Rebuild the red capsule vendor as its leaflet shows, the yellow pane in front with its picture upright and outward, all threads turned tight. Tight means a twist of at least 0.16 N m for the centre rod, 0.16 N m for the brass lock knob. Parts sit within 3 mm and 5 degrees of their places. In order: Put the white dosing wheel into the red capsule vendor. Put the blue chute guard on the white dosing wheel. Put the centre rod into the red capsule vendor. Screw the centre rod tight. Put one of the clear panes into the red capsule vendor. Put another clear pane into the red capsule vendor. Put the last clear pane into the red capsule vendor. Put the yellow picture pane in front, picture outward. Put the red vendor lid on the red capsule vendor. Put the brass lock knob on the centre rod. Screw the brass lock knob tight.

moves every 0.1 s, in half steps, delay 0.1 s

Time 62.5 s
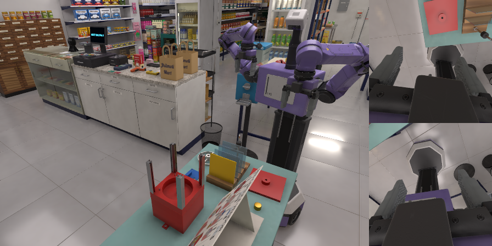C528 R583585558500600500438500578094e568549639 L609593449500600500438500578094e685551482

hold
R500496500 L500496500
R500484500e500484500 L500484500e500484500
R500468500e500468500 L500468500e500468500
R500450500e500452500 L500450500e500452500
R501436502e502444499 L501436502e497444503
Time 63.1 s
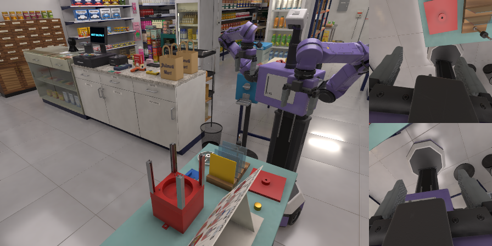C528 R583583558500600500438500578094e568547638 L609590448500600500438500578094e685549482

R500434502e504442499 L500434500e497442503
R500436500e504442499 L500436500e497442503
R500444500e502444500 L500444500e500444500
R500446500e500446500 L500448500e500446500
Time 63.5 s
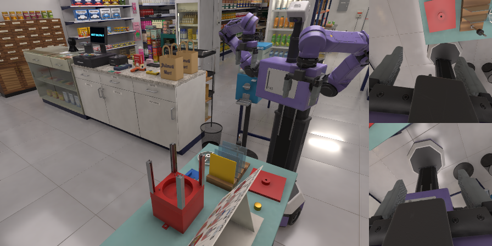C528 R583572558500600500438500578094e568538638 L609580449500600500438500578094e685540482

R500450500e498446500 L500448500e500446498
R500446500e500446500 L500444500e500444500
R500446500e500444500 L500444500e500444500
R500444500e500444500 L500444500e500444500
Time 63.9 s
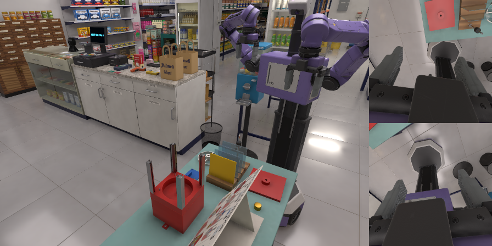C528 R583564558500600500438500578094e568529638 L609571448500600500438500578094e685531482

R500450500e498446501 L500452500e503446497
R500464500e496456501 L500466500e505456495
hold
L500494500
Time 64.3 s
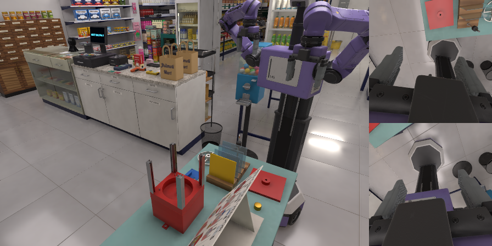C528 R583555558500600500438500578094e568521638 L609563449500600500438500578094e685522482

hold
hold
B500500499
B500500495
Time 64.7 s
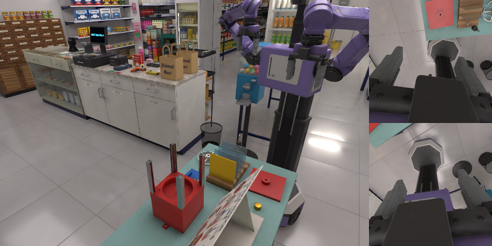C528 R583555558500600500438500578094e568519639 L609563448500600500438500578094e685521482

B500500488
B500500479
B500500471
L497498503 B500500463
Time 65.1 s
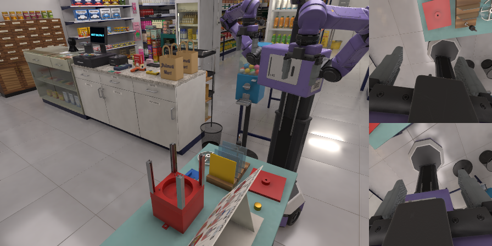C528 R582555561500600500441500581094e569519641 L604563451500600500441500580094e682521481

R499500504 B500500456
B500500449
B500500443
L498500501 B500500437
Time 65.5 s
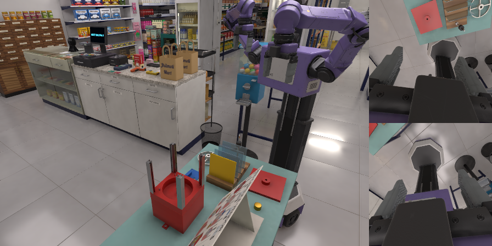C528 R578555575500600500453500588094e578519656 L584563462500600500453500588094e665521480

B500500432
B500500427
B500500422
B500500418
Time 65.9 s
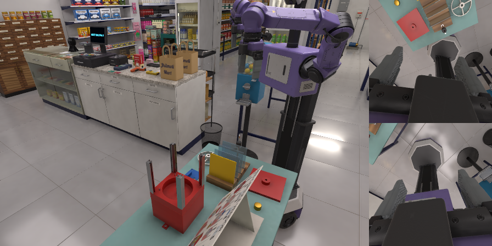C528 R577555590500600500469500595094e589519668 L563563478500600500469500595094e648521482

L501498502 B500500415
R501498502 B500500413
B500500411
B500500409
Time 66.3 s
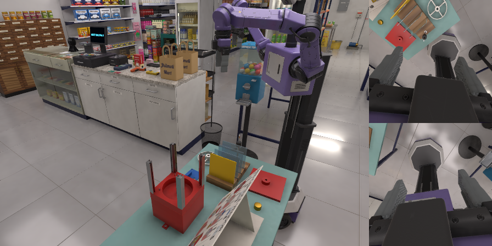C528 R579555611500600500493500600094e609519684 L539563506500600500493500600094e624521489

B500500408
B500500409
B500500410
B500500412
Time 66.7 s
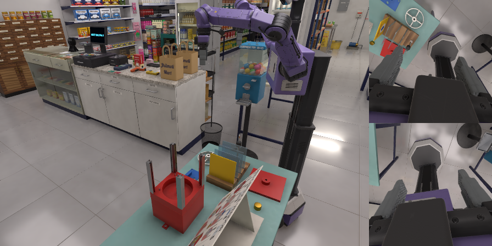C528 R588555633500600500518500598094e635519696 L522563541500600500518500598094e599521503

B500500414
B500500417
B500500421
B500500425
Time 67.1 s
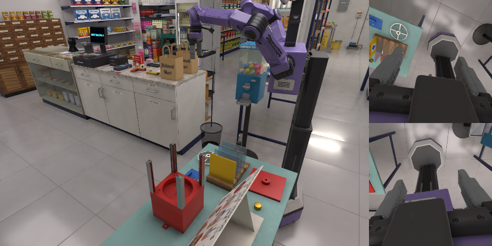C528 R600555650500600500541500591094e662519700 L514563577500600500541500591094e581521522

B500500430
B500500435
B500500442
B500500448
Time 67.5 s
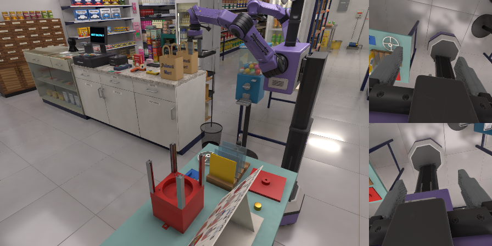C528 R613555662500600500558500582094e684519699 L515563606500600500558500582094e569521540

R499500498 B500500455
L499500498 B500500462
B500500469
L499500496 B500500477
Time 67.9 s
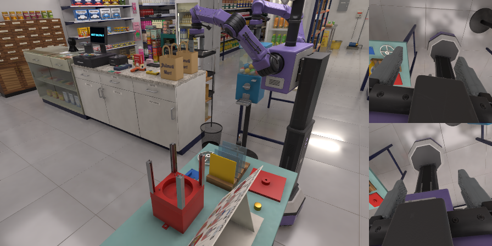C528 R622555668500600500567500574094e698519696 L518562625500600500567500574094e563521554

B500500485
R498500500 L499500496 B500500493
B501500499
B505500504
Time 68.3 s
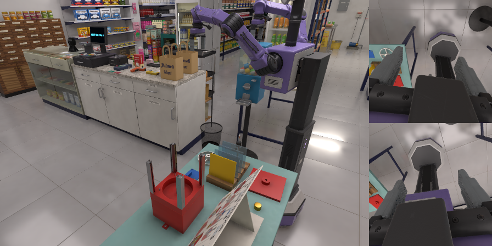C528 R625555670500600500570500571094e703519694 L519562630500600500570500571094e561521558

B509500508
B514500512
B518500516
B522500519
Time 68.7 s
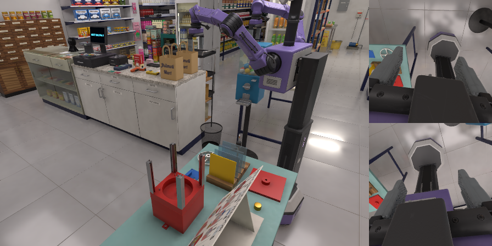C528 R620555671500600500568500573094e699519697 L516562629500600500568500573094e560521559

B526501523
L499500498 B530501526
B535501529
R496500499 B539501530
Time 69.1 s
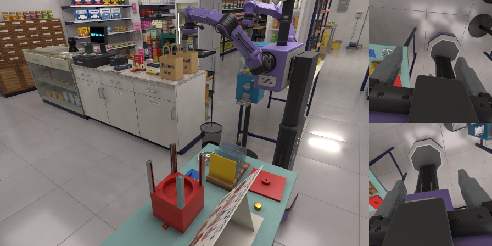C528 R607555675500600500563500577094e684519706 L505562626500600500563500577094e554521559

B542501535
B546502538
B549502541
B553502544
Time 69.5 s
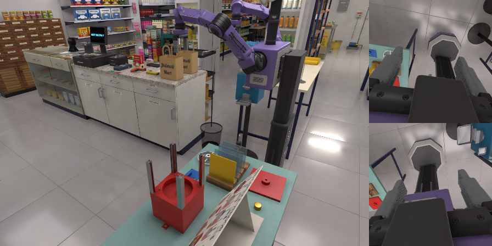C528 R586555681500600500555500583094e661519718 L489562621500600500555500583094e545521559

B556502546
B560503549
B562503552
B565503554
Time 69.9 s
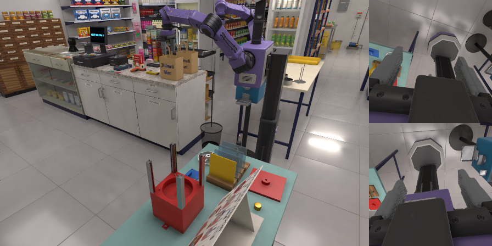C528 R557555684500600500544500590094e628519730 L469562613500600500544500590094e534521559

B567503555
B570504558
B572504560
B574504561
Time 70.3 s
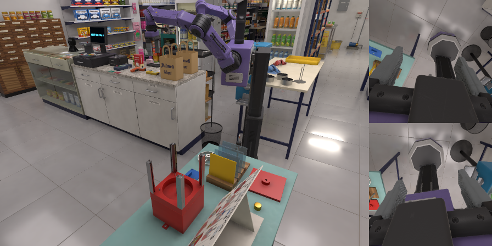C528 R522555683500600500529500596094e586519740 L447562599500600500529500596094e520521556

L499502498 B576504561
B578505564
L501500496 B579505566
B580505566
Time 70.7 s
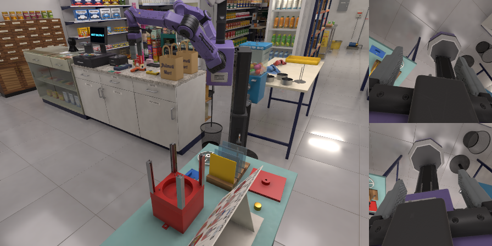C528 R479555674500600500509500600094e524519742 L423562576500600500509500600094e501521547

B581505566
B581505567
B582506568
B582506567
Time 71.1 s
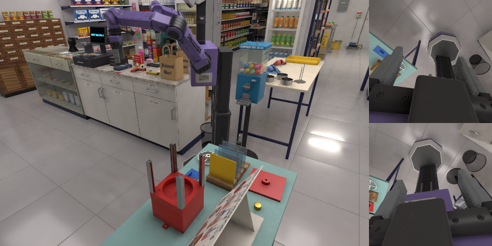C528 R446555660500600500492500600094e485519736 L406562554500600500492500600094e490521540

R501500496 B582506566
B581505565
B581505565
B581505566
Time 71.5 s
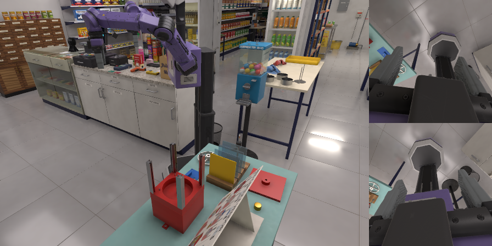C528 R411555637500600500474500596094e435519720 L392562526500600500474500596094e477521528

B580506566
B579505565
B577505562
B575505560
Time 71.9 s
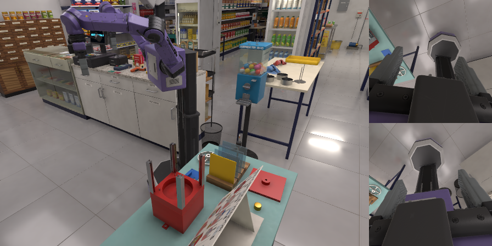C528 R381555609500600500456500590094e389519694 L384562496500600500456500590094e467521514

B573505561
B571505557
B569504555
B567504552
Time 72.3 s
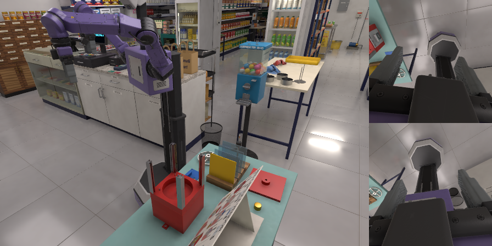C528 R360555579500600500441500581094e352519664 L382562468500600500441500581094e460521500

B564504550
L500500500 B561503548
B558503544
B555503542
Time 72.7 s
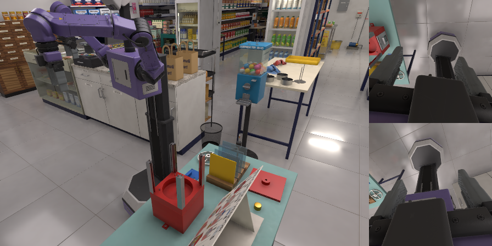C528 R345555550500600500430500571094e325519632 L383563443500600500430500571094e456521486

B552502540
B549502535
B545502533
B541501531
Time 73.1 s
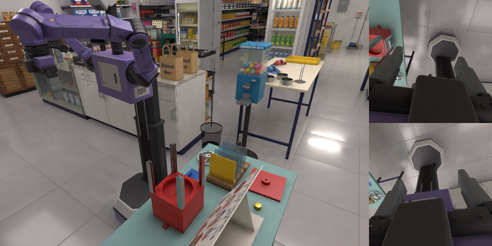C528 R337555525500600500422500562094e306519603 L388563424500600500422500562094e454521475

B537501526
R503498505 B533501523
B529501522
B525500517
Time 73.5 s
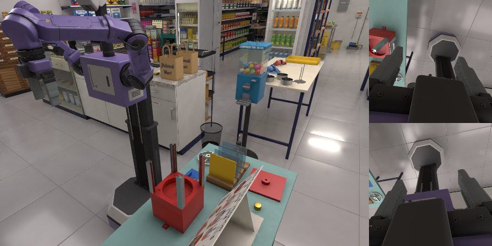C528 R333555507500600500417500555094e295519581 L392563410500600500417500555094e454521467

L499498504 B521500514
R499500504 B517500511
B512500510
B508500507
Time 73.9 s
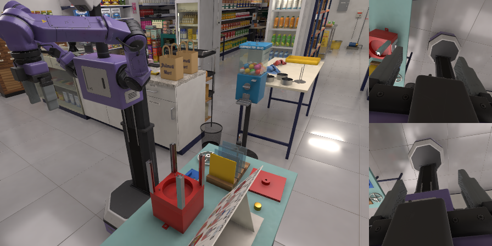C528 R330555496500600500414500552094e289519567 L393563403500600500414500552094e453521461

hold
B502500506
B502500512
B504500522
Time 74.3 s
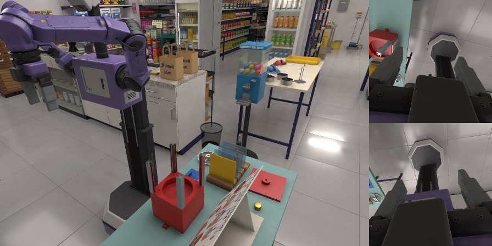C528 R330555495500600500414500551094e288519565 L394562402500600500414500551094e453521460

R501500496 B506500530
L503502495 B508500538
B510500545
B512501553
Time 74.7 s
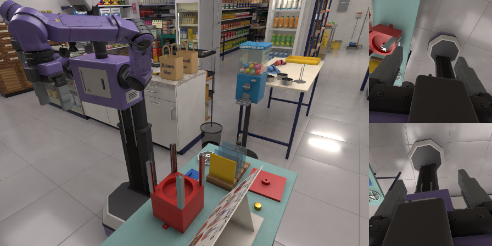C528 R336555485500600500409500541094e286519550 L409562400500600500409500541094e462521464

B513501560
L502500500 B514501566
R502500499 B515501571
B517501577
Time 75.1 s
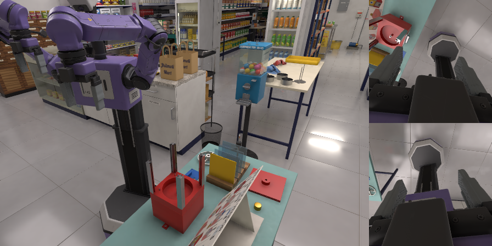C528 R345555472500600500404500527094e286519532 L431562399500600500404500527094e471521470

B518501582
L502500500 B518501585
B519502587
B519502589
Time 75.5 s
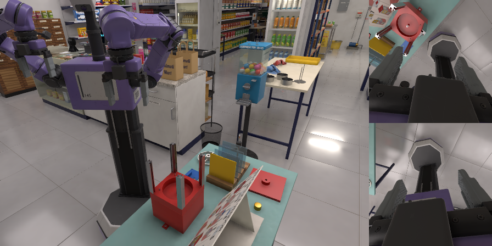C528 R363555455500600500400500504094e291519501 L463563404500600500400500504094e486521482

B519502589
L502500500 B518502587
B519502586
B518502584
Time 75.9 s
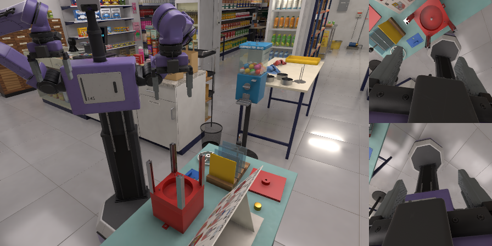C528 R385555443500600500402500479094e305519469 L496563418500600500402500479094e498521499

B517502580
B516502576
B515502571
B514501565
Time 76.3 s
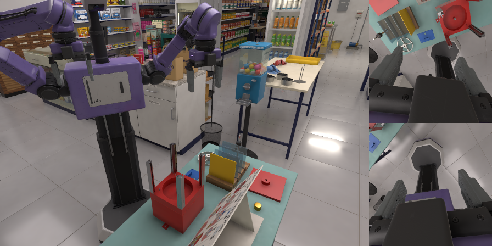C528 R408555436500600500409500458094e324519443 L521563437500600500409500458094e505521517

B512501558
B511501551
L496500499 B509501544
B507501535
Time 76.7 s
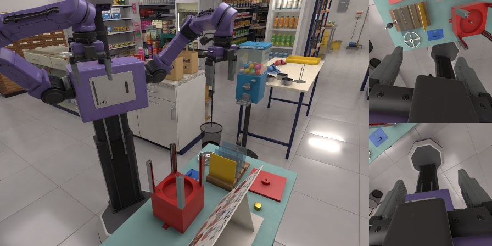C528 R424555435500600500417500444094e341519428 L536563454500600500417500444094e508521531

B505501527
L496498499 B503501518
R494500499 L497498497
R496500499
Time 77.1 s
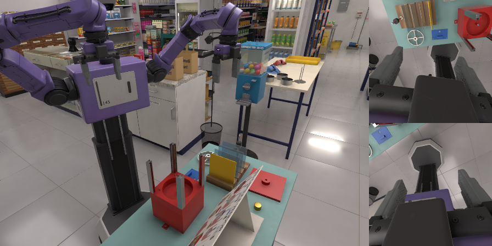C528 R431555435500600500421500439094e350519421 L541563461500600500421500439094e508521537

hold
hold
hold
hold
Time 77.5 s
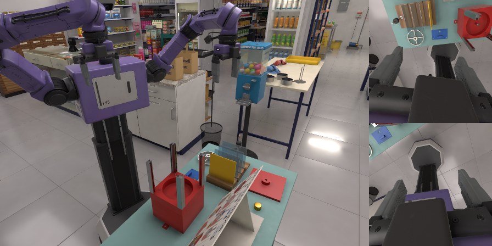C528 R430555435500600500421500439094e350519421 L540562461500600500421500439094e508521537

R493508486500508500500e493514488 L498516510500504500460 B500500500
R482516465500518500500e483526475 L495534521500508500460
R466530436500538500500e466538469 L491564537500514500467
R455538415500556500500 L489590551500520500500
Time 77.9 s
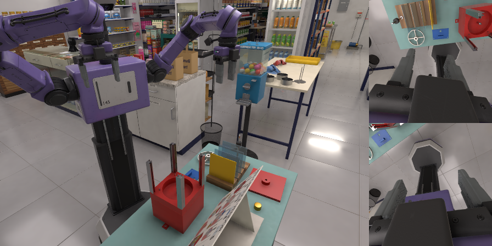C528 R429556433500600500418500443094e349521420 L540566463500600500420500440054e509521539

R450546401500572500500 L486614565500528500500
R447548396500582500500 L486628575500536500500e544564596
R447548396500588500500 L484634581500542500500e546580596
R447548396500590502500 L482638582500544500500e543594593
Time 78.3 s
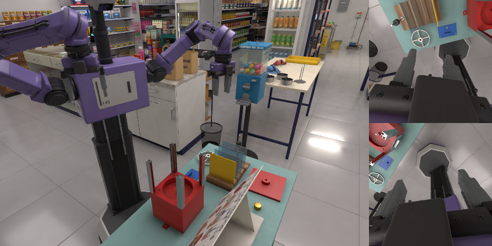C528 R421563417500600501402501479094e341528415 L538584473500600500411500454049e514527552

R448550394500590502500 L482640580500546500500e539610590
R447550392500588502500 L480640580501548502500e536630587
R447550392498584501500 L483640578501550502500e527644583
R447548396498576501500 L483640576502550500500e513654580
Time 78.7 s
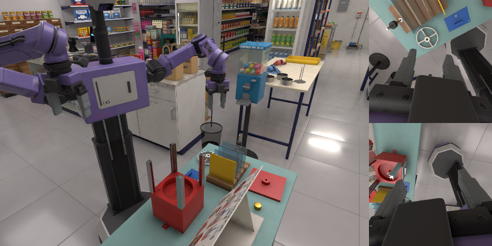C528 R413571400500600501404500528094e333535413 L535606486500600500402500478049e521544567

R455540415498560501500 L486642573500550500500
R467530434498542500500 L485644568500550500500
R481516460 L486648563500550500500
R490508481 L486652556500550500500
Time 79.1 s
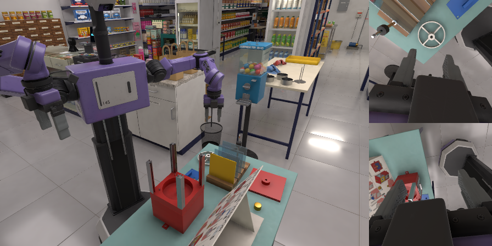C528 R406578386500600500418500558094e329541412 L533630498500600500400500507049e522569580

L490654549500548498500
L491654543500548498500
L492656533500544500500
L493656527500542500500
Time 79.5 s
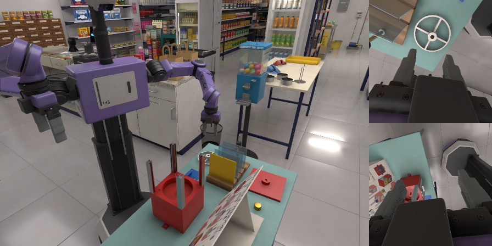C528 R405578385500600500419500559094e328542412 L531655506500600500406500534049e517582586

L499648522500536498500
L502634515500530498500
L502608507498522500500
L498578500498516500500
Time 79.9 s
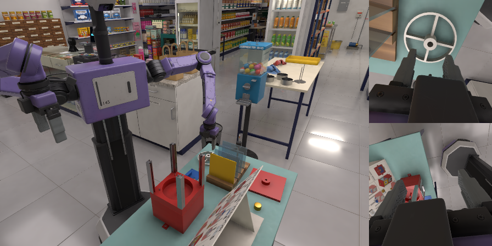C528 R405578385500600500419500559094e328542412 L531679509500600501414499552049e525569574

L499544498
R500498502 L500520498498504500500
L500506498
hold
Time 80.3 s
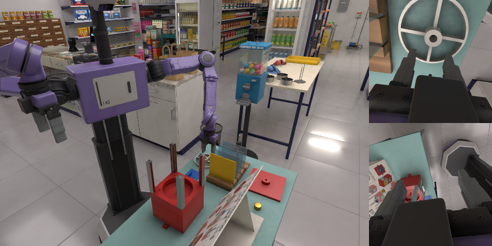C528 R406578385500600500419500559094e328542412 L530686509500600500417500556049e529568564

hold
hold
L489500485
L479502468
L464506448e514496435
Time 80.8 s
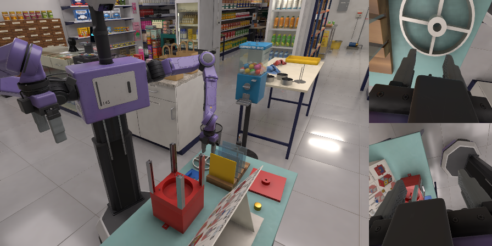C528 R406578385500600500419500559094e328542412 L530686509500600500417500556049e529568564

L456512437
L463524450
L477534469
L492532490
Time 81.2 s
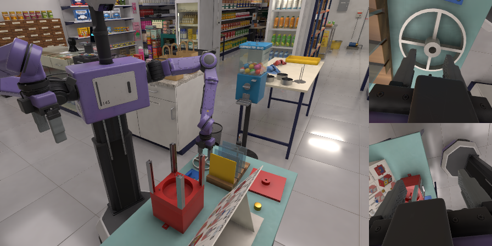C528 R405578384500600500419500559094e328542412 L524689499500600500417500556049e531568549

L498522500
hold
hold
hold
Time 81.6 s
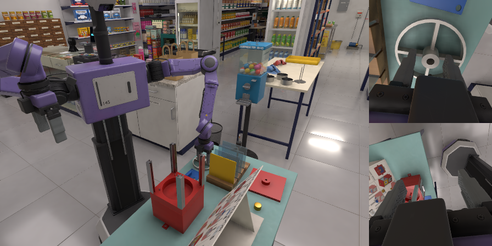C528 R406578385500600500419500559094e328542412 L523693499500600500417500556049e531569547

L500500500500500500460
L500500500500500500460
L500500500500500500468
hold
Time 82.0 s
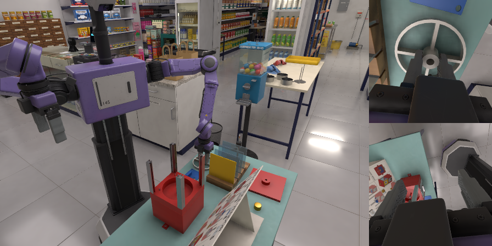C528 R405578385500600500419500559094e328542412 L523693499500600500417500556029e531569547

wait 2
L500482500
L500460500500498500500
L501426496500490500500e493468554
L498398493500482500500
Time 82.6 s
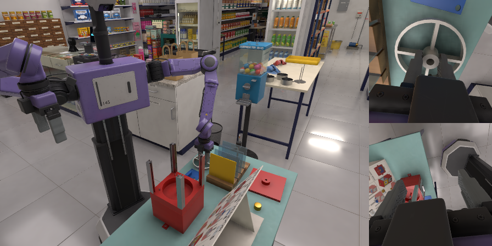C528 R406578385500600500419500559094e328542412 L523690499500600500417500556029e531568549

L494370484500472500500
L488352474500466500500e479450561
L483346461502460500500e480444540
L478346449502456500500e482436514
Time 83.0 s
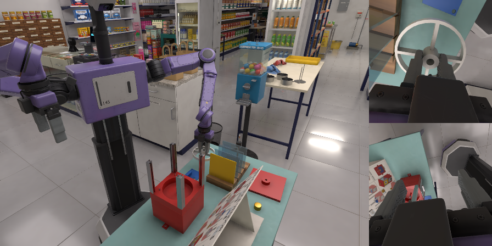C528 R406578385500600500419500559094e328542412 L523668496500600499410501543029e528559562

L473350436502452500500e483422479
L468354422502450500500e482412454
L463364410502448500500
L459372399502446500500
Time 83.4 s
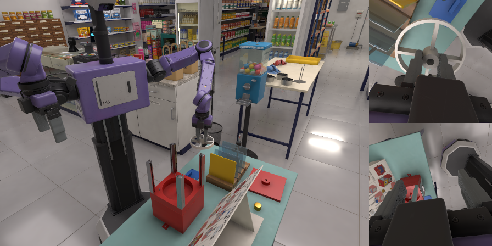C528 R406578385500600500419500559094e328542412 L519647487500600500402500521029e526550560

L454382388500446502500
L451390381500444502500e456418396
L449396374500444502500e448428392
L447400372500442502500e442438393
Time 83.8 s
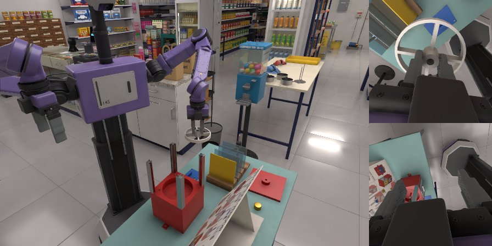C528 R406578385500600500419500559094e328542412 L513628471500600500400500491029e520535545

L446404369498444500500e434446391
L445410367498444500500e431458390
L442426360498446500500
L441448356498448501500
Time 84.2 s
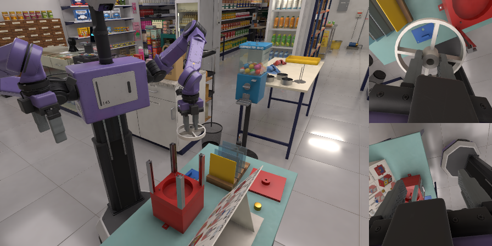C528 R406578385500600500419500559094e328542412 L504610447500600501410501456029e508524522

L441494357498450501500
L445542367498452501500
L456596394498454500500e455558384
L469630424498458500500e470570404
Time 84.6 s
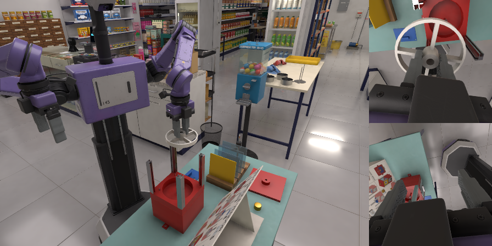C528 R405578385500600500419500559094e328542412 L495608427500600501424500435029e498526506

L482646456498462500500e483570426
L493646478498468500500e490566442
L498630491498478500500e497560456
L500614498
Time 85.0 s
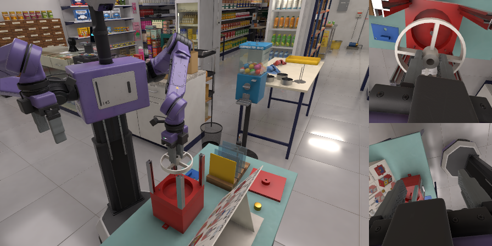C528 R406578384500600500419500559094e328542412 L491629417499600501440500420029e494537492

L500594500
L500580502
L500562502
L501546502
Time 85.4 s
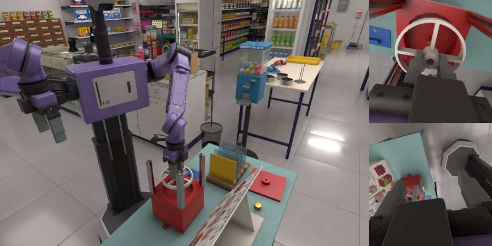C528 R405578385500600500419500559094e328542412 L491646417500600501444500417029e494545487

L500526500
L500512500
hold
hold
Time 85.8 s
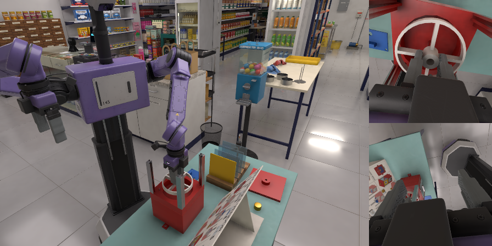C528 R406578385500600500419500559094e328542412 L491652417500600500444500417029e494548485

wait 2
L500504502
L500506502
L499508504
L500508502
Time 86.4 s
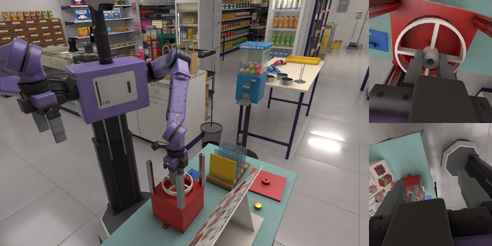C528 R406578385500600500419500559094e328542412 L491652417500600500444500417029e494549485

L500510502
L500512500
L500512500
L500514500
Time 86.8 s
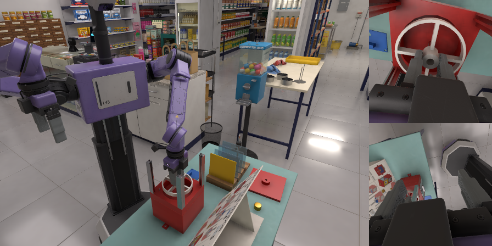C528 R406578385500600500419500559094e328542412 L491654417500600500444500417029e494550485

L500514500
L500514502
L500514502
L500514502
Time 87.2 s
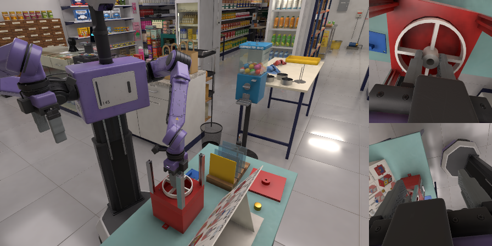C528 R405578385500600500419500559094e328542412 L491656417500600500444500417029e494551484

L500514500
L500512500
L500512500
L500512500
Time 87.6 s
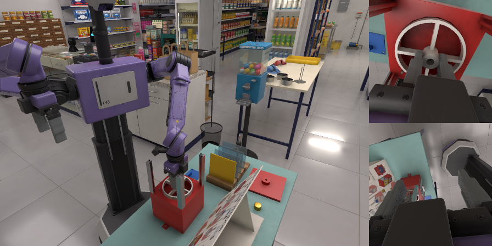C528 R405578385500600500419500559094e328542412 L491659417500600500444500417029e494552483

L500514500
L500514500
L500514500
L500514500
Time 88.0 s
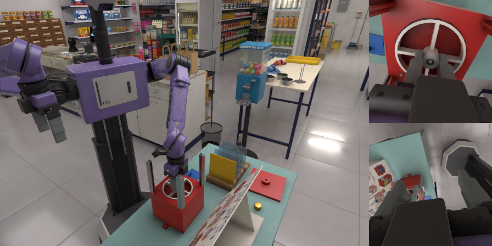C528 R405578385500600500419500559094e328542412 L491661417500600500444500417029e493554483

L500514500
L500514502
L500514502
L500512500
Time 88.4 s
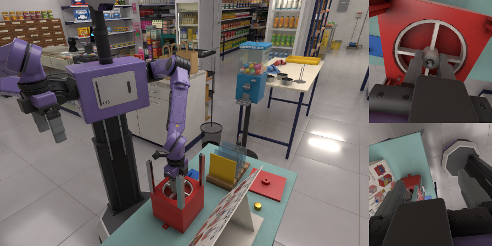C528 R405578385500600500419500559094e328542412 L491663417500600500444500417029e493555482

L500512500
L500510500
hold
hold
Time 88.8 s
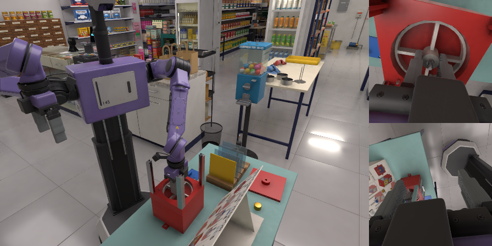C528 R405578385500600500419500559094e328542412 L491665417500600500444500417029e493557482

hold
L500500500500500500500
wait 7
L500500500500500500515
hold
hold
hold
hold
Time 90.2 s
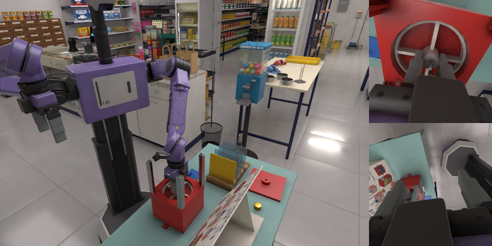C528 R405578385500600500419500559094e328542412 L491665417500600500444500417029e493557482

hold
hold
L500490502
L500474502
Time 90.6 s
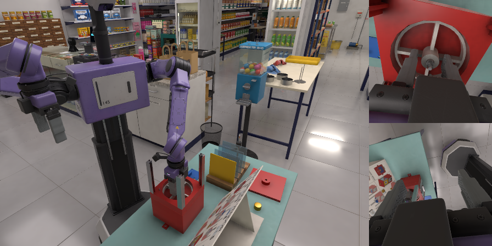C528 R406578385500600500419500559094e328542412 L491665417500600500444500417044e493556482

L500442500
L500408500500500500516
L501376502
L502356507e503414544
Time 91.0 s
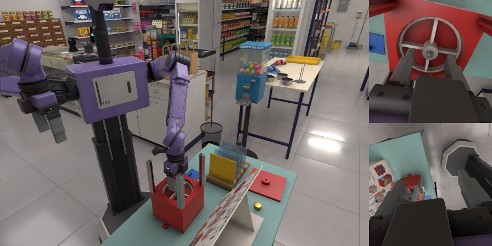C528 R406578385500600500419500559094e328542412 L491655417500600499444499417060e493551484

L505346522e508408558
L508346541502502500500e511404573
L515364572e517402591
L521390604e522406609
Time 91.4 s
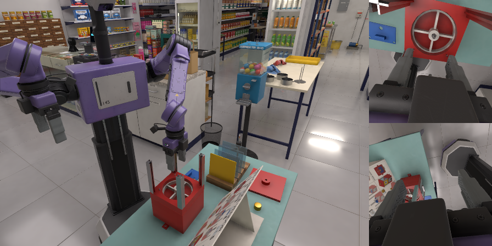C528 R405578385500600500419500559094e328542412 L492631421500600499444499417060e494536492

L527428632502502500500e528418620
L531464650e530432627
L531498658e532452621
L531526658
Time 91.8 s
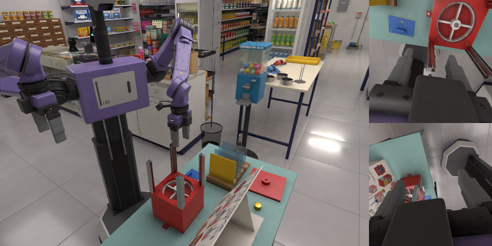C528 R405578385500600500419500559094e328542412 L497620444500600499443499418060e499520516

L529556649504502501500
L526584634
L520612608502502500500e528518519
L515634580502502500500e529534474
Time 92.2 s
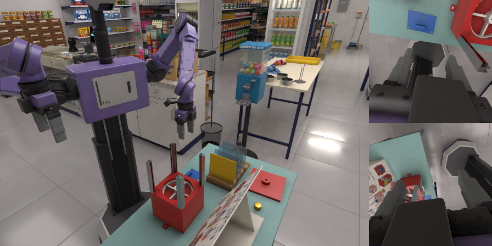C528 R405578385500600500419500559094e328542412 L501629464500600500442500418060e502518527

L508650549e526550430
L504658526e517564397
L500662510500502500500e507578380
L499662504e498592374
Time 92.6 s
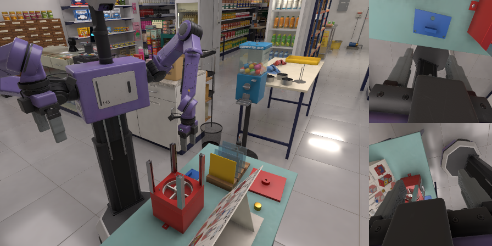C528 R406578385500600500419500559094e328542412 L502653473500600501442500419060e507525519

L498656501e489600380
L498644501498502500500e481602392
L498622500e478592414
L499592498e481574437
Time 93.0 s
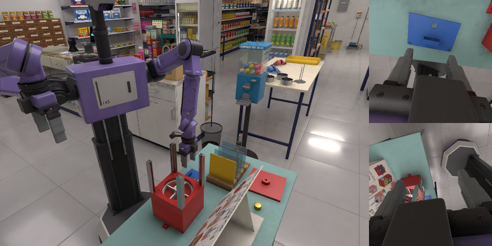C528 R406578385500600500419500559094e328542412 L502678473499600501441500419060e507540500

L500560498e485548461
hold
hold
hold
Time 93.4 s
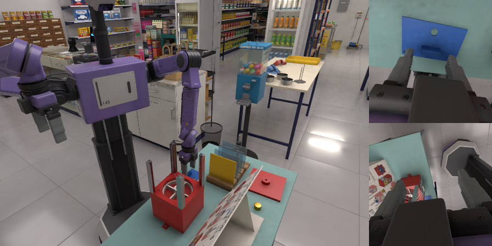C528 R406578385500600500419500559094e328542412 L502687473499600500440500420060e504551492

L500502500
L500516498
L501530496
L500542498
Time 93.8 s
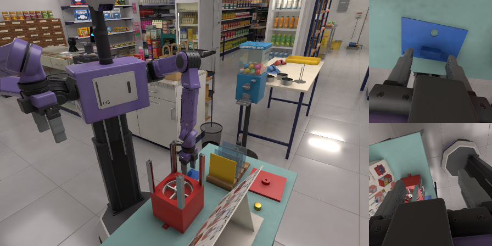C528 R405578385500600500419500559094e328542412 L502689473500600500440500420060e504551491

L500542498
L500534500
L500520500
L500510500
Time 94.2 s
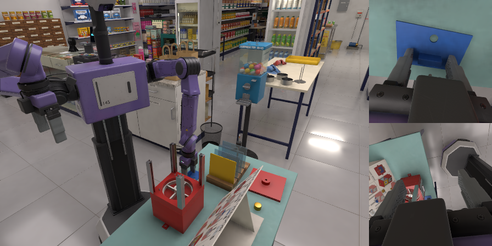C528 R406578385500600500419500559094e328542412 L502695472499600500440500420060e503557488

hold
hold
L500500500500500500460
L500500500500500500460
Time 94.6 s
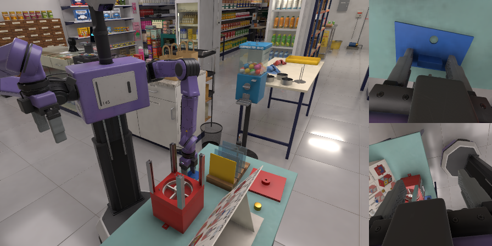C528 R405578385500600500419500559094e328542412 L502696472500600500440500420057e503558488

L500500500500500500460
L500500500500500500490
L500500500500500500490
L500500502500500500490
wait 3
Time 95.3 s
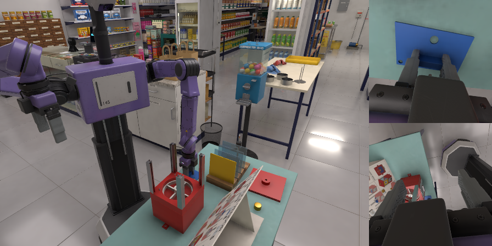C528 R406578385500600500419500559094e328542412 L502696473500600500440500420039e503558488

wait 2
L500482500
L500462500
L500428498
L500402500e521416555
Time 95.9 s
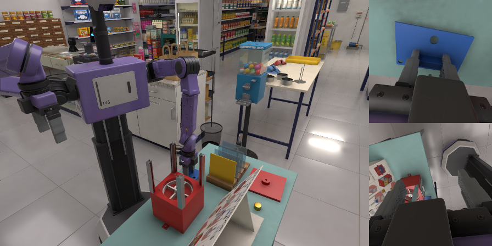C528 R406578385500600500419500559094e328542412 L502693472500600500440500420039e503556488

L500374500e526396579
L500354500e528388602
L500342500e522388617
L498338500502498500500e514396627
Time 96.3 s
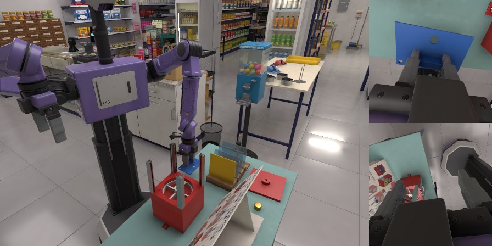C528 R406578385500600500419500559094e328542412 L503669472500600499441500420039e506536503

L497336497e503408629
L494336490e494422622
L490338475e484436605
L483344459e478450579
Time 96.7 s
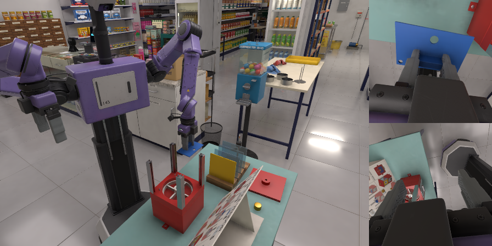C528 R406578385500600500419500559094e328542412 L502646472500600500441500419039e506525519

L477356435502498500500e471462542
L468370414
L459390391
L453410373500498502500
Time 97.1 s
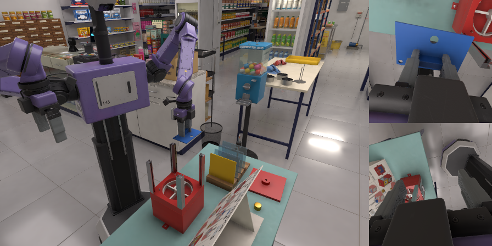C528 R406578385500600500419500559094e328542412 L499623461501600500442501419039e502517528

L446434359
L444458352e463524394
L444494352e463542382
L448530361498498500500e466560380
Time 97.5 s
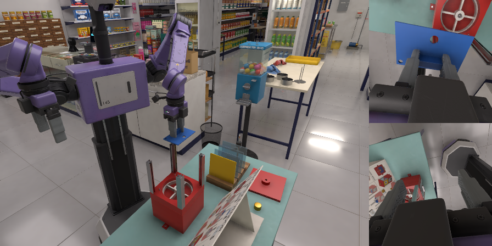C528 R405578385500600500419500559094e328542412 L490612439500600501443501418039e495517515

L460580395
L474618432
L487640468
L497640489
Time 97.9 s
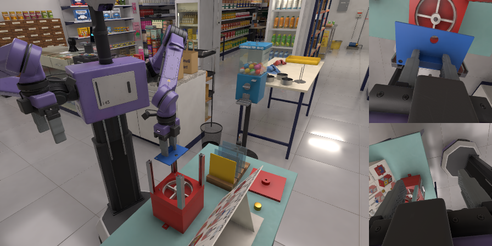C528 R405578384500600500419500559094e328542412 L484625423500600501443501418039e490528497

L500624498
L501608502e507556465
L500590502
L500576502
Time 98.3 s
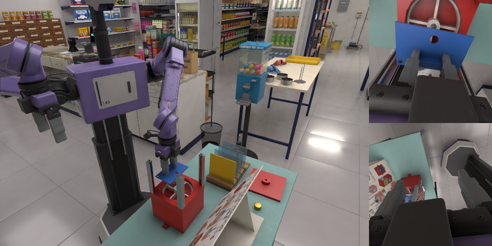C528 R406578385500600500419500559094e328542412 L484644422500600501443501418039e490538489

L500558500
L502544500
hold
L500512502
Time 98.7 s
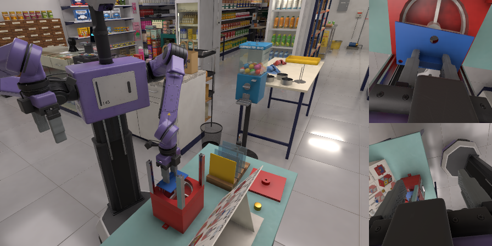C528 R406578385500600500419500559094e328542412 L484654422500600500443500418039e490544485

hold
hold
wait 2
L502502500
L502504500500498502500
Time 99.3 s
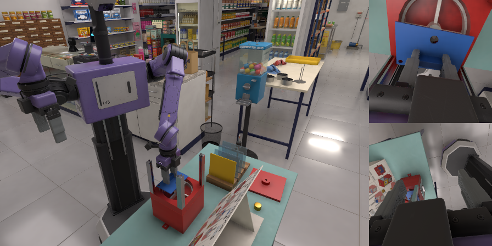C528 R405578385500600500419500559094e328542412 L484655422500600500443500418039e490545485

L502506500
L502506499
L502508499
L500510500
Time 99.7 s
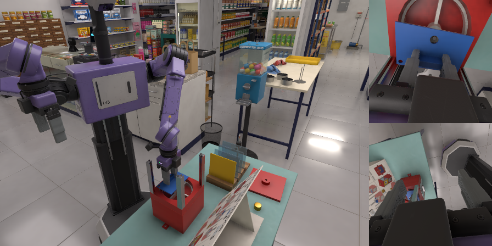C528 R406578385500600500419500559094e328542412 L484656422499600500444500417039e491546485

L500514500
L500514500
L500514500
L500514502
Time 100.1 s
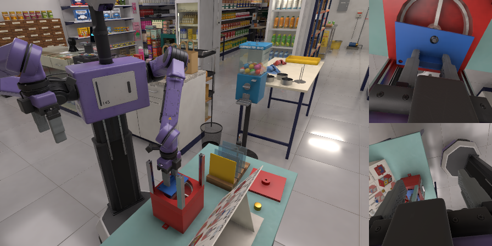C528 R405578385500600500419500559094e328542412 L484658422499600500444500417039e491547484

L500514502
L500514500
L500512500
L500508500
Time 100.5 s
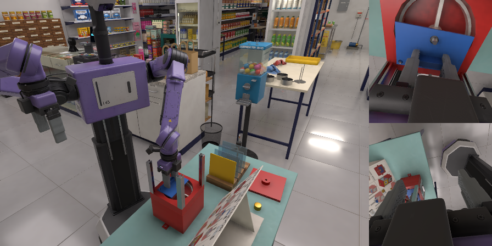C528 R405578385500600500419500559094e328542412 L484661422499600500444500417039e490548483

hold
L500504500500500500500
hold
hold
L500500500
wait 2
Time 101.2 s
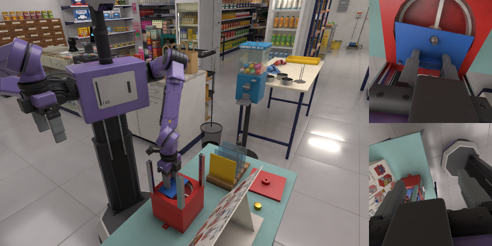C528 R405578385500600500419500559094e328542412 L484661422500600500444500417039e490549483

hold
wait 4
L500500500500500500515
hold
hold
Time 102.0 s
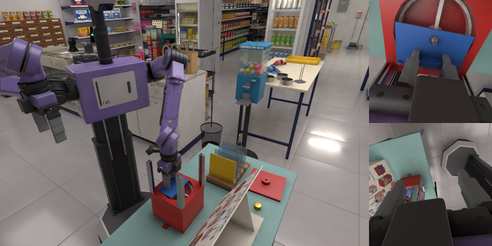C528 R405578385500600500419500559094e328542412 L484661422500600500444500417040e490549483

hold
hold
L500488500
L500470502
L500434500500496500500
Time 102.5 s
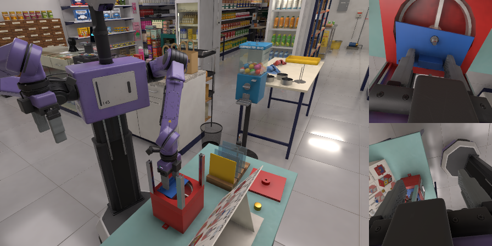C528 R406578385500600500419500559094e328542412 L484660422500600500444500417054e490549483

L500398500500490500494
L500366500500482500500
L501344502500474500500e491414551
L512338511500468500500e495412563
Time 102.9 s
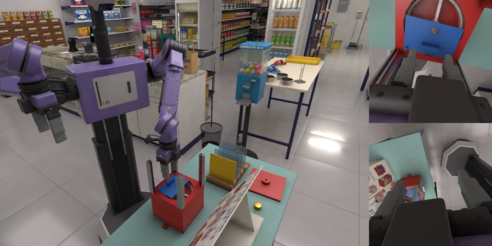C528 R406578385500600500419500559094e328542412 L484644422500600500449500414048e489540487

L528342528502462500500e501416572
L559376554502460500500
L589424580502456500500
L611478602502454500500
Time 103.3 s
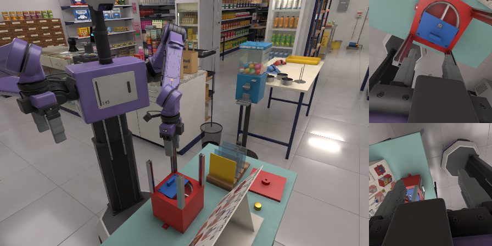C528 R405578385500600500419500559094e328542412 L489620426500600499468500405048e489525498

L623516611502450500500e545476575
L626538614502450500500
L624546613502448500500
L624546613500448500500
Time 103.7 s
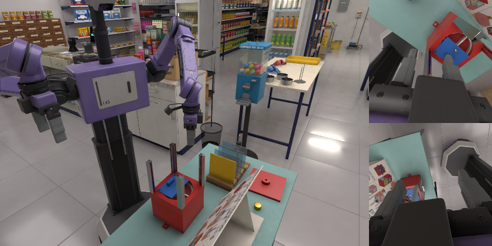C528 R406578385500600500419500559094e328542412 L509622444500600500494500400048e495520511

L622546613500448500500e542506554
L622546613500450500500e545512552
L622548613502450499500e546518548
L624548613502452499500
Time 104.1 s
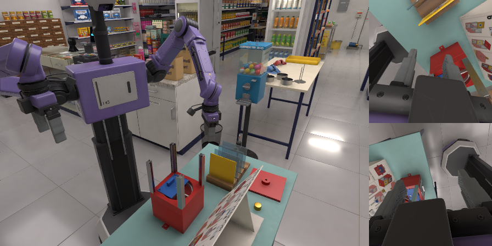C528 R405578385500600500419500559094e328542412 L528629462499600499523499403048e502520520

L624548613502454499500
L625546611500456498500
L623546611500458498500e549538545
L619546608500462498500
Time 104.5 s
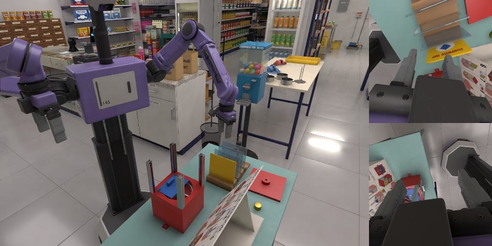C528 R405578385500600500419500559094e328542412 L551638482500600500550500413048e512526529

L612544604500466500500
L596536588500474500500
L574528568500482498500
L548516541500490498500
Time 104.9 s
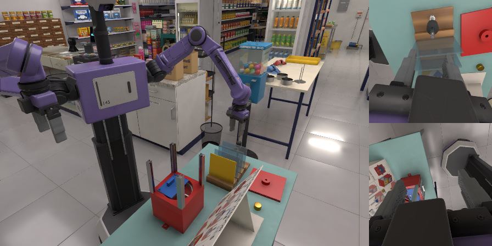C528 R406578385500600500419500559094e328542412 L566644496499600500563500422048e518532535

L524508520
hold
L501500502
hold
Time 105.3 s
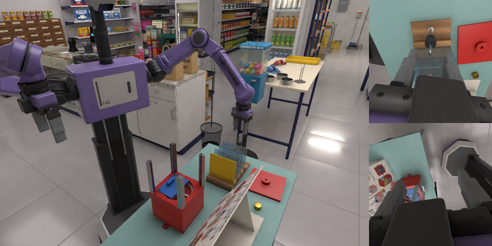C528 R405578385500600500419500559094e328542412 L570646500500600500565500424048e520535537

hold
L500516498500502500500
L499534498500504500500
L499556498e519534490
L500570500e524544487
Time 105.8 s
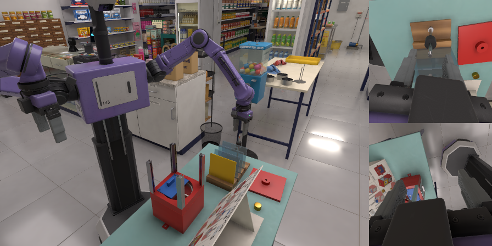C528 R405578385500600500419500559094e328542412 L570648500500600500565500424048e520536536

L500578500e524548485
L500580502e523550483
L500570500e518546484
L500556500
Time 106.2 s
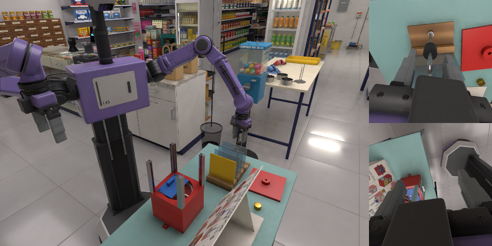C528 R406578385500600500419500559094e328542412 L570659500499600500564501423048e524543534

L500536500
L500522500
hold
hold
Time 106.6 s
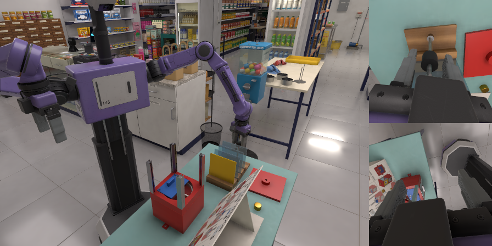C528 R406578385500600500419500559094e328542412 L570667500500600500564500423048e526548532

hold
L500500500500500500460
L500500500500500500460
L500500500500500500467
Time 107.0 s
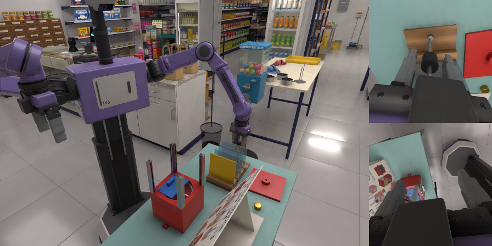C528 R406578385500600500419500559094e328542412 L570668500500600500564500423033e526549532

L500500500
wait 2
L500482500
L500462500
L500436500500502500500
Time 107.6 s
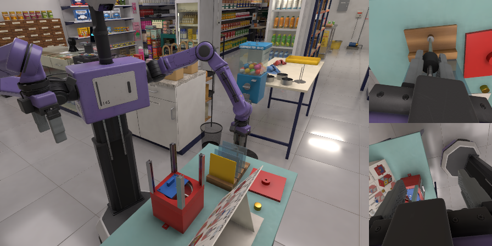C528 R406578385500600500419500559094e328542412 L570667500500600500564500423027e526549532

L498414500500504500500
L498384500500508500500e469430534
L496360499502510500500e459420539
L490342491502512500500e451416539
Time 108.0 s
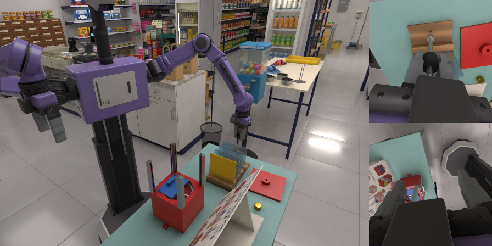C528 R406578385500600500419500559094e328542412 L570652500500600499562500421027e523540535

L477342476502514500500e445420530
L450360451502516500500
L426386424502518500500
L403422400500518500500
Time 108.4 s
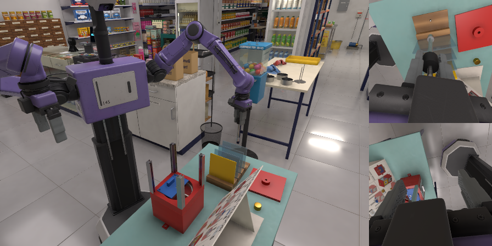C528 R406578385500600500419500559094e328542412 L564626494500600500554500416027e512524540

L390450386500518502500e454462453
L382472378500518502500e458474444
L382480378500520502500e462482437
L380484377500520502500e461486433
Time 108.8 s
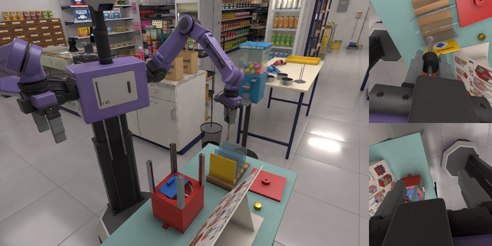C528 R406578385500600500419500559094e328542412 L547619475500600500546500411027e504518531

L380484377500520502500e460490428
L379484375500518502500e459496426
L379484375500518500500e457502425
L379486375500518502500e455508423
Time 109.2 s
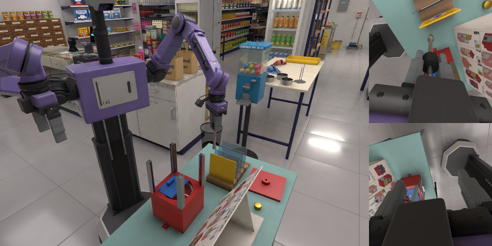C528 R406578385500600500419500559094e328542412 L528617455500600501536501407027e497517519

L380486377498518501500e453512422
L380486377498518501500e452518420
L380484377498516501500e450524420
L380486377500516500500e448532417
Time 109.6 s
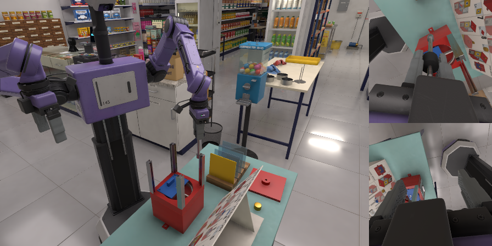C528 R406578385500600500419500559094e328542412 L511615438500600501528501404027e492519510

L385496381500514500500
L408528405498512500500
L435562437498508501500
L467580467
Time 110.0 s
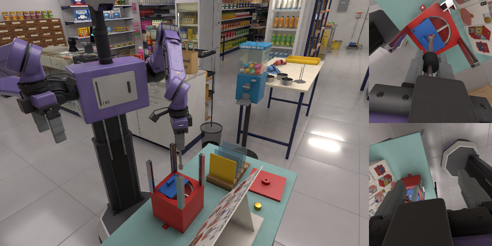C528 R405578384500600500419500559094e328542412 L494615420500600501520501402027e483524496

L489578487
L499562498
L502546500
L500526502
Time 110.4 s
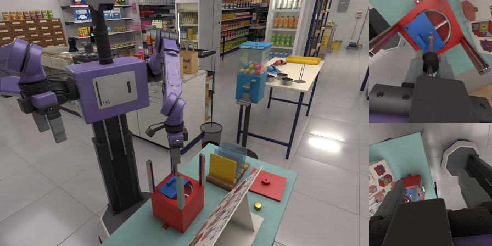C528 R406578385500600500419500559094e328542412 L491627417499600500519501402027e482531490

L500514502
hold
L502500500500502500500
hold
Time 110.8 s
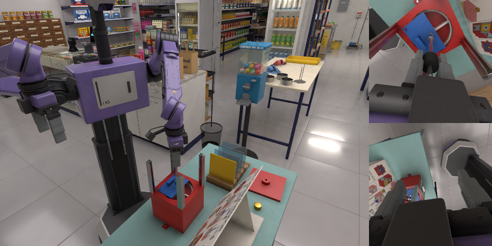C528 R405578385500600500419500559094e328542412 L491630417500600500519500402027e482532489

L500498500
hold
L500500500
L502504500
L502506500
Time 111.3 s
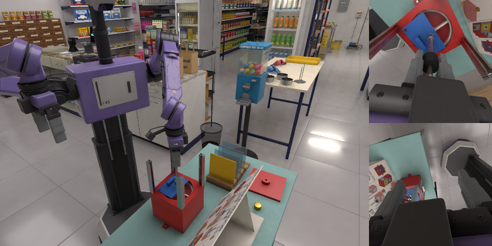C528 R405578385500600500419500559094e328542412 L491630417499600500519500402027e482533489

L502510500
L500510500
L500512500
L500512500
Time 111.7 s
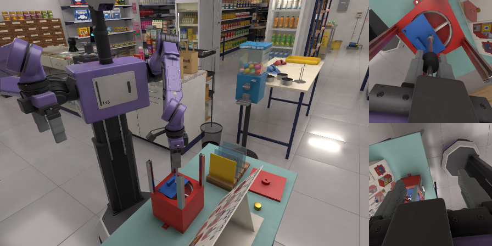C528 R406578385500600500419500559094e328542412 L491632417499600500518500402027e483533488

L500512500
L500508500
hold
L500498500
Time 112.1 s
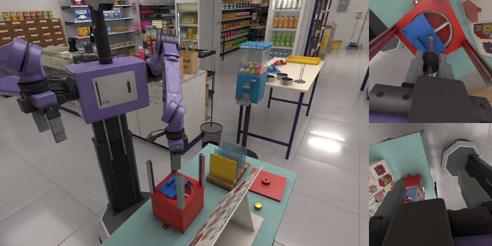C528 R405578385500600500419500559094e328542412 L491633417499600500518500402027e483534488

hold
hold
hold
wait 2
L502498500500520500500
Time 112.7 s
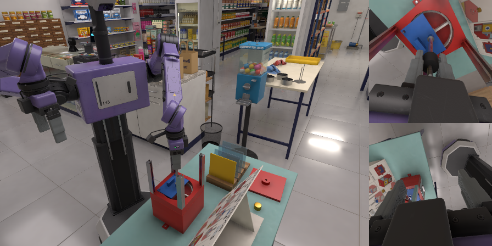C528 R406578385500600500419500559094e328542412 L491633417500600500519500402027e482534488

L502498500500546500500
L502500500500586500500
L502500500500616500500
L502500500500636500500e552520513
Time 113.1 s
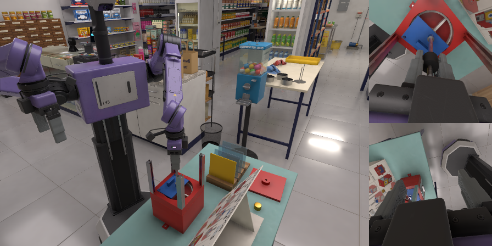C528 R405578385500600500419500559094e328542412 L491633417500600500481500402027e486535489

L502500500500646500500
L502500500500648502500
L502500500500648502500
L502500500500648502500e550532514
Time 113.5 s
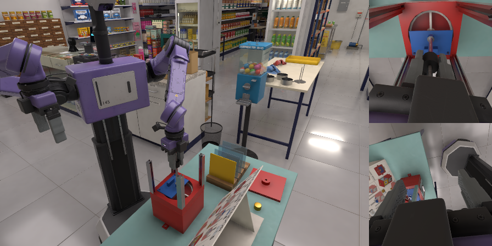C528 R405578385500600500419500559094e328542412 L491633417500600500421500438027e493538490

L500500500500648502500
L502500500500650502500
L502500500500650502500e544540513
L502500500500650502500
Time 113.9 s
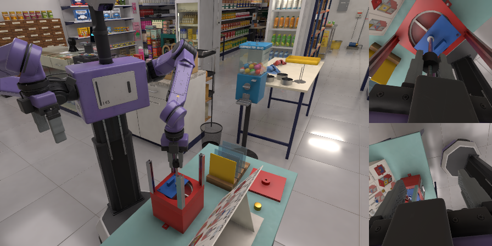C528 R405578385500600500419500559094e328542412 L491633417500600500404500528027e501544493

L502500500500648502500
L502500500500648502500e536544511
L502500500500648502500
L502500500500648502500
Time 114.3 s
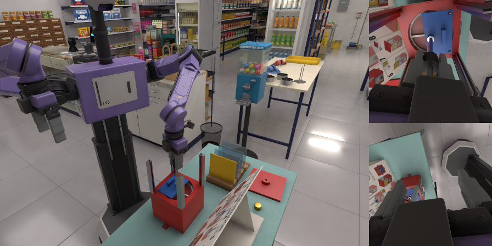C528 R405578385500600500419500559094e328542412 L491633417500600500447500585027e506549494

L502500500500650502500e527546507
L502500500500650502500
L502500500500644502500
L502500500500618502500e516536504
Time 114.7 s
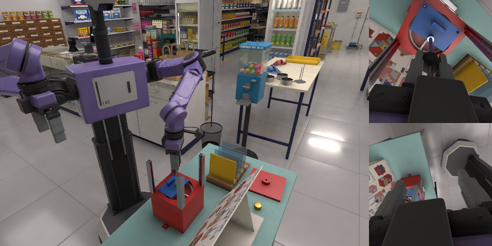C528 R405578385500600500419500559094e328542412 L491633417500600500537500593027e511557496

L502500500500588500500
L502500500500564500500
L502500500502552500500
L502500500502550500500
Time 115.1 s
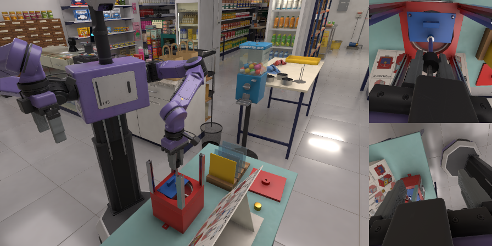C528 R405578385500600500419500559094e328542412 L491633417500600500571500571027e512560496

L502500500500554500500
L502500500500580500500e508526502
L502500500500610500500
L502500500500634500500
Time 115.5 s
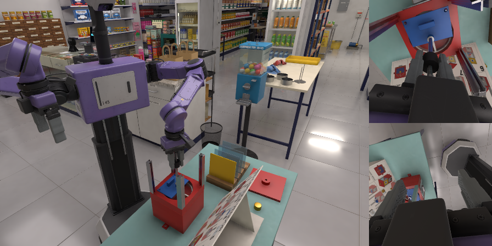C528 R405578385500600500419500559094e328542412 L491633417500600500591500541027e513562497

L502500500500640500500e506540500
L502500500500624500500
L502500500500596500500
L502500500500560500500
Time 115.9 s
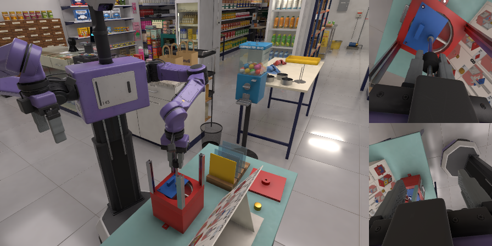C528 R405578385500600500419500559094e328542412 L491634417500600500595500470027e515569497

hold
hold
hold
hold
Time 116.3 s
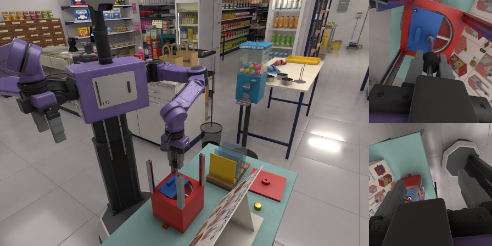C528 R405578385500600500419500559094e328542412 L491634417500600500588500452027e515570497

L502500500500500500500
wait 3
L502500500500480500512
L502500500502458500500
L498500500502420500500
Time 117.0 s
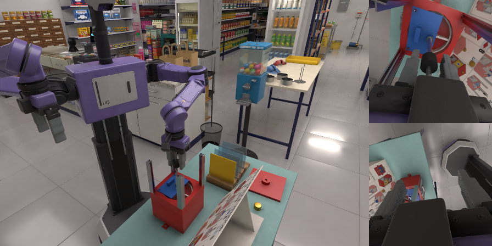C528 R405578385500600500419500559094e328542412 L492633417500600500590500455039e515570497

L496500499502388500500e493472496
L496498499500364500500
L498500500500354500500e493470496
L500500502500352500500
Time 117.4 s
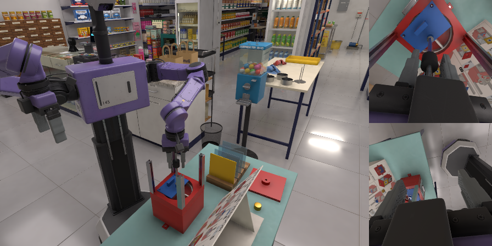C528 R405578385500600500419500559094e328542412 L491634417499600500599500515039e514566497

L500500500500352500500
L500498500500352500500e485458494
L500498500502350499500
L500498502502350499500e481462493
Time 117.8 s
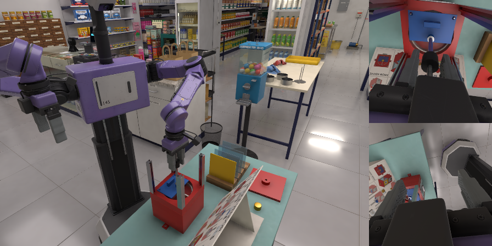C528 R406578385500600500419500559094e328542412 L491634417499600500556501583039e512560496

L500500502502350500500
L500500500500352500500
L502500500500352500500e475460492
L500498500500352498500
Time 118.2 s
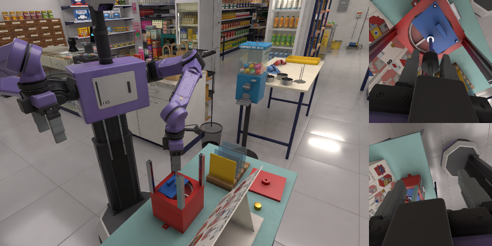C528 R406578385500600500419500559094e328542412 L491634417499600500476500597039e509553495

L500498500502350500500e471464491
L498498500502350500500
L500500500500350500500
L502500500500352498500e462464488
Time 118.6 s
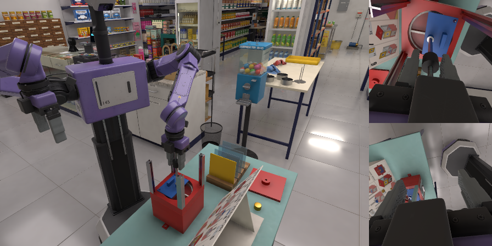C528 R405578385500600500419500559094e328542412 L491634417499600500412499547039e504547493

L502500500500352498500
L500498502502352500500
L500498500500352500500
L500498500500352500500e453472488
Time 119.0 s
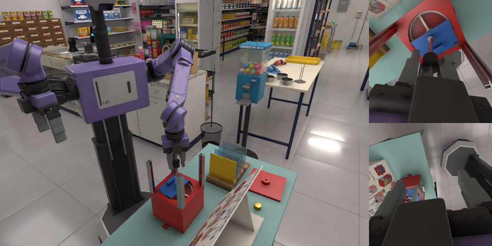C528 R406578385500600500419500559094e328542412 L491634417499600500406500466039e497541491

L500500500500352500500
L502500500500350500500
L502500500502350500500
L500498500500350500500e450484486
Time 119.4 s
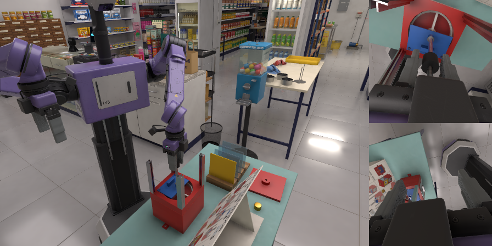C528 R406578385500600500419500559094e328542412 L491634417499600500462500407039e489536489

L500498500500356498500
L500500500500380498500
L500500500500412500461
L500500500500464500500
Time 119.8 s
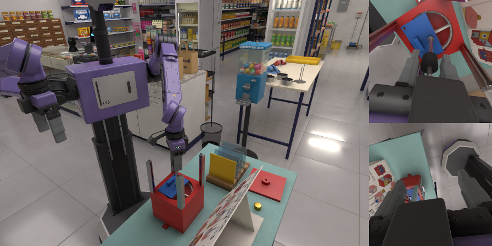C528 R405578385500600500419500559094e328542412 L491634417500600500537500407038e481534487

L500500500500512500500
L500500500500568500500
L502500500500608500500
L500500500500636500500e554514514
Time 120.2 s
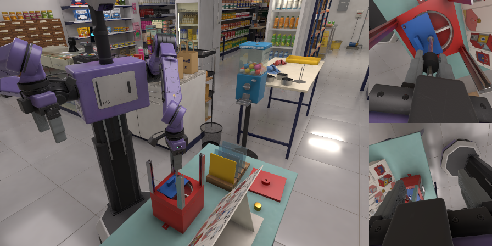C528 R405578385500600500419500559094e328542412 L491634417500600500530500405027e480534487

L500500500500646502500
L500500500500648502500
L500500500500648502500
L500500500500648502500
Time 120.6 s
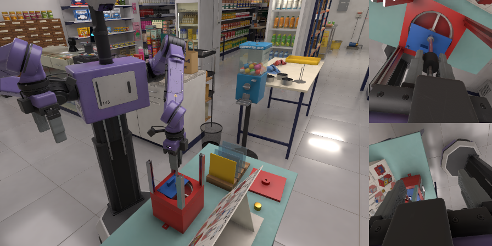C528 R406578385500600500419500559094e328542412 L491634417500600500452500412027e488536489

L500500500500648502500e554532514
L500500500500648502500
L502500500500648502500
L502500500501648502500e547540512
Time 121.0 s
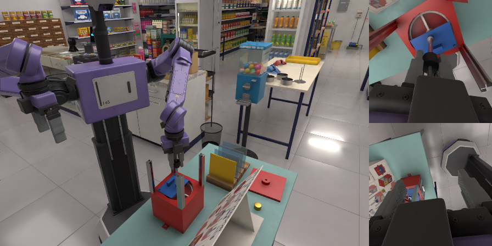C528 R406578385500600500419500559094e328542412 L491634417500600500401500487027e498541492

L502500500501650502500
L502500500500650502500
L502500500500650502500e538542512
L502500500500648502500
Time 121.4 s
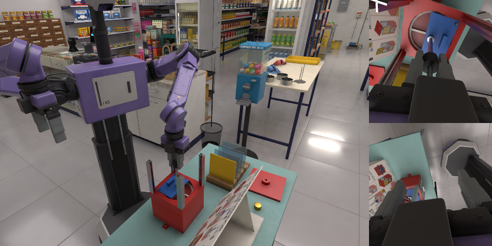C528 R405578385500600500419500559094e328542412 L491634417500600500418500557027e503546493

L502500500500648500500
L502500500500648500500e529546507
L502500500500648500500
L502500500500648500500
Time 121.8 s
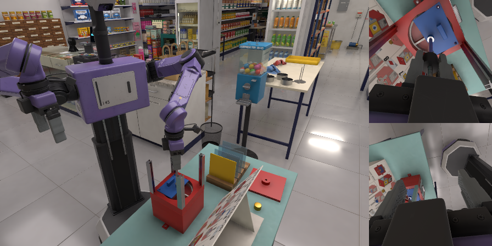C528 R405578385500600500419500559094e328542412 L491634417500600500497500600027e510554495

L502500500500650500500e519544505
L502500500500650500500
L502500500500650500500
L502500500500650500500e514544503
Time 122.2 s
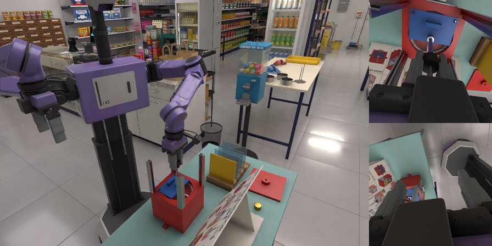C528 R405578385500600500419500559094e328542412 L491634417500600500565500576027e512559496

L502500499500648500500
L502500499500648502500
L502500499500644502500e507536504
L502500499500622500500
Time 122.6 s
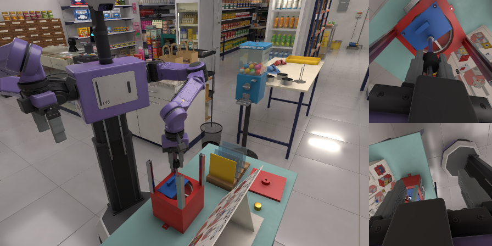C528 R405578385500600500419500559094e328542412 L491634417500600500600500493027e514567497

L502500499500592500500
L502500499500554500500
hold
hold
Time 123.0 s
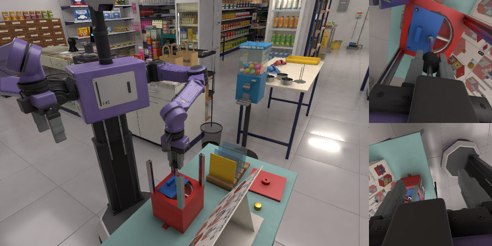C528 R405578385500600500419500559094e328542412 L491634417500600500589500455027e515570497

hold
hold
L502500500500500500500
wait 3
L500500498500482500512
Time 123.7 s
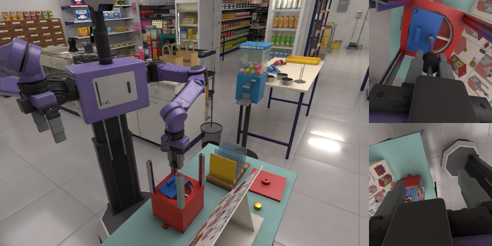C528 R405578385500600500419500559094e328542412 L491634417500600500588500453027e515570497

L500500498500458500500
L500500498500420500500
L498500500502388500500e493474496
L498500501502364500500
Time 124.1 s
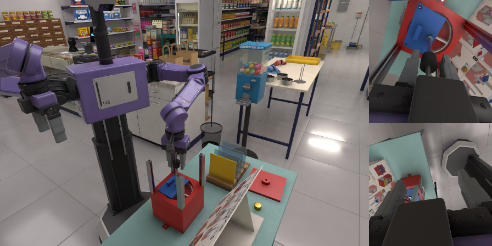C528 R406578385500600500419500559094e328542412 L492634417500600500597500477039e514568497

L498500501500354500500
L500500502500352500500e490462498
L500500500500352500500
L500498500500350500500
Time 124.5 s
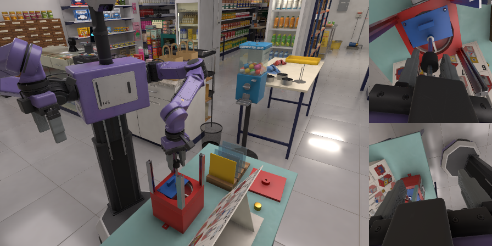C528 R405578385500600500419500559094e328542412 L491634417500600500584500554039e513562496

L500498500502350500500e483462494
L500498500502350499500
L500500502502352500500
L502500500500352498500e477462492
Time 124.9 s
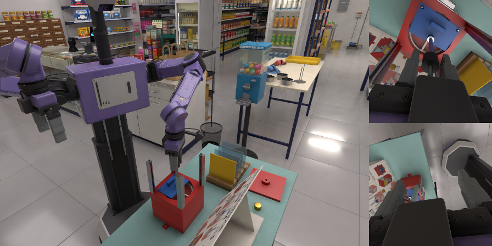C528 R405578385500600500419500559094e328542412 L491634417499600501516500599039e510556495

L500500500500352498500
L500498500500350498500
L500498500500350500500
L500498500500350500500e467462492
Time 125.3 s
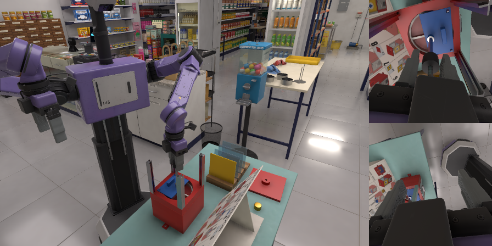C528 R406578385500600500419500559094e328542412 L491634417500600500437500578039e506549494

L500500500500352500500
L500500500502352500500
L502500500502352500500
L500498500500352500500e458468487
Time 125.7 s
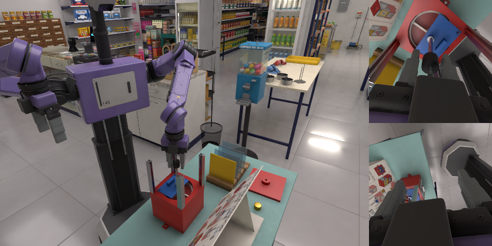C528 R406578385500600500419500559094e328542412 L491634417500600500400499506039e500543492

L500498500500352500500
L500498502500352500500
L500500502500350500500
L500500500500350498500e448480487
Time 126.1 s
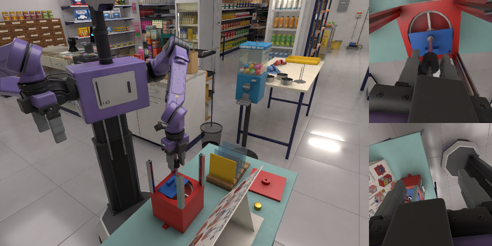C528 R405578385500600500419500559094e328542412 L491634417499600500429500430039e493538490

L500500500502350499500
L500500500502352500500
L502498500500356500500
L502498500500380500500e463490491
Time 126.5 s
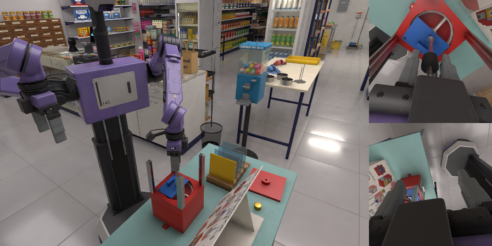C528 R405578385500600500419500559094e328542412 L491634417499600501504501400039e484535488

L502498500500412498461e484496496
L500500500500464500500
L500500500500512500500
L500500500500566500500
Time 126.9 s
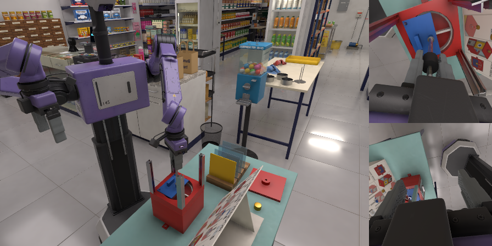C528 R405578385500600500419500559094e328542412 L491634417499600500548501412027e480534487

L500502500500608500500
L500502500500636502500e554516514
L500502500500646502500
L500502500500650502500
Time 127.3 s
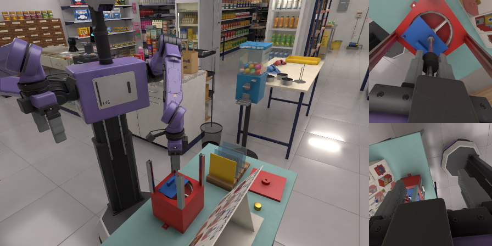C528 R405578385500600500419500559094e328542412 L491634417500600501493501400027e485535488

L500502500500650502500e558526516
L500502500500650502500
L500502500500648502500
L500502502500648502500e552536515
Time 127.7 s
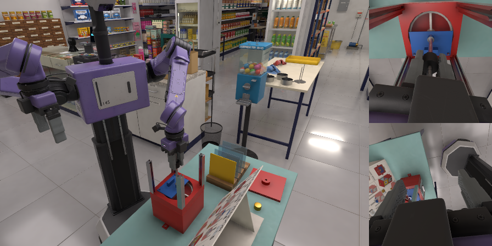C528 R405578385500600500419500559094e328542412 L491634417500600500421500439027e494539490

L500502502500648502500
L500502502501650502500
L501502502501650502500
L501502502501650502500e541546510
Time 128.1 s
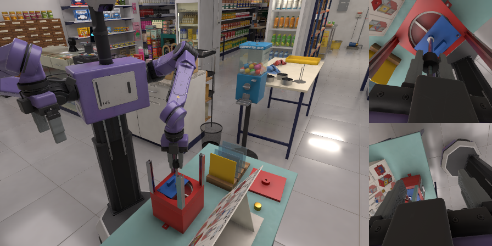C528 R405578385500600500419500559094e328542412 L491634417500600500402500517027e501544493

L501502502501648502500
L501502502501648502500
L502502500501648502500e529544509
L502502500500648502500
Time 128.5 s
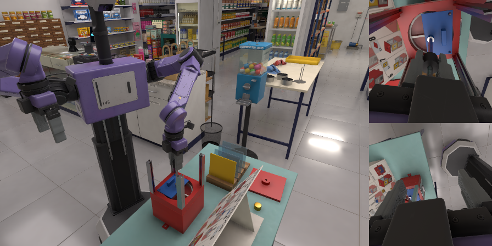C528 R405578385500600500419500559094e328542412 L491634417500600500447500585027e507550494

L502502500500650502500e525546506
L504502501500650500500
L504502501500650500500e519544505
L504502499500648500500
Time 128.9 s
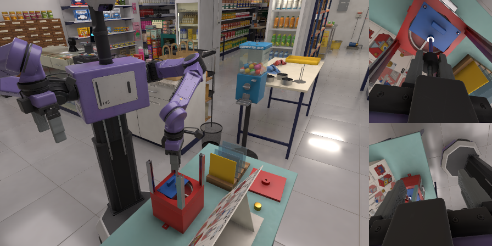C528 R405578385500600500419500559094e328542412 L491634417500600500527500596027e511557496

L502502499500648500500e515544506
L502502499500648500500
L502502499500650500500e511542505
L502502499500650500500
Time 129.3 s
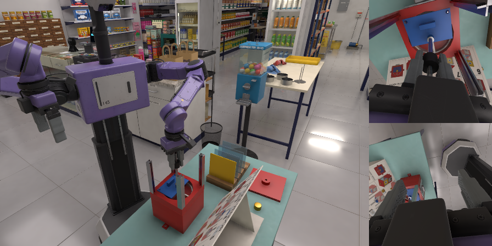C528 R405578385500600500419500559094e328542412 L491634417500600500590500545027e513564497

L502502499500644500500e509542506
L502502499500620500500
L502502499500590500500
L500502498500554500500
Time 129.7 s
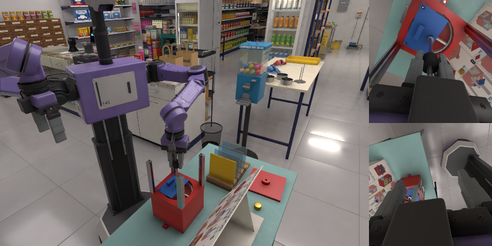C528 R405578385500600500419500559094e328542412 L491634417500600500595500470027e515570497

hold
L500502498500510500500
hold
hold
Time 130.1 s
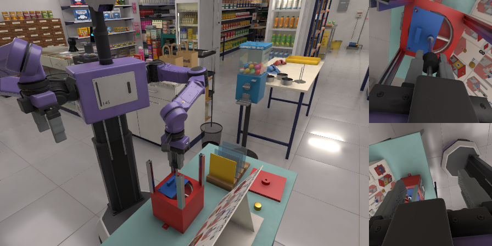C528 R405578385500600500419500559094e328542412 L491634417500600500589500454027e515571497

hold
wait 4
L500500498500482500512
L500502498500458500500
L500502498500420500500
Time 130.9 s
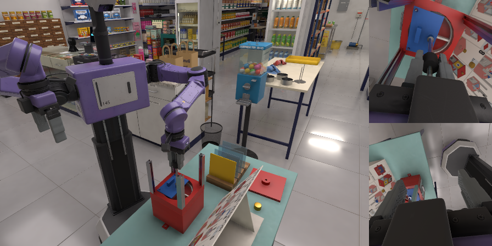C528 R405578385500600500419500559094e328542412 L492634417500600500592500460039e515571497

L498500500502386500500e494472499
L498498501500364500500
L498498501500354500500e492464498
L500498500500352500500
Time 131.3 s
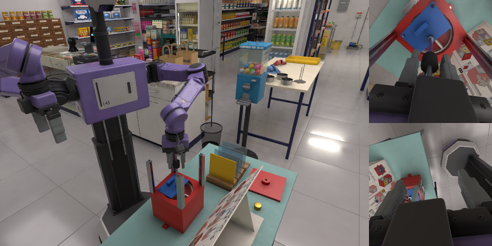C528 R405578385500600500419500559094e328542412 L491634417500600500599500517039e514567497

L500500500502352500500e487462495
L502500500502350500500
L500500500502350500500e485464494
L500498500500350498500
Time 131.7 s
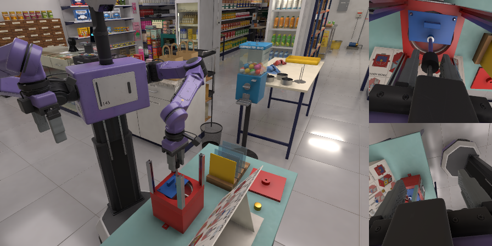C528 R406578385500600500419500559094e328542412 L491634417499600500554500584039e512561496

L500498500500352498500e481464493
L500500500500352498500
L502500500500352500500
L500500500500352500500e473460491
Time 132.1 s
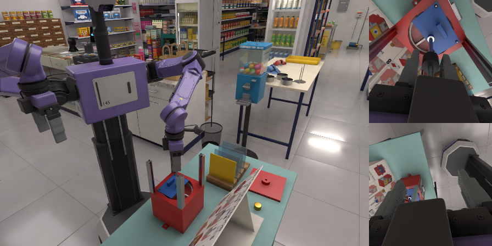C528 R405578385500600500419500559094e328542412 L491634417500600500464500593039e508553495

L500498500502350500500
L500500502502350500500
L502498500502350500500e465462491
L500498500500352500500
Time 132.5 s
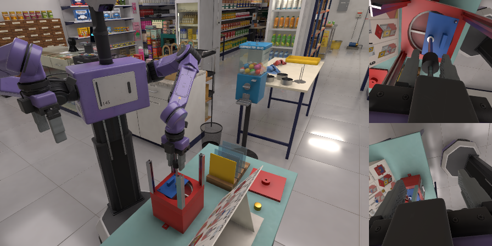C528 R406578385500600500419500559094e328542412 L491634417499600500411499545039e504548493

L500498500500352498500
L500500500500352498500e458468487
L500500502502352500500
L500500500500352500500
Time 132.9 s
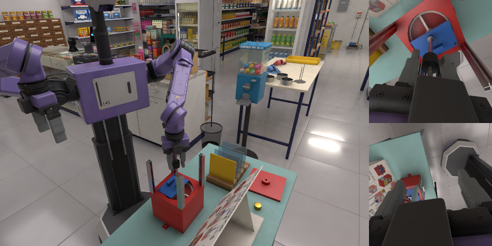C528 R405578385500600500419500559094e328542412 L491634417500600500407500464039e497541491

L502498500500352500500
L502500500500350498500e450476487
L500500500500350500500
L500500500500350500500
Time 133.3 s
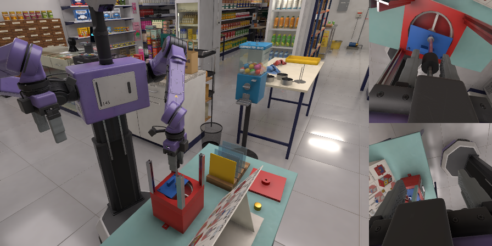C528 R406578385500600500419500559094e328542412 L491634417500600500464500407039e490537489

L500498500500356500500
L500498500500380500500
L500498500500412500461
L500500500500464500500
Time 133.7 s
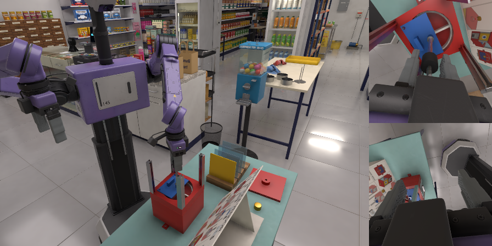C528 R405578385500600500419500559094e328542412 L491634417499600500539500408039e481535487

L502500500500512500500
L502500500500568500500e529506507
L502500500500608500500
L502502500500636500500
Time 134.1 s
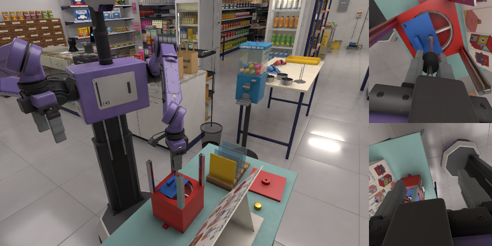C528 R405578385500600500419500559094e328542412 L491634417499600500532500405027e481534487

L502502500500646500500
L500502500500648500500e558522514
L500502500500648502500
L502502500500648502500
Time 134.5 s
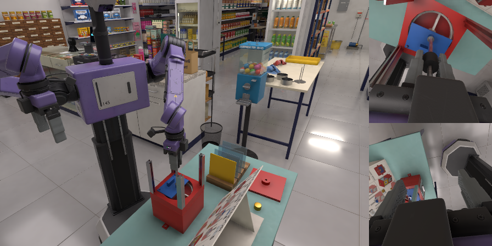C528 R405578385500600500419500559094e328542412 L491634417500600500445500417027e491538490

L500502500500650502500
L500502500500650502500
L500502500500650502500e548538514
L502502500500648502500
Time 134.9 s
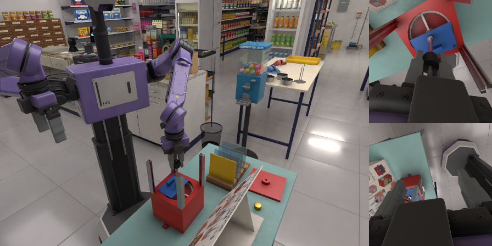C528 R405578385500600500419500559094e328542412 L491634417500600500401500486027e498542492

L502502500500648502500
L502502500500648502500e541542510
L502502500500648502500
L502502500500648502500e537546509
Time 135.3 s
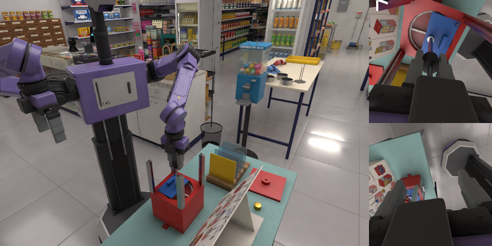C528 R405578385500600500419500559094e328542412 L491634417500600500416500555027e503547493

L502502500500650502500
L502502500501650502500e529548509
L502502500500650502500
L502502500500648502500
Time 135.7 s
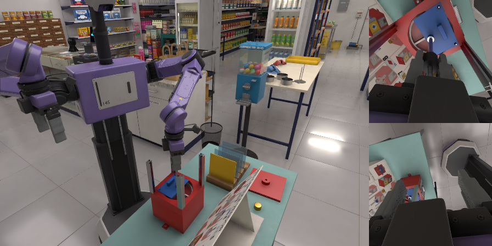C528 R405578385500600500419500559094e328542412 L491634417500600500485500599027e509553495

L502502500500648502500e519542505
L502502500500648500500
L502502500500650500500e516548502
L502502500500650500500
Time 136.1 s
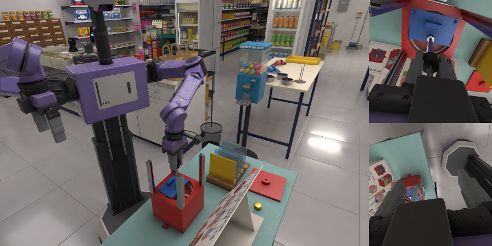C528 R405578385500600500419500559094e328542412 L491634417500600500563500578027e512560496

L502502500500650500500
L502502500500648500500e508544500
L502502500500644500500
L502502500500620500500
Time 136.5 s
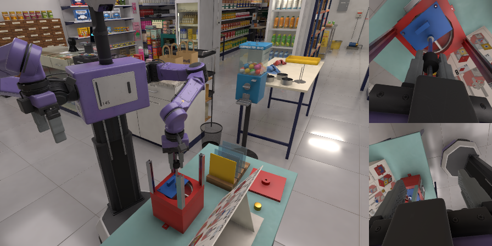C528 R405578385500600500419500559094e328542412 L491634417500600500600500505027e514567497

L502502500500592500500
L500502500500554500500
hold
hold
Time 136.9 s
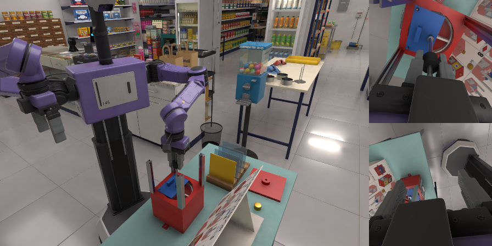C528 R405578385500600500419500559094e328542412 L491634417500600500590500456027e515571497

hold
hold
L500502500500484500512
L500502500502462500500e498496500
L500500500502422500500
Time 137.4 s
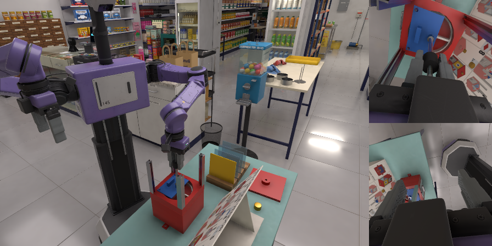C528 R405578385500600500419500559094e328542412 L491634417500600500590500456032e515571497

L498500500502388500500
L500498500500364500500e495468497
L498498500500354500500
L500498500500352500500
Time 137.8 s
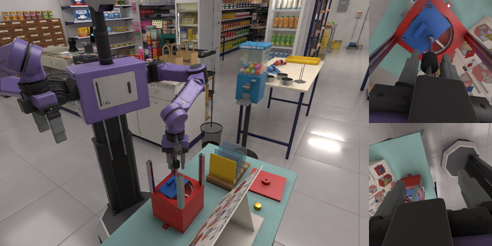C528 R406578385500600500419500559094e328542412 L491635417499600501600501507039e514567497

L500500500500350498500e488462497
L502500500500350498500
L500500500500350498500
L500498500500352500500e483460494
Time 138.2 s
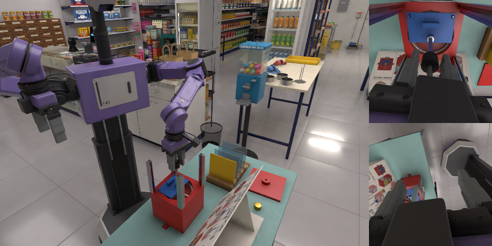C528 R406578385500600500419500559094e328542412 L491635417500600500562500579039e512561496

L500498500502352500500
L500500502502352500500
L501500502502350500500e475460492
L500500500500350498500
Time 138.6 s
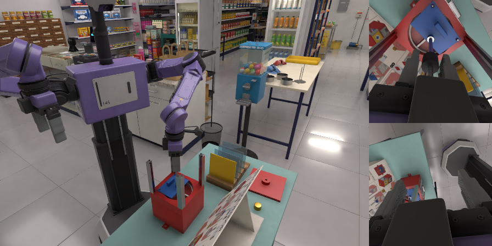C528 R405578385500600500419500559094e328542412 L491635417499600500483500599039e509555495

L500498500500350498500e473464491
L500498500500352498500
L500498500500356500500
L500500500500380500500
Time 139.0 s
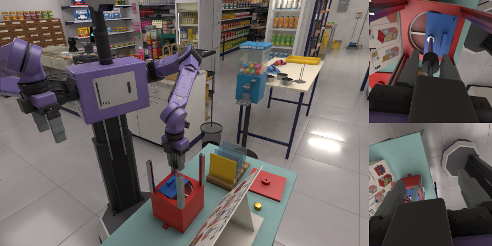C528 R405578385500600500419500559094e328542412 L491635417500600500415500553039e505548493

L500500500500412500461
L502500500500462500500
L502498500500510500500
L502500500500566500500e523522508
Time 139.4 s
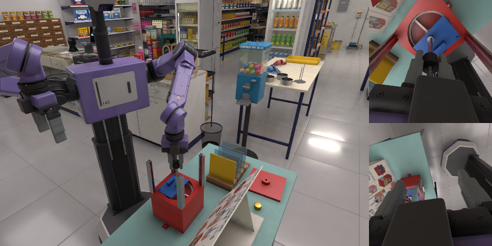C528 R405578385500600500419500559094e328542412 L491635417500600500400500500027e500544492

L502500500500608502500
L502500500500636502500
L502500500500646502500e534540511
L502500500500648502500
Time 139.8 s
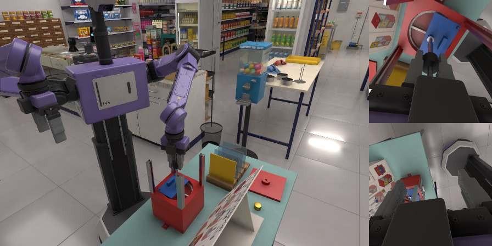C528 R405578385500600500419500559094e328542412 L491635417500600500416500554027e505549494

L502500500500648502500e533546510
L502500500500648502500
L502500500500650502500
L502500500500650502500e523542508
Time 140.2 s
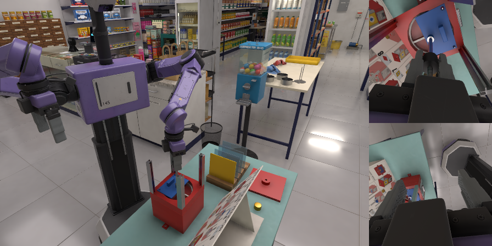C528 R405578385500600500419500559094e328542412 L491635417500600500473500596027e509554495

L502500500500650502500
L502500500500648502500e519548505
L502500500500648502500
L502500500500648502500
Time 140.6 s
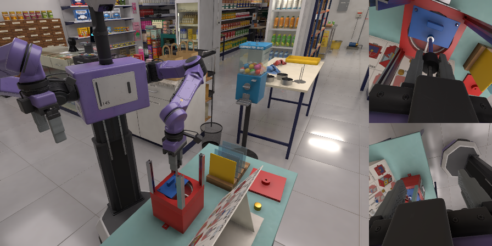C528 R405578385500600500419500559094e328542412 L491635417500600500554500584027e512560496

L502500500500650502500e512542503
L502500499500650502500
L502500500500496500500
hold
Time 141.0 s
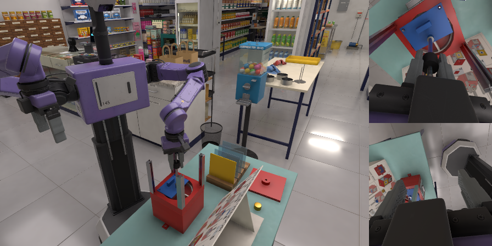C528 R405578385500600500419500559094e328542412 L491635417500600500598500518027e514567497

hold
hold
hold
L502500500498516500500
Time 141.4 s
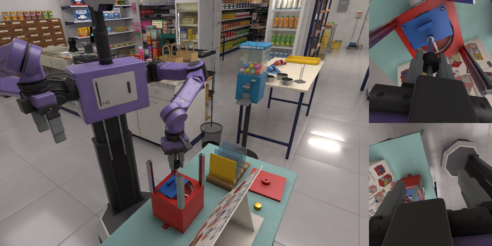C528 R405578385500600500419500559094e328542412 L491635417500600500593500538027e514565497

L500500500498534500500e504516501
L500500500498536500500
hold
hold
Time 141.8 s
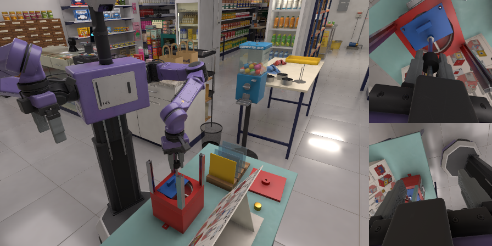C528 R405578385500600500419500559094e328542412 L491635417500600500596500526027e514566497

hold
hold
L501500502500502500514
hold
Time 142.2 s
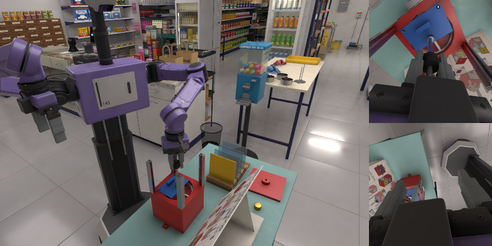C528 R405578385500600500419500559094e328542412 L491635417500600500597500523027e514566497

hold
L500500500
L498490500
L498472500
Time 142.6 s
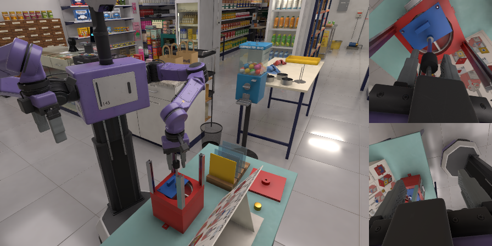C528 R406578385500600500419500559094e328542412 L491635417500600500597500522041e514566497

L500442500
L500410500
L507386506500498500500
L518374517500494500500e504440526
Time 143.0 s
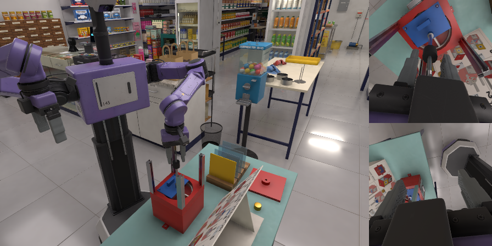C528 R406578385500600500419500559094e328542412 L491625417500600500597500522041e514562498

L542404539500488500487e522456545
L570462565500482500500
L596520586500476502500
L608554597500472502500
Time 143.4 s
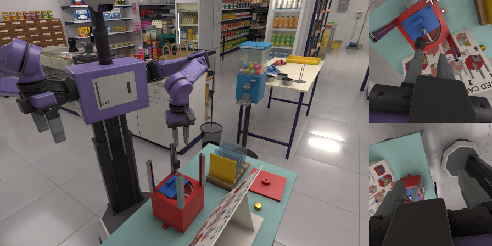C528 R405578385500600500419500559094e328542412 L498612423500600499596500529028e516554504

L611566600500468502500e559534610
L609568599500468502500
L607568599500466502500
L607568599500466502500
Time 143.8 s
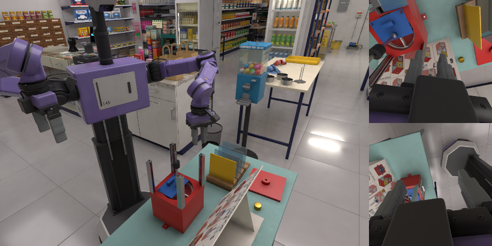C528 R406578385500600500419500559094e328542412 L516622439499600498589502545028e526559521

L609568599500464502500e524538603
L609568599500464502500e517540597
L609566599500464502500e510536591
L609566599500466502500e504532581
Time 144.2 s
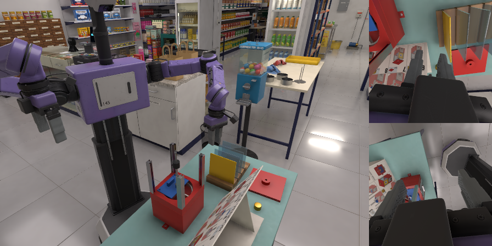C528 R406578385500600500419500559094e328542412 L534633455498600497579503562028e531565538

L609566599500468502500e500530574
L610566597500470500500e497532569
L604564594500472500500
L600560589500476500500
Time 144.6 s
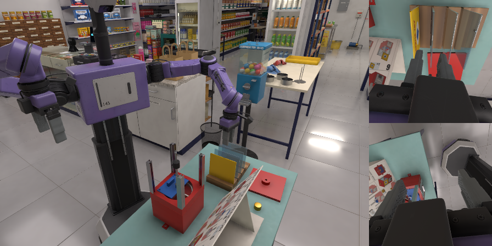C528 R405578385500600500419500559094e328543412 L551644471497600496566504575028e531570551

L584552577500480500500
L564540559500486500500
L540524537500492500500
L522512520
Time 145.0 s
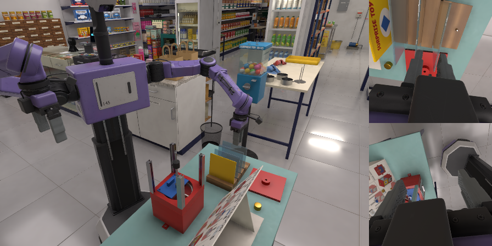C528 R406578385500600500419500559094e328542412 L565652483497600496558505582028e530573557

L508504508
hold
hold
hold
L498516501500498500500
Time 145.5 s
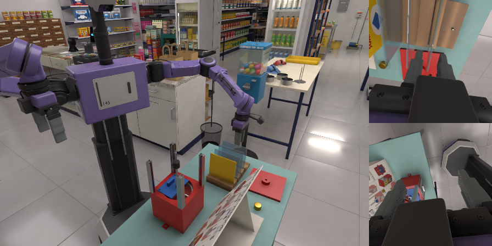C528 R406578385500600500419500559094e328542412 L566653485497600496557505582028e530574558

L496534501
L496550501
L498550500
L498538500
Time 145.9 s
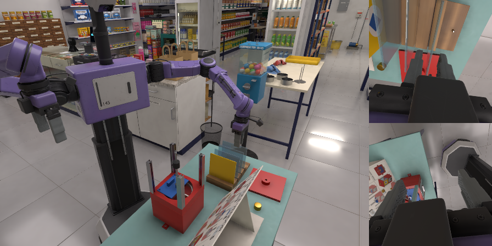C528 R405578385500600500419500559094e328542412 L566657485497600496556505583028e530575557

L500522500
hold
L500504502
hold
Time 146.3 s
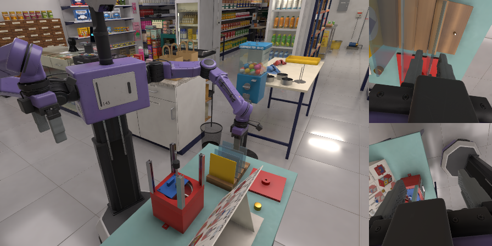C528 R406578385500600500419500559094e328542412 L566662485497600496556505583028e531576556

L500500500500500500472
hold
hold
hold
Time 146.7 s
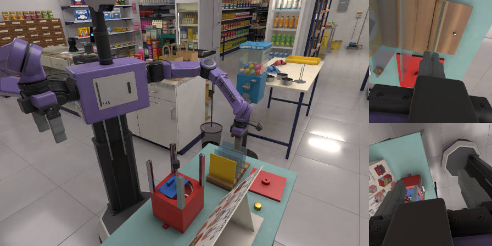C528 R406578385500600500419500559094e328542412 L566662485497600496556505583003e531576556

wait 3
L498482500
L498464500
L500442500
L500424502e497488522
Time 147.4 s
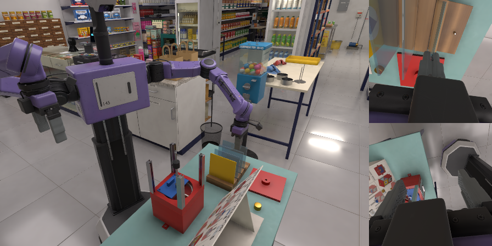C528 R406578385500600500419500559094e328542412 L566659485497600496556505583003e530575557

L496398499
L493372494
L487352486
L479340478
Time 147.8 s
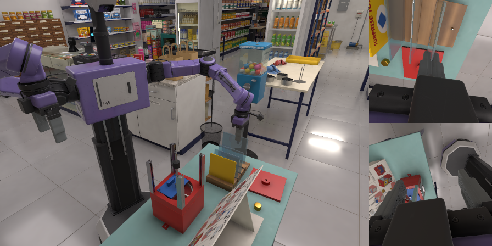C528 R406578385500600500419500559094e328542412 L565646485498600496556505583003e530572560

L469340468502500499500
L459342457
L448352446e502452457
L436360435
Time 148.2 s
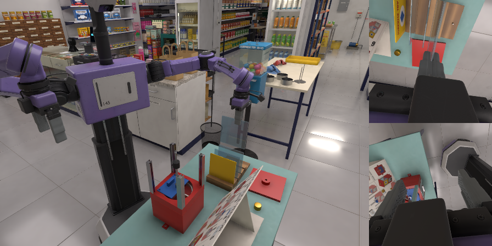C528 R406578385500600500419500559094e328542412 L561620480498600496556504583003e529565560

L425374422502500500500
L415384411
L405402400
L399416392502500499500
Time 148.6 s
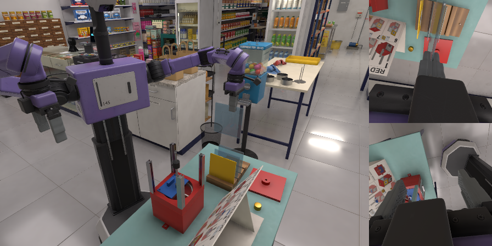C528 R406578385500600500419500559094e328542412 L550599469498600497556503583003e529556551

L392432387e474444397
L391446384e467452391
L387460383e462460389
L387470381500500500500e452464385
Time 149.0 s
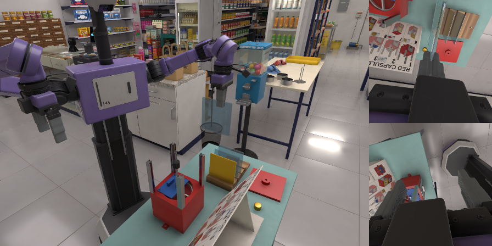C528 R406578385500600500419500559094e328542412 L534587451499600498556502583003e525546534

L385476381e443470383
L384480378500500498500e431478378
L384480378
L384480378
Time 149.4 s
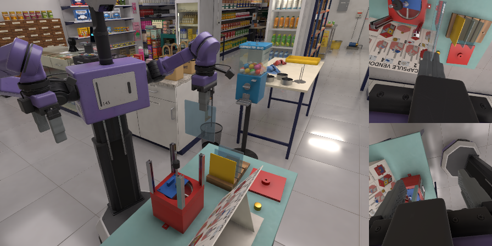C528 R406578385500600500419500559094e328542412 L516582432499600499556501583003e517541515

L384482378
L385486381
L394504389
L408524405
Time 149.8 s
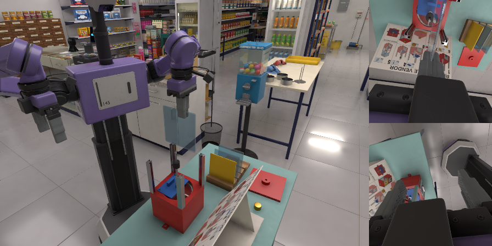C528 R406578385500600500419500559094e328542412 L497579412500600500556500583003e500540495

L438548435
L469560466
L495556488500500500500
L504544499
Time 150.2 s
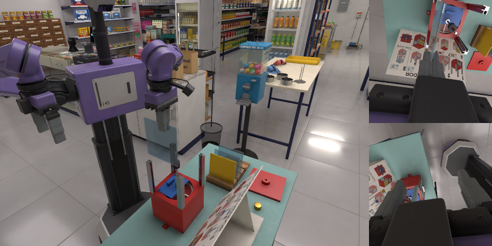C528 R405578384500600500419500559094e328542412 L484586399500600499556500583003e486546482

L504526501e513514499
hold
L498504500
hold
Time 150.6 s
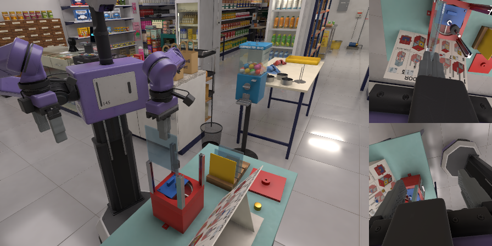C528 R406578385500600500419500559094e328542412 L485590399500600500556500583003e487548482

hold
hold
hold
hold
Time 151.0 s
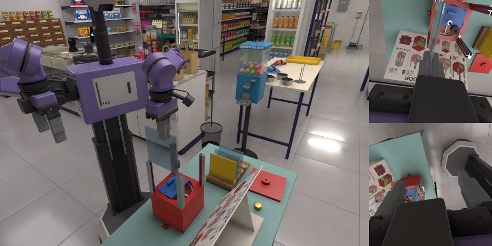C528 R406578385500600500419500559094e328542412 L485591399500600500556500583003e487548482

L500502502
L500504502
L501506504
L501506504
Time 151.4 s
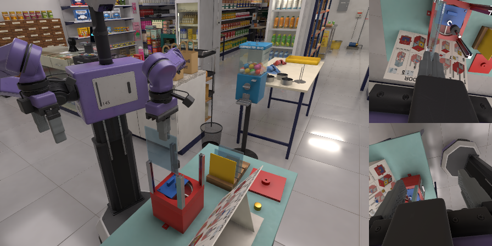C528 R405578385500600500419500559094e328542412 L485591399500600500556500583003e488548482

L501508502
L500510502
L500514502
L500514502
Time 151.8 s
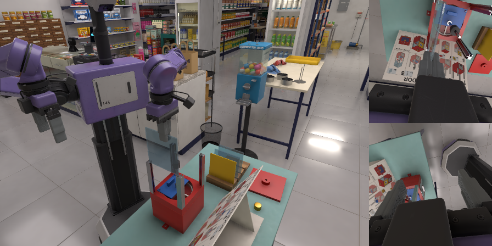C528 R406578385500600500419500559094e328542412 L485593399500600500556500583003e489548483

L500514500
L500512500
hold
L500504502500500498500
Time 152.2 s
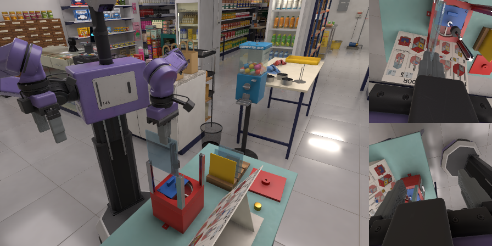C528 R406578385500600500419500559094e328542412 L485595399500600500556501583003e490549483

hold
hold
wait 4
L501498502
hold
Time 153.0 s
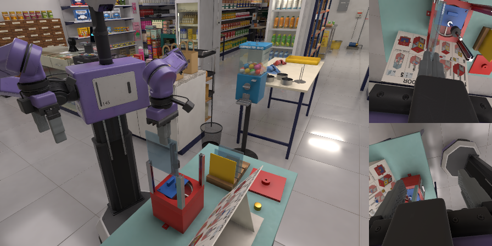C528 R405578385500600500419500559094e328542412 L485596399500600499556500583003e490549483

hold
L501524502
L501550502
L501586502
L502608500
L502622500e520550495
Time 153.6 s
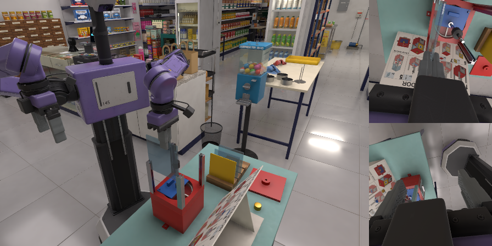C528 R405578385500600500419500559094e328542412 L485602399500600499556501583003e492551484

L501622502e518554494
L500606502
L500586502
L501560502
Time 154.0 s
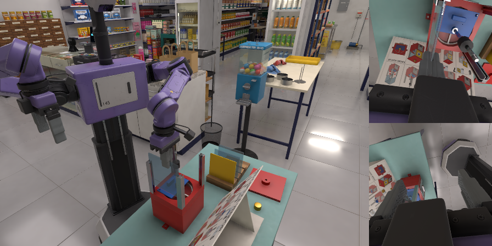C528 R405578384500600500419500559094e328543412 L485621399500600500556501583003e495559483

L501540504
L501524502
L501516502
hold
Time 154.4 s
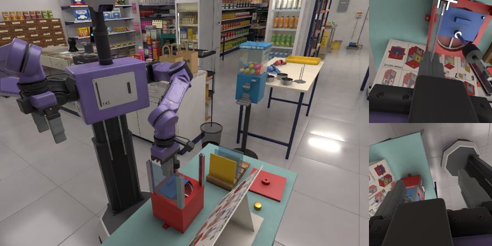C528 R405578384500600500419500559094e328542412 L485629399500600500556500583003e495562482

L501504502
hold
hold
L500500500
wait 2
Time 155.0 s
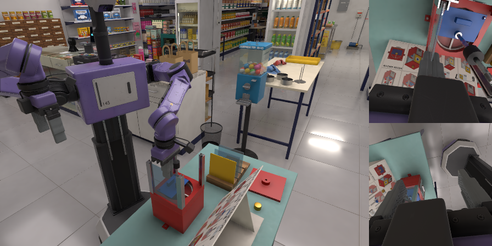C528 R405578385500600500419500559094e328542412 L485630399500600500556500583003e495563482

hold
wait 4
L500500500500500500515
hold
hold
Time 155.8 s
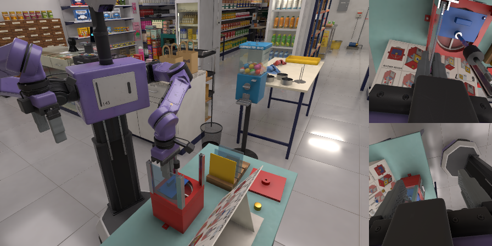C528 R406578385500600500419500559094e328542412 L485630399500600500556500583018e495563482

hold
L502494500
L501478502
L501454504
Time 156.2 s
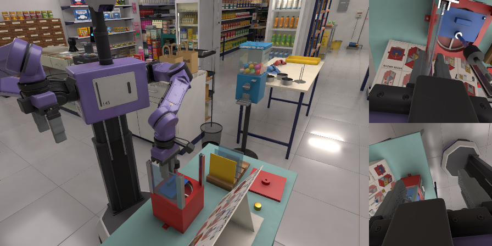C528 R405578385500600500419500559094e328542412 L485630399500600500556500583018e495563482

L503418505
L508390510500500502510
L526372527
L549378551e544436554
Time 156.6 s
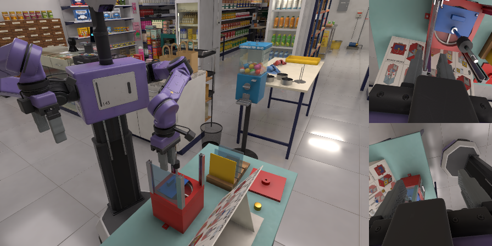C528 R405578385500600500419500559094e328542412 L486617400500600500556500583028e495557483

L577422579e577452581
L599474601500500502500e599472601
L608526611e604496610
L610558612500500502500e600514613
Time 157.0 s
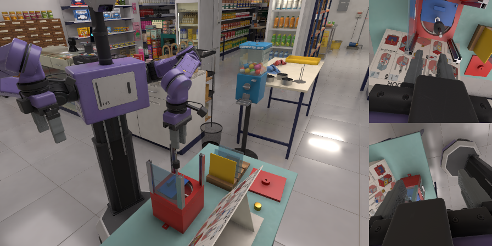C528 R405578385500600500419500559094e328543412 L497605412500600499556501583028e505548494

L605576609e586528608
L603584608500500500500e576536608
L601584608500500500500e566542607
L601584608500500502500
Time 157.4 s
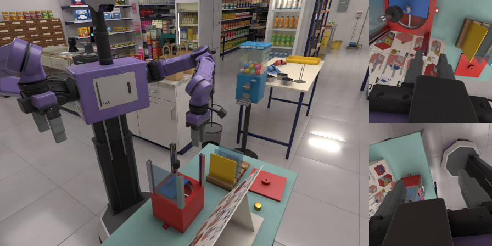C528 R406578385500600500419500559094e328543412 L515617430499600498556502583028e520551512

L603584608500500502500
L603584608500500502500
L603582606
L601582606e520548594
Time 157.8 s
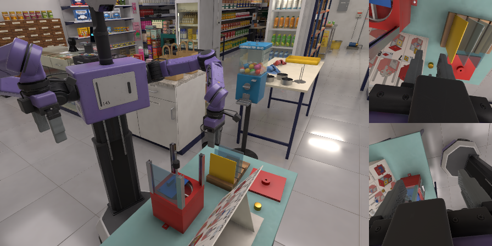C528 R406578385500600500419500559094e328542412 L531630447498600497556504583028e528558529

L604582604498500500500e514550592
L601582606e509548581
L597576598e504544573
L587570590500500500500e500536558
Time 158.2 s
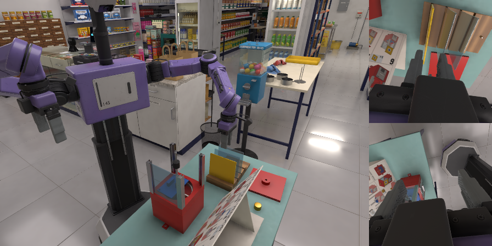C528 R406578385500600500419500559094e328543412 L548643464498600496556505583028e531566544

L568554573
L549540551
L528522530
hold
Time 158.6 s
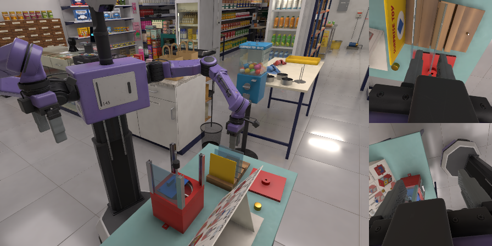C528 R406578385500600500419500559094e328542412 L559652475497600496556505583028e531571552

hold
hold
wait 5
L499516498
L499534496
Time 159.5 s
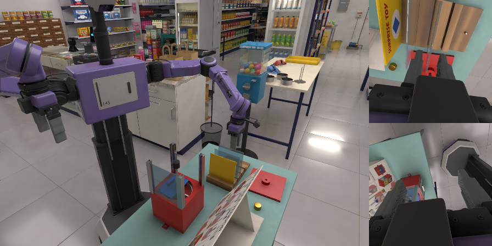C528 R406578385500600500419500559094e328542412 L560653476498600496556505583028e531572553

L499548496
L499550496
L500536498
L500524500
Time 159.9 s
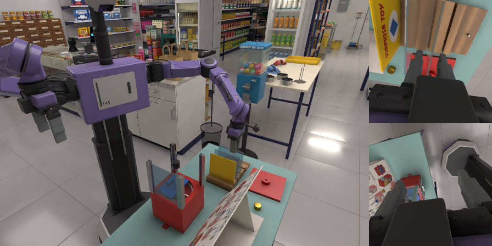C528 R406578385500600500419500559094e328542412 L559659476497600496556505583028e531573550

hold
hold
hold
L500500500500500500472
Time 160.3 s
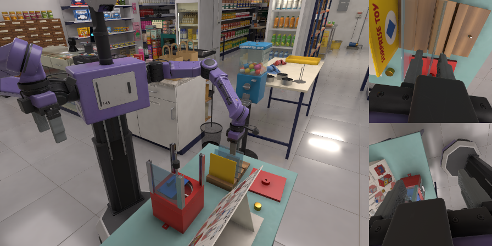C528 R406578385500600500419500559094e328542412 L559662476498600496556505583028e532574549

hold
hold
hold
hold
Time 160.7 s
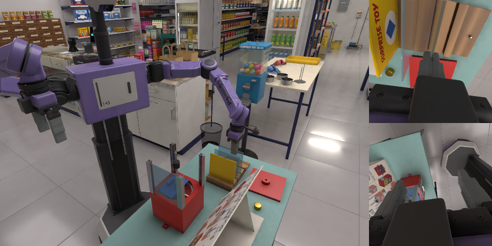C528 R406578385500600500419500559094e328542412 L560662476498600496556505583003e532574549

hold
L498482500
L498464500
L500442500
L500426502
L500402502
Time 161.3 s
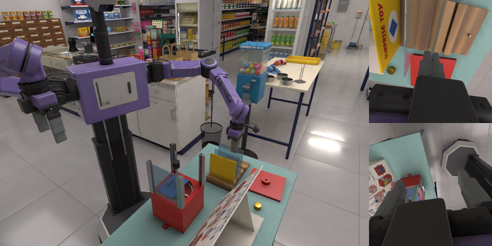C528 R406578385500600500419500559094e328542412 L559658475498600496556505583003e531573550

L498378500500498500500e496472526
L499356498500492500500
L493344494502482500500
L484342480501468502500
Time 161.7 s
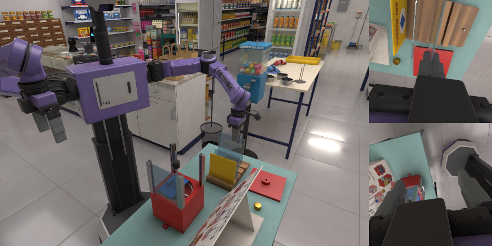C528 R406578385500600500419500559094e328542412 L559640476498600496555505583003e531568555

L470346462503456503500
L451362438503444503500
L436378418504438501500
L423396403504432501500
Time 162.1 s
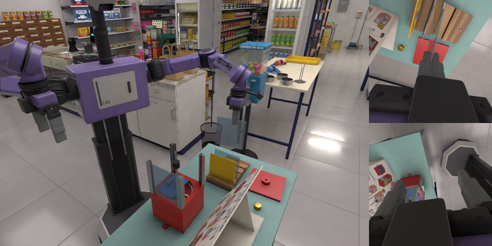C528 R406578385500600500419500559094e328542412 L556616471498600496536505593003e530559552

L415410392504428501500e475430403
L411418387504426501500e464432396
L409422385502424500500e455434392
L409422385502424500500e443432389
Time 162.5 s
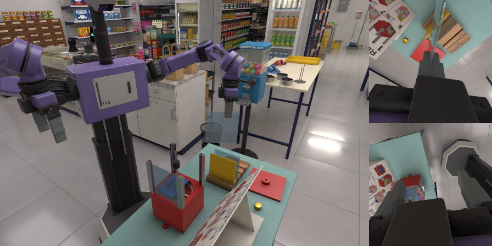C528 R406578385500600500419500559094e328542412 L543600454498600498498502600003e526547538

L409422385502422500500e431438386
L409424387502424499500e422446384
L409422387500428498500
L409426385500432498500
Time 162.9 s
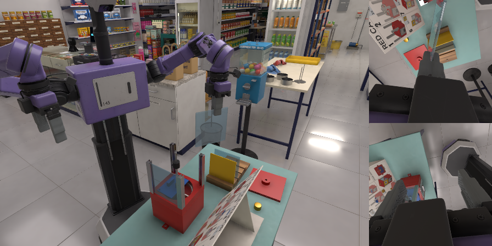C528 R406578385500600500419500559094e328542412 L527586433499600499451500587003e512535514

L411438387500436500500
L422482400500444500500
L435530420500452500500
L461564449500468498500
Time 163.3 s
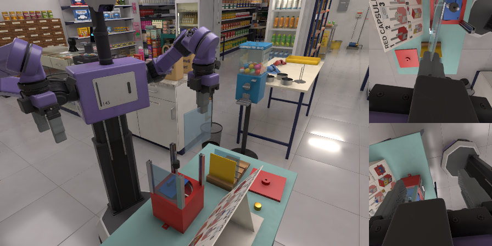C528 R405578385500600500419500559094e328542412 L514577417500600500427500568003e500534499

L483570475500480500500
L500560494
L501544502
L501526502
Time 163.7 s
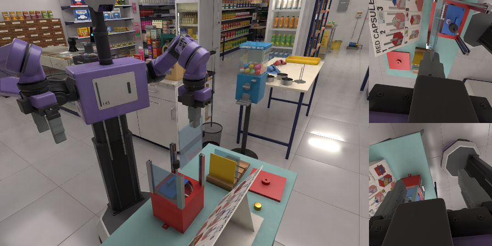C528 R406578384500600500419500559094e328542412 L509587411500600500417500556003e496538493

hold
hold
hold
hold
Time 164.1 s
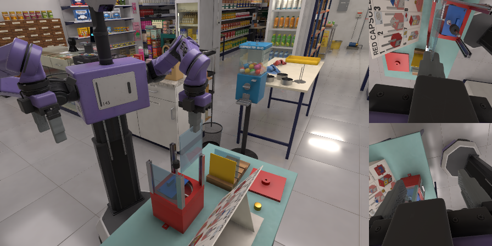C528 R405578385500600500419500559094e328542412 L509591411500600500417500556003e497538494

hold
hold
L500504500498500500500
L500508500
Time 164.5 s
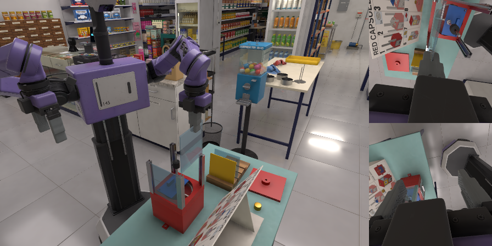C528 R406578385500600500419500559094e328542412 L509591411500600500417500556003e497538494

L500512500
L500514500e508508502
L500520500
L500528500
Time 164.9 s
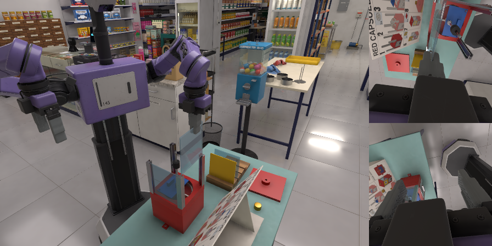C528 R405578385500600500419500559094e328542412 L509593411500600499417500556003e498538494

L500542500
L500560502
L500584500
L500606500
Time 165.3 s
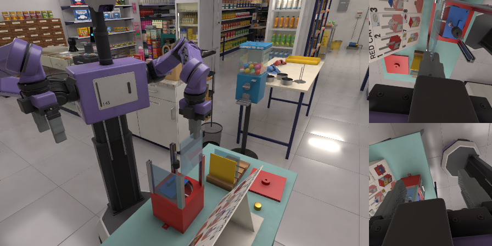C528 R405578385500600500419500559094e328543412 L509599411500600499417500556003e500540494

L500618500e519540490
L500620500e519544490
L500606502e517542490
L500586502
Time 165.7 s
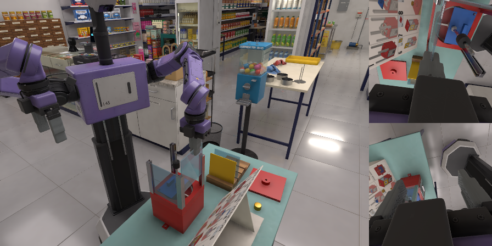C528 R406578385500600500419500559094e328543412 L509617411500600500417500556003e502546493

L500560502
L500538500
L498522500
L500514500
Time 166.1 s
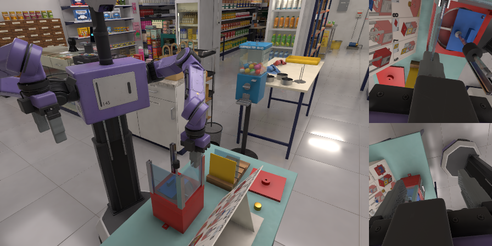C528 R406578385500600500419500559094e328542412 L509629411500600500417500556003e504551491

hold
hold
hold
hold
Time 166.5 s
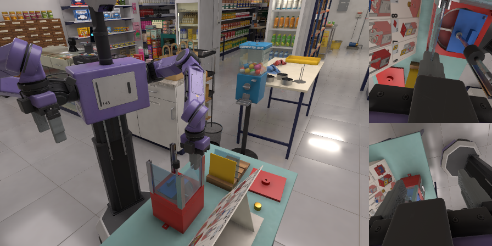C528 R405578385500600500419500559094e328542412 L509630411500600499417501556003e504552491

L500504500500500500515
hold
hold
hold
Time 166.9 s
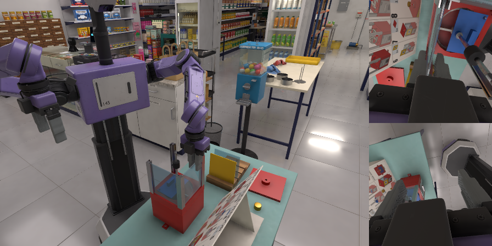C528 R406578385500600500419500559094e328543412 L509631411500600500417501556018e504552491

L500496502
L500478502
L501454502500502500500
L503416505500512500500
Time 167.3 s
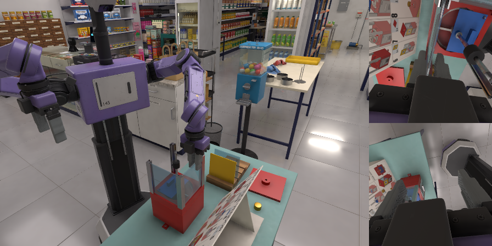C528 R406578385500600500419500559094e328542412 L509629411500600499417501556018e504551491

L511392515500526500510
L534402544500546500500e534460556
L559440577500564500500
L582500601500578502500
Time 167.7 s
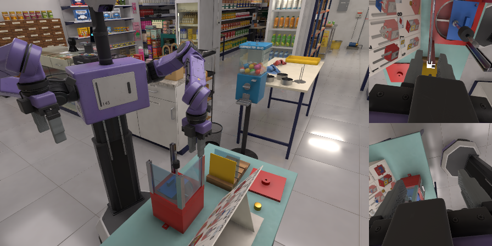C528 R405578384500600500419500559094e328542412 L512614414501600499427501568028e505545496

L590550611498586501500
L590582611498590501500
L584596610498592500500e575556603
L581598607498594500500e566566601
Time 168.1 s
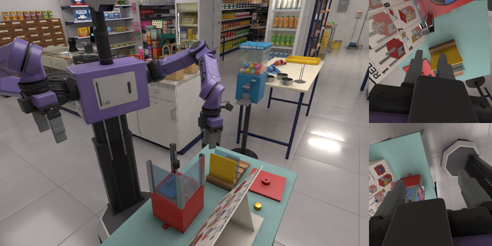C528 R406578385500600500419500559094e328542412 L526621432499600498466502594028e518546512

L581598607498594500500e555570600
L585598608496592499500e546572598
L586598610496586499500e536570597
L583594605496576499500
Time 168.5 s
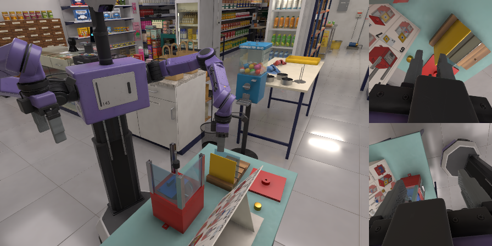C528 R405578385500600500419500559094e328543412 L539637449498600497518504598028e528557528

L573586596497566497500
L559570577499550498500
L544552556499534498500
L525530531
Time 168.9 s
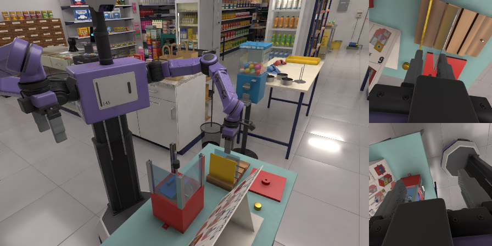C528 R406578385500600500419500559094e328543412 L551650464497600496551505586028e531566541

L513514516
L503504505500502500500
hold
hold
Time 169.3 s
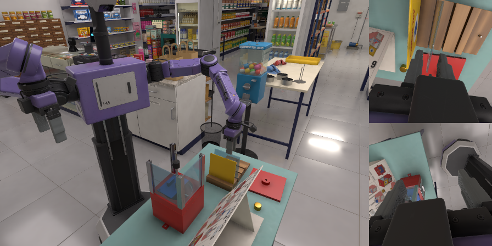C528 R406578385500600500419500559094e328542412 L553653467497600496556505583028e531568544

L500498500
L500508500
L502524500
L500542500
L500550500
L498544500
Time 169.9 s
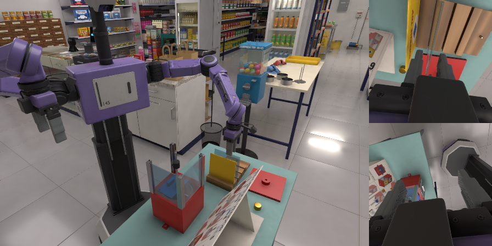C528 R405578385500600500419500559094e328542412 L553656467497600496556505583028e531569543

L500528500
L500514500
L500504500
hold
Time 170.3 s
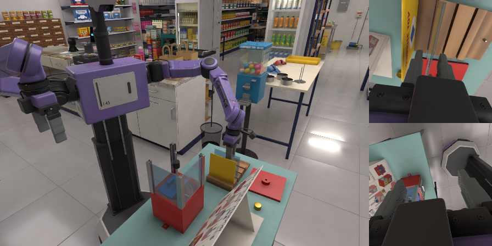C528 R406578385500600500419500559094e328542412 L553662467497600496556505583028e532571541

hold
L500500500500502500472
hold
L500500500
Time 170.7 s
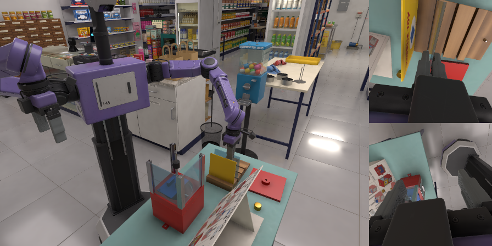C528 R406578385500600500419500559094e328542412 L553662467497600496556505583003e532571541

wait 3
L500484500
L500466500e501496513
L500442500
L498426500
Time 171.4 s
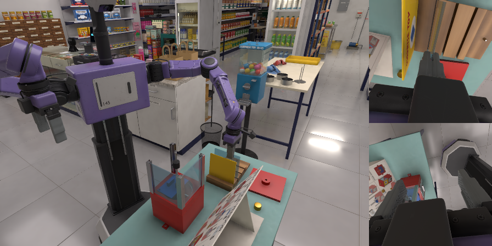C528 R406578385500600500419500559094e328542412 L553660467497600496556505582003e532571542

L496400499
L493376494502498499500
L484354488
L474346481
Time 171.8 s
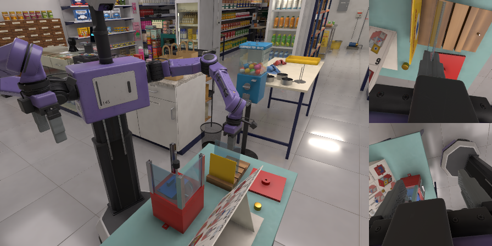C528 R406578385500600500419500559094e328542412 L553646466498600495556505583003e531566546

L463342474e487442493
L453346466502500499500e486444482
L441352456
L431358448
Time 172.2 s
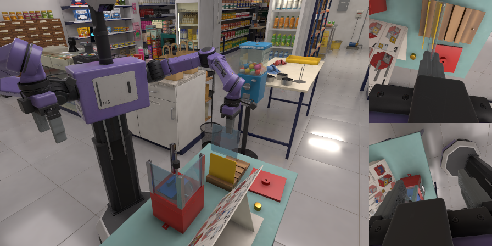C528 R406578385500600500419500559094e328542412 L548621463498600496556504583003e529557546

L418368438504500499500
L408378430
L400392423
L393402418502500499500e454440419
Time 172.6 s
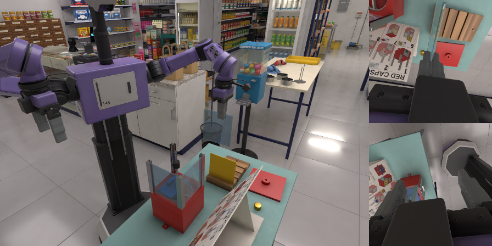C528 R406578385500600500419500559094e328542412 L536600454499600498556502583003e525546538

L387414414
L383426413
L391456417
L401486426500500500500
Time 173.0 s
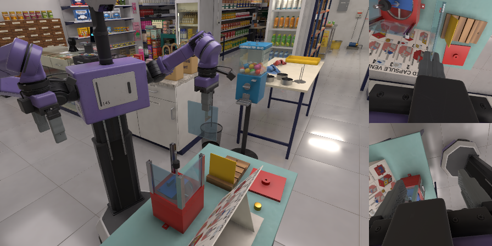C528 R406578385500600500419500559094e328542412 L516583438500600500556500583003e515534520

L433522448
L464544472
L490552491
L502544500e513520499
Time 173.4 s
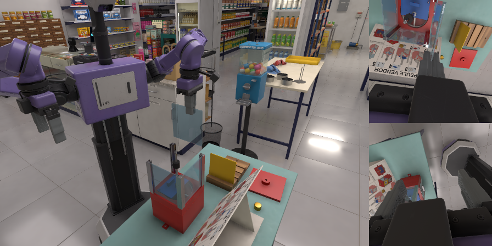C528 R405578384500600500419500559094e328542412 L505585430500600500556500583003e511534514

L503526503e510516500
L500512502
hold
hold
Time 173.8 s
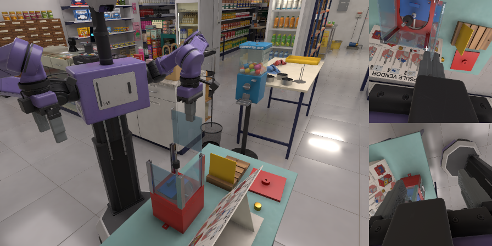C528 R406578385500600500419500559094e328543412 L506591430500600500556500583003e513536514

hold
hold
hold
L500504500
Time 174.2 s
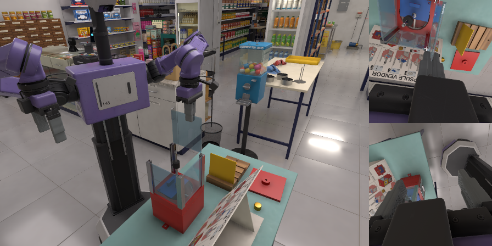C528 R406578385500600500419500559094e328543412 L505591430500600500556500583003e513536514

L500508500
L500514502
L500516502
L500520502
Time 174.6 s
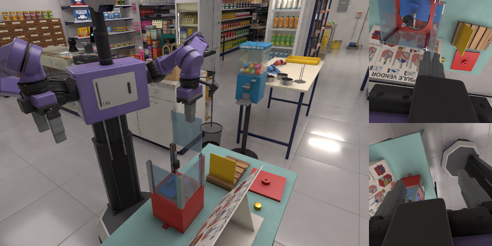C528 R405578385500600500419500559094e328543412 L505592430500600500556500583003e513537514

L500528500
L500542500
L500560500
L500584500
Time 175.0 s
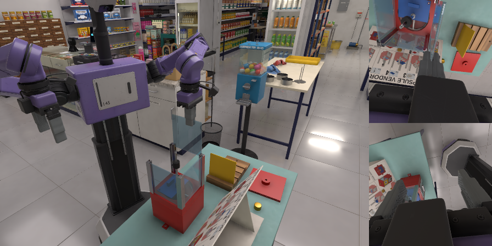C528 R406578385500600500419500559094e328543412 L505596430500600500556500583003e514538514

L500606500500502500500e521544489
L500618500e522550487
L500620502e520552486
L500606502e514546485
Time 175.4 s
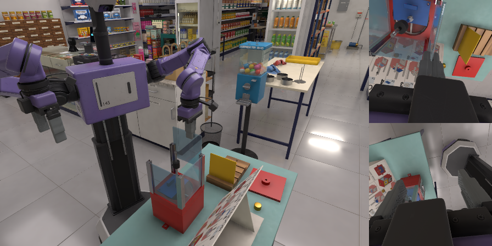C528 R405578385500600500419500559094e328542412 L505612430500600500556500583003e517544512

L500586502
L500560502
L500538502
L500522502
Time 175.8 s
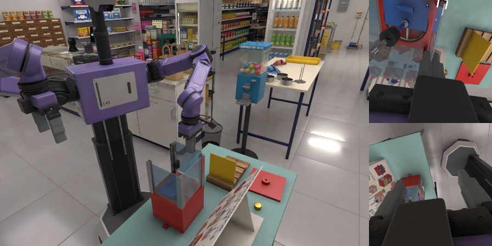C528 R406578385500600500419500559094e328542412 L505627430500600500556500583003e519551510

L500514500
L500508500
hold
hold
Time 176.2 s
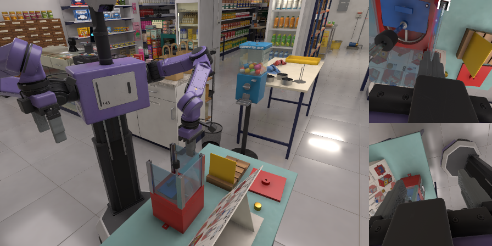C528 R405578385500600500419500559094e328542412 L505630430500600500556500583003e519552509

hold
L500500500
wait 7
L500500500500500500515
hold
hold
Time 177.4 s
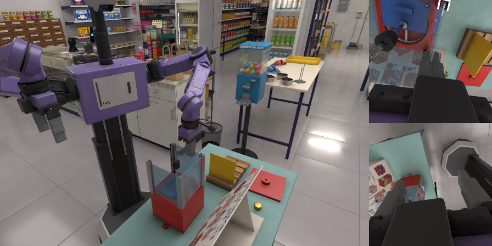C528 R405578385500600500419500559094e328542412 L505630430500600500556500583018e519552509

hold
L500496500
L500484500
L501464502
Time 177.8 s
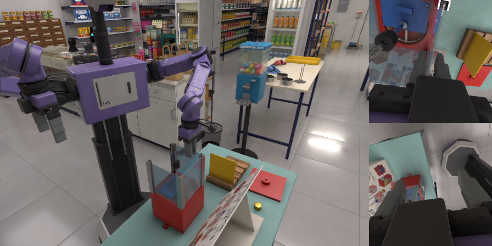C528 R406578385500600500419500559094e328542412 L505630430500600500556500583018e519552509

L505432503
L516416512500500500510
L542442529
L572488549498500501500e531508557
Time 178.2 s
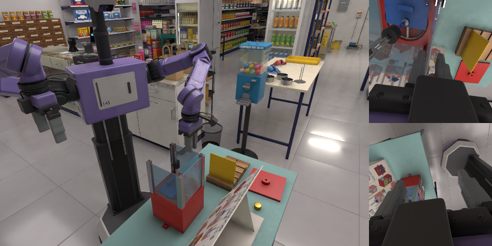C528 R406578385500600500419500559094e328542412 L506622430500600500556500583028e518548512

L592544562e543534566
L601576566497500503500e545550567
L599596566e540556563
L598600563498500501500
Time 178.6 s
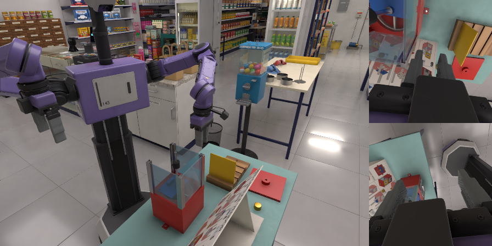C528 R405578385500600500419500559094e328542412 L519624439499600498556502583028e524550521

L596602563498500501500
L594600562
L588592559498500501500
L580582553
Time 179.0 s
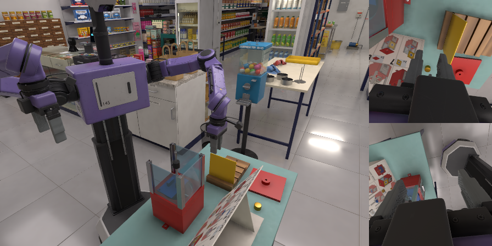C528 R405578385500600500419500559094e328542412 L534640449498600497556504583028e529560530

L562564542
L544546530
L523524516
L511510507
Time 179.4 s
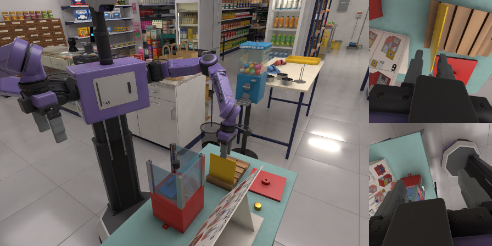C528 R406578385500600500419500559094e328542412 L546652457497600496556505583028e531565535

hold
hold
L500504502
L501518502498500500500e502512500
L501534502e502520500
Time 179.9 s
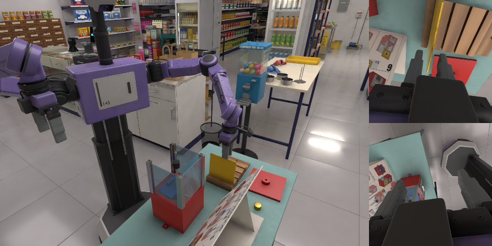C528 R406578385500600500419500559094e328542412 L547653457497600496556505583028e531566535

L501546502e502524492
L500548500e501524488
L500538498
L499524498
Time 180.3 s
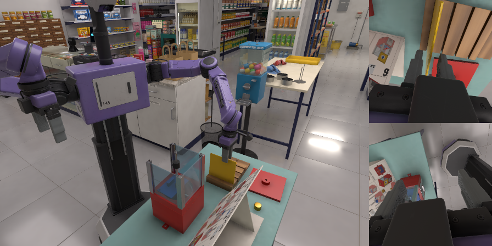C528 R406578385500600500419500559094e328542412 L547659458497600496556505583028e531569534

L498510500
hold
hold
L500500500500500500472
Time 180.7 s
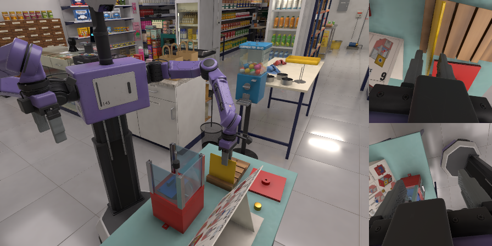C528 R406578385500600500419500559094e328542412 L547662458498600496556505583028e531571533

hold
hold
hold
hold
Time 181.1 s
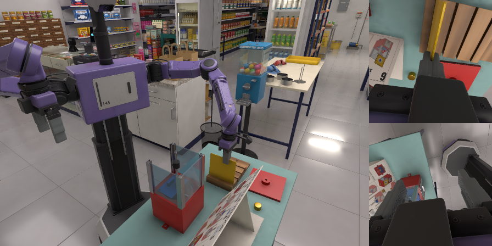C528 R405578385500600500419500559094e328542412 L547662457497600495556505583003e531571533

hold
L500482502
L500464500
L500438500500496500500
L500420500500492500500
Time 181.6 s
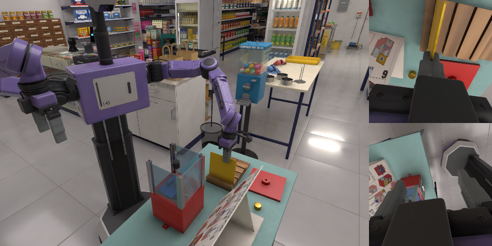C528 R406578385500600500419500559094e328542412 L547658457498600495556505583003e531569535

L496392499502480500500
L492366498502470500500e494448523
L483346494504458501500
L471336491503450503500
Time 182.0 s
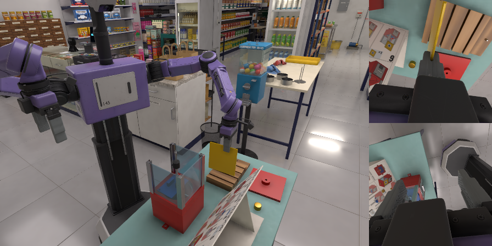C528 R406578385500600500419500559094e328542412 L546642457498600495546505588003e530563537

L458334485503442503500
L445336480503436503500
L430342474504434501500e467416484
L417350469504430501500e461414476
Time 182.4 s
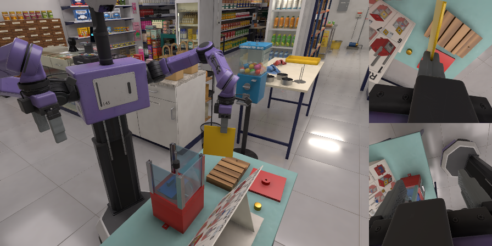C528 R406578385500600500419500559094e328543412 L540616455498600496516504599003e527551539

L402362463504430501500e452414468
L391372458504428501500
L378386453504428501500
L368396451504428501500
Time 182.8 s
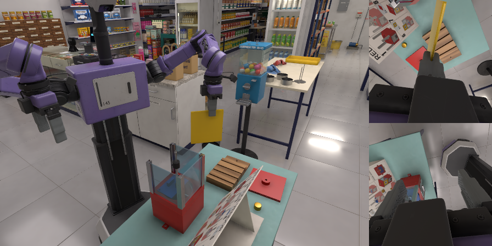C528 R406578385500600500419500559094e328542412 L525594449499600497477502597003e520537535

L359412446504430501500
L353424445502432500500e410430440
L348438441502436500500
L349458444500440500500
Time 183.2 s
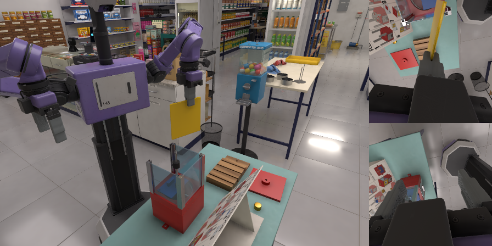C528 R405578385500600500419500559094e328542412 L502579440500600499442501581003e507523526

L364502450500448500500
L391548458500456500500
L430576474500468502500
L467580485500480502500
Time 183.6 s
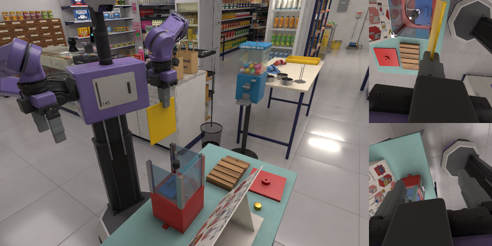C528 R405578385500600500419500559094e328542412 L481580432501600500421501561003e492516516

L491566496
L500550500e513512489
L501528502
L500514502
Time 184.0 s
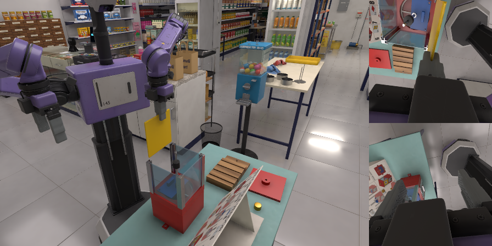C528 R406578385500600500419500559094e328542412 L479590431500600500417500556003e491517512

hold
hold
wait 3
L500500500
L500502500
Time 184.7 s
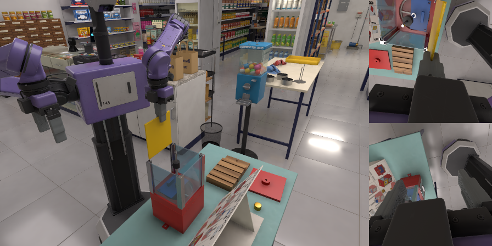C528 R406578385500600500419500559094e328542412 L478591431500600500417500556003e492518512

L500506498
L500510500502500500500
L500514500
L500514500
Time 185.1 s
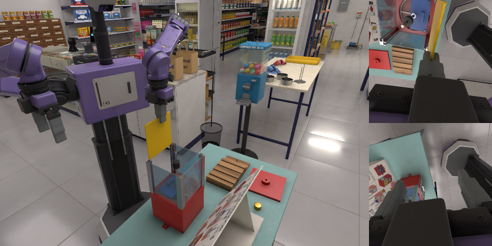C528 R406578385500600500419500559094e328542412 L479593431500600500417500556003e492518512

L500514500
L500514500
L500512502
hold
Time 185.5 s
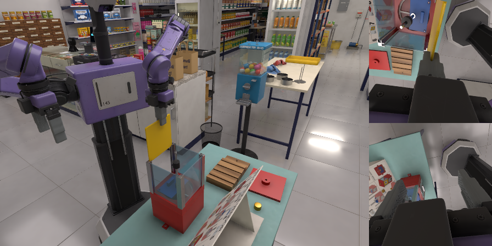C528 R405578385500600500419500559094e328542412 L479595431500600501417500556003e493519511

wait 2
L500498500
hold
L500502500
L500522500
L500550500498498500500
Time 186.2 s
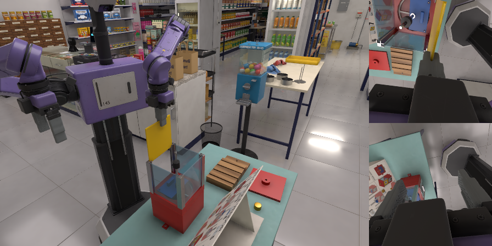C528 R406578385500600500419500559094e328542412 L479596431500600501417500556003e493519511

L500584500
L500608500
L500620500
L500620500e514540460
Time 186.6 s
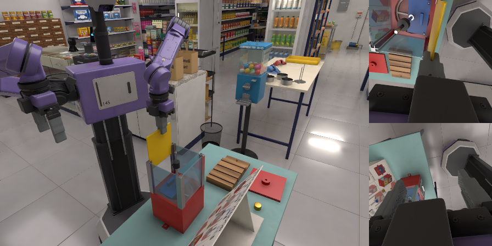C528 R405578385500600500419500559094e328542412 L478607431500600500417500555003e493522508

L500606500
L500586500
L502558500
L500538500
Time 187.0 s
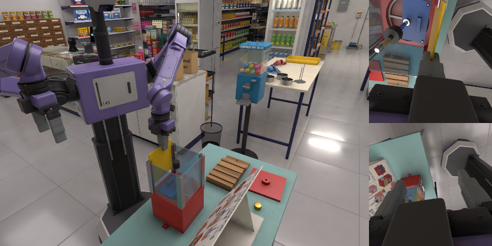C528 R406578385500600500419500559094e328542412 L478625431500600500417500555003e495528502

L500524500
L500516500
hold
hold
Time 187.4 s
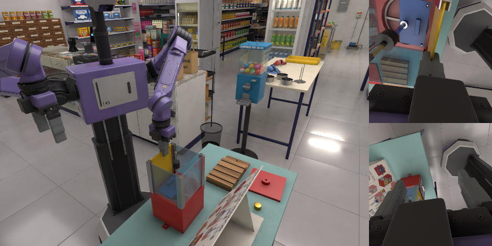C528 R405578385500600500419500559094e328542412 L478630431500600500417500555003e495530500

hold
L500502500500500500515
hold
hold
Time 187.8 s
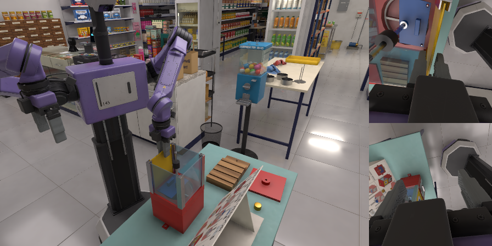C528 R405578385500600500419500559094e328542412 L478631431500600500417500556018e495530499

hold
L500488500
L500468500
L503434503500502500500
L509398506500508500500
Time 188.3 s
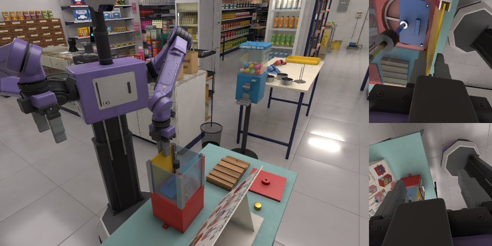C528 R406578385500600500419500559094e328542412 L478629431500600500417500556018e495529500

L529394526500516500540e521466565
L561416552500522500540e545476583
L592470578500528500540e568496591
L612526590500532500500e579516588
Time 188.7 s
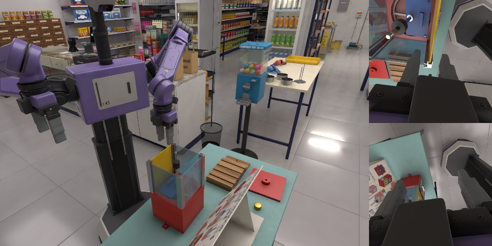C528 R405578384500600500419500559094e328543412 L482614434501600500421501561051e498524509

L617568595502536500500e583536580
L617592595502538500500e582550576
L613598594502540500500e578560575
L611600592500540498500e571564578
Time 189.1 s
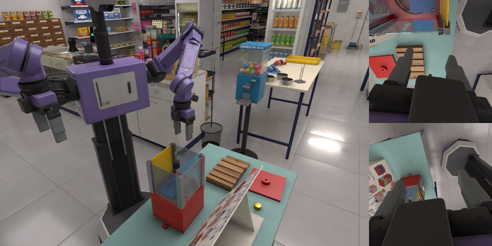C528 R406578385500600500419500559094e328542412 L500620449500600499434500575060e511528523

L611598593500540498500e565570578
L613598594500542498500e556574580
L613598594502542500500e548576580
L613600594502542500500e540578578
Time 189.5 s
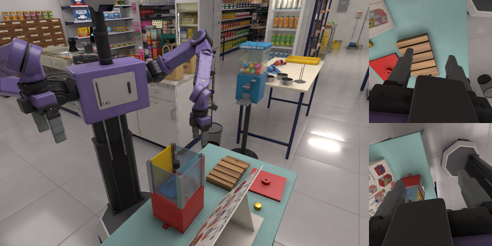C528 R405578385500600500419500559094e328542412 L518636463500600499452501588060e522539536

L613600592500540498500e533578574
L613600594500538498500e526578570
L613600594500538498500
L615598594500536498500
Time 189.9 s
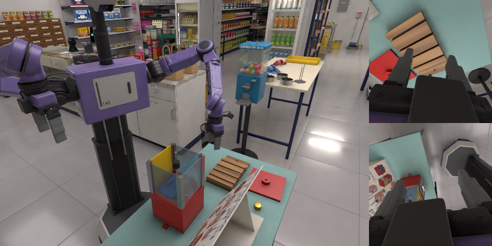C528 R406578385500600500419500559094e328542412 L536652478500600500473500596060e528552548

L611596592500532498500
L606590588500528498500
L591578574500522498500
L570560557499516498500
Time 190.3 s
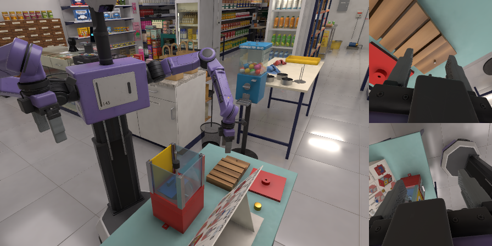C528 R406578385500600500419500559094e328543412 L554668493499600500492500600060e530562555

L547538536499510498500
L526520519
L511506507
hold
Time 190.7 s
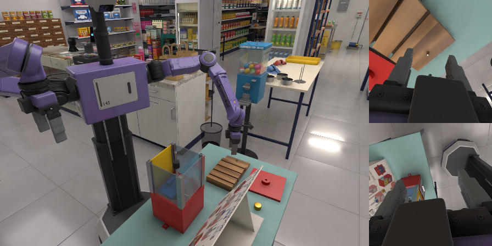C528 R406578385500600500419500559094e328543412 L563676501500600500500500600060e530567556

hold
L500500500 B501500500
B507500500
B520500500
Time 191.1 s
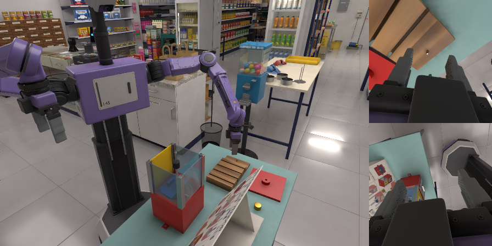C528 R406578385500600500419500559094e328543412 L564676501500600500500500600060e530567556

B534500500
B548500500
B557500501
B564500501
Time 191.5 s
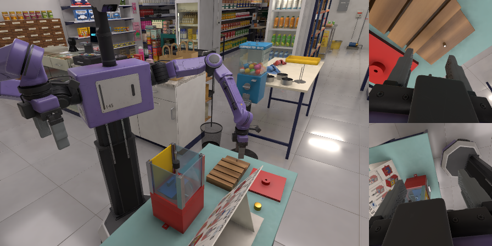C528 R414578373501600499420501559094e335543403 L573676489501600499500501600060e538567547

B566500500
B565500500
B560500500
B551500500
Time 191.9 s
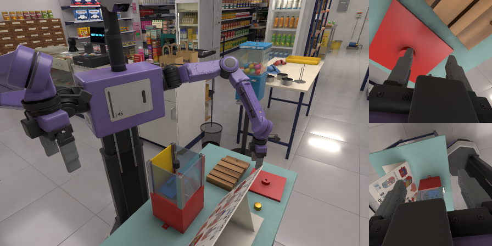C528 R431578352500600500420500559094e351543382 L589676468500600500500500600060e554567526

B539500500
L497496503500500500500 B525500500
hold
hold
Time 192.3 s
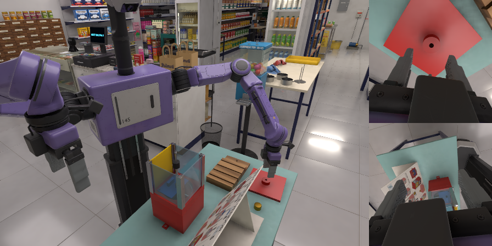C528 R440579340500600500419500559094e362543369 L598677456500600500500500600060e564567513

hold
hold
hold
hold
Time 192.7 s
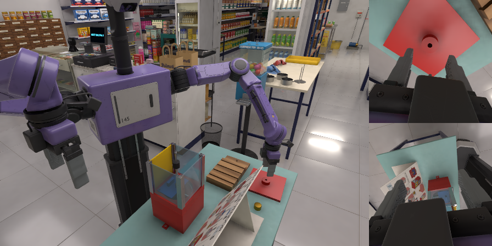C528 R439578342500600500419501559094e362543369 L597676458500600500500500600060e564567512

hold
hold
hold
hold
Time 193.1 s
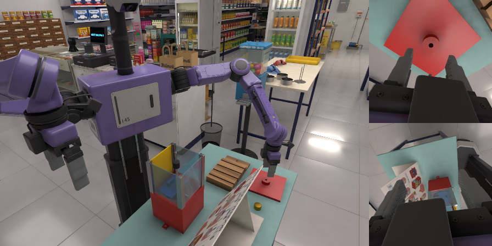C528 R439578341500600500420500559094e362543369 L598676457500600500500500600060e564567512

hold
hold
hold
L498520501
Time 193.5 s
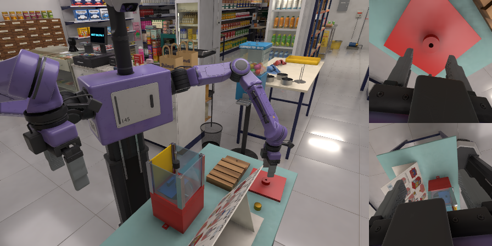C528 R439578341500600500420500559094e362543369 L598676457500600500500500600060e564567512

L498540501
L498556500
L500556498
L500540500
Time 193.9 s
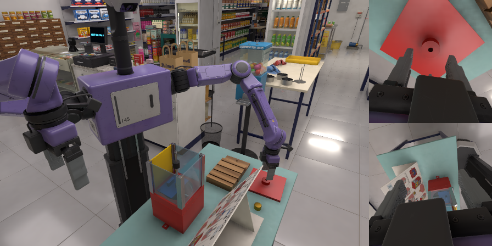C528 R439578341500600500420500559094e362543369 L597682457500600500500500600060e565569509

hold
hold
hold
hold
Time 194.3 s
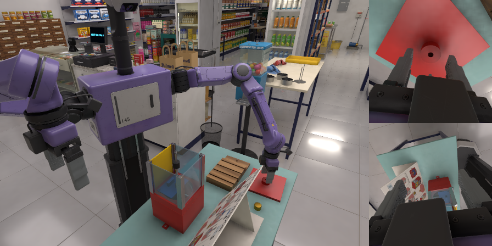C528 R439578341500600500420500559094e362543369 L597686457500600500500500600060e565571507

hold
L502514500
L502528500
L502540500
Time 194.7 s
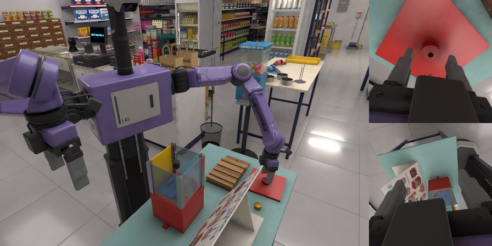C528 R439578341500600500420500559094e362543369 L598687457500600500500500600060e565571507

L500540500
L500530500
L500518500
L500508500
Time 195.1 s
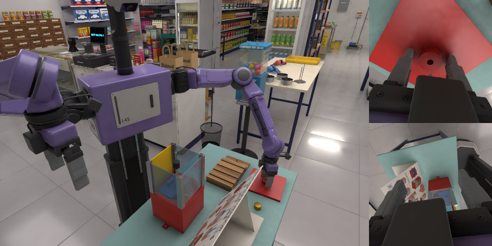C528 R439578341500600500420500559094e362543369 L598693457500600500500500600060e566575503

hold
hold
L500500500500500500460
L500500500500500500460
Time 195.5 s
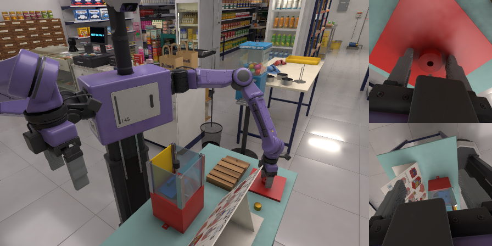C528 R439578341500600500420500559094e362543369 L598693457500600500500500600060e566575502

L500500500500500500460
L500500500500500500490
L500500500500500500490
L500500500500500500490
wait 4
L500480500
L498458500
L498418500e497462547
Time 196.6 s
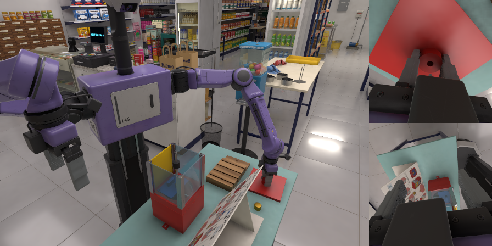C528 R439578341500600500420500559094e362543369 L598693457500600500500500600038e566575503

L492386498500502500500
L485354494
L476338490
L462332486
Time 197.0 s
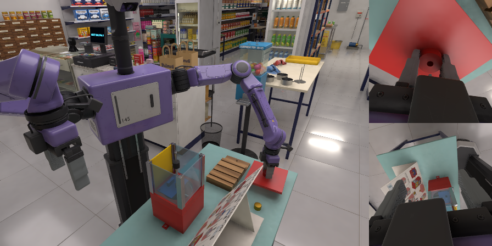C528 R439578341500600500420500559094e362542369 L597675457501600500501500600038e563565515

L451334482502502500500e472472578
L436340476e473478567
L423346470502504500500
L408354465
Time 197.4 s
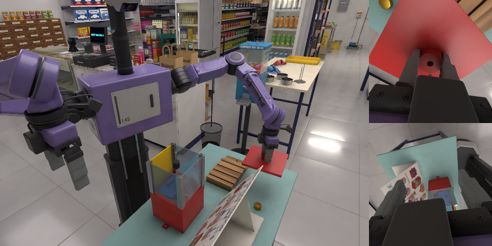C528 R439578341500600500420500559094e362543369 L590651454501600500501500600038e560562525

L394364461500504502500
L381376456
L369390453e486434482
L360404449502502500500e484418463
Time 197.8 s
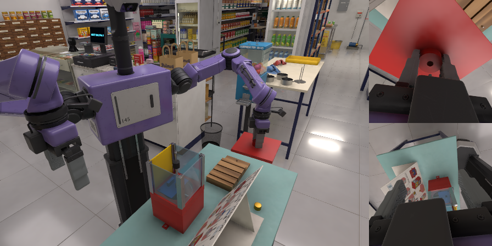C528 R439578341500600500420500559094e362543369 L574629448500600499503501600038e557556529

L352416447502504500500e482414450
L347428443
L343438442
L339446441500502502500
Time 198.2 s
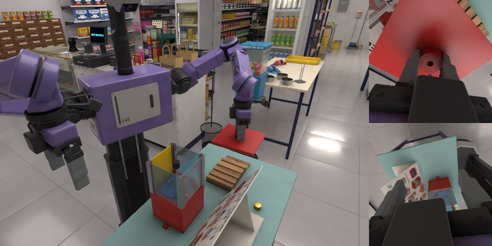C528 R439578341500600500420500559094e362543369 L552615440501600500504500600038e554542522

L337452441500502502500
L337454441500504502500e450420403
L337456441e444428402
L337456441e436434400
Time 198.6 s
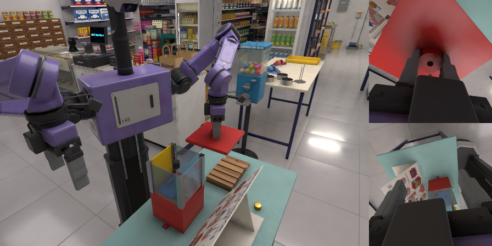C528 R439578341500600500420500559094e362543369 L527607430501600500505500600038e547527507

L339460441500502502500e428442400
L352486447
L375516456
L417546471500502502500
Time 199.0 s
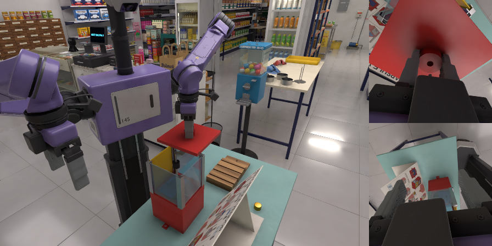C528 R439578341500600500420500559094e362542369 L502601421501600500506500600038e536517491

L456560485
L484556496
L498546501
L500528502
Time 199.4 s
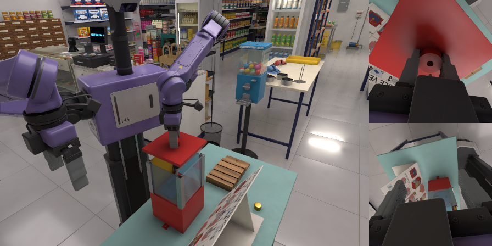C528 R439578341500600500420500559094e362543369 L491609417501600500507500600038e531516480

hold
hold
hold
hold
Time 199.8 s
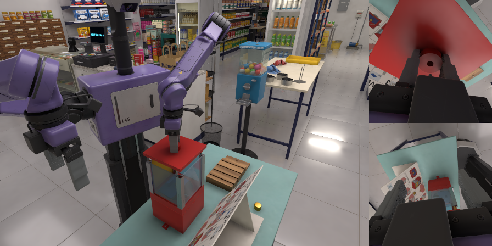C528 R439578341500600500420500559094e362543369 L491613417500600500507500600038e531517478

hold
hold
L500502500
L500506500
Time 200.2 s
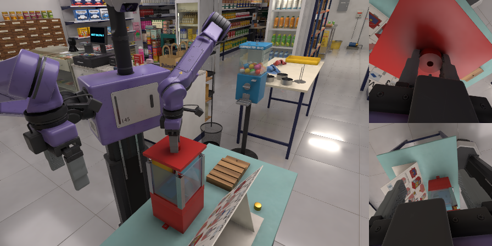C528 R439578341500600500420500559094e362543369 L491613417500600500507500600038e531517478

L500510500
L500510502
L500512502
L500512502
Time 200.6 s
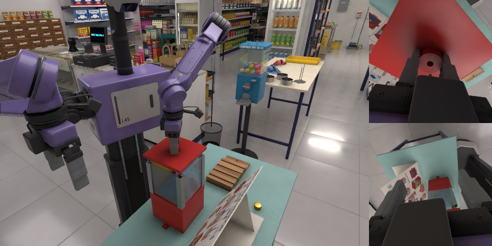C528 R439578341500600500420500559094e362543369 L491615417500600500507500600038e531517477

L500512500
L500512500
L500512500
L500512502
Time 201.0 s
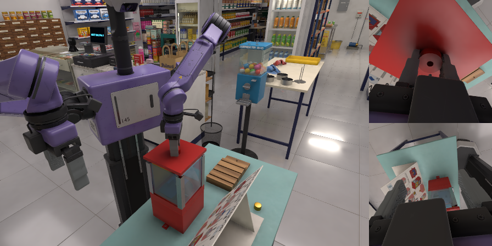C528 R439578341500600500420500559094e362543369 L491617417500600500507500600038e531518476

L500512502
L500512502
L500512500
L500512500
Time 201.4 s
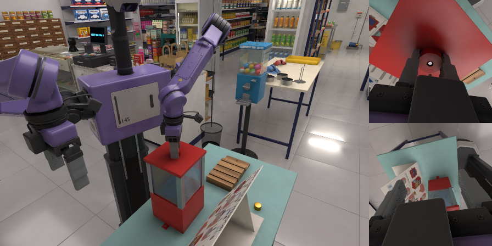C528 R439578341500600500420500559094e362543369 L491620417500600500507500600038e531518475

L500512500
L500512500
L500512502
L500510502
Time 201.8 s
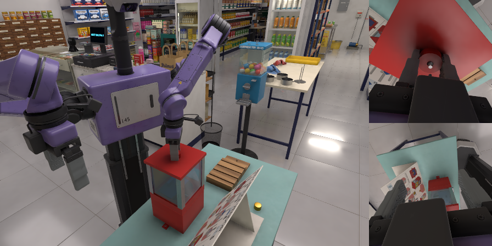C528 R439578341500600500420500559094e362543369 L491622417500600500507500600038e530519473

hold
hold
L500500500
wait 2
L500502500500500500516
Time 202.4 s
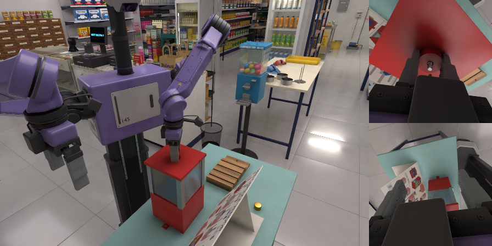C528 R439578341500600500420500559094e362543369 L491623417500600500507500600038e530519473

hold
hold
hold
L500488500
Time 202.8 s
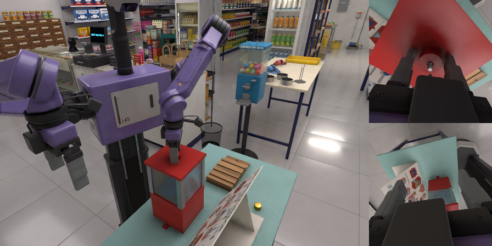C528 R439578341500600500420500559094e362543369 L491623417500600500507500600054e530519472

L500470500
L502438500500498500500
L504408501e509484554
L521390507500492502500
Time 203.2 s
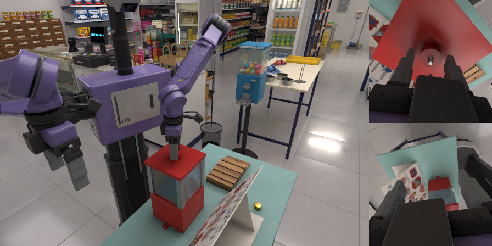C528 R439578341500600500420500559094e362543369 L491618417500600500507500600054e530518475

L551388517498482501500
L590410529495468503500e542504612
L625446537495454505500e566532617
L648480545494446507500e586562616
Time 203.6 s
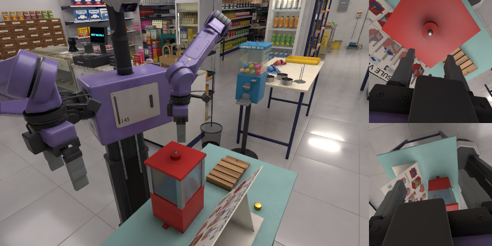C528 R439578341500600500420500559094e362543369 L500601419499600498496502600054e534516489

L662502546494442509500e587582614
L664510547496442509500e581598613
L664514547496442509500e568610608
L661518548496442507500e556614598
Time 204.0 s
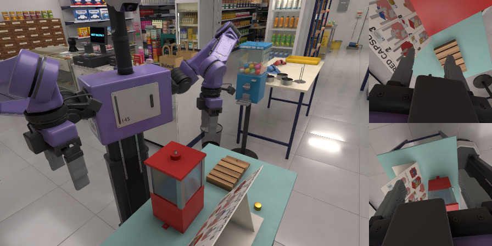C528 R439578341500600500419500559094e362543369 L525600427495600493465505594054e547527508

L662524546496440507500e542614587
L661536542498442508500e532608570
L656554537498442510500e522596553
L646578528500448510500e517578533
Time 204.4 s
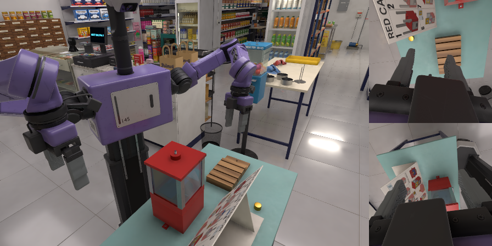C528 R439578341500600500420500559094e362543369 L551603434493599488437505578054e556546523

L631602518500452510500
L610624505500460508500
L586642493499468506500
L562656482500478502500
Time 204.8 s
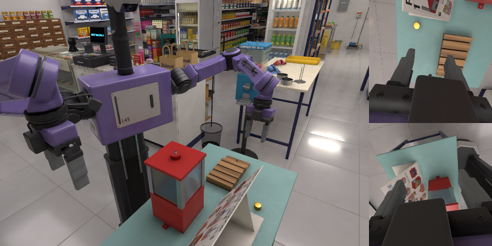C528 R439578341500600500420500559094e362543369 L571619436489598485419500559054e558557526

L539664475
L522666468499492498500
L511668464499496498500
L505668462
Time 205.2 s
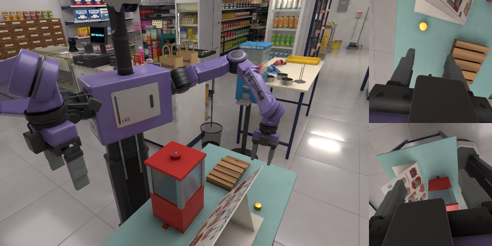C528 R439578341500600500420500559094e362543369 L578645432490598484415499552054e562558517

L503668462
L501662461e512564400
L501654463e506576409
L498632468
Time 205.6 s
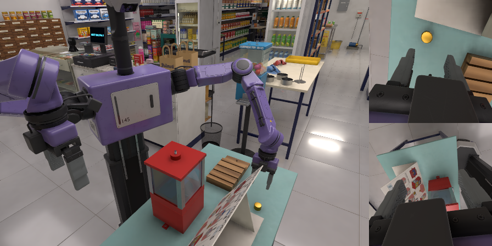C528 R439578341500600500420500559094e362543369 L578671426490598484414499552054e565565500

L498604477
L498568485
L498536491
hold
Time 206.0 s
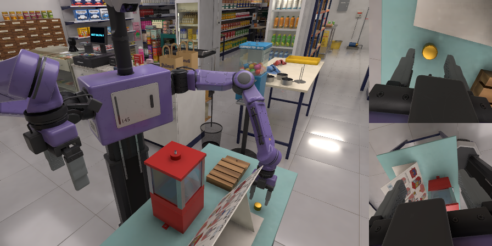C528 R439578341500600500420500559094e362543369 L578688422490598484414500552054e565576488

hold
hold
L502514500
L502528499500498500500
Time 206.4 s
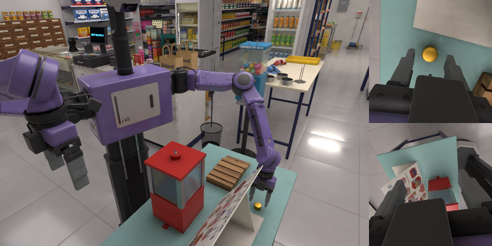C528 R439578341500600500420500559094e362543369 L578689421490598484414500552054e565576488

L500538498
L497538495
L497528495
L499518496
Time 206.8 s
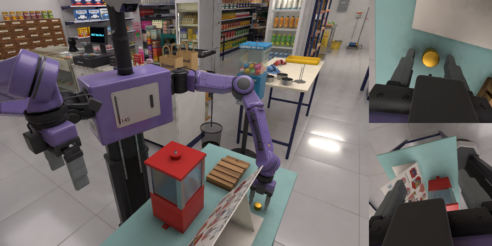C528 R439578341500600500420500559094e362543369 L578695421490598484414500551054e564581485

hold
hold
hold
L500500500500500500460
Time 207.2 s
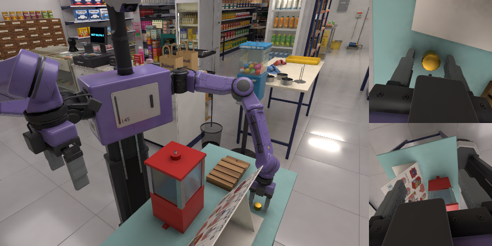C528 R439578341500600500420500559094e362543369 L578696421490598484414500551054e564581485

L500500500500500500460
L500500500500500500463
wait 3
L501482504
L502462507
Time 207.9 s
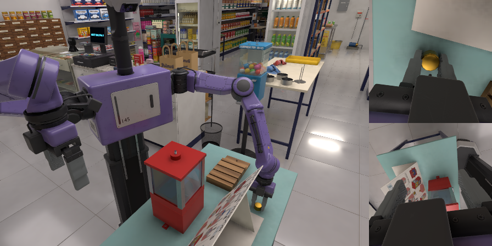C528 R439578341500600500420500559094e362543369 L578696421490598484414500551031e564581485

L503438511
L502420517e509452546
L500394525
L501370531
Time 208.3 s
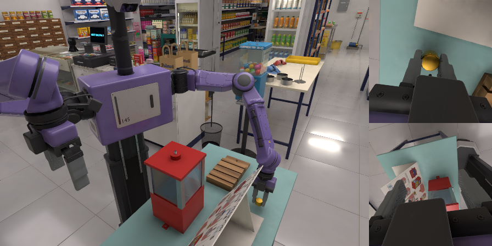C528 R439578341500600500420500559094e362543369 L579688422491598483414501551031e565576489

L499348537
L498338541e490434607
L496332542
L496330542
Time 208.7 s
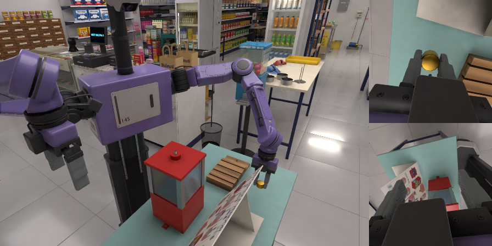C528 R439578341500600500420500559094e362542369 L579666428491598483414501551031e565563503

L492330539
L486330538501498502500
L471332532501494502500e473486576
L452336525502492500500e476492562
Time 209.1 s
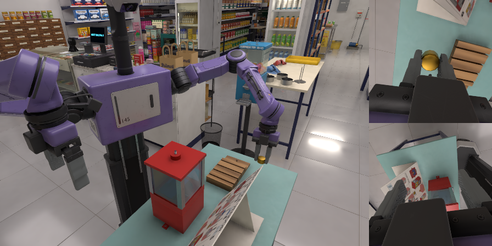C528 R439578341500600500420500559094e362543369 L577635435491598483413501550031e559557523

L426346515502486500500e481494545
L402362504504482501500e487494526
L376386492504476501500e492482506
L359408479502474500500e495468486
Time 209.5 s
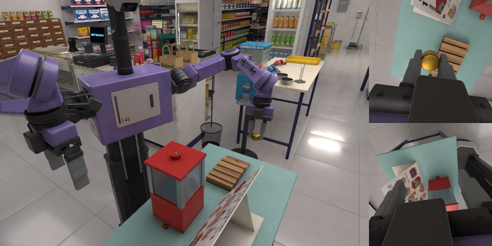C528 R439578341500600500420500559094e362543369 L568613437492598482410501544031e557557529

L345434468502470500500e496448468
L336456461501468502500e492428451
L332474456501468502500e485410435
L332484454500468502500
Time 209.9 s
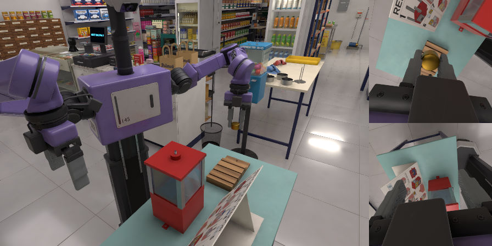C528 R439578341500600500420500559094e362543369 L545600433496598483404501530031e556550526

L331490452500468502500
L331492452498468501500
L333494452498468501500e431392390
L338500454497468503500e421406388
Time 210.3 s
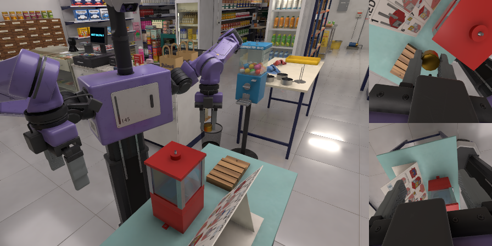C528 R439578341500600500420500559094e362543369 L518598425499598482401501512031e550532511

L363520462497474503500e427430395
L394544470499480504500e438452408
L434564482e461478426
L465570491499494504500e477494443
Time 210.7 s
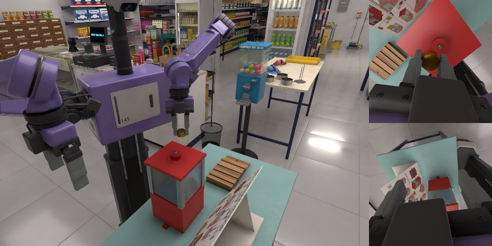C528 R439578341500600500420500559094e362542369 L495600418502598482400502496031e538518494

L486562497e491502461
L496548501e497502472
L498530501e498502483
Le498502491
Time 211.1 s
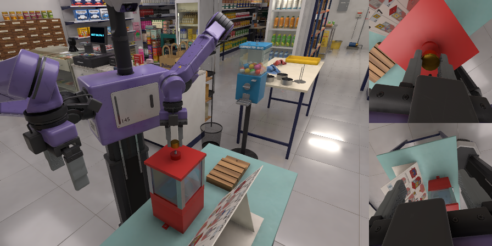C528 R439578341500600500420500559094e362543369 L491611417501598481400500493031e535518486

hold
hold
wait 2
L502502499
L502508499
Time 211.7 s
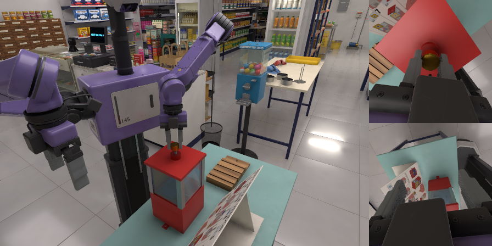C528 R439578341500600500420500559094e362543369 L491613417501598481400500494031e535518485

L502512499
L502512499
L500512500
L500512500
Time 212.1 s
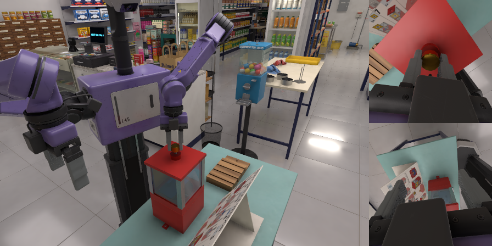C528 R439578341500600500420500559094e362543369 L491614417501598481400500494031e535518484

L500512502
L500512500
hold
hold
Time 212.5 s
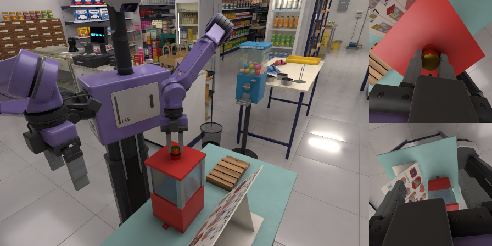C528 R439578341500600500420500559094e362543369 L491616417501598481400500494031e535518483

hold
L500502500500500500512
hold
hold
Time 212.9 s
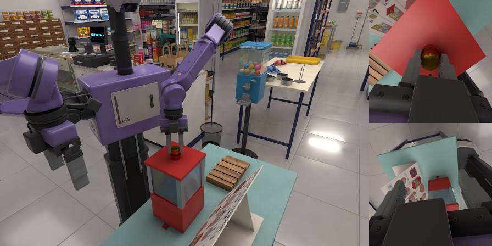C528 R439578341500600500420500559094e362543369 L491617417501598481400500494043e535518483

hold
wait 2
L502498500510500500500
L501498502520500501500
L500498502530500503500
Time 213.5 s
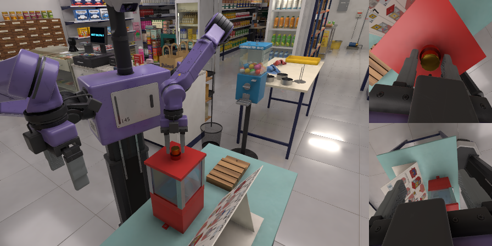C528 R439578341500600500420500559094e362543369 L491617417501598482400500494043e535518482

L498498501530500503500
L498498500522494501500
L500500500512488501500e496504483
L500500502506484500500
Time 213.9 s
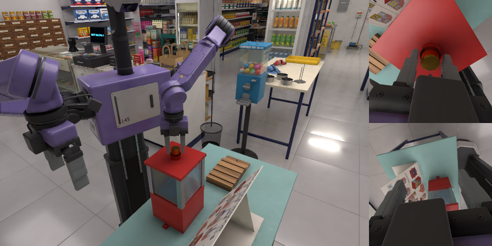C528 R439578341500600500420500559094e362543369 L491616417500600497400500493043e535520477

L501500502502484500500
L501500502500482500500
L500500500500480500500
L500500500500472500500
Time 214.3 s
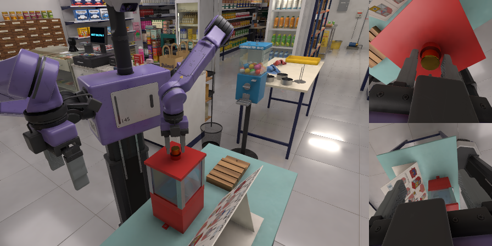C528 R439578341500600500420500559094e362543369 L491616417500600500401500484043e534520476

L500500500500464500500
L500500500500506500500
hold
hold
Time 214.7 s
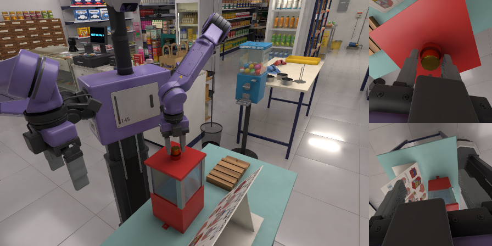C528 R439578341500600500420500559094e362543369 L491617417500600500404500474043e532518476

hold
hold
hold
hold
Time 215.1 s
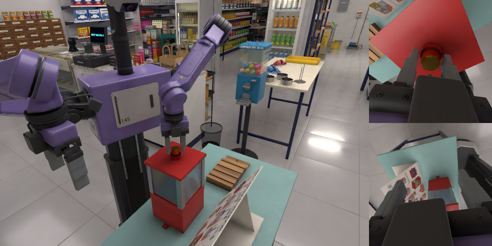C528 R439578341500600500420500559094e362543369 L491617417500600500402500480043e532519476

hold
hold
L500500500500498500500
L500500500500496500500
L500500500500486500500e498498500
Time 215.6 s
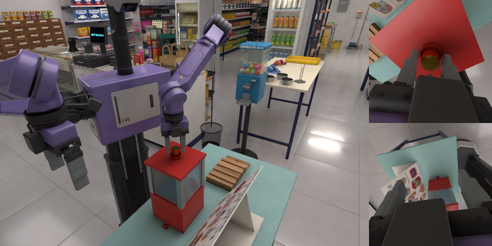C528 R439578341500600500420500559094e362543369 L491617417500600500402500480043e532519476

L500500500500468500500
L500500500500434500500
L500500500500400500500e447466507
L500500500500376500500
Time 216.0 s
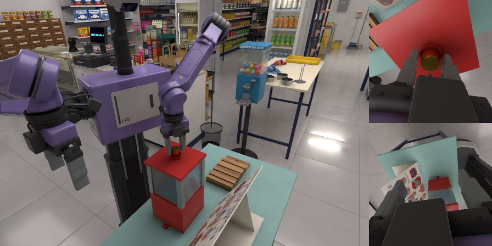C528 R439578341500600500420500559094e362542369 L491617417500600500409500459043e530517476

L500500500500370500500
L500500500500388500500
L502500500500416500500e449478506
L502498500500452500500
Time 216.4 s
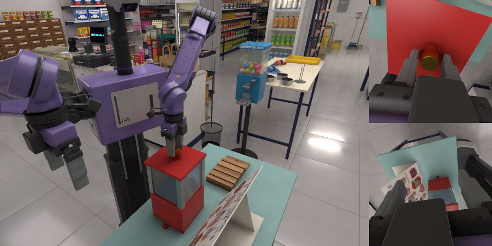C528 R439578341500600500420500559094e362543369 L491617417500600500455500411043e518511478

hold
L502500500500494500500
L500500500500498500460
L500500500500500500460
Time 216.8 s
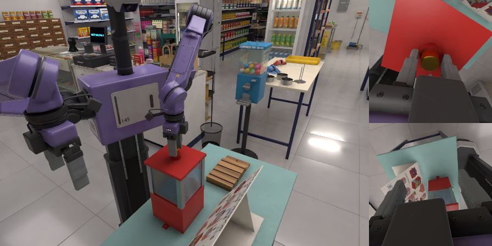C528 R439578341500600500420500559094e362543369 L491617417500600500469500405038e515509478

L498500500500500500490
L500500500500500500490
L500500500500502500490
L500502500500514500500
L498502500500534500500
L498502501500572500500e547520495
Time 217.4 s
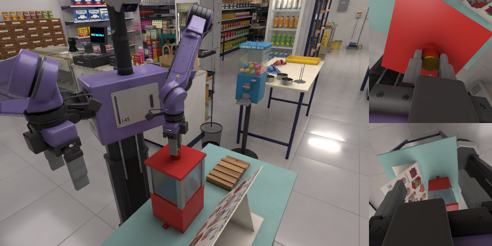C528 R439578341500600500420500559094e362543369 L491617417500600500468500405031e515509478

L500502502500606500500
L500502502500632500500e585544490
L500502502500644500500
L500502502500648500500
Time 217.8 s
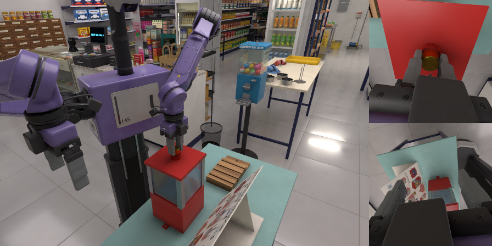C528 R439578341500600500420500559094e362543369 L491617417500600500421500439031e527515477

L500502502500650500500e580562487
L500502502500650500500
L500502502500650500500
L501504502500650500500e563568487
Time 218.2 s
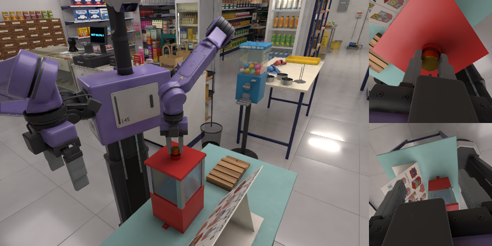C528 R439578341500600500420500559094e362543369 L491617417500600500402500518031e539525475

L501504502500648500500
L501504502500648500500e553572486
L502504500500648500500
L502504500500650500500e540570487
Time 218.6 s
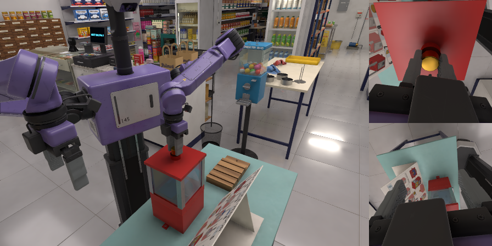C528 R439578341500600500420500559094e362543369 L491617417500600500438500578031e546532474

L502504500500650500500
L504504501500650500500e533568490
L502504500500648500500
L502504499500648500500e526568488
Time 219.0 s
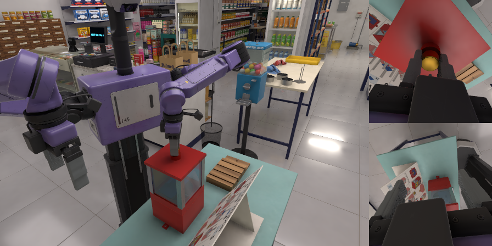C528 R439578341500600500420501559094e362543369 L491617417500600500526500596031e553545472

L502504499500648500500
L502504499500648500500e519568488
L502504499500650500500
L502504499500650500500e513566489
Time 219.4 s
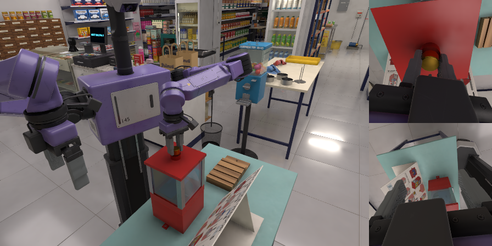C528 R439578341500600500420500559094e362543369 L491617417500600500583500555031e555553470

L502504499500650500500
L500504498500648500500e509566490
L500504498500648500500
L500504498500648500500e503570488
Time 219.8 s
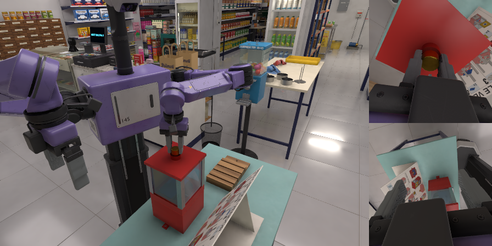C528 R439578341500600500420500559094e362543369 L491617417500600500597500475031e557563469

L500504498500650500500
L499504498500650500500
L499504498500644500500e496564491
L499504498500622500500e494564490
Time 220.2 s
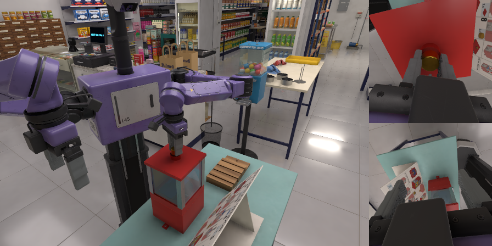C528 R439578341500600500420500559094e362542369 L491617417500600500547500412031e558573467

L498504500500592500500e492568492
L498504500500554500500
hold
L498502500500510500500
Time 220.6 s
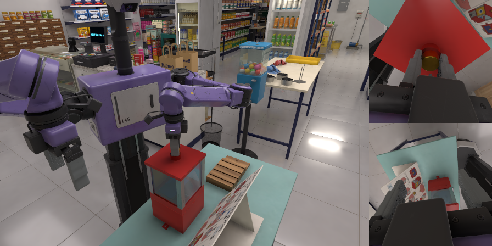C528 R439578341500600500420500559094e362543369 L491617417500600500491500400031e557582466

hold
hold
hold
L500500500
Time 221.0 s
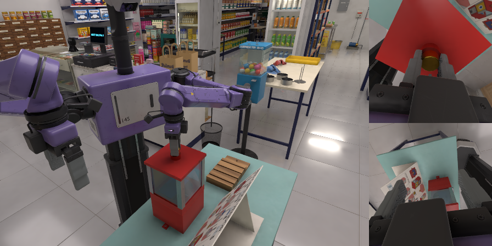C528 R439578341500600500420500559094e362542369 L491617417500600500487500401031e556583465

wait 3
L498502500500482500512
L498502500500460500500
L498502500500420500500
L500502502500388502500e508454510
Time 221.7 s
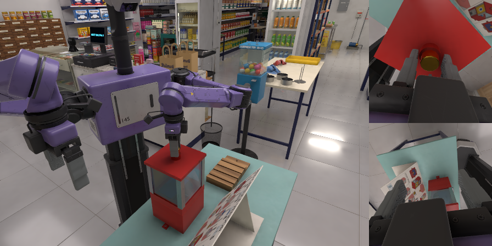C528 R439578341500600500420500559094e362542369 L491617417500600500494500400043e556582466

Re498498501 L500500500498364500500e508448510
L502500500498356500500
L500500500500352500500
L500498500500352502500e501442511
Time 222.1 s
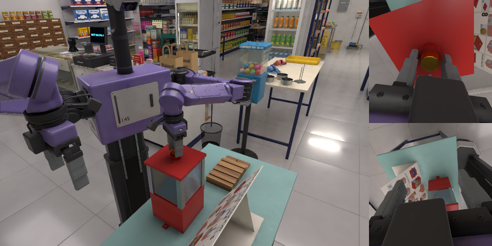C528 R439578341500600500420500559094e362542369 L491618417500600500558500419043e558574467

L500498500500350502500
L500498500500352500500
L500500500500352500500e494440509
L500500500500352500500
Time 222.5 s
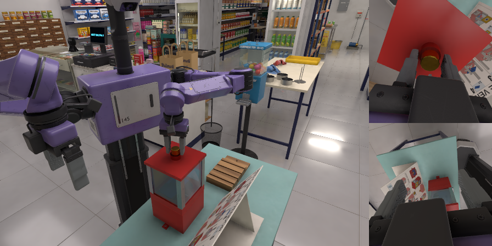C528 R439578341500600500420500559094e362542369 L491617417500600500599500488043e558564468

L500500500500350500500e489444510
L500498500500350500500
L500498502500350500500e485442511
L500498500500352500500
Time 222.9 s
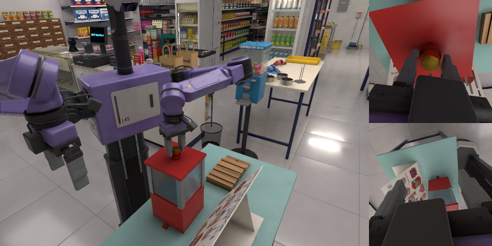C528 R439578341500600500420500559094e362542369 L491618417500600500575500566043e556554470

L500500502500352500500e479442509
L500500500500352500500
L500500500500352500500e473440510
L500498500500352500500
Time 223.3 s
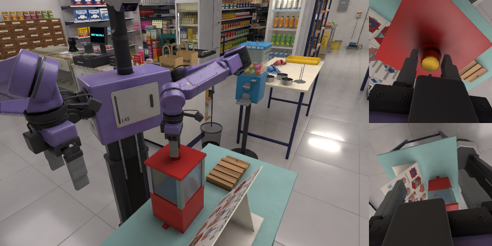C528 R439578341500600500420500559094e362542369 L491617417500600500502500600043e552544471

L500498500500352500500e465438510
L502498500500350500500
L500500500500350500500e456438510
L502500500500350500500
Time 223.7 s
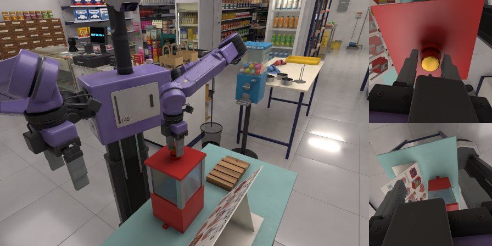C528 R439578341500600500420500559094e362542369 L491617417500600500427500568043e547534473

L500500500500352500500e446440511
L500500500500352500500
L500498500500352500500e435442511
L500498500500356500500
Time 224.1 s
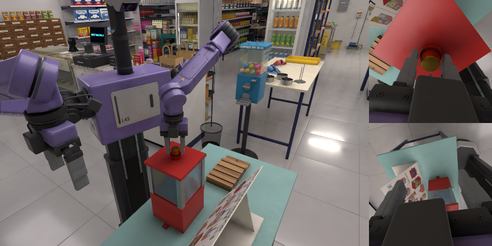C528 R439578341500600500420500559094e362542369 L491618417500600500400500491043e538523475

L500498500500378500500
L500498500500412500460
L500496500500464500460e484488506
L500498500500512500462
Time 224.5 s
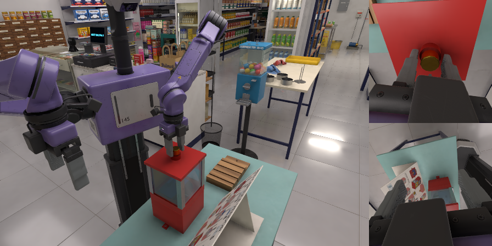C528 R439578341500600500420500559094e362542369 L491617417500600500431501428038e527515476

L500498500500568502500
L500498500500608502500e561542495
L500498500500636500500
L500498500500646500500e575562490
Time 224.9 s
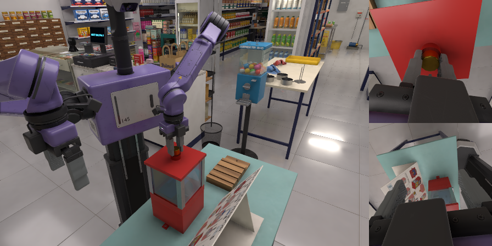C528 R439578341500600500420500559094e362542369 L491617417500600500416500445031e531518476

L500498500500648500500
L500498500500648502500e565568489
L500498500500648500500
L500498500500648500500e552568490
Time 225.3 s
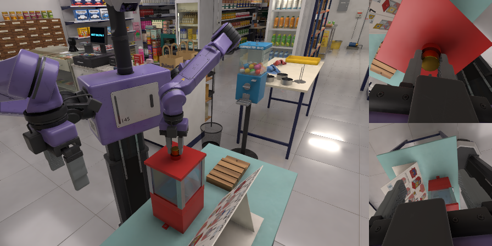C528 R439578341500600500420500559094e362542369 L491617417500600500403500524031e542527474

L500498500500648500500
L502498500500648500500e541570492
L502498500500650500500
L502498500500650500500e531566491
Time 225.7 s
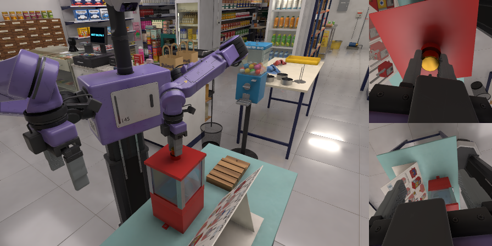C528 R439578341500600500420500559094e362542369 L491617417500600500452500588031e549538472

L502498500500650500500
L502498500500648500500e523564489
L500498500500648500500
L500498500500648500500e516564487
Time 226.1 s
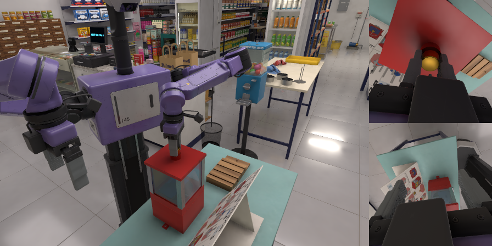C528 R439578341500600500420500559094e362542369 L491617417500600500534500594031e554548471

L500498500500648500500
L502498500500650500500e511562490
L500498500500650500500
L500498500500650498500e507560489
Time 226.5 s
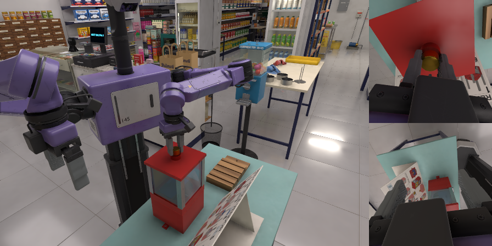C528 R439578341500600500420500559094e362542369 L491617417500600500592500539031e557559470

L500498500500648498500
L500498500500648498500e499564485
L500498498500648500500
L500498500500650500500
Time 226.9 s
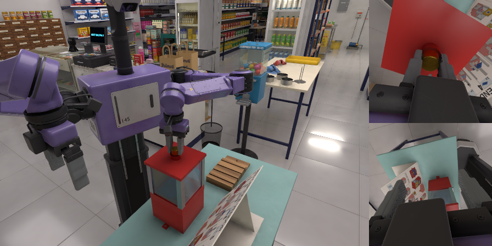C528 R439578341500600500420500559094e362542369 L491617417500600500590500457031e558568468

L500498500500650500500e494562490
L500498500498644500500
L500498500500620500500
L500498500500590500500
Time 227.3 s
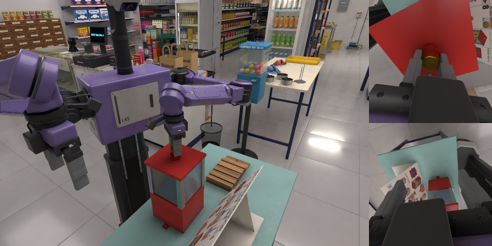C528 R439578341500600500420500559094e362542369 L491618417500600500529500404031e557579466

L500498500500554500500
hold
hold
hold
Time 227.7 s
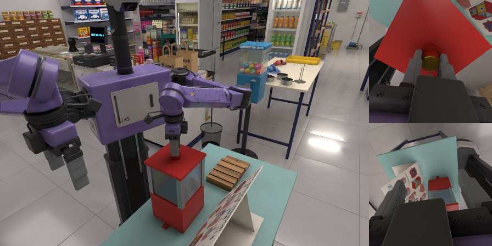C528 R439578341500600500420500559094e362542369 L491618417500600500489500401031e556583466

hold
L500498500500482500512
L500498500500460500500e502490500
L500498500500422500500
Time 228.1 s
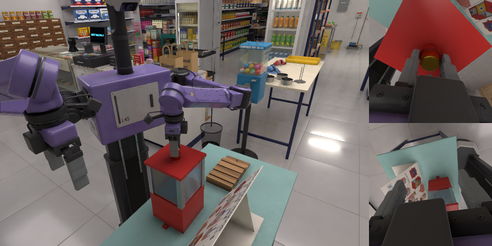C528 R439578341500600500420500559094e362542369 L491617417500600500492500400043e556583466

L500500500500388500500
L500500500498364500500e510444511
L500500500498354500500
L500500502500352500500e505442512
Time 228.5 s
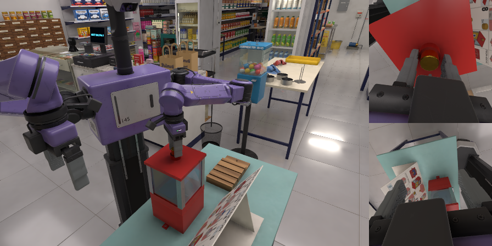C528 R439578341500600500420500559094e362542369 L491617417500600500550500414043e557577466

L500498500500352500500
L500498500500352500500e500438510
L500498500500352500500
L500500500500352500500e497442512
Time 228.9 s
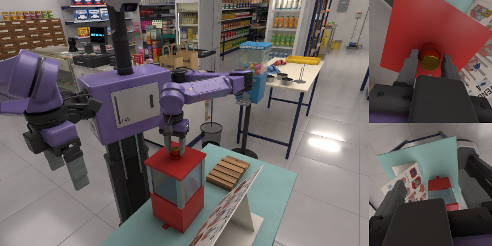C528 R439578341500600500420500559094e362542369 L491617417500600500598500479043e558566468

L500500500500350500500
L500498500500350500500e491444510
L500498500500350500500
L500498500500352500500e485442511
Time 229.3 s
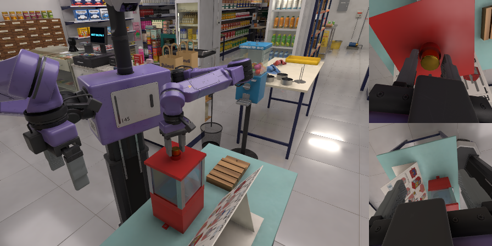C528 R439578341500600500420500559094e362542369 L491617417500600500581500559043e556557469

L500500500500352500500
L500500500500352500500e479440509
L500498500500352500500
L500498502500352500500e473440510
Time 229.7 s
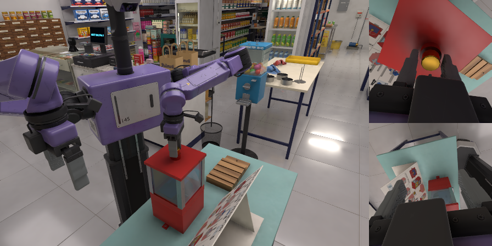C528 R439578341500600500420500559094e362542369 L491617417500600500500500600043e552544471

L500500502500352500500
L500500500500350500500e465440510
L502500500500350500500
L500498500500350500500e456438510
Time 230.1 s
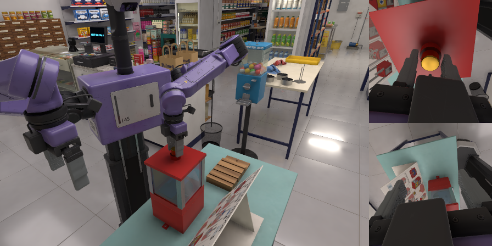C528 R439578341500600500420500559094e362542369 L491617417500600500433500575043e548536473

L500498500500352500500
L500498500500352500500e446440509
L500500500500352500500
L502500500500352500500e435442513
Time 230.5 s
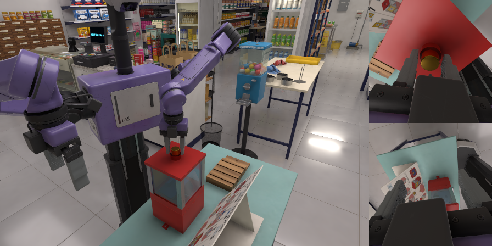C528 R439578341500600500420500559094e362542369 L491617417500600500400500501043e541526474

L500500500500356500500
L500498500500380500500
L500496500500412500460e455468507
L500496500500462500460
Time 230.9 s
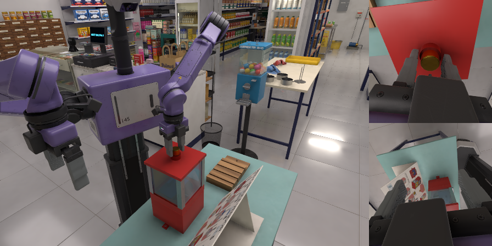C528 R439578341500600500420500559094e362542369 L491617417500600500431500427031e527515476

L502498500500512500469
L500498500500566500500
L500498500500610500500e561542495
L500498500500636500500
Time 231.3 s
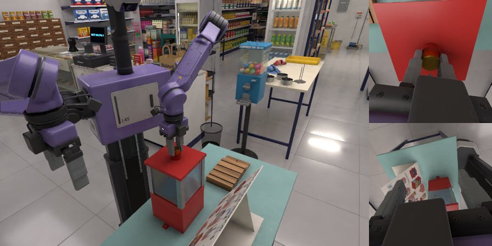C528 R439578341500600500420500559094e362542369 L491617417500600500422500437031e529516476

L500498500500646500500e575564490
L500498500500648500500
L500498500500648500500e563566489
L500498500500648500500
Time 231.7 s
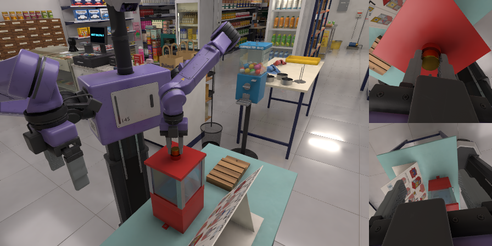C528 R439578341500600500420500559094e362542369 L491617417500600500401500513031e540525475

L500498500500648500500e550568490
L500498500500648500500
L500498500500648500500e539566491
L500498500500648500500
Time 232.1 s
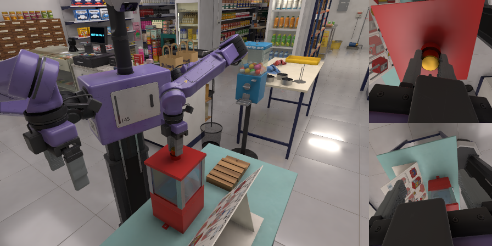C528 R439578341500600500420500559094e362542369 L491617417500600500443500582031e548536473

L500498500500650500500e531564491
L500498500500650500500
L500498500500650500500e525566490
L500498500500648500500
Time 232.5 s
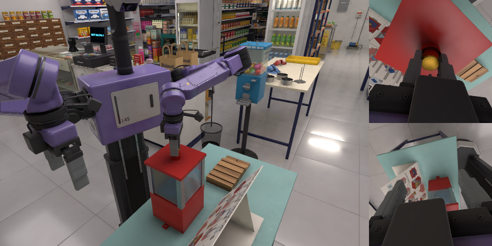C528 R439578341500600500420500559094e362542369 L491617417500600500523500597031e553546471

L500498500500648500500e519566490
L500498500500648500500
L500498500500648500500e511562490
L500498500500650500500
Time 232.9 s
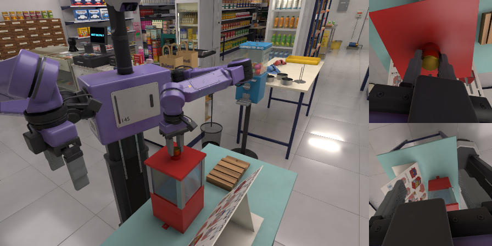C528 R439578341500600500420500559094e362542369 L491617417500600500587500549031e556557470

L500498500500650500500e505562489
L500498500500650500500
L500498500500648500500e502564490
L500498500500648500500
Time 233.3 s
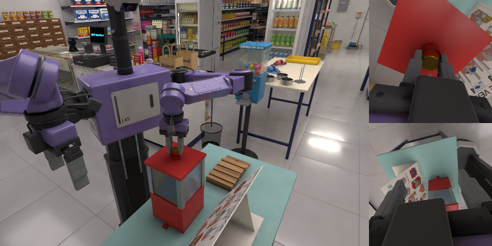C528 R439578341500600500420500559094e362542369 L491617417500600500595500468031e558566468

L500498500500648500500e498562491
L500498500500650500500
L500498500500644500500e494566492
L500498500500622500500
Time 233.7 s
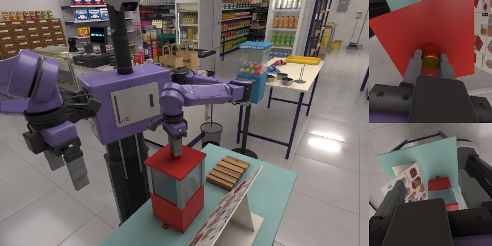C528 R439578341500600500420500559094e362542369 L491618417500600500540500408031e557576467

L500498500500590502500
L500498500500554502500
hold
hold
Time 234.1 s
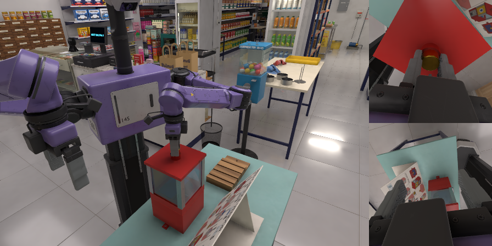C528 R439578341500600500420500559094e362542369 L491618417500600500491500400031e556584466

L500498500500502500500
hold
hold
L500498500500482500512
L500498500500460500500
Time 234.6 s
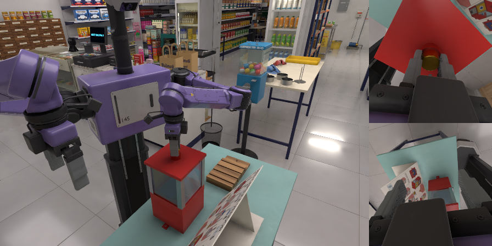C528 R439578341500600500420500559094e362542369 L491618417500600500489500401033e556584466

L500500500500420500500
L500500500500388500500e510452509
L500500500500364500500
L500498500500356500500e504442507
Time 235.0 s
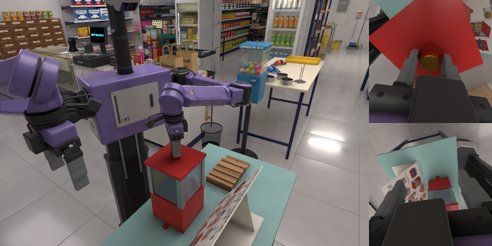C528 R439578341500600500420500559094e362542369 L491617417500600500533500406043e557579466

L500498500500352500500
L500498500500352500500e503442511
L500500500498350500500
L500500500498352500500e499442512
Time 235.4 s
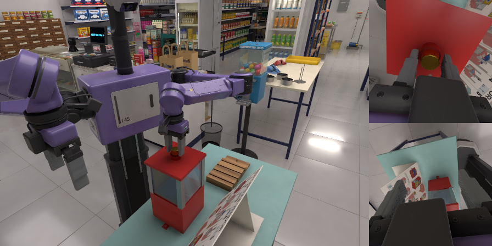C528 R439578341500600500420500559094e362542369 L491617417500600500592500460043e558569467

L500500500500352500500
L501498502500352500500e493444511
L502498500500350500500
L500498502500350500500
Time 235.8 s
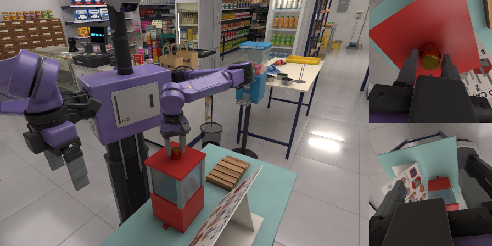C528 R439578341500600500420500559094e362542369 L491617417500600500591500541043e557559469

L500500500500350500500e484440508
L500500500500352500500
L500500500500352500500e479444509
L500498500500352500500
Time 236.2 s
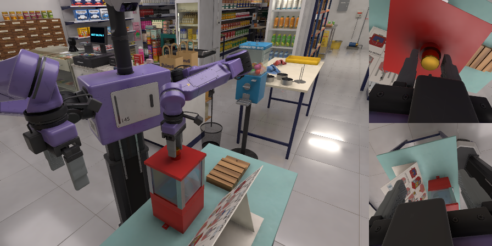C528 R439578341500600500420500559094e362542369 L491617417500600500530500595043e554549471

L500498500500352500500e473440510
L500498500500352500500
L500500500500352500500e467440510
L500500500500350500500
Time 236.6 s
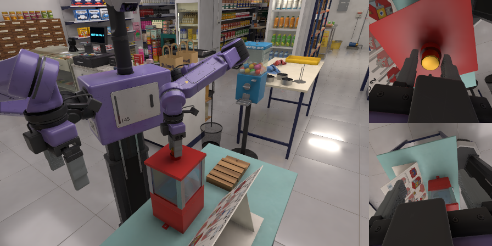C528 R439578341500600500420500559094e362542369 L491617417500600500450500586043e550539472

L500500500500350500500e458438512
L500498500500350500500
L500498500500352500500e448438512
L500498500500352500500
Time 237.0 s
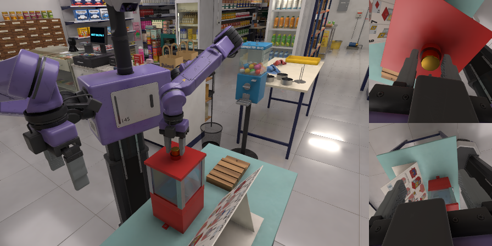C528 R439578341500600500420500559094e362542369 L491617417500600500402500520043e543529474

L500500500500352500500e437440511
L500500500500356500500
L502500500500378500500e442456510
L502498500500412500460
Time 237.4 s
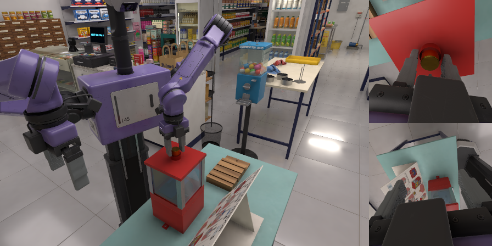C528 R439578341500600500420500559094e362542369 L491617417500600500419500442043e533519475

L500498500500464500460
L500498500500512500462
L500500500500566500500e540526496
L500500500500608500500
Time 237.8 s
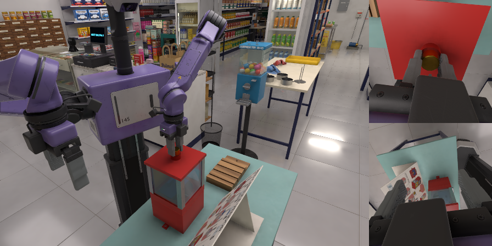C528 R439578341500600500420500559094e362542369 L491617417500600500432500427031e527515476

L500500500500636500500e574556492
L500500500500646500500
L500500500500648502500e568566490
L500500500500648502500
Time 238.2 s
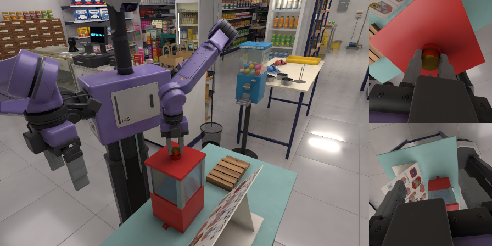C528 R439578341500600500420500559094e362542369 L491617417501600500400501491031e537523475

L500500500500650500500e556568489
L500500500500650500500
L502500500500648500500e546570491
L502500500502648500500
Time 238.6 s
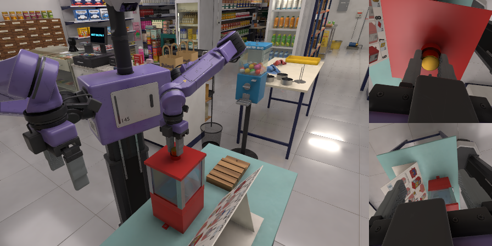C528 R439578341500600500420500559094e362542369 L491618417500600500434501575031e548536473

L502500500502648500500e537568491
L502500500502648500500
L502500500502648500500e529566491
L502500500500648500500
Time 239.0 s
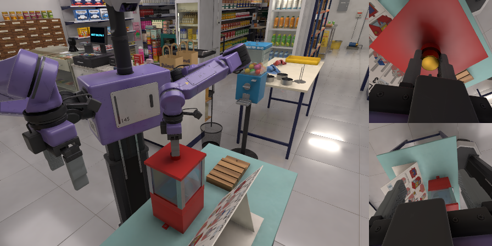C528 R439578341500600500420500559094e362542369 L491618417501600500500500600031e552544471

L502500500500650500500e521566491
L502500500500650500500
L502500500502650500500e515564489
L500500500502648500500
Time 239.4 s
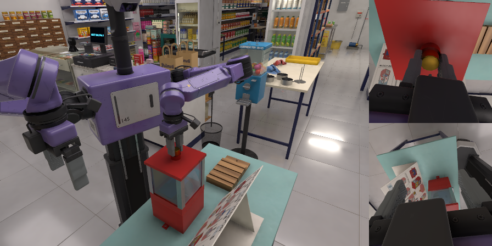C528 R439578341500600500420500559094e362542369 L491618417500600500575500567031e556554470

L500500498502648500500e511562490
L500500498500648500500
L500500498500650500500e503566488
L500500498500650500500
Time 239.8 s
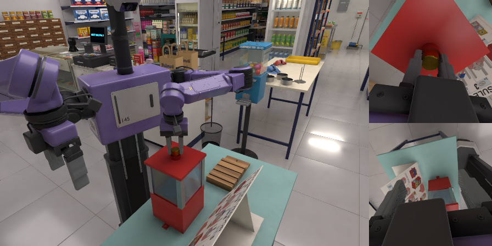C528 R439578341500600500419500559094e362542369 L491618417500600500599500490031e557564468

L500500500500650500500
L500500500500648500500e496564491
L500500500500648500500
L500500500500644500500
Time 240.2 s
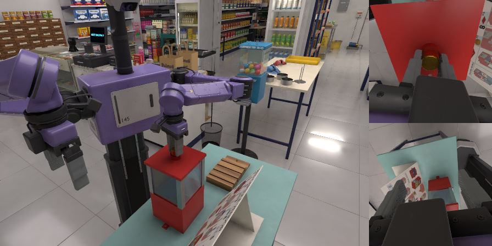C528 R439578341500600500420500559094e362542369 L491618417501600500559500419031e558573467

L500500500500622502500e491554494
L500500500500592502500
L500500500502554500500
hold
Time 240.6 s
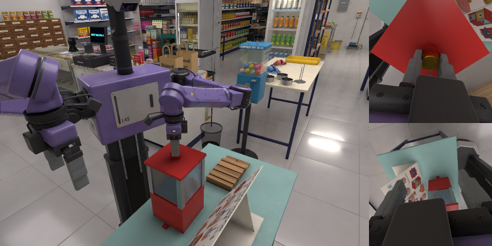C528 R439578341500600500420500559094e362542369 L491618417500600500497500400031e557583466

hold
L500500500500502500500
hold
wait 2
L500500500500476500512
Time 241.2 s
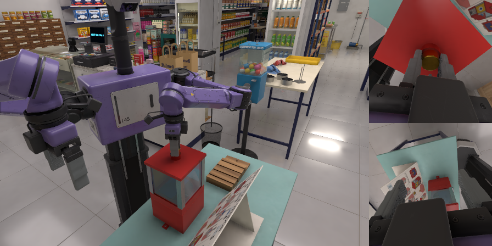C528 R439578341500600500420500559094e362542369 L491618417500600500490500400031e556584466

L500500500500448500500
L500500500500410500500e505464503
L500500500500382500500
L500500500500362500500e508448508
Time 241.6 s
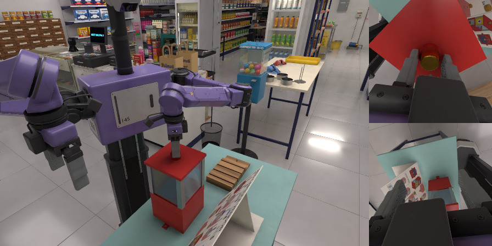C528 R439578341500600500420500559094e362542369 L491618417500600500521499402043e557581466

L500498500500354502500
L500498500500352502500
L500498500500352502500e501440511
L500500500500352500500
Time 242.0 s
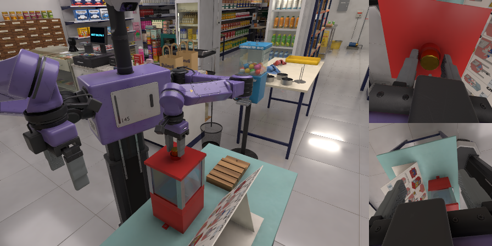C528 R439578341500600500420500559094e362542369 L491618417500600500585500448043e558571467

L500500500500350500500e494442507
L500500500500350500500
L500498502500350500500e493442511
L500498502500352500500
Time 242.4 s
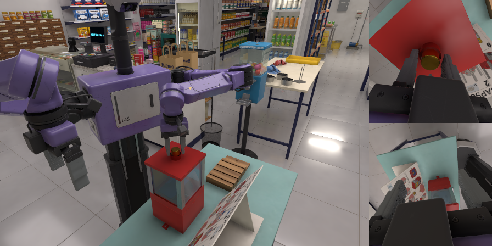C528 R439578341500600500420500559094e362542369 L491618417500600500596500528043e557561469

L500498502500352500500e487442509
L500500500500352500500
L500500500500352500500e481440510
L500500500500352500500
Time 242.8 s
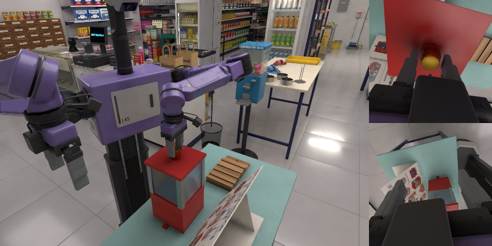C528 R439578341500600500420500559094e362542369 L491618417500600500534500594043e554549471

L500498500500350500500e475440510
L502498500500350500500
L500498500500354500500e471442509
L500500500500374500500
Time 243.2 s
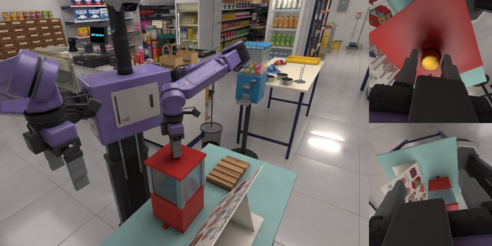C528 R439578341500600500420500559094e362542369 L491618417500600500462500593043e551542472

L500500500500404500460
L500500500500460500460
L502500500500518500469
L502500500500576500500e524536496
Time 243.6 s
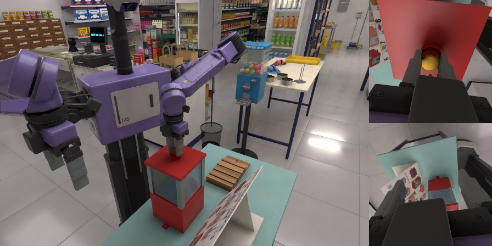C528 R439578341500600500420500559094e362542369 L491618417500600500425500566031e547534473

L502500500500616500500
L500500500500638500500e535566490
L500500500500646500500
L500500500500648500500e529568491
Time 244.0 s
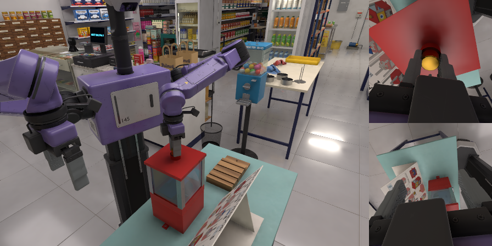C528 R439578341500600500420500559094e362542369 L491618417501600500475500597031e551540472

L500500500500650500500
L500500500500650502500e521566491
L500500500502650500500
L500500500502648500500e518564492
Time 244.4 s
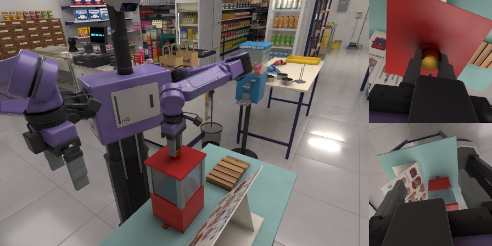C528 R439578341500600500420500559094e362542369 L491618417500600500555500584031e555551470

L500500500500648500500
L500500500500648500500e512564493
L500500500500650500500
L500500500500650500500e506568491
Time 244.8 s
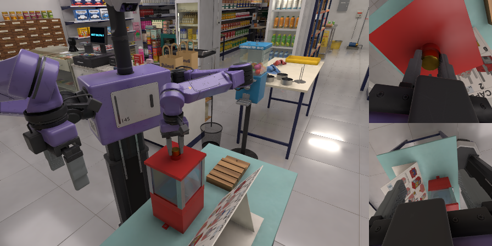C528 R439578341500600500420500559094e362542369 L491618417500600500599500516031e557561469

L500500500500648500500
L500500500500648500500
L500500500500648500500e496560491
L500500500500650500500
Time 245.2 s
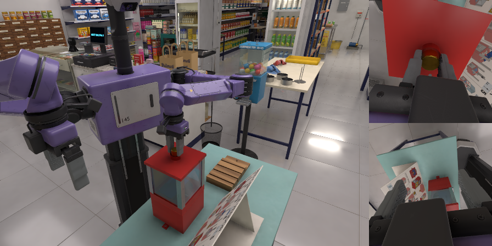C528 R439578341500600500420500559094e362542369 L491618417500600500578500437031e558571468

L500500500500646500500e494566492
L500500500500626500500
L500500500500600500500
L500500500500562500500
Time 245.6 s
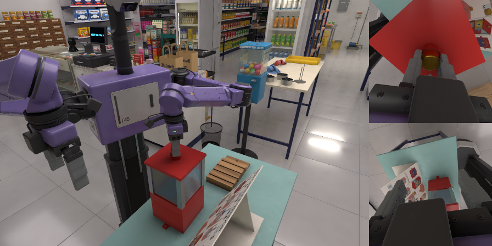C528 R439578341500600500420500559094e362542369 L491618417500600500512500401031e557580466

L500500500500484500500
hold
hold
hold
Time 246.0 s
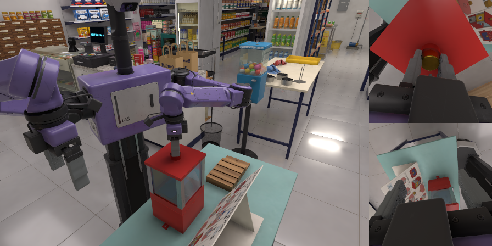C528 R439578341500600500420500559094e362542369 L491618417500600500509500400031e557581466

hold
L500500500500508500500e497508497
L500500500500520500500e497514497
L500500500500522500500
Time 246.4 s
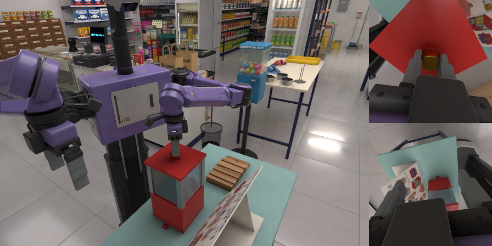C528 R439578341500600500420500559094e362542369 L491618417500600500511500401031e557581466

hold
hold
hold
hold
L500500500500502500514
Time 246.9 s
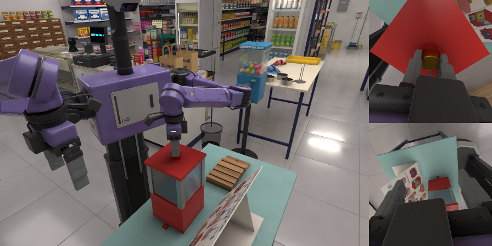C528 R439578341500600500420500559094e362542369 L491618417500600500503500400031e557582466

hold
hold
hold
L500490502
L500472502
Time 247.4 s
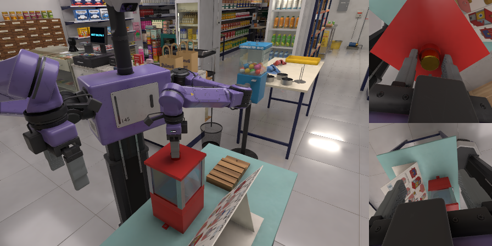C528 R439578341500600500420500559094e362542369 L491618417500600500502500400045e557582466

L504444501
L512414501
L540404506500500500540
L579410513500500500540e525448558
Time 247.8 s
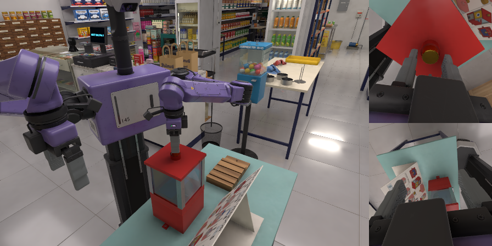C528 R439578341500600500420500559094e362542369 L492611417500600500502500400045e557576466

L616436521500500500540
L642466525500500500519
L656490527
L660500527
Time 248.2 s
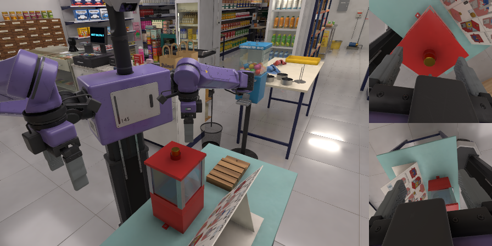C528 R439578341500600500420500559094e362542369 L507599420500600499502499400094e562570478

L654504526502500499500
L642506525
L621506520
L593506517
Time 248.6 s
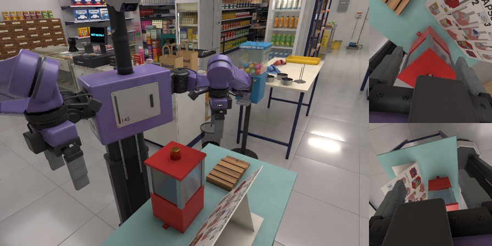C528 R439578341500600500420500559094e362542369 L532598424499600499502499400094e565579492

L561504511
hold
hold
hold
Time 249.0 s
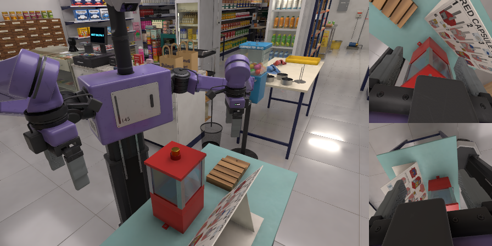C528 R439578341500600500420500559094e362542369 L544599426500600500502500400094e565584497

hold
hold
hold
hold
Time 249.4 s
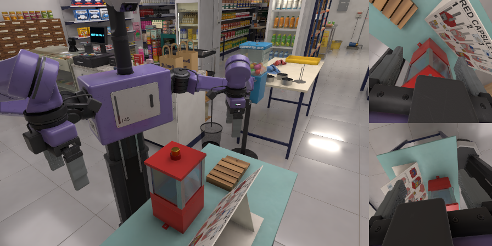C528 R439578341500600500420500559094e362542369 L544599426500600500502500400094e565583497

hold
hold
hold
hold
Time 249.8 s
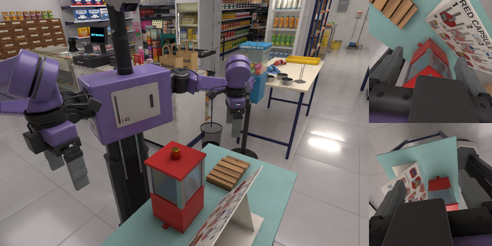C528 R439578341500600500420500559094e362542369 L544599426500600500502500400094e565583497

hold
hold
hold
hold
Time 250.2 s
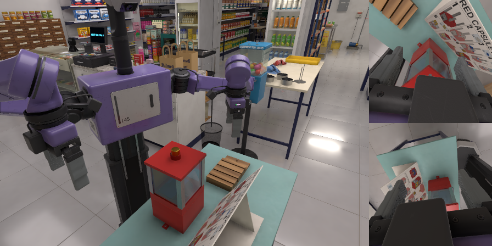C528 R439578341500600500420500559094e362542369 L544599426500600500502500400094e565583497

done
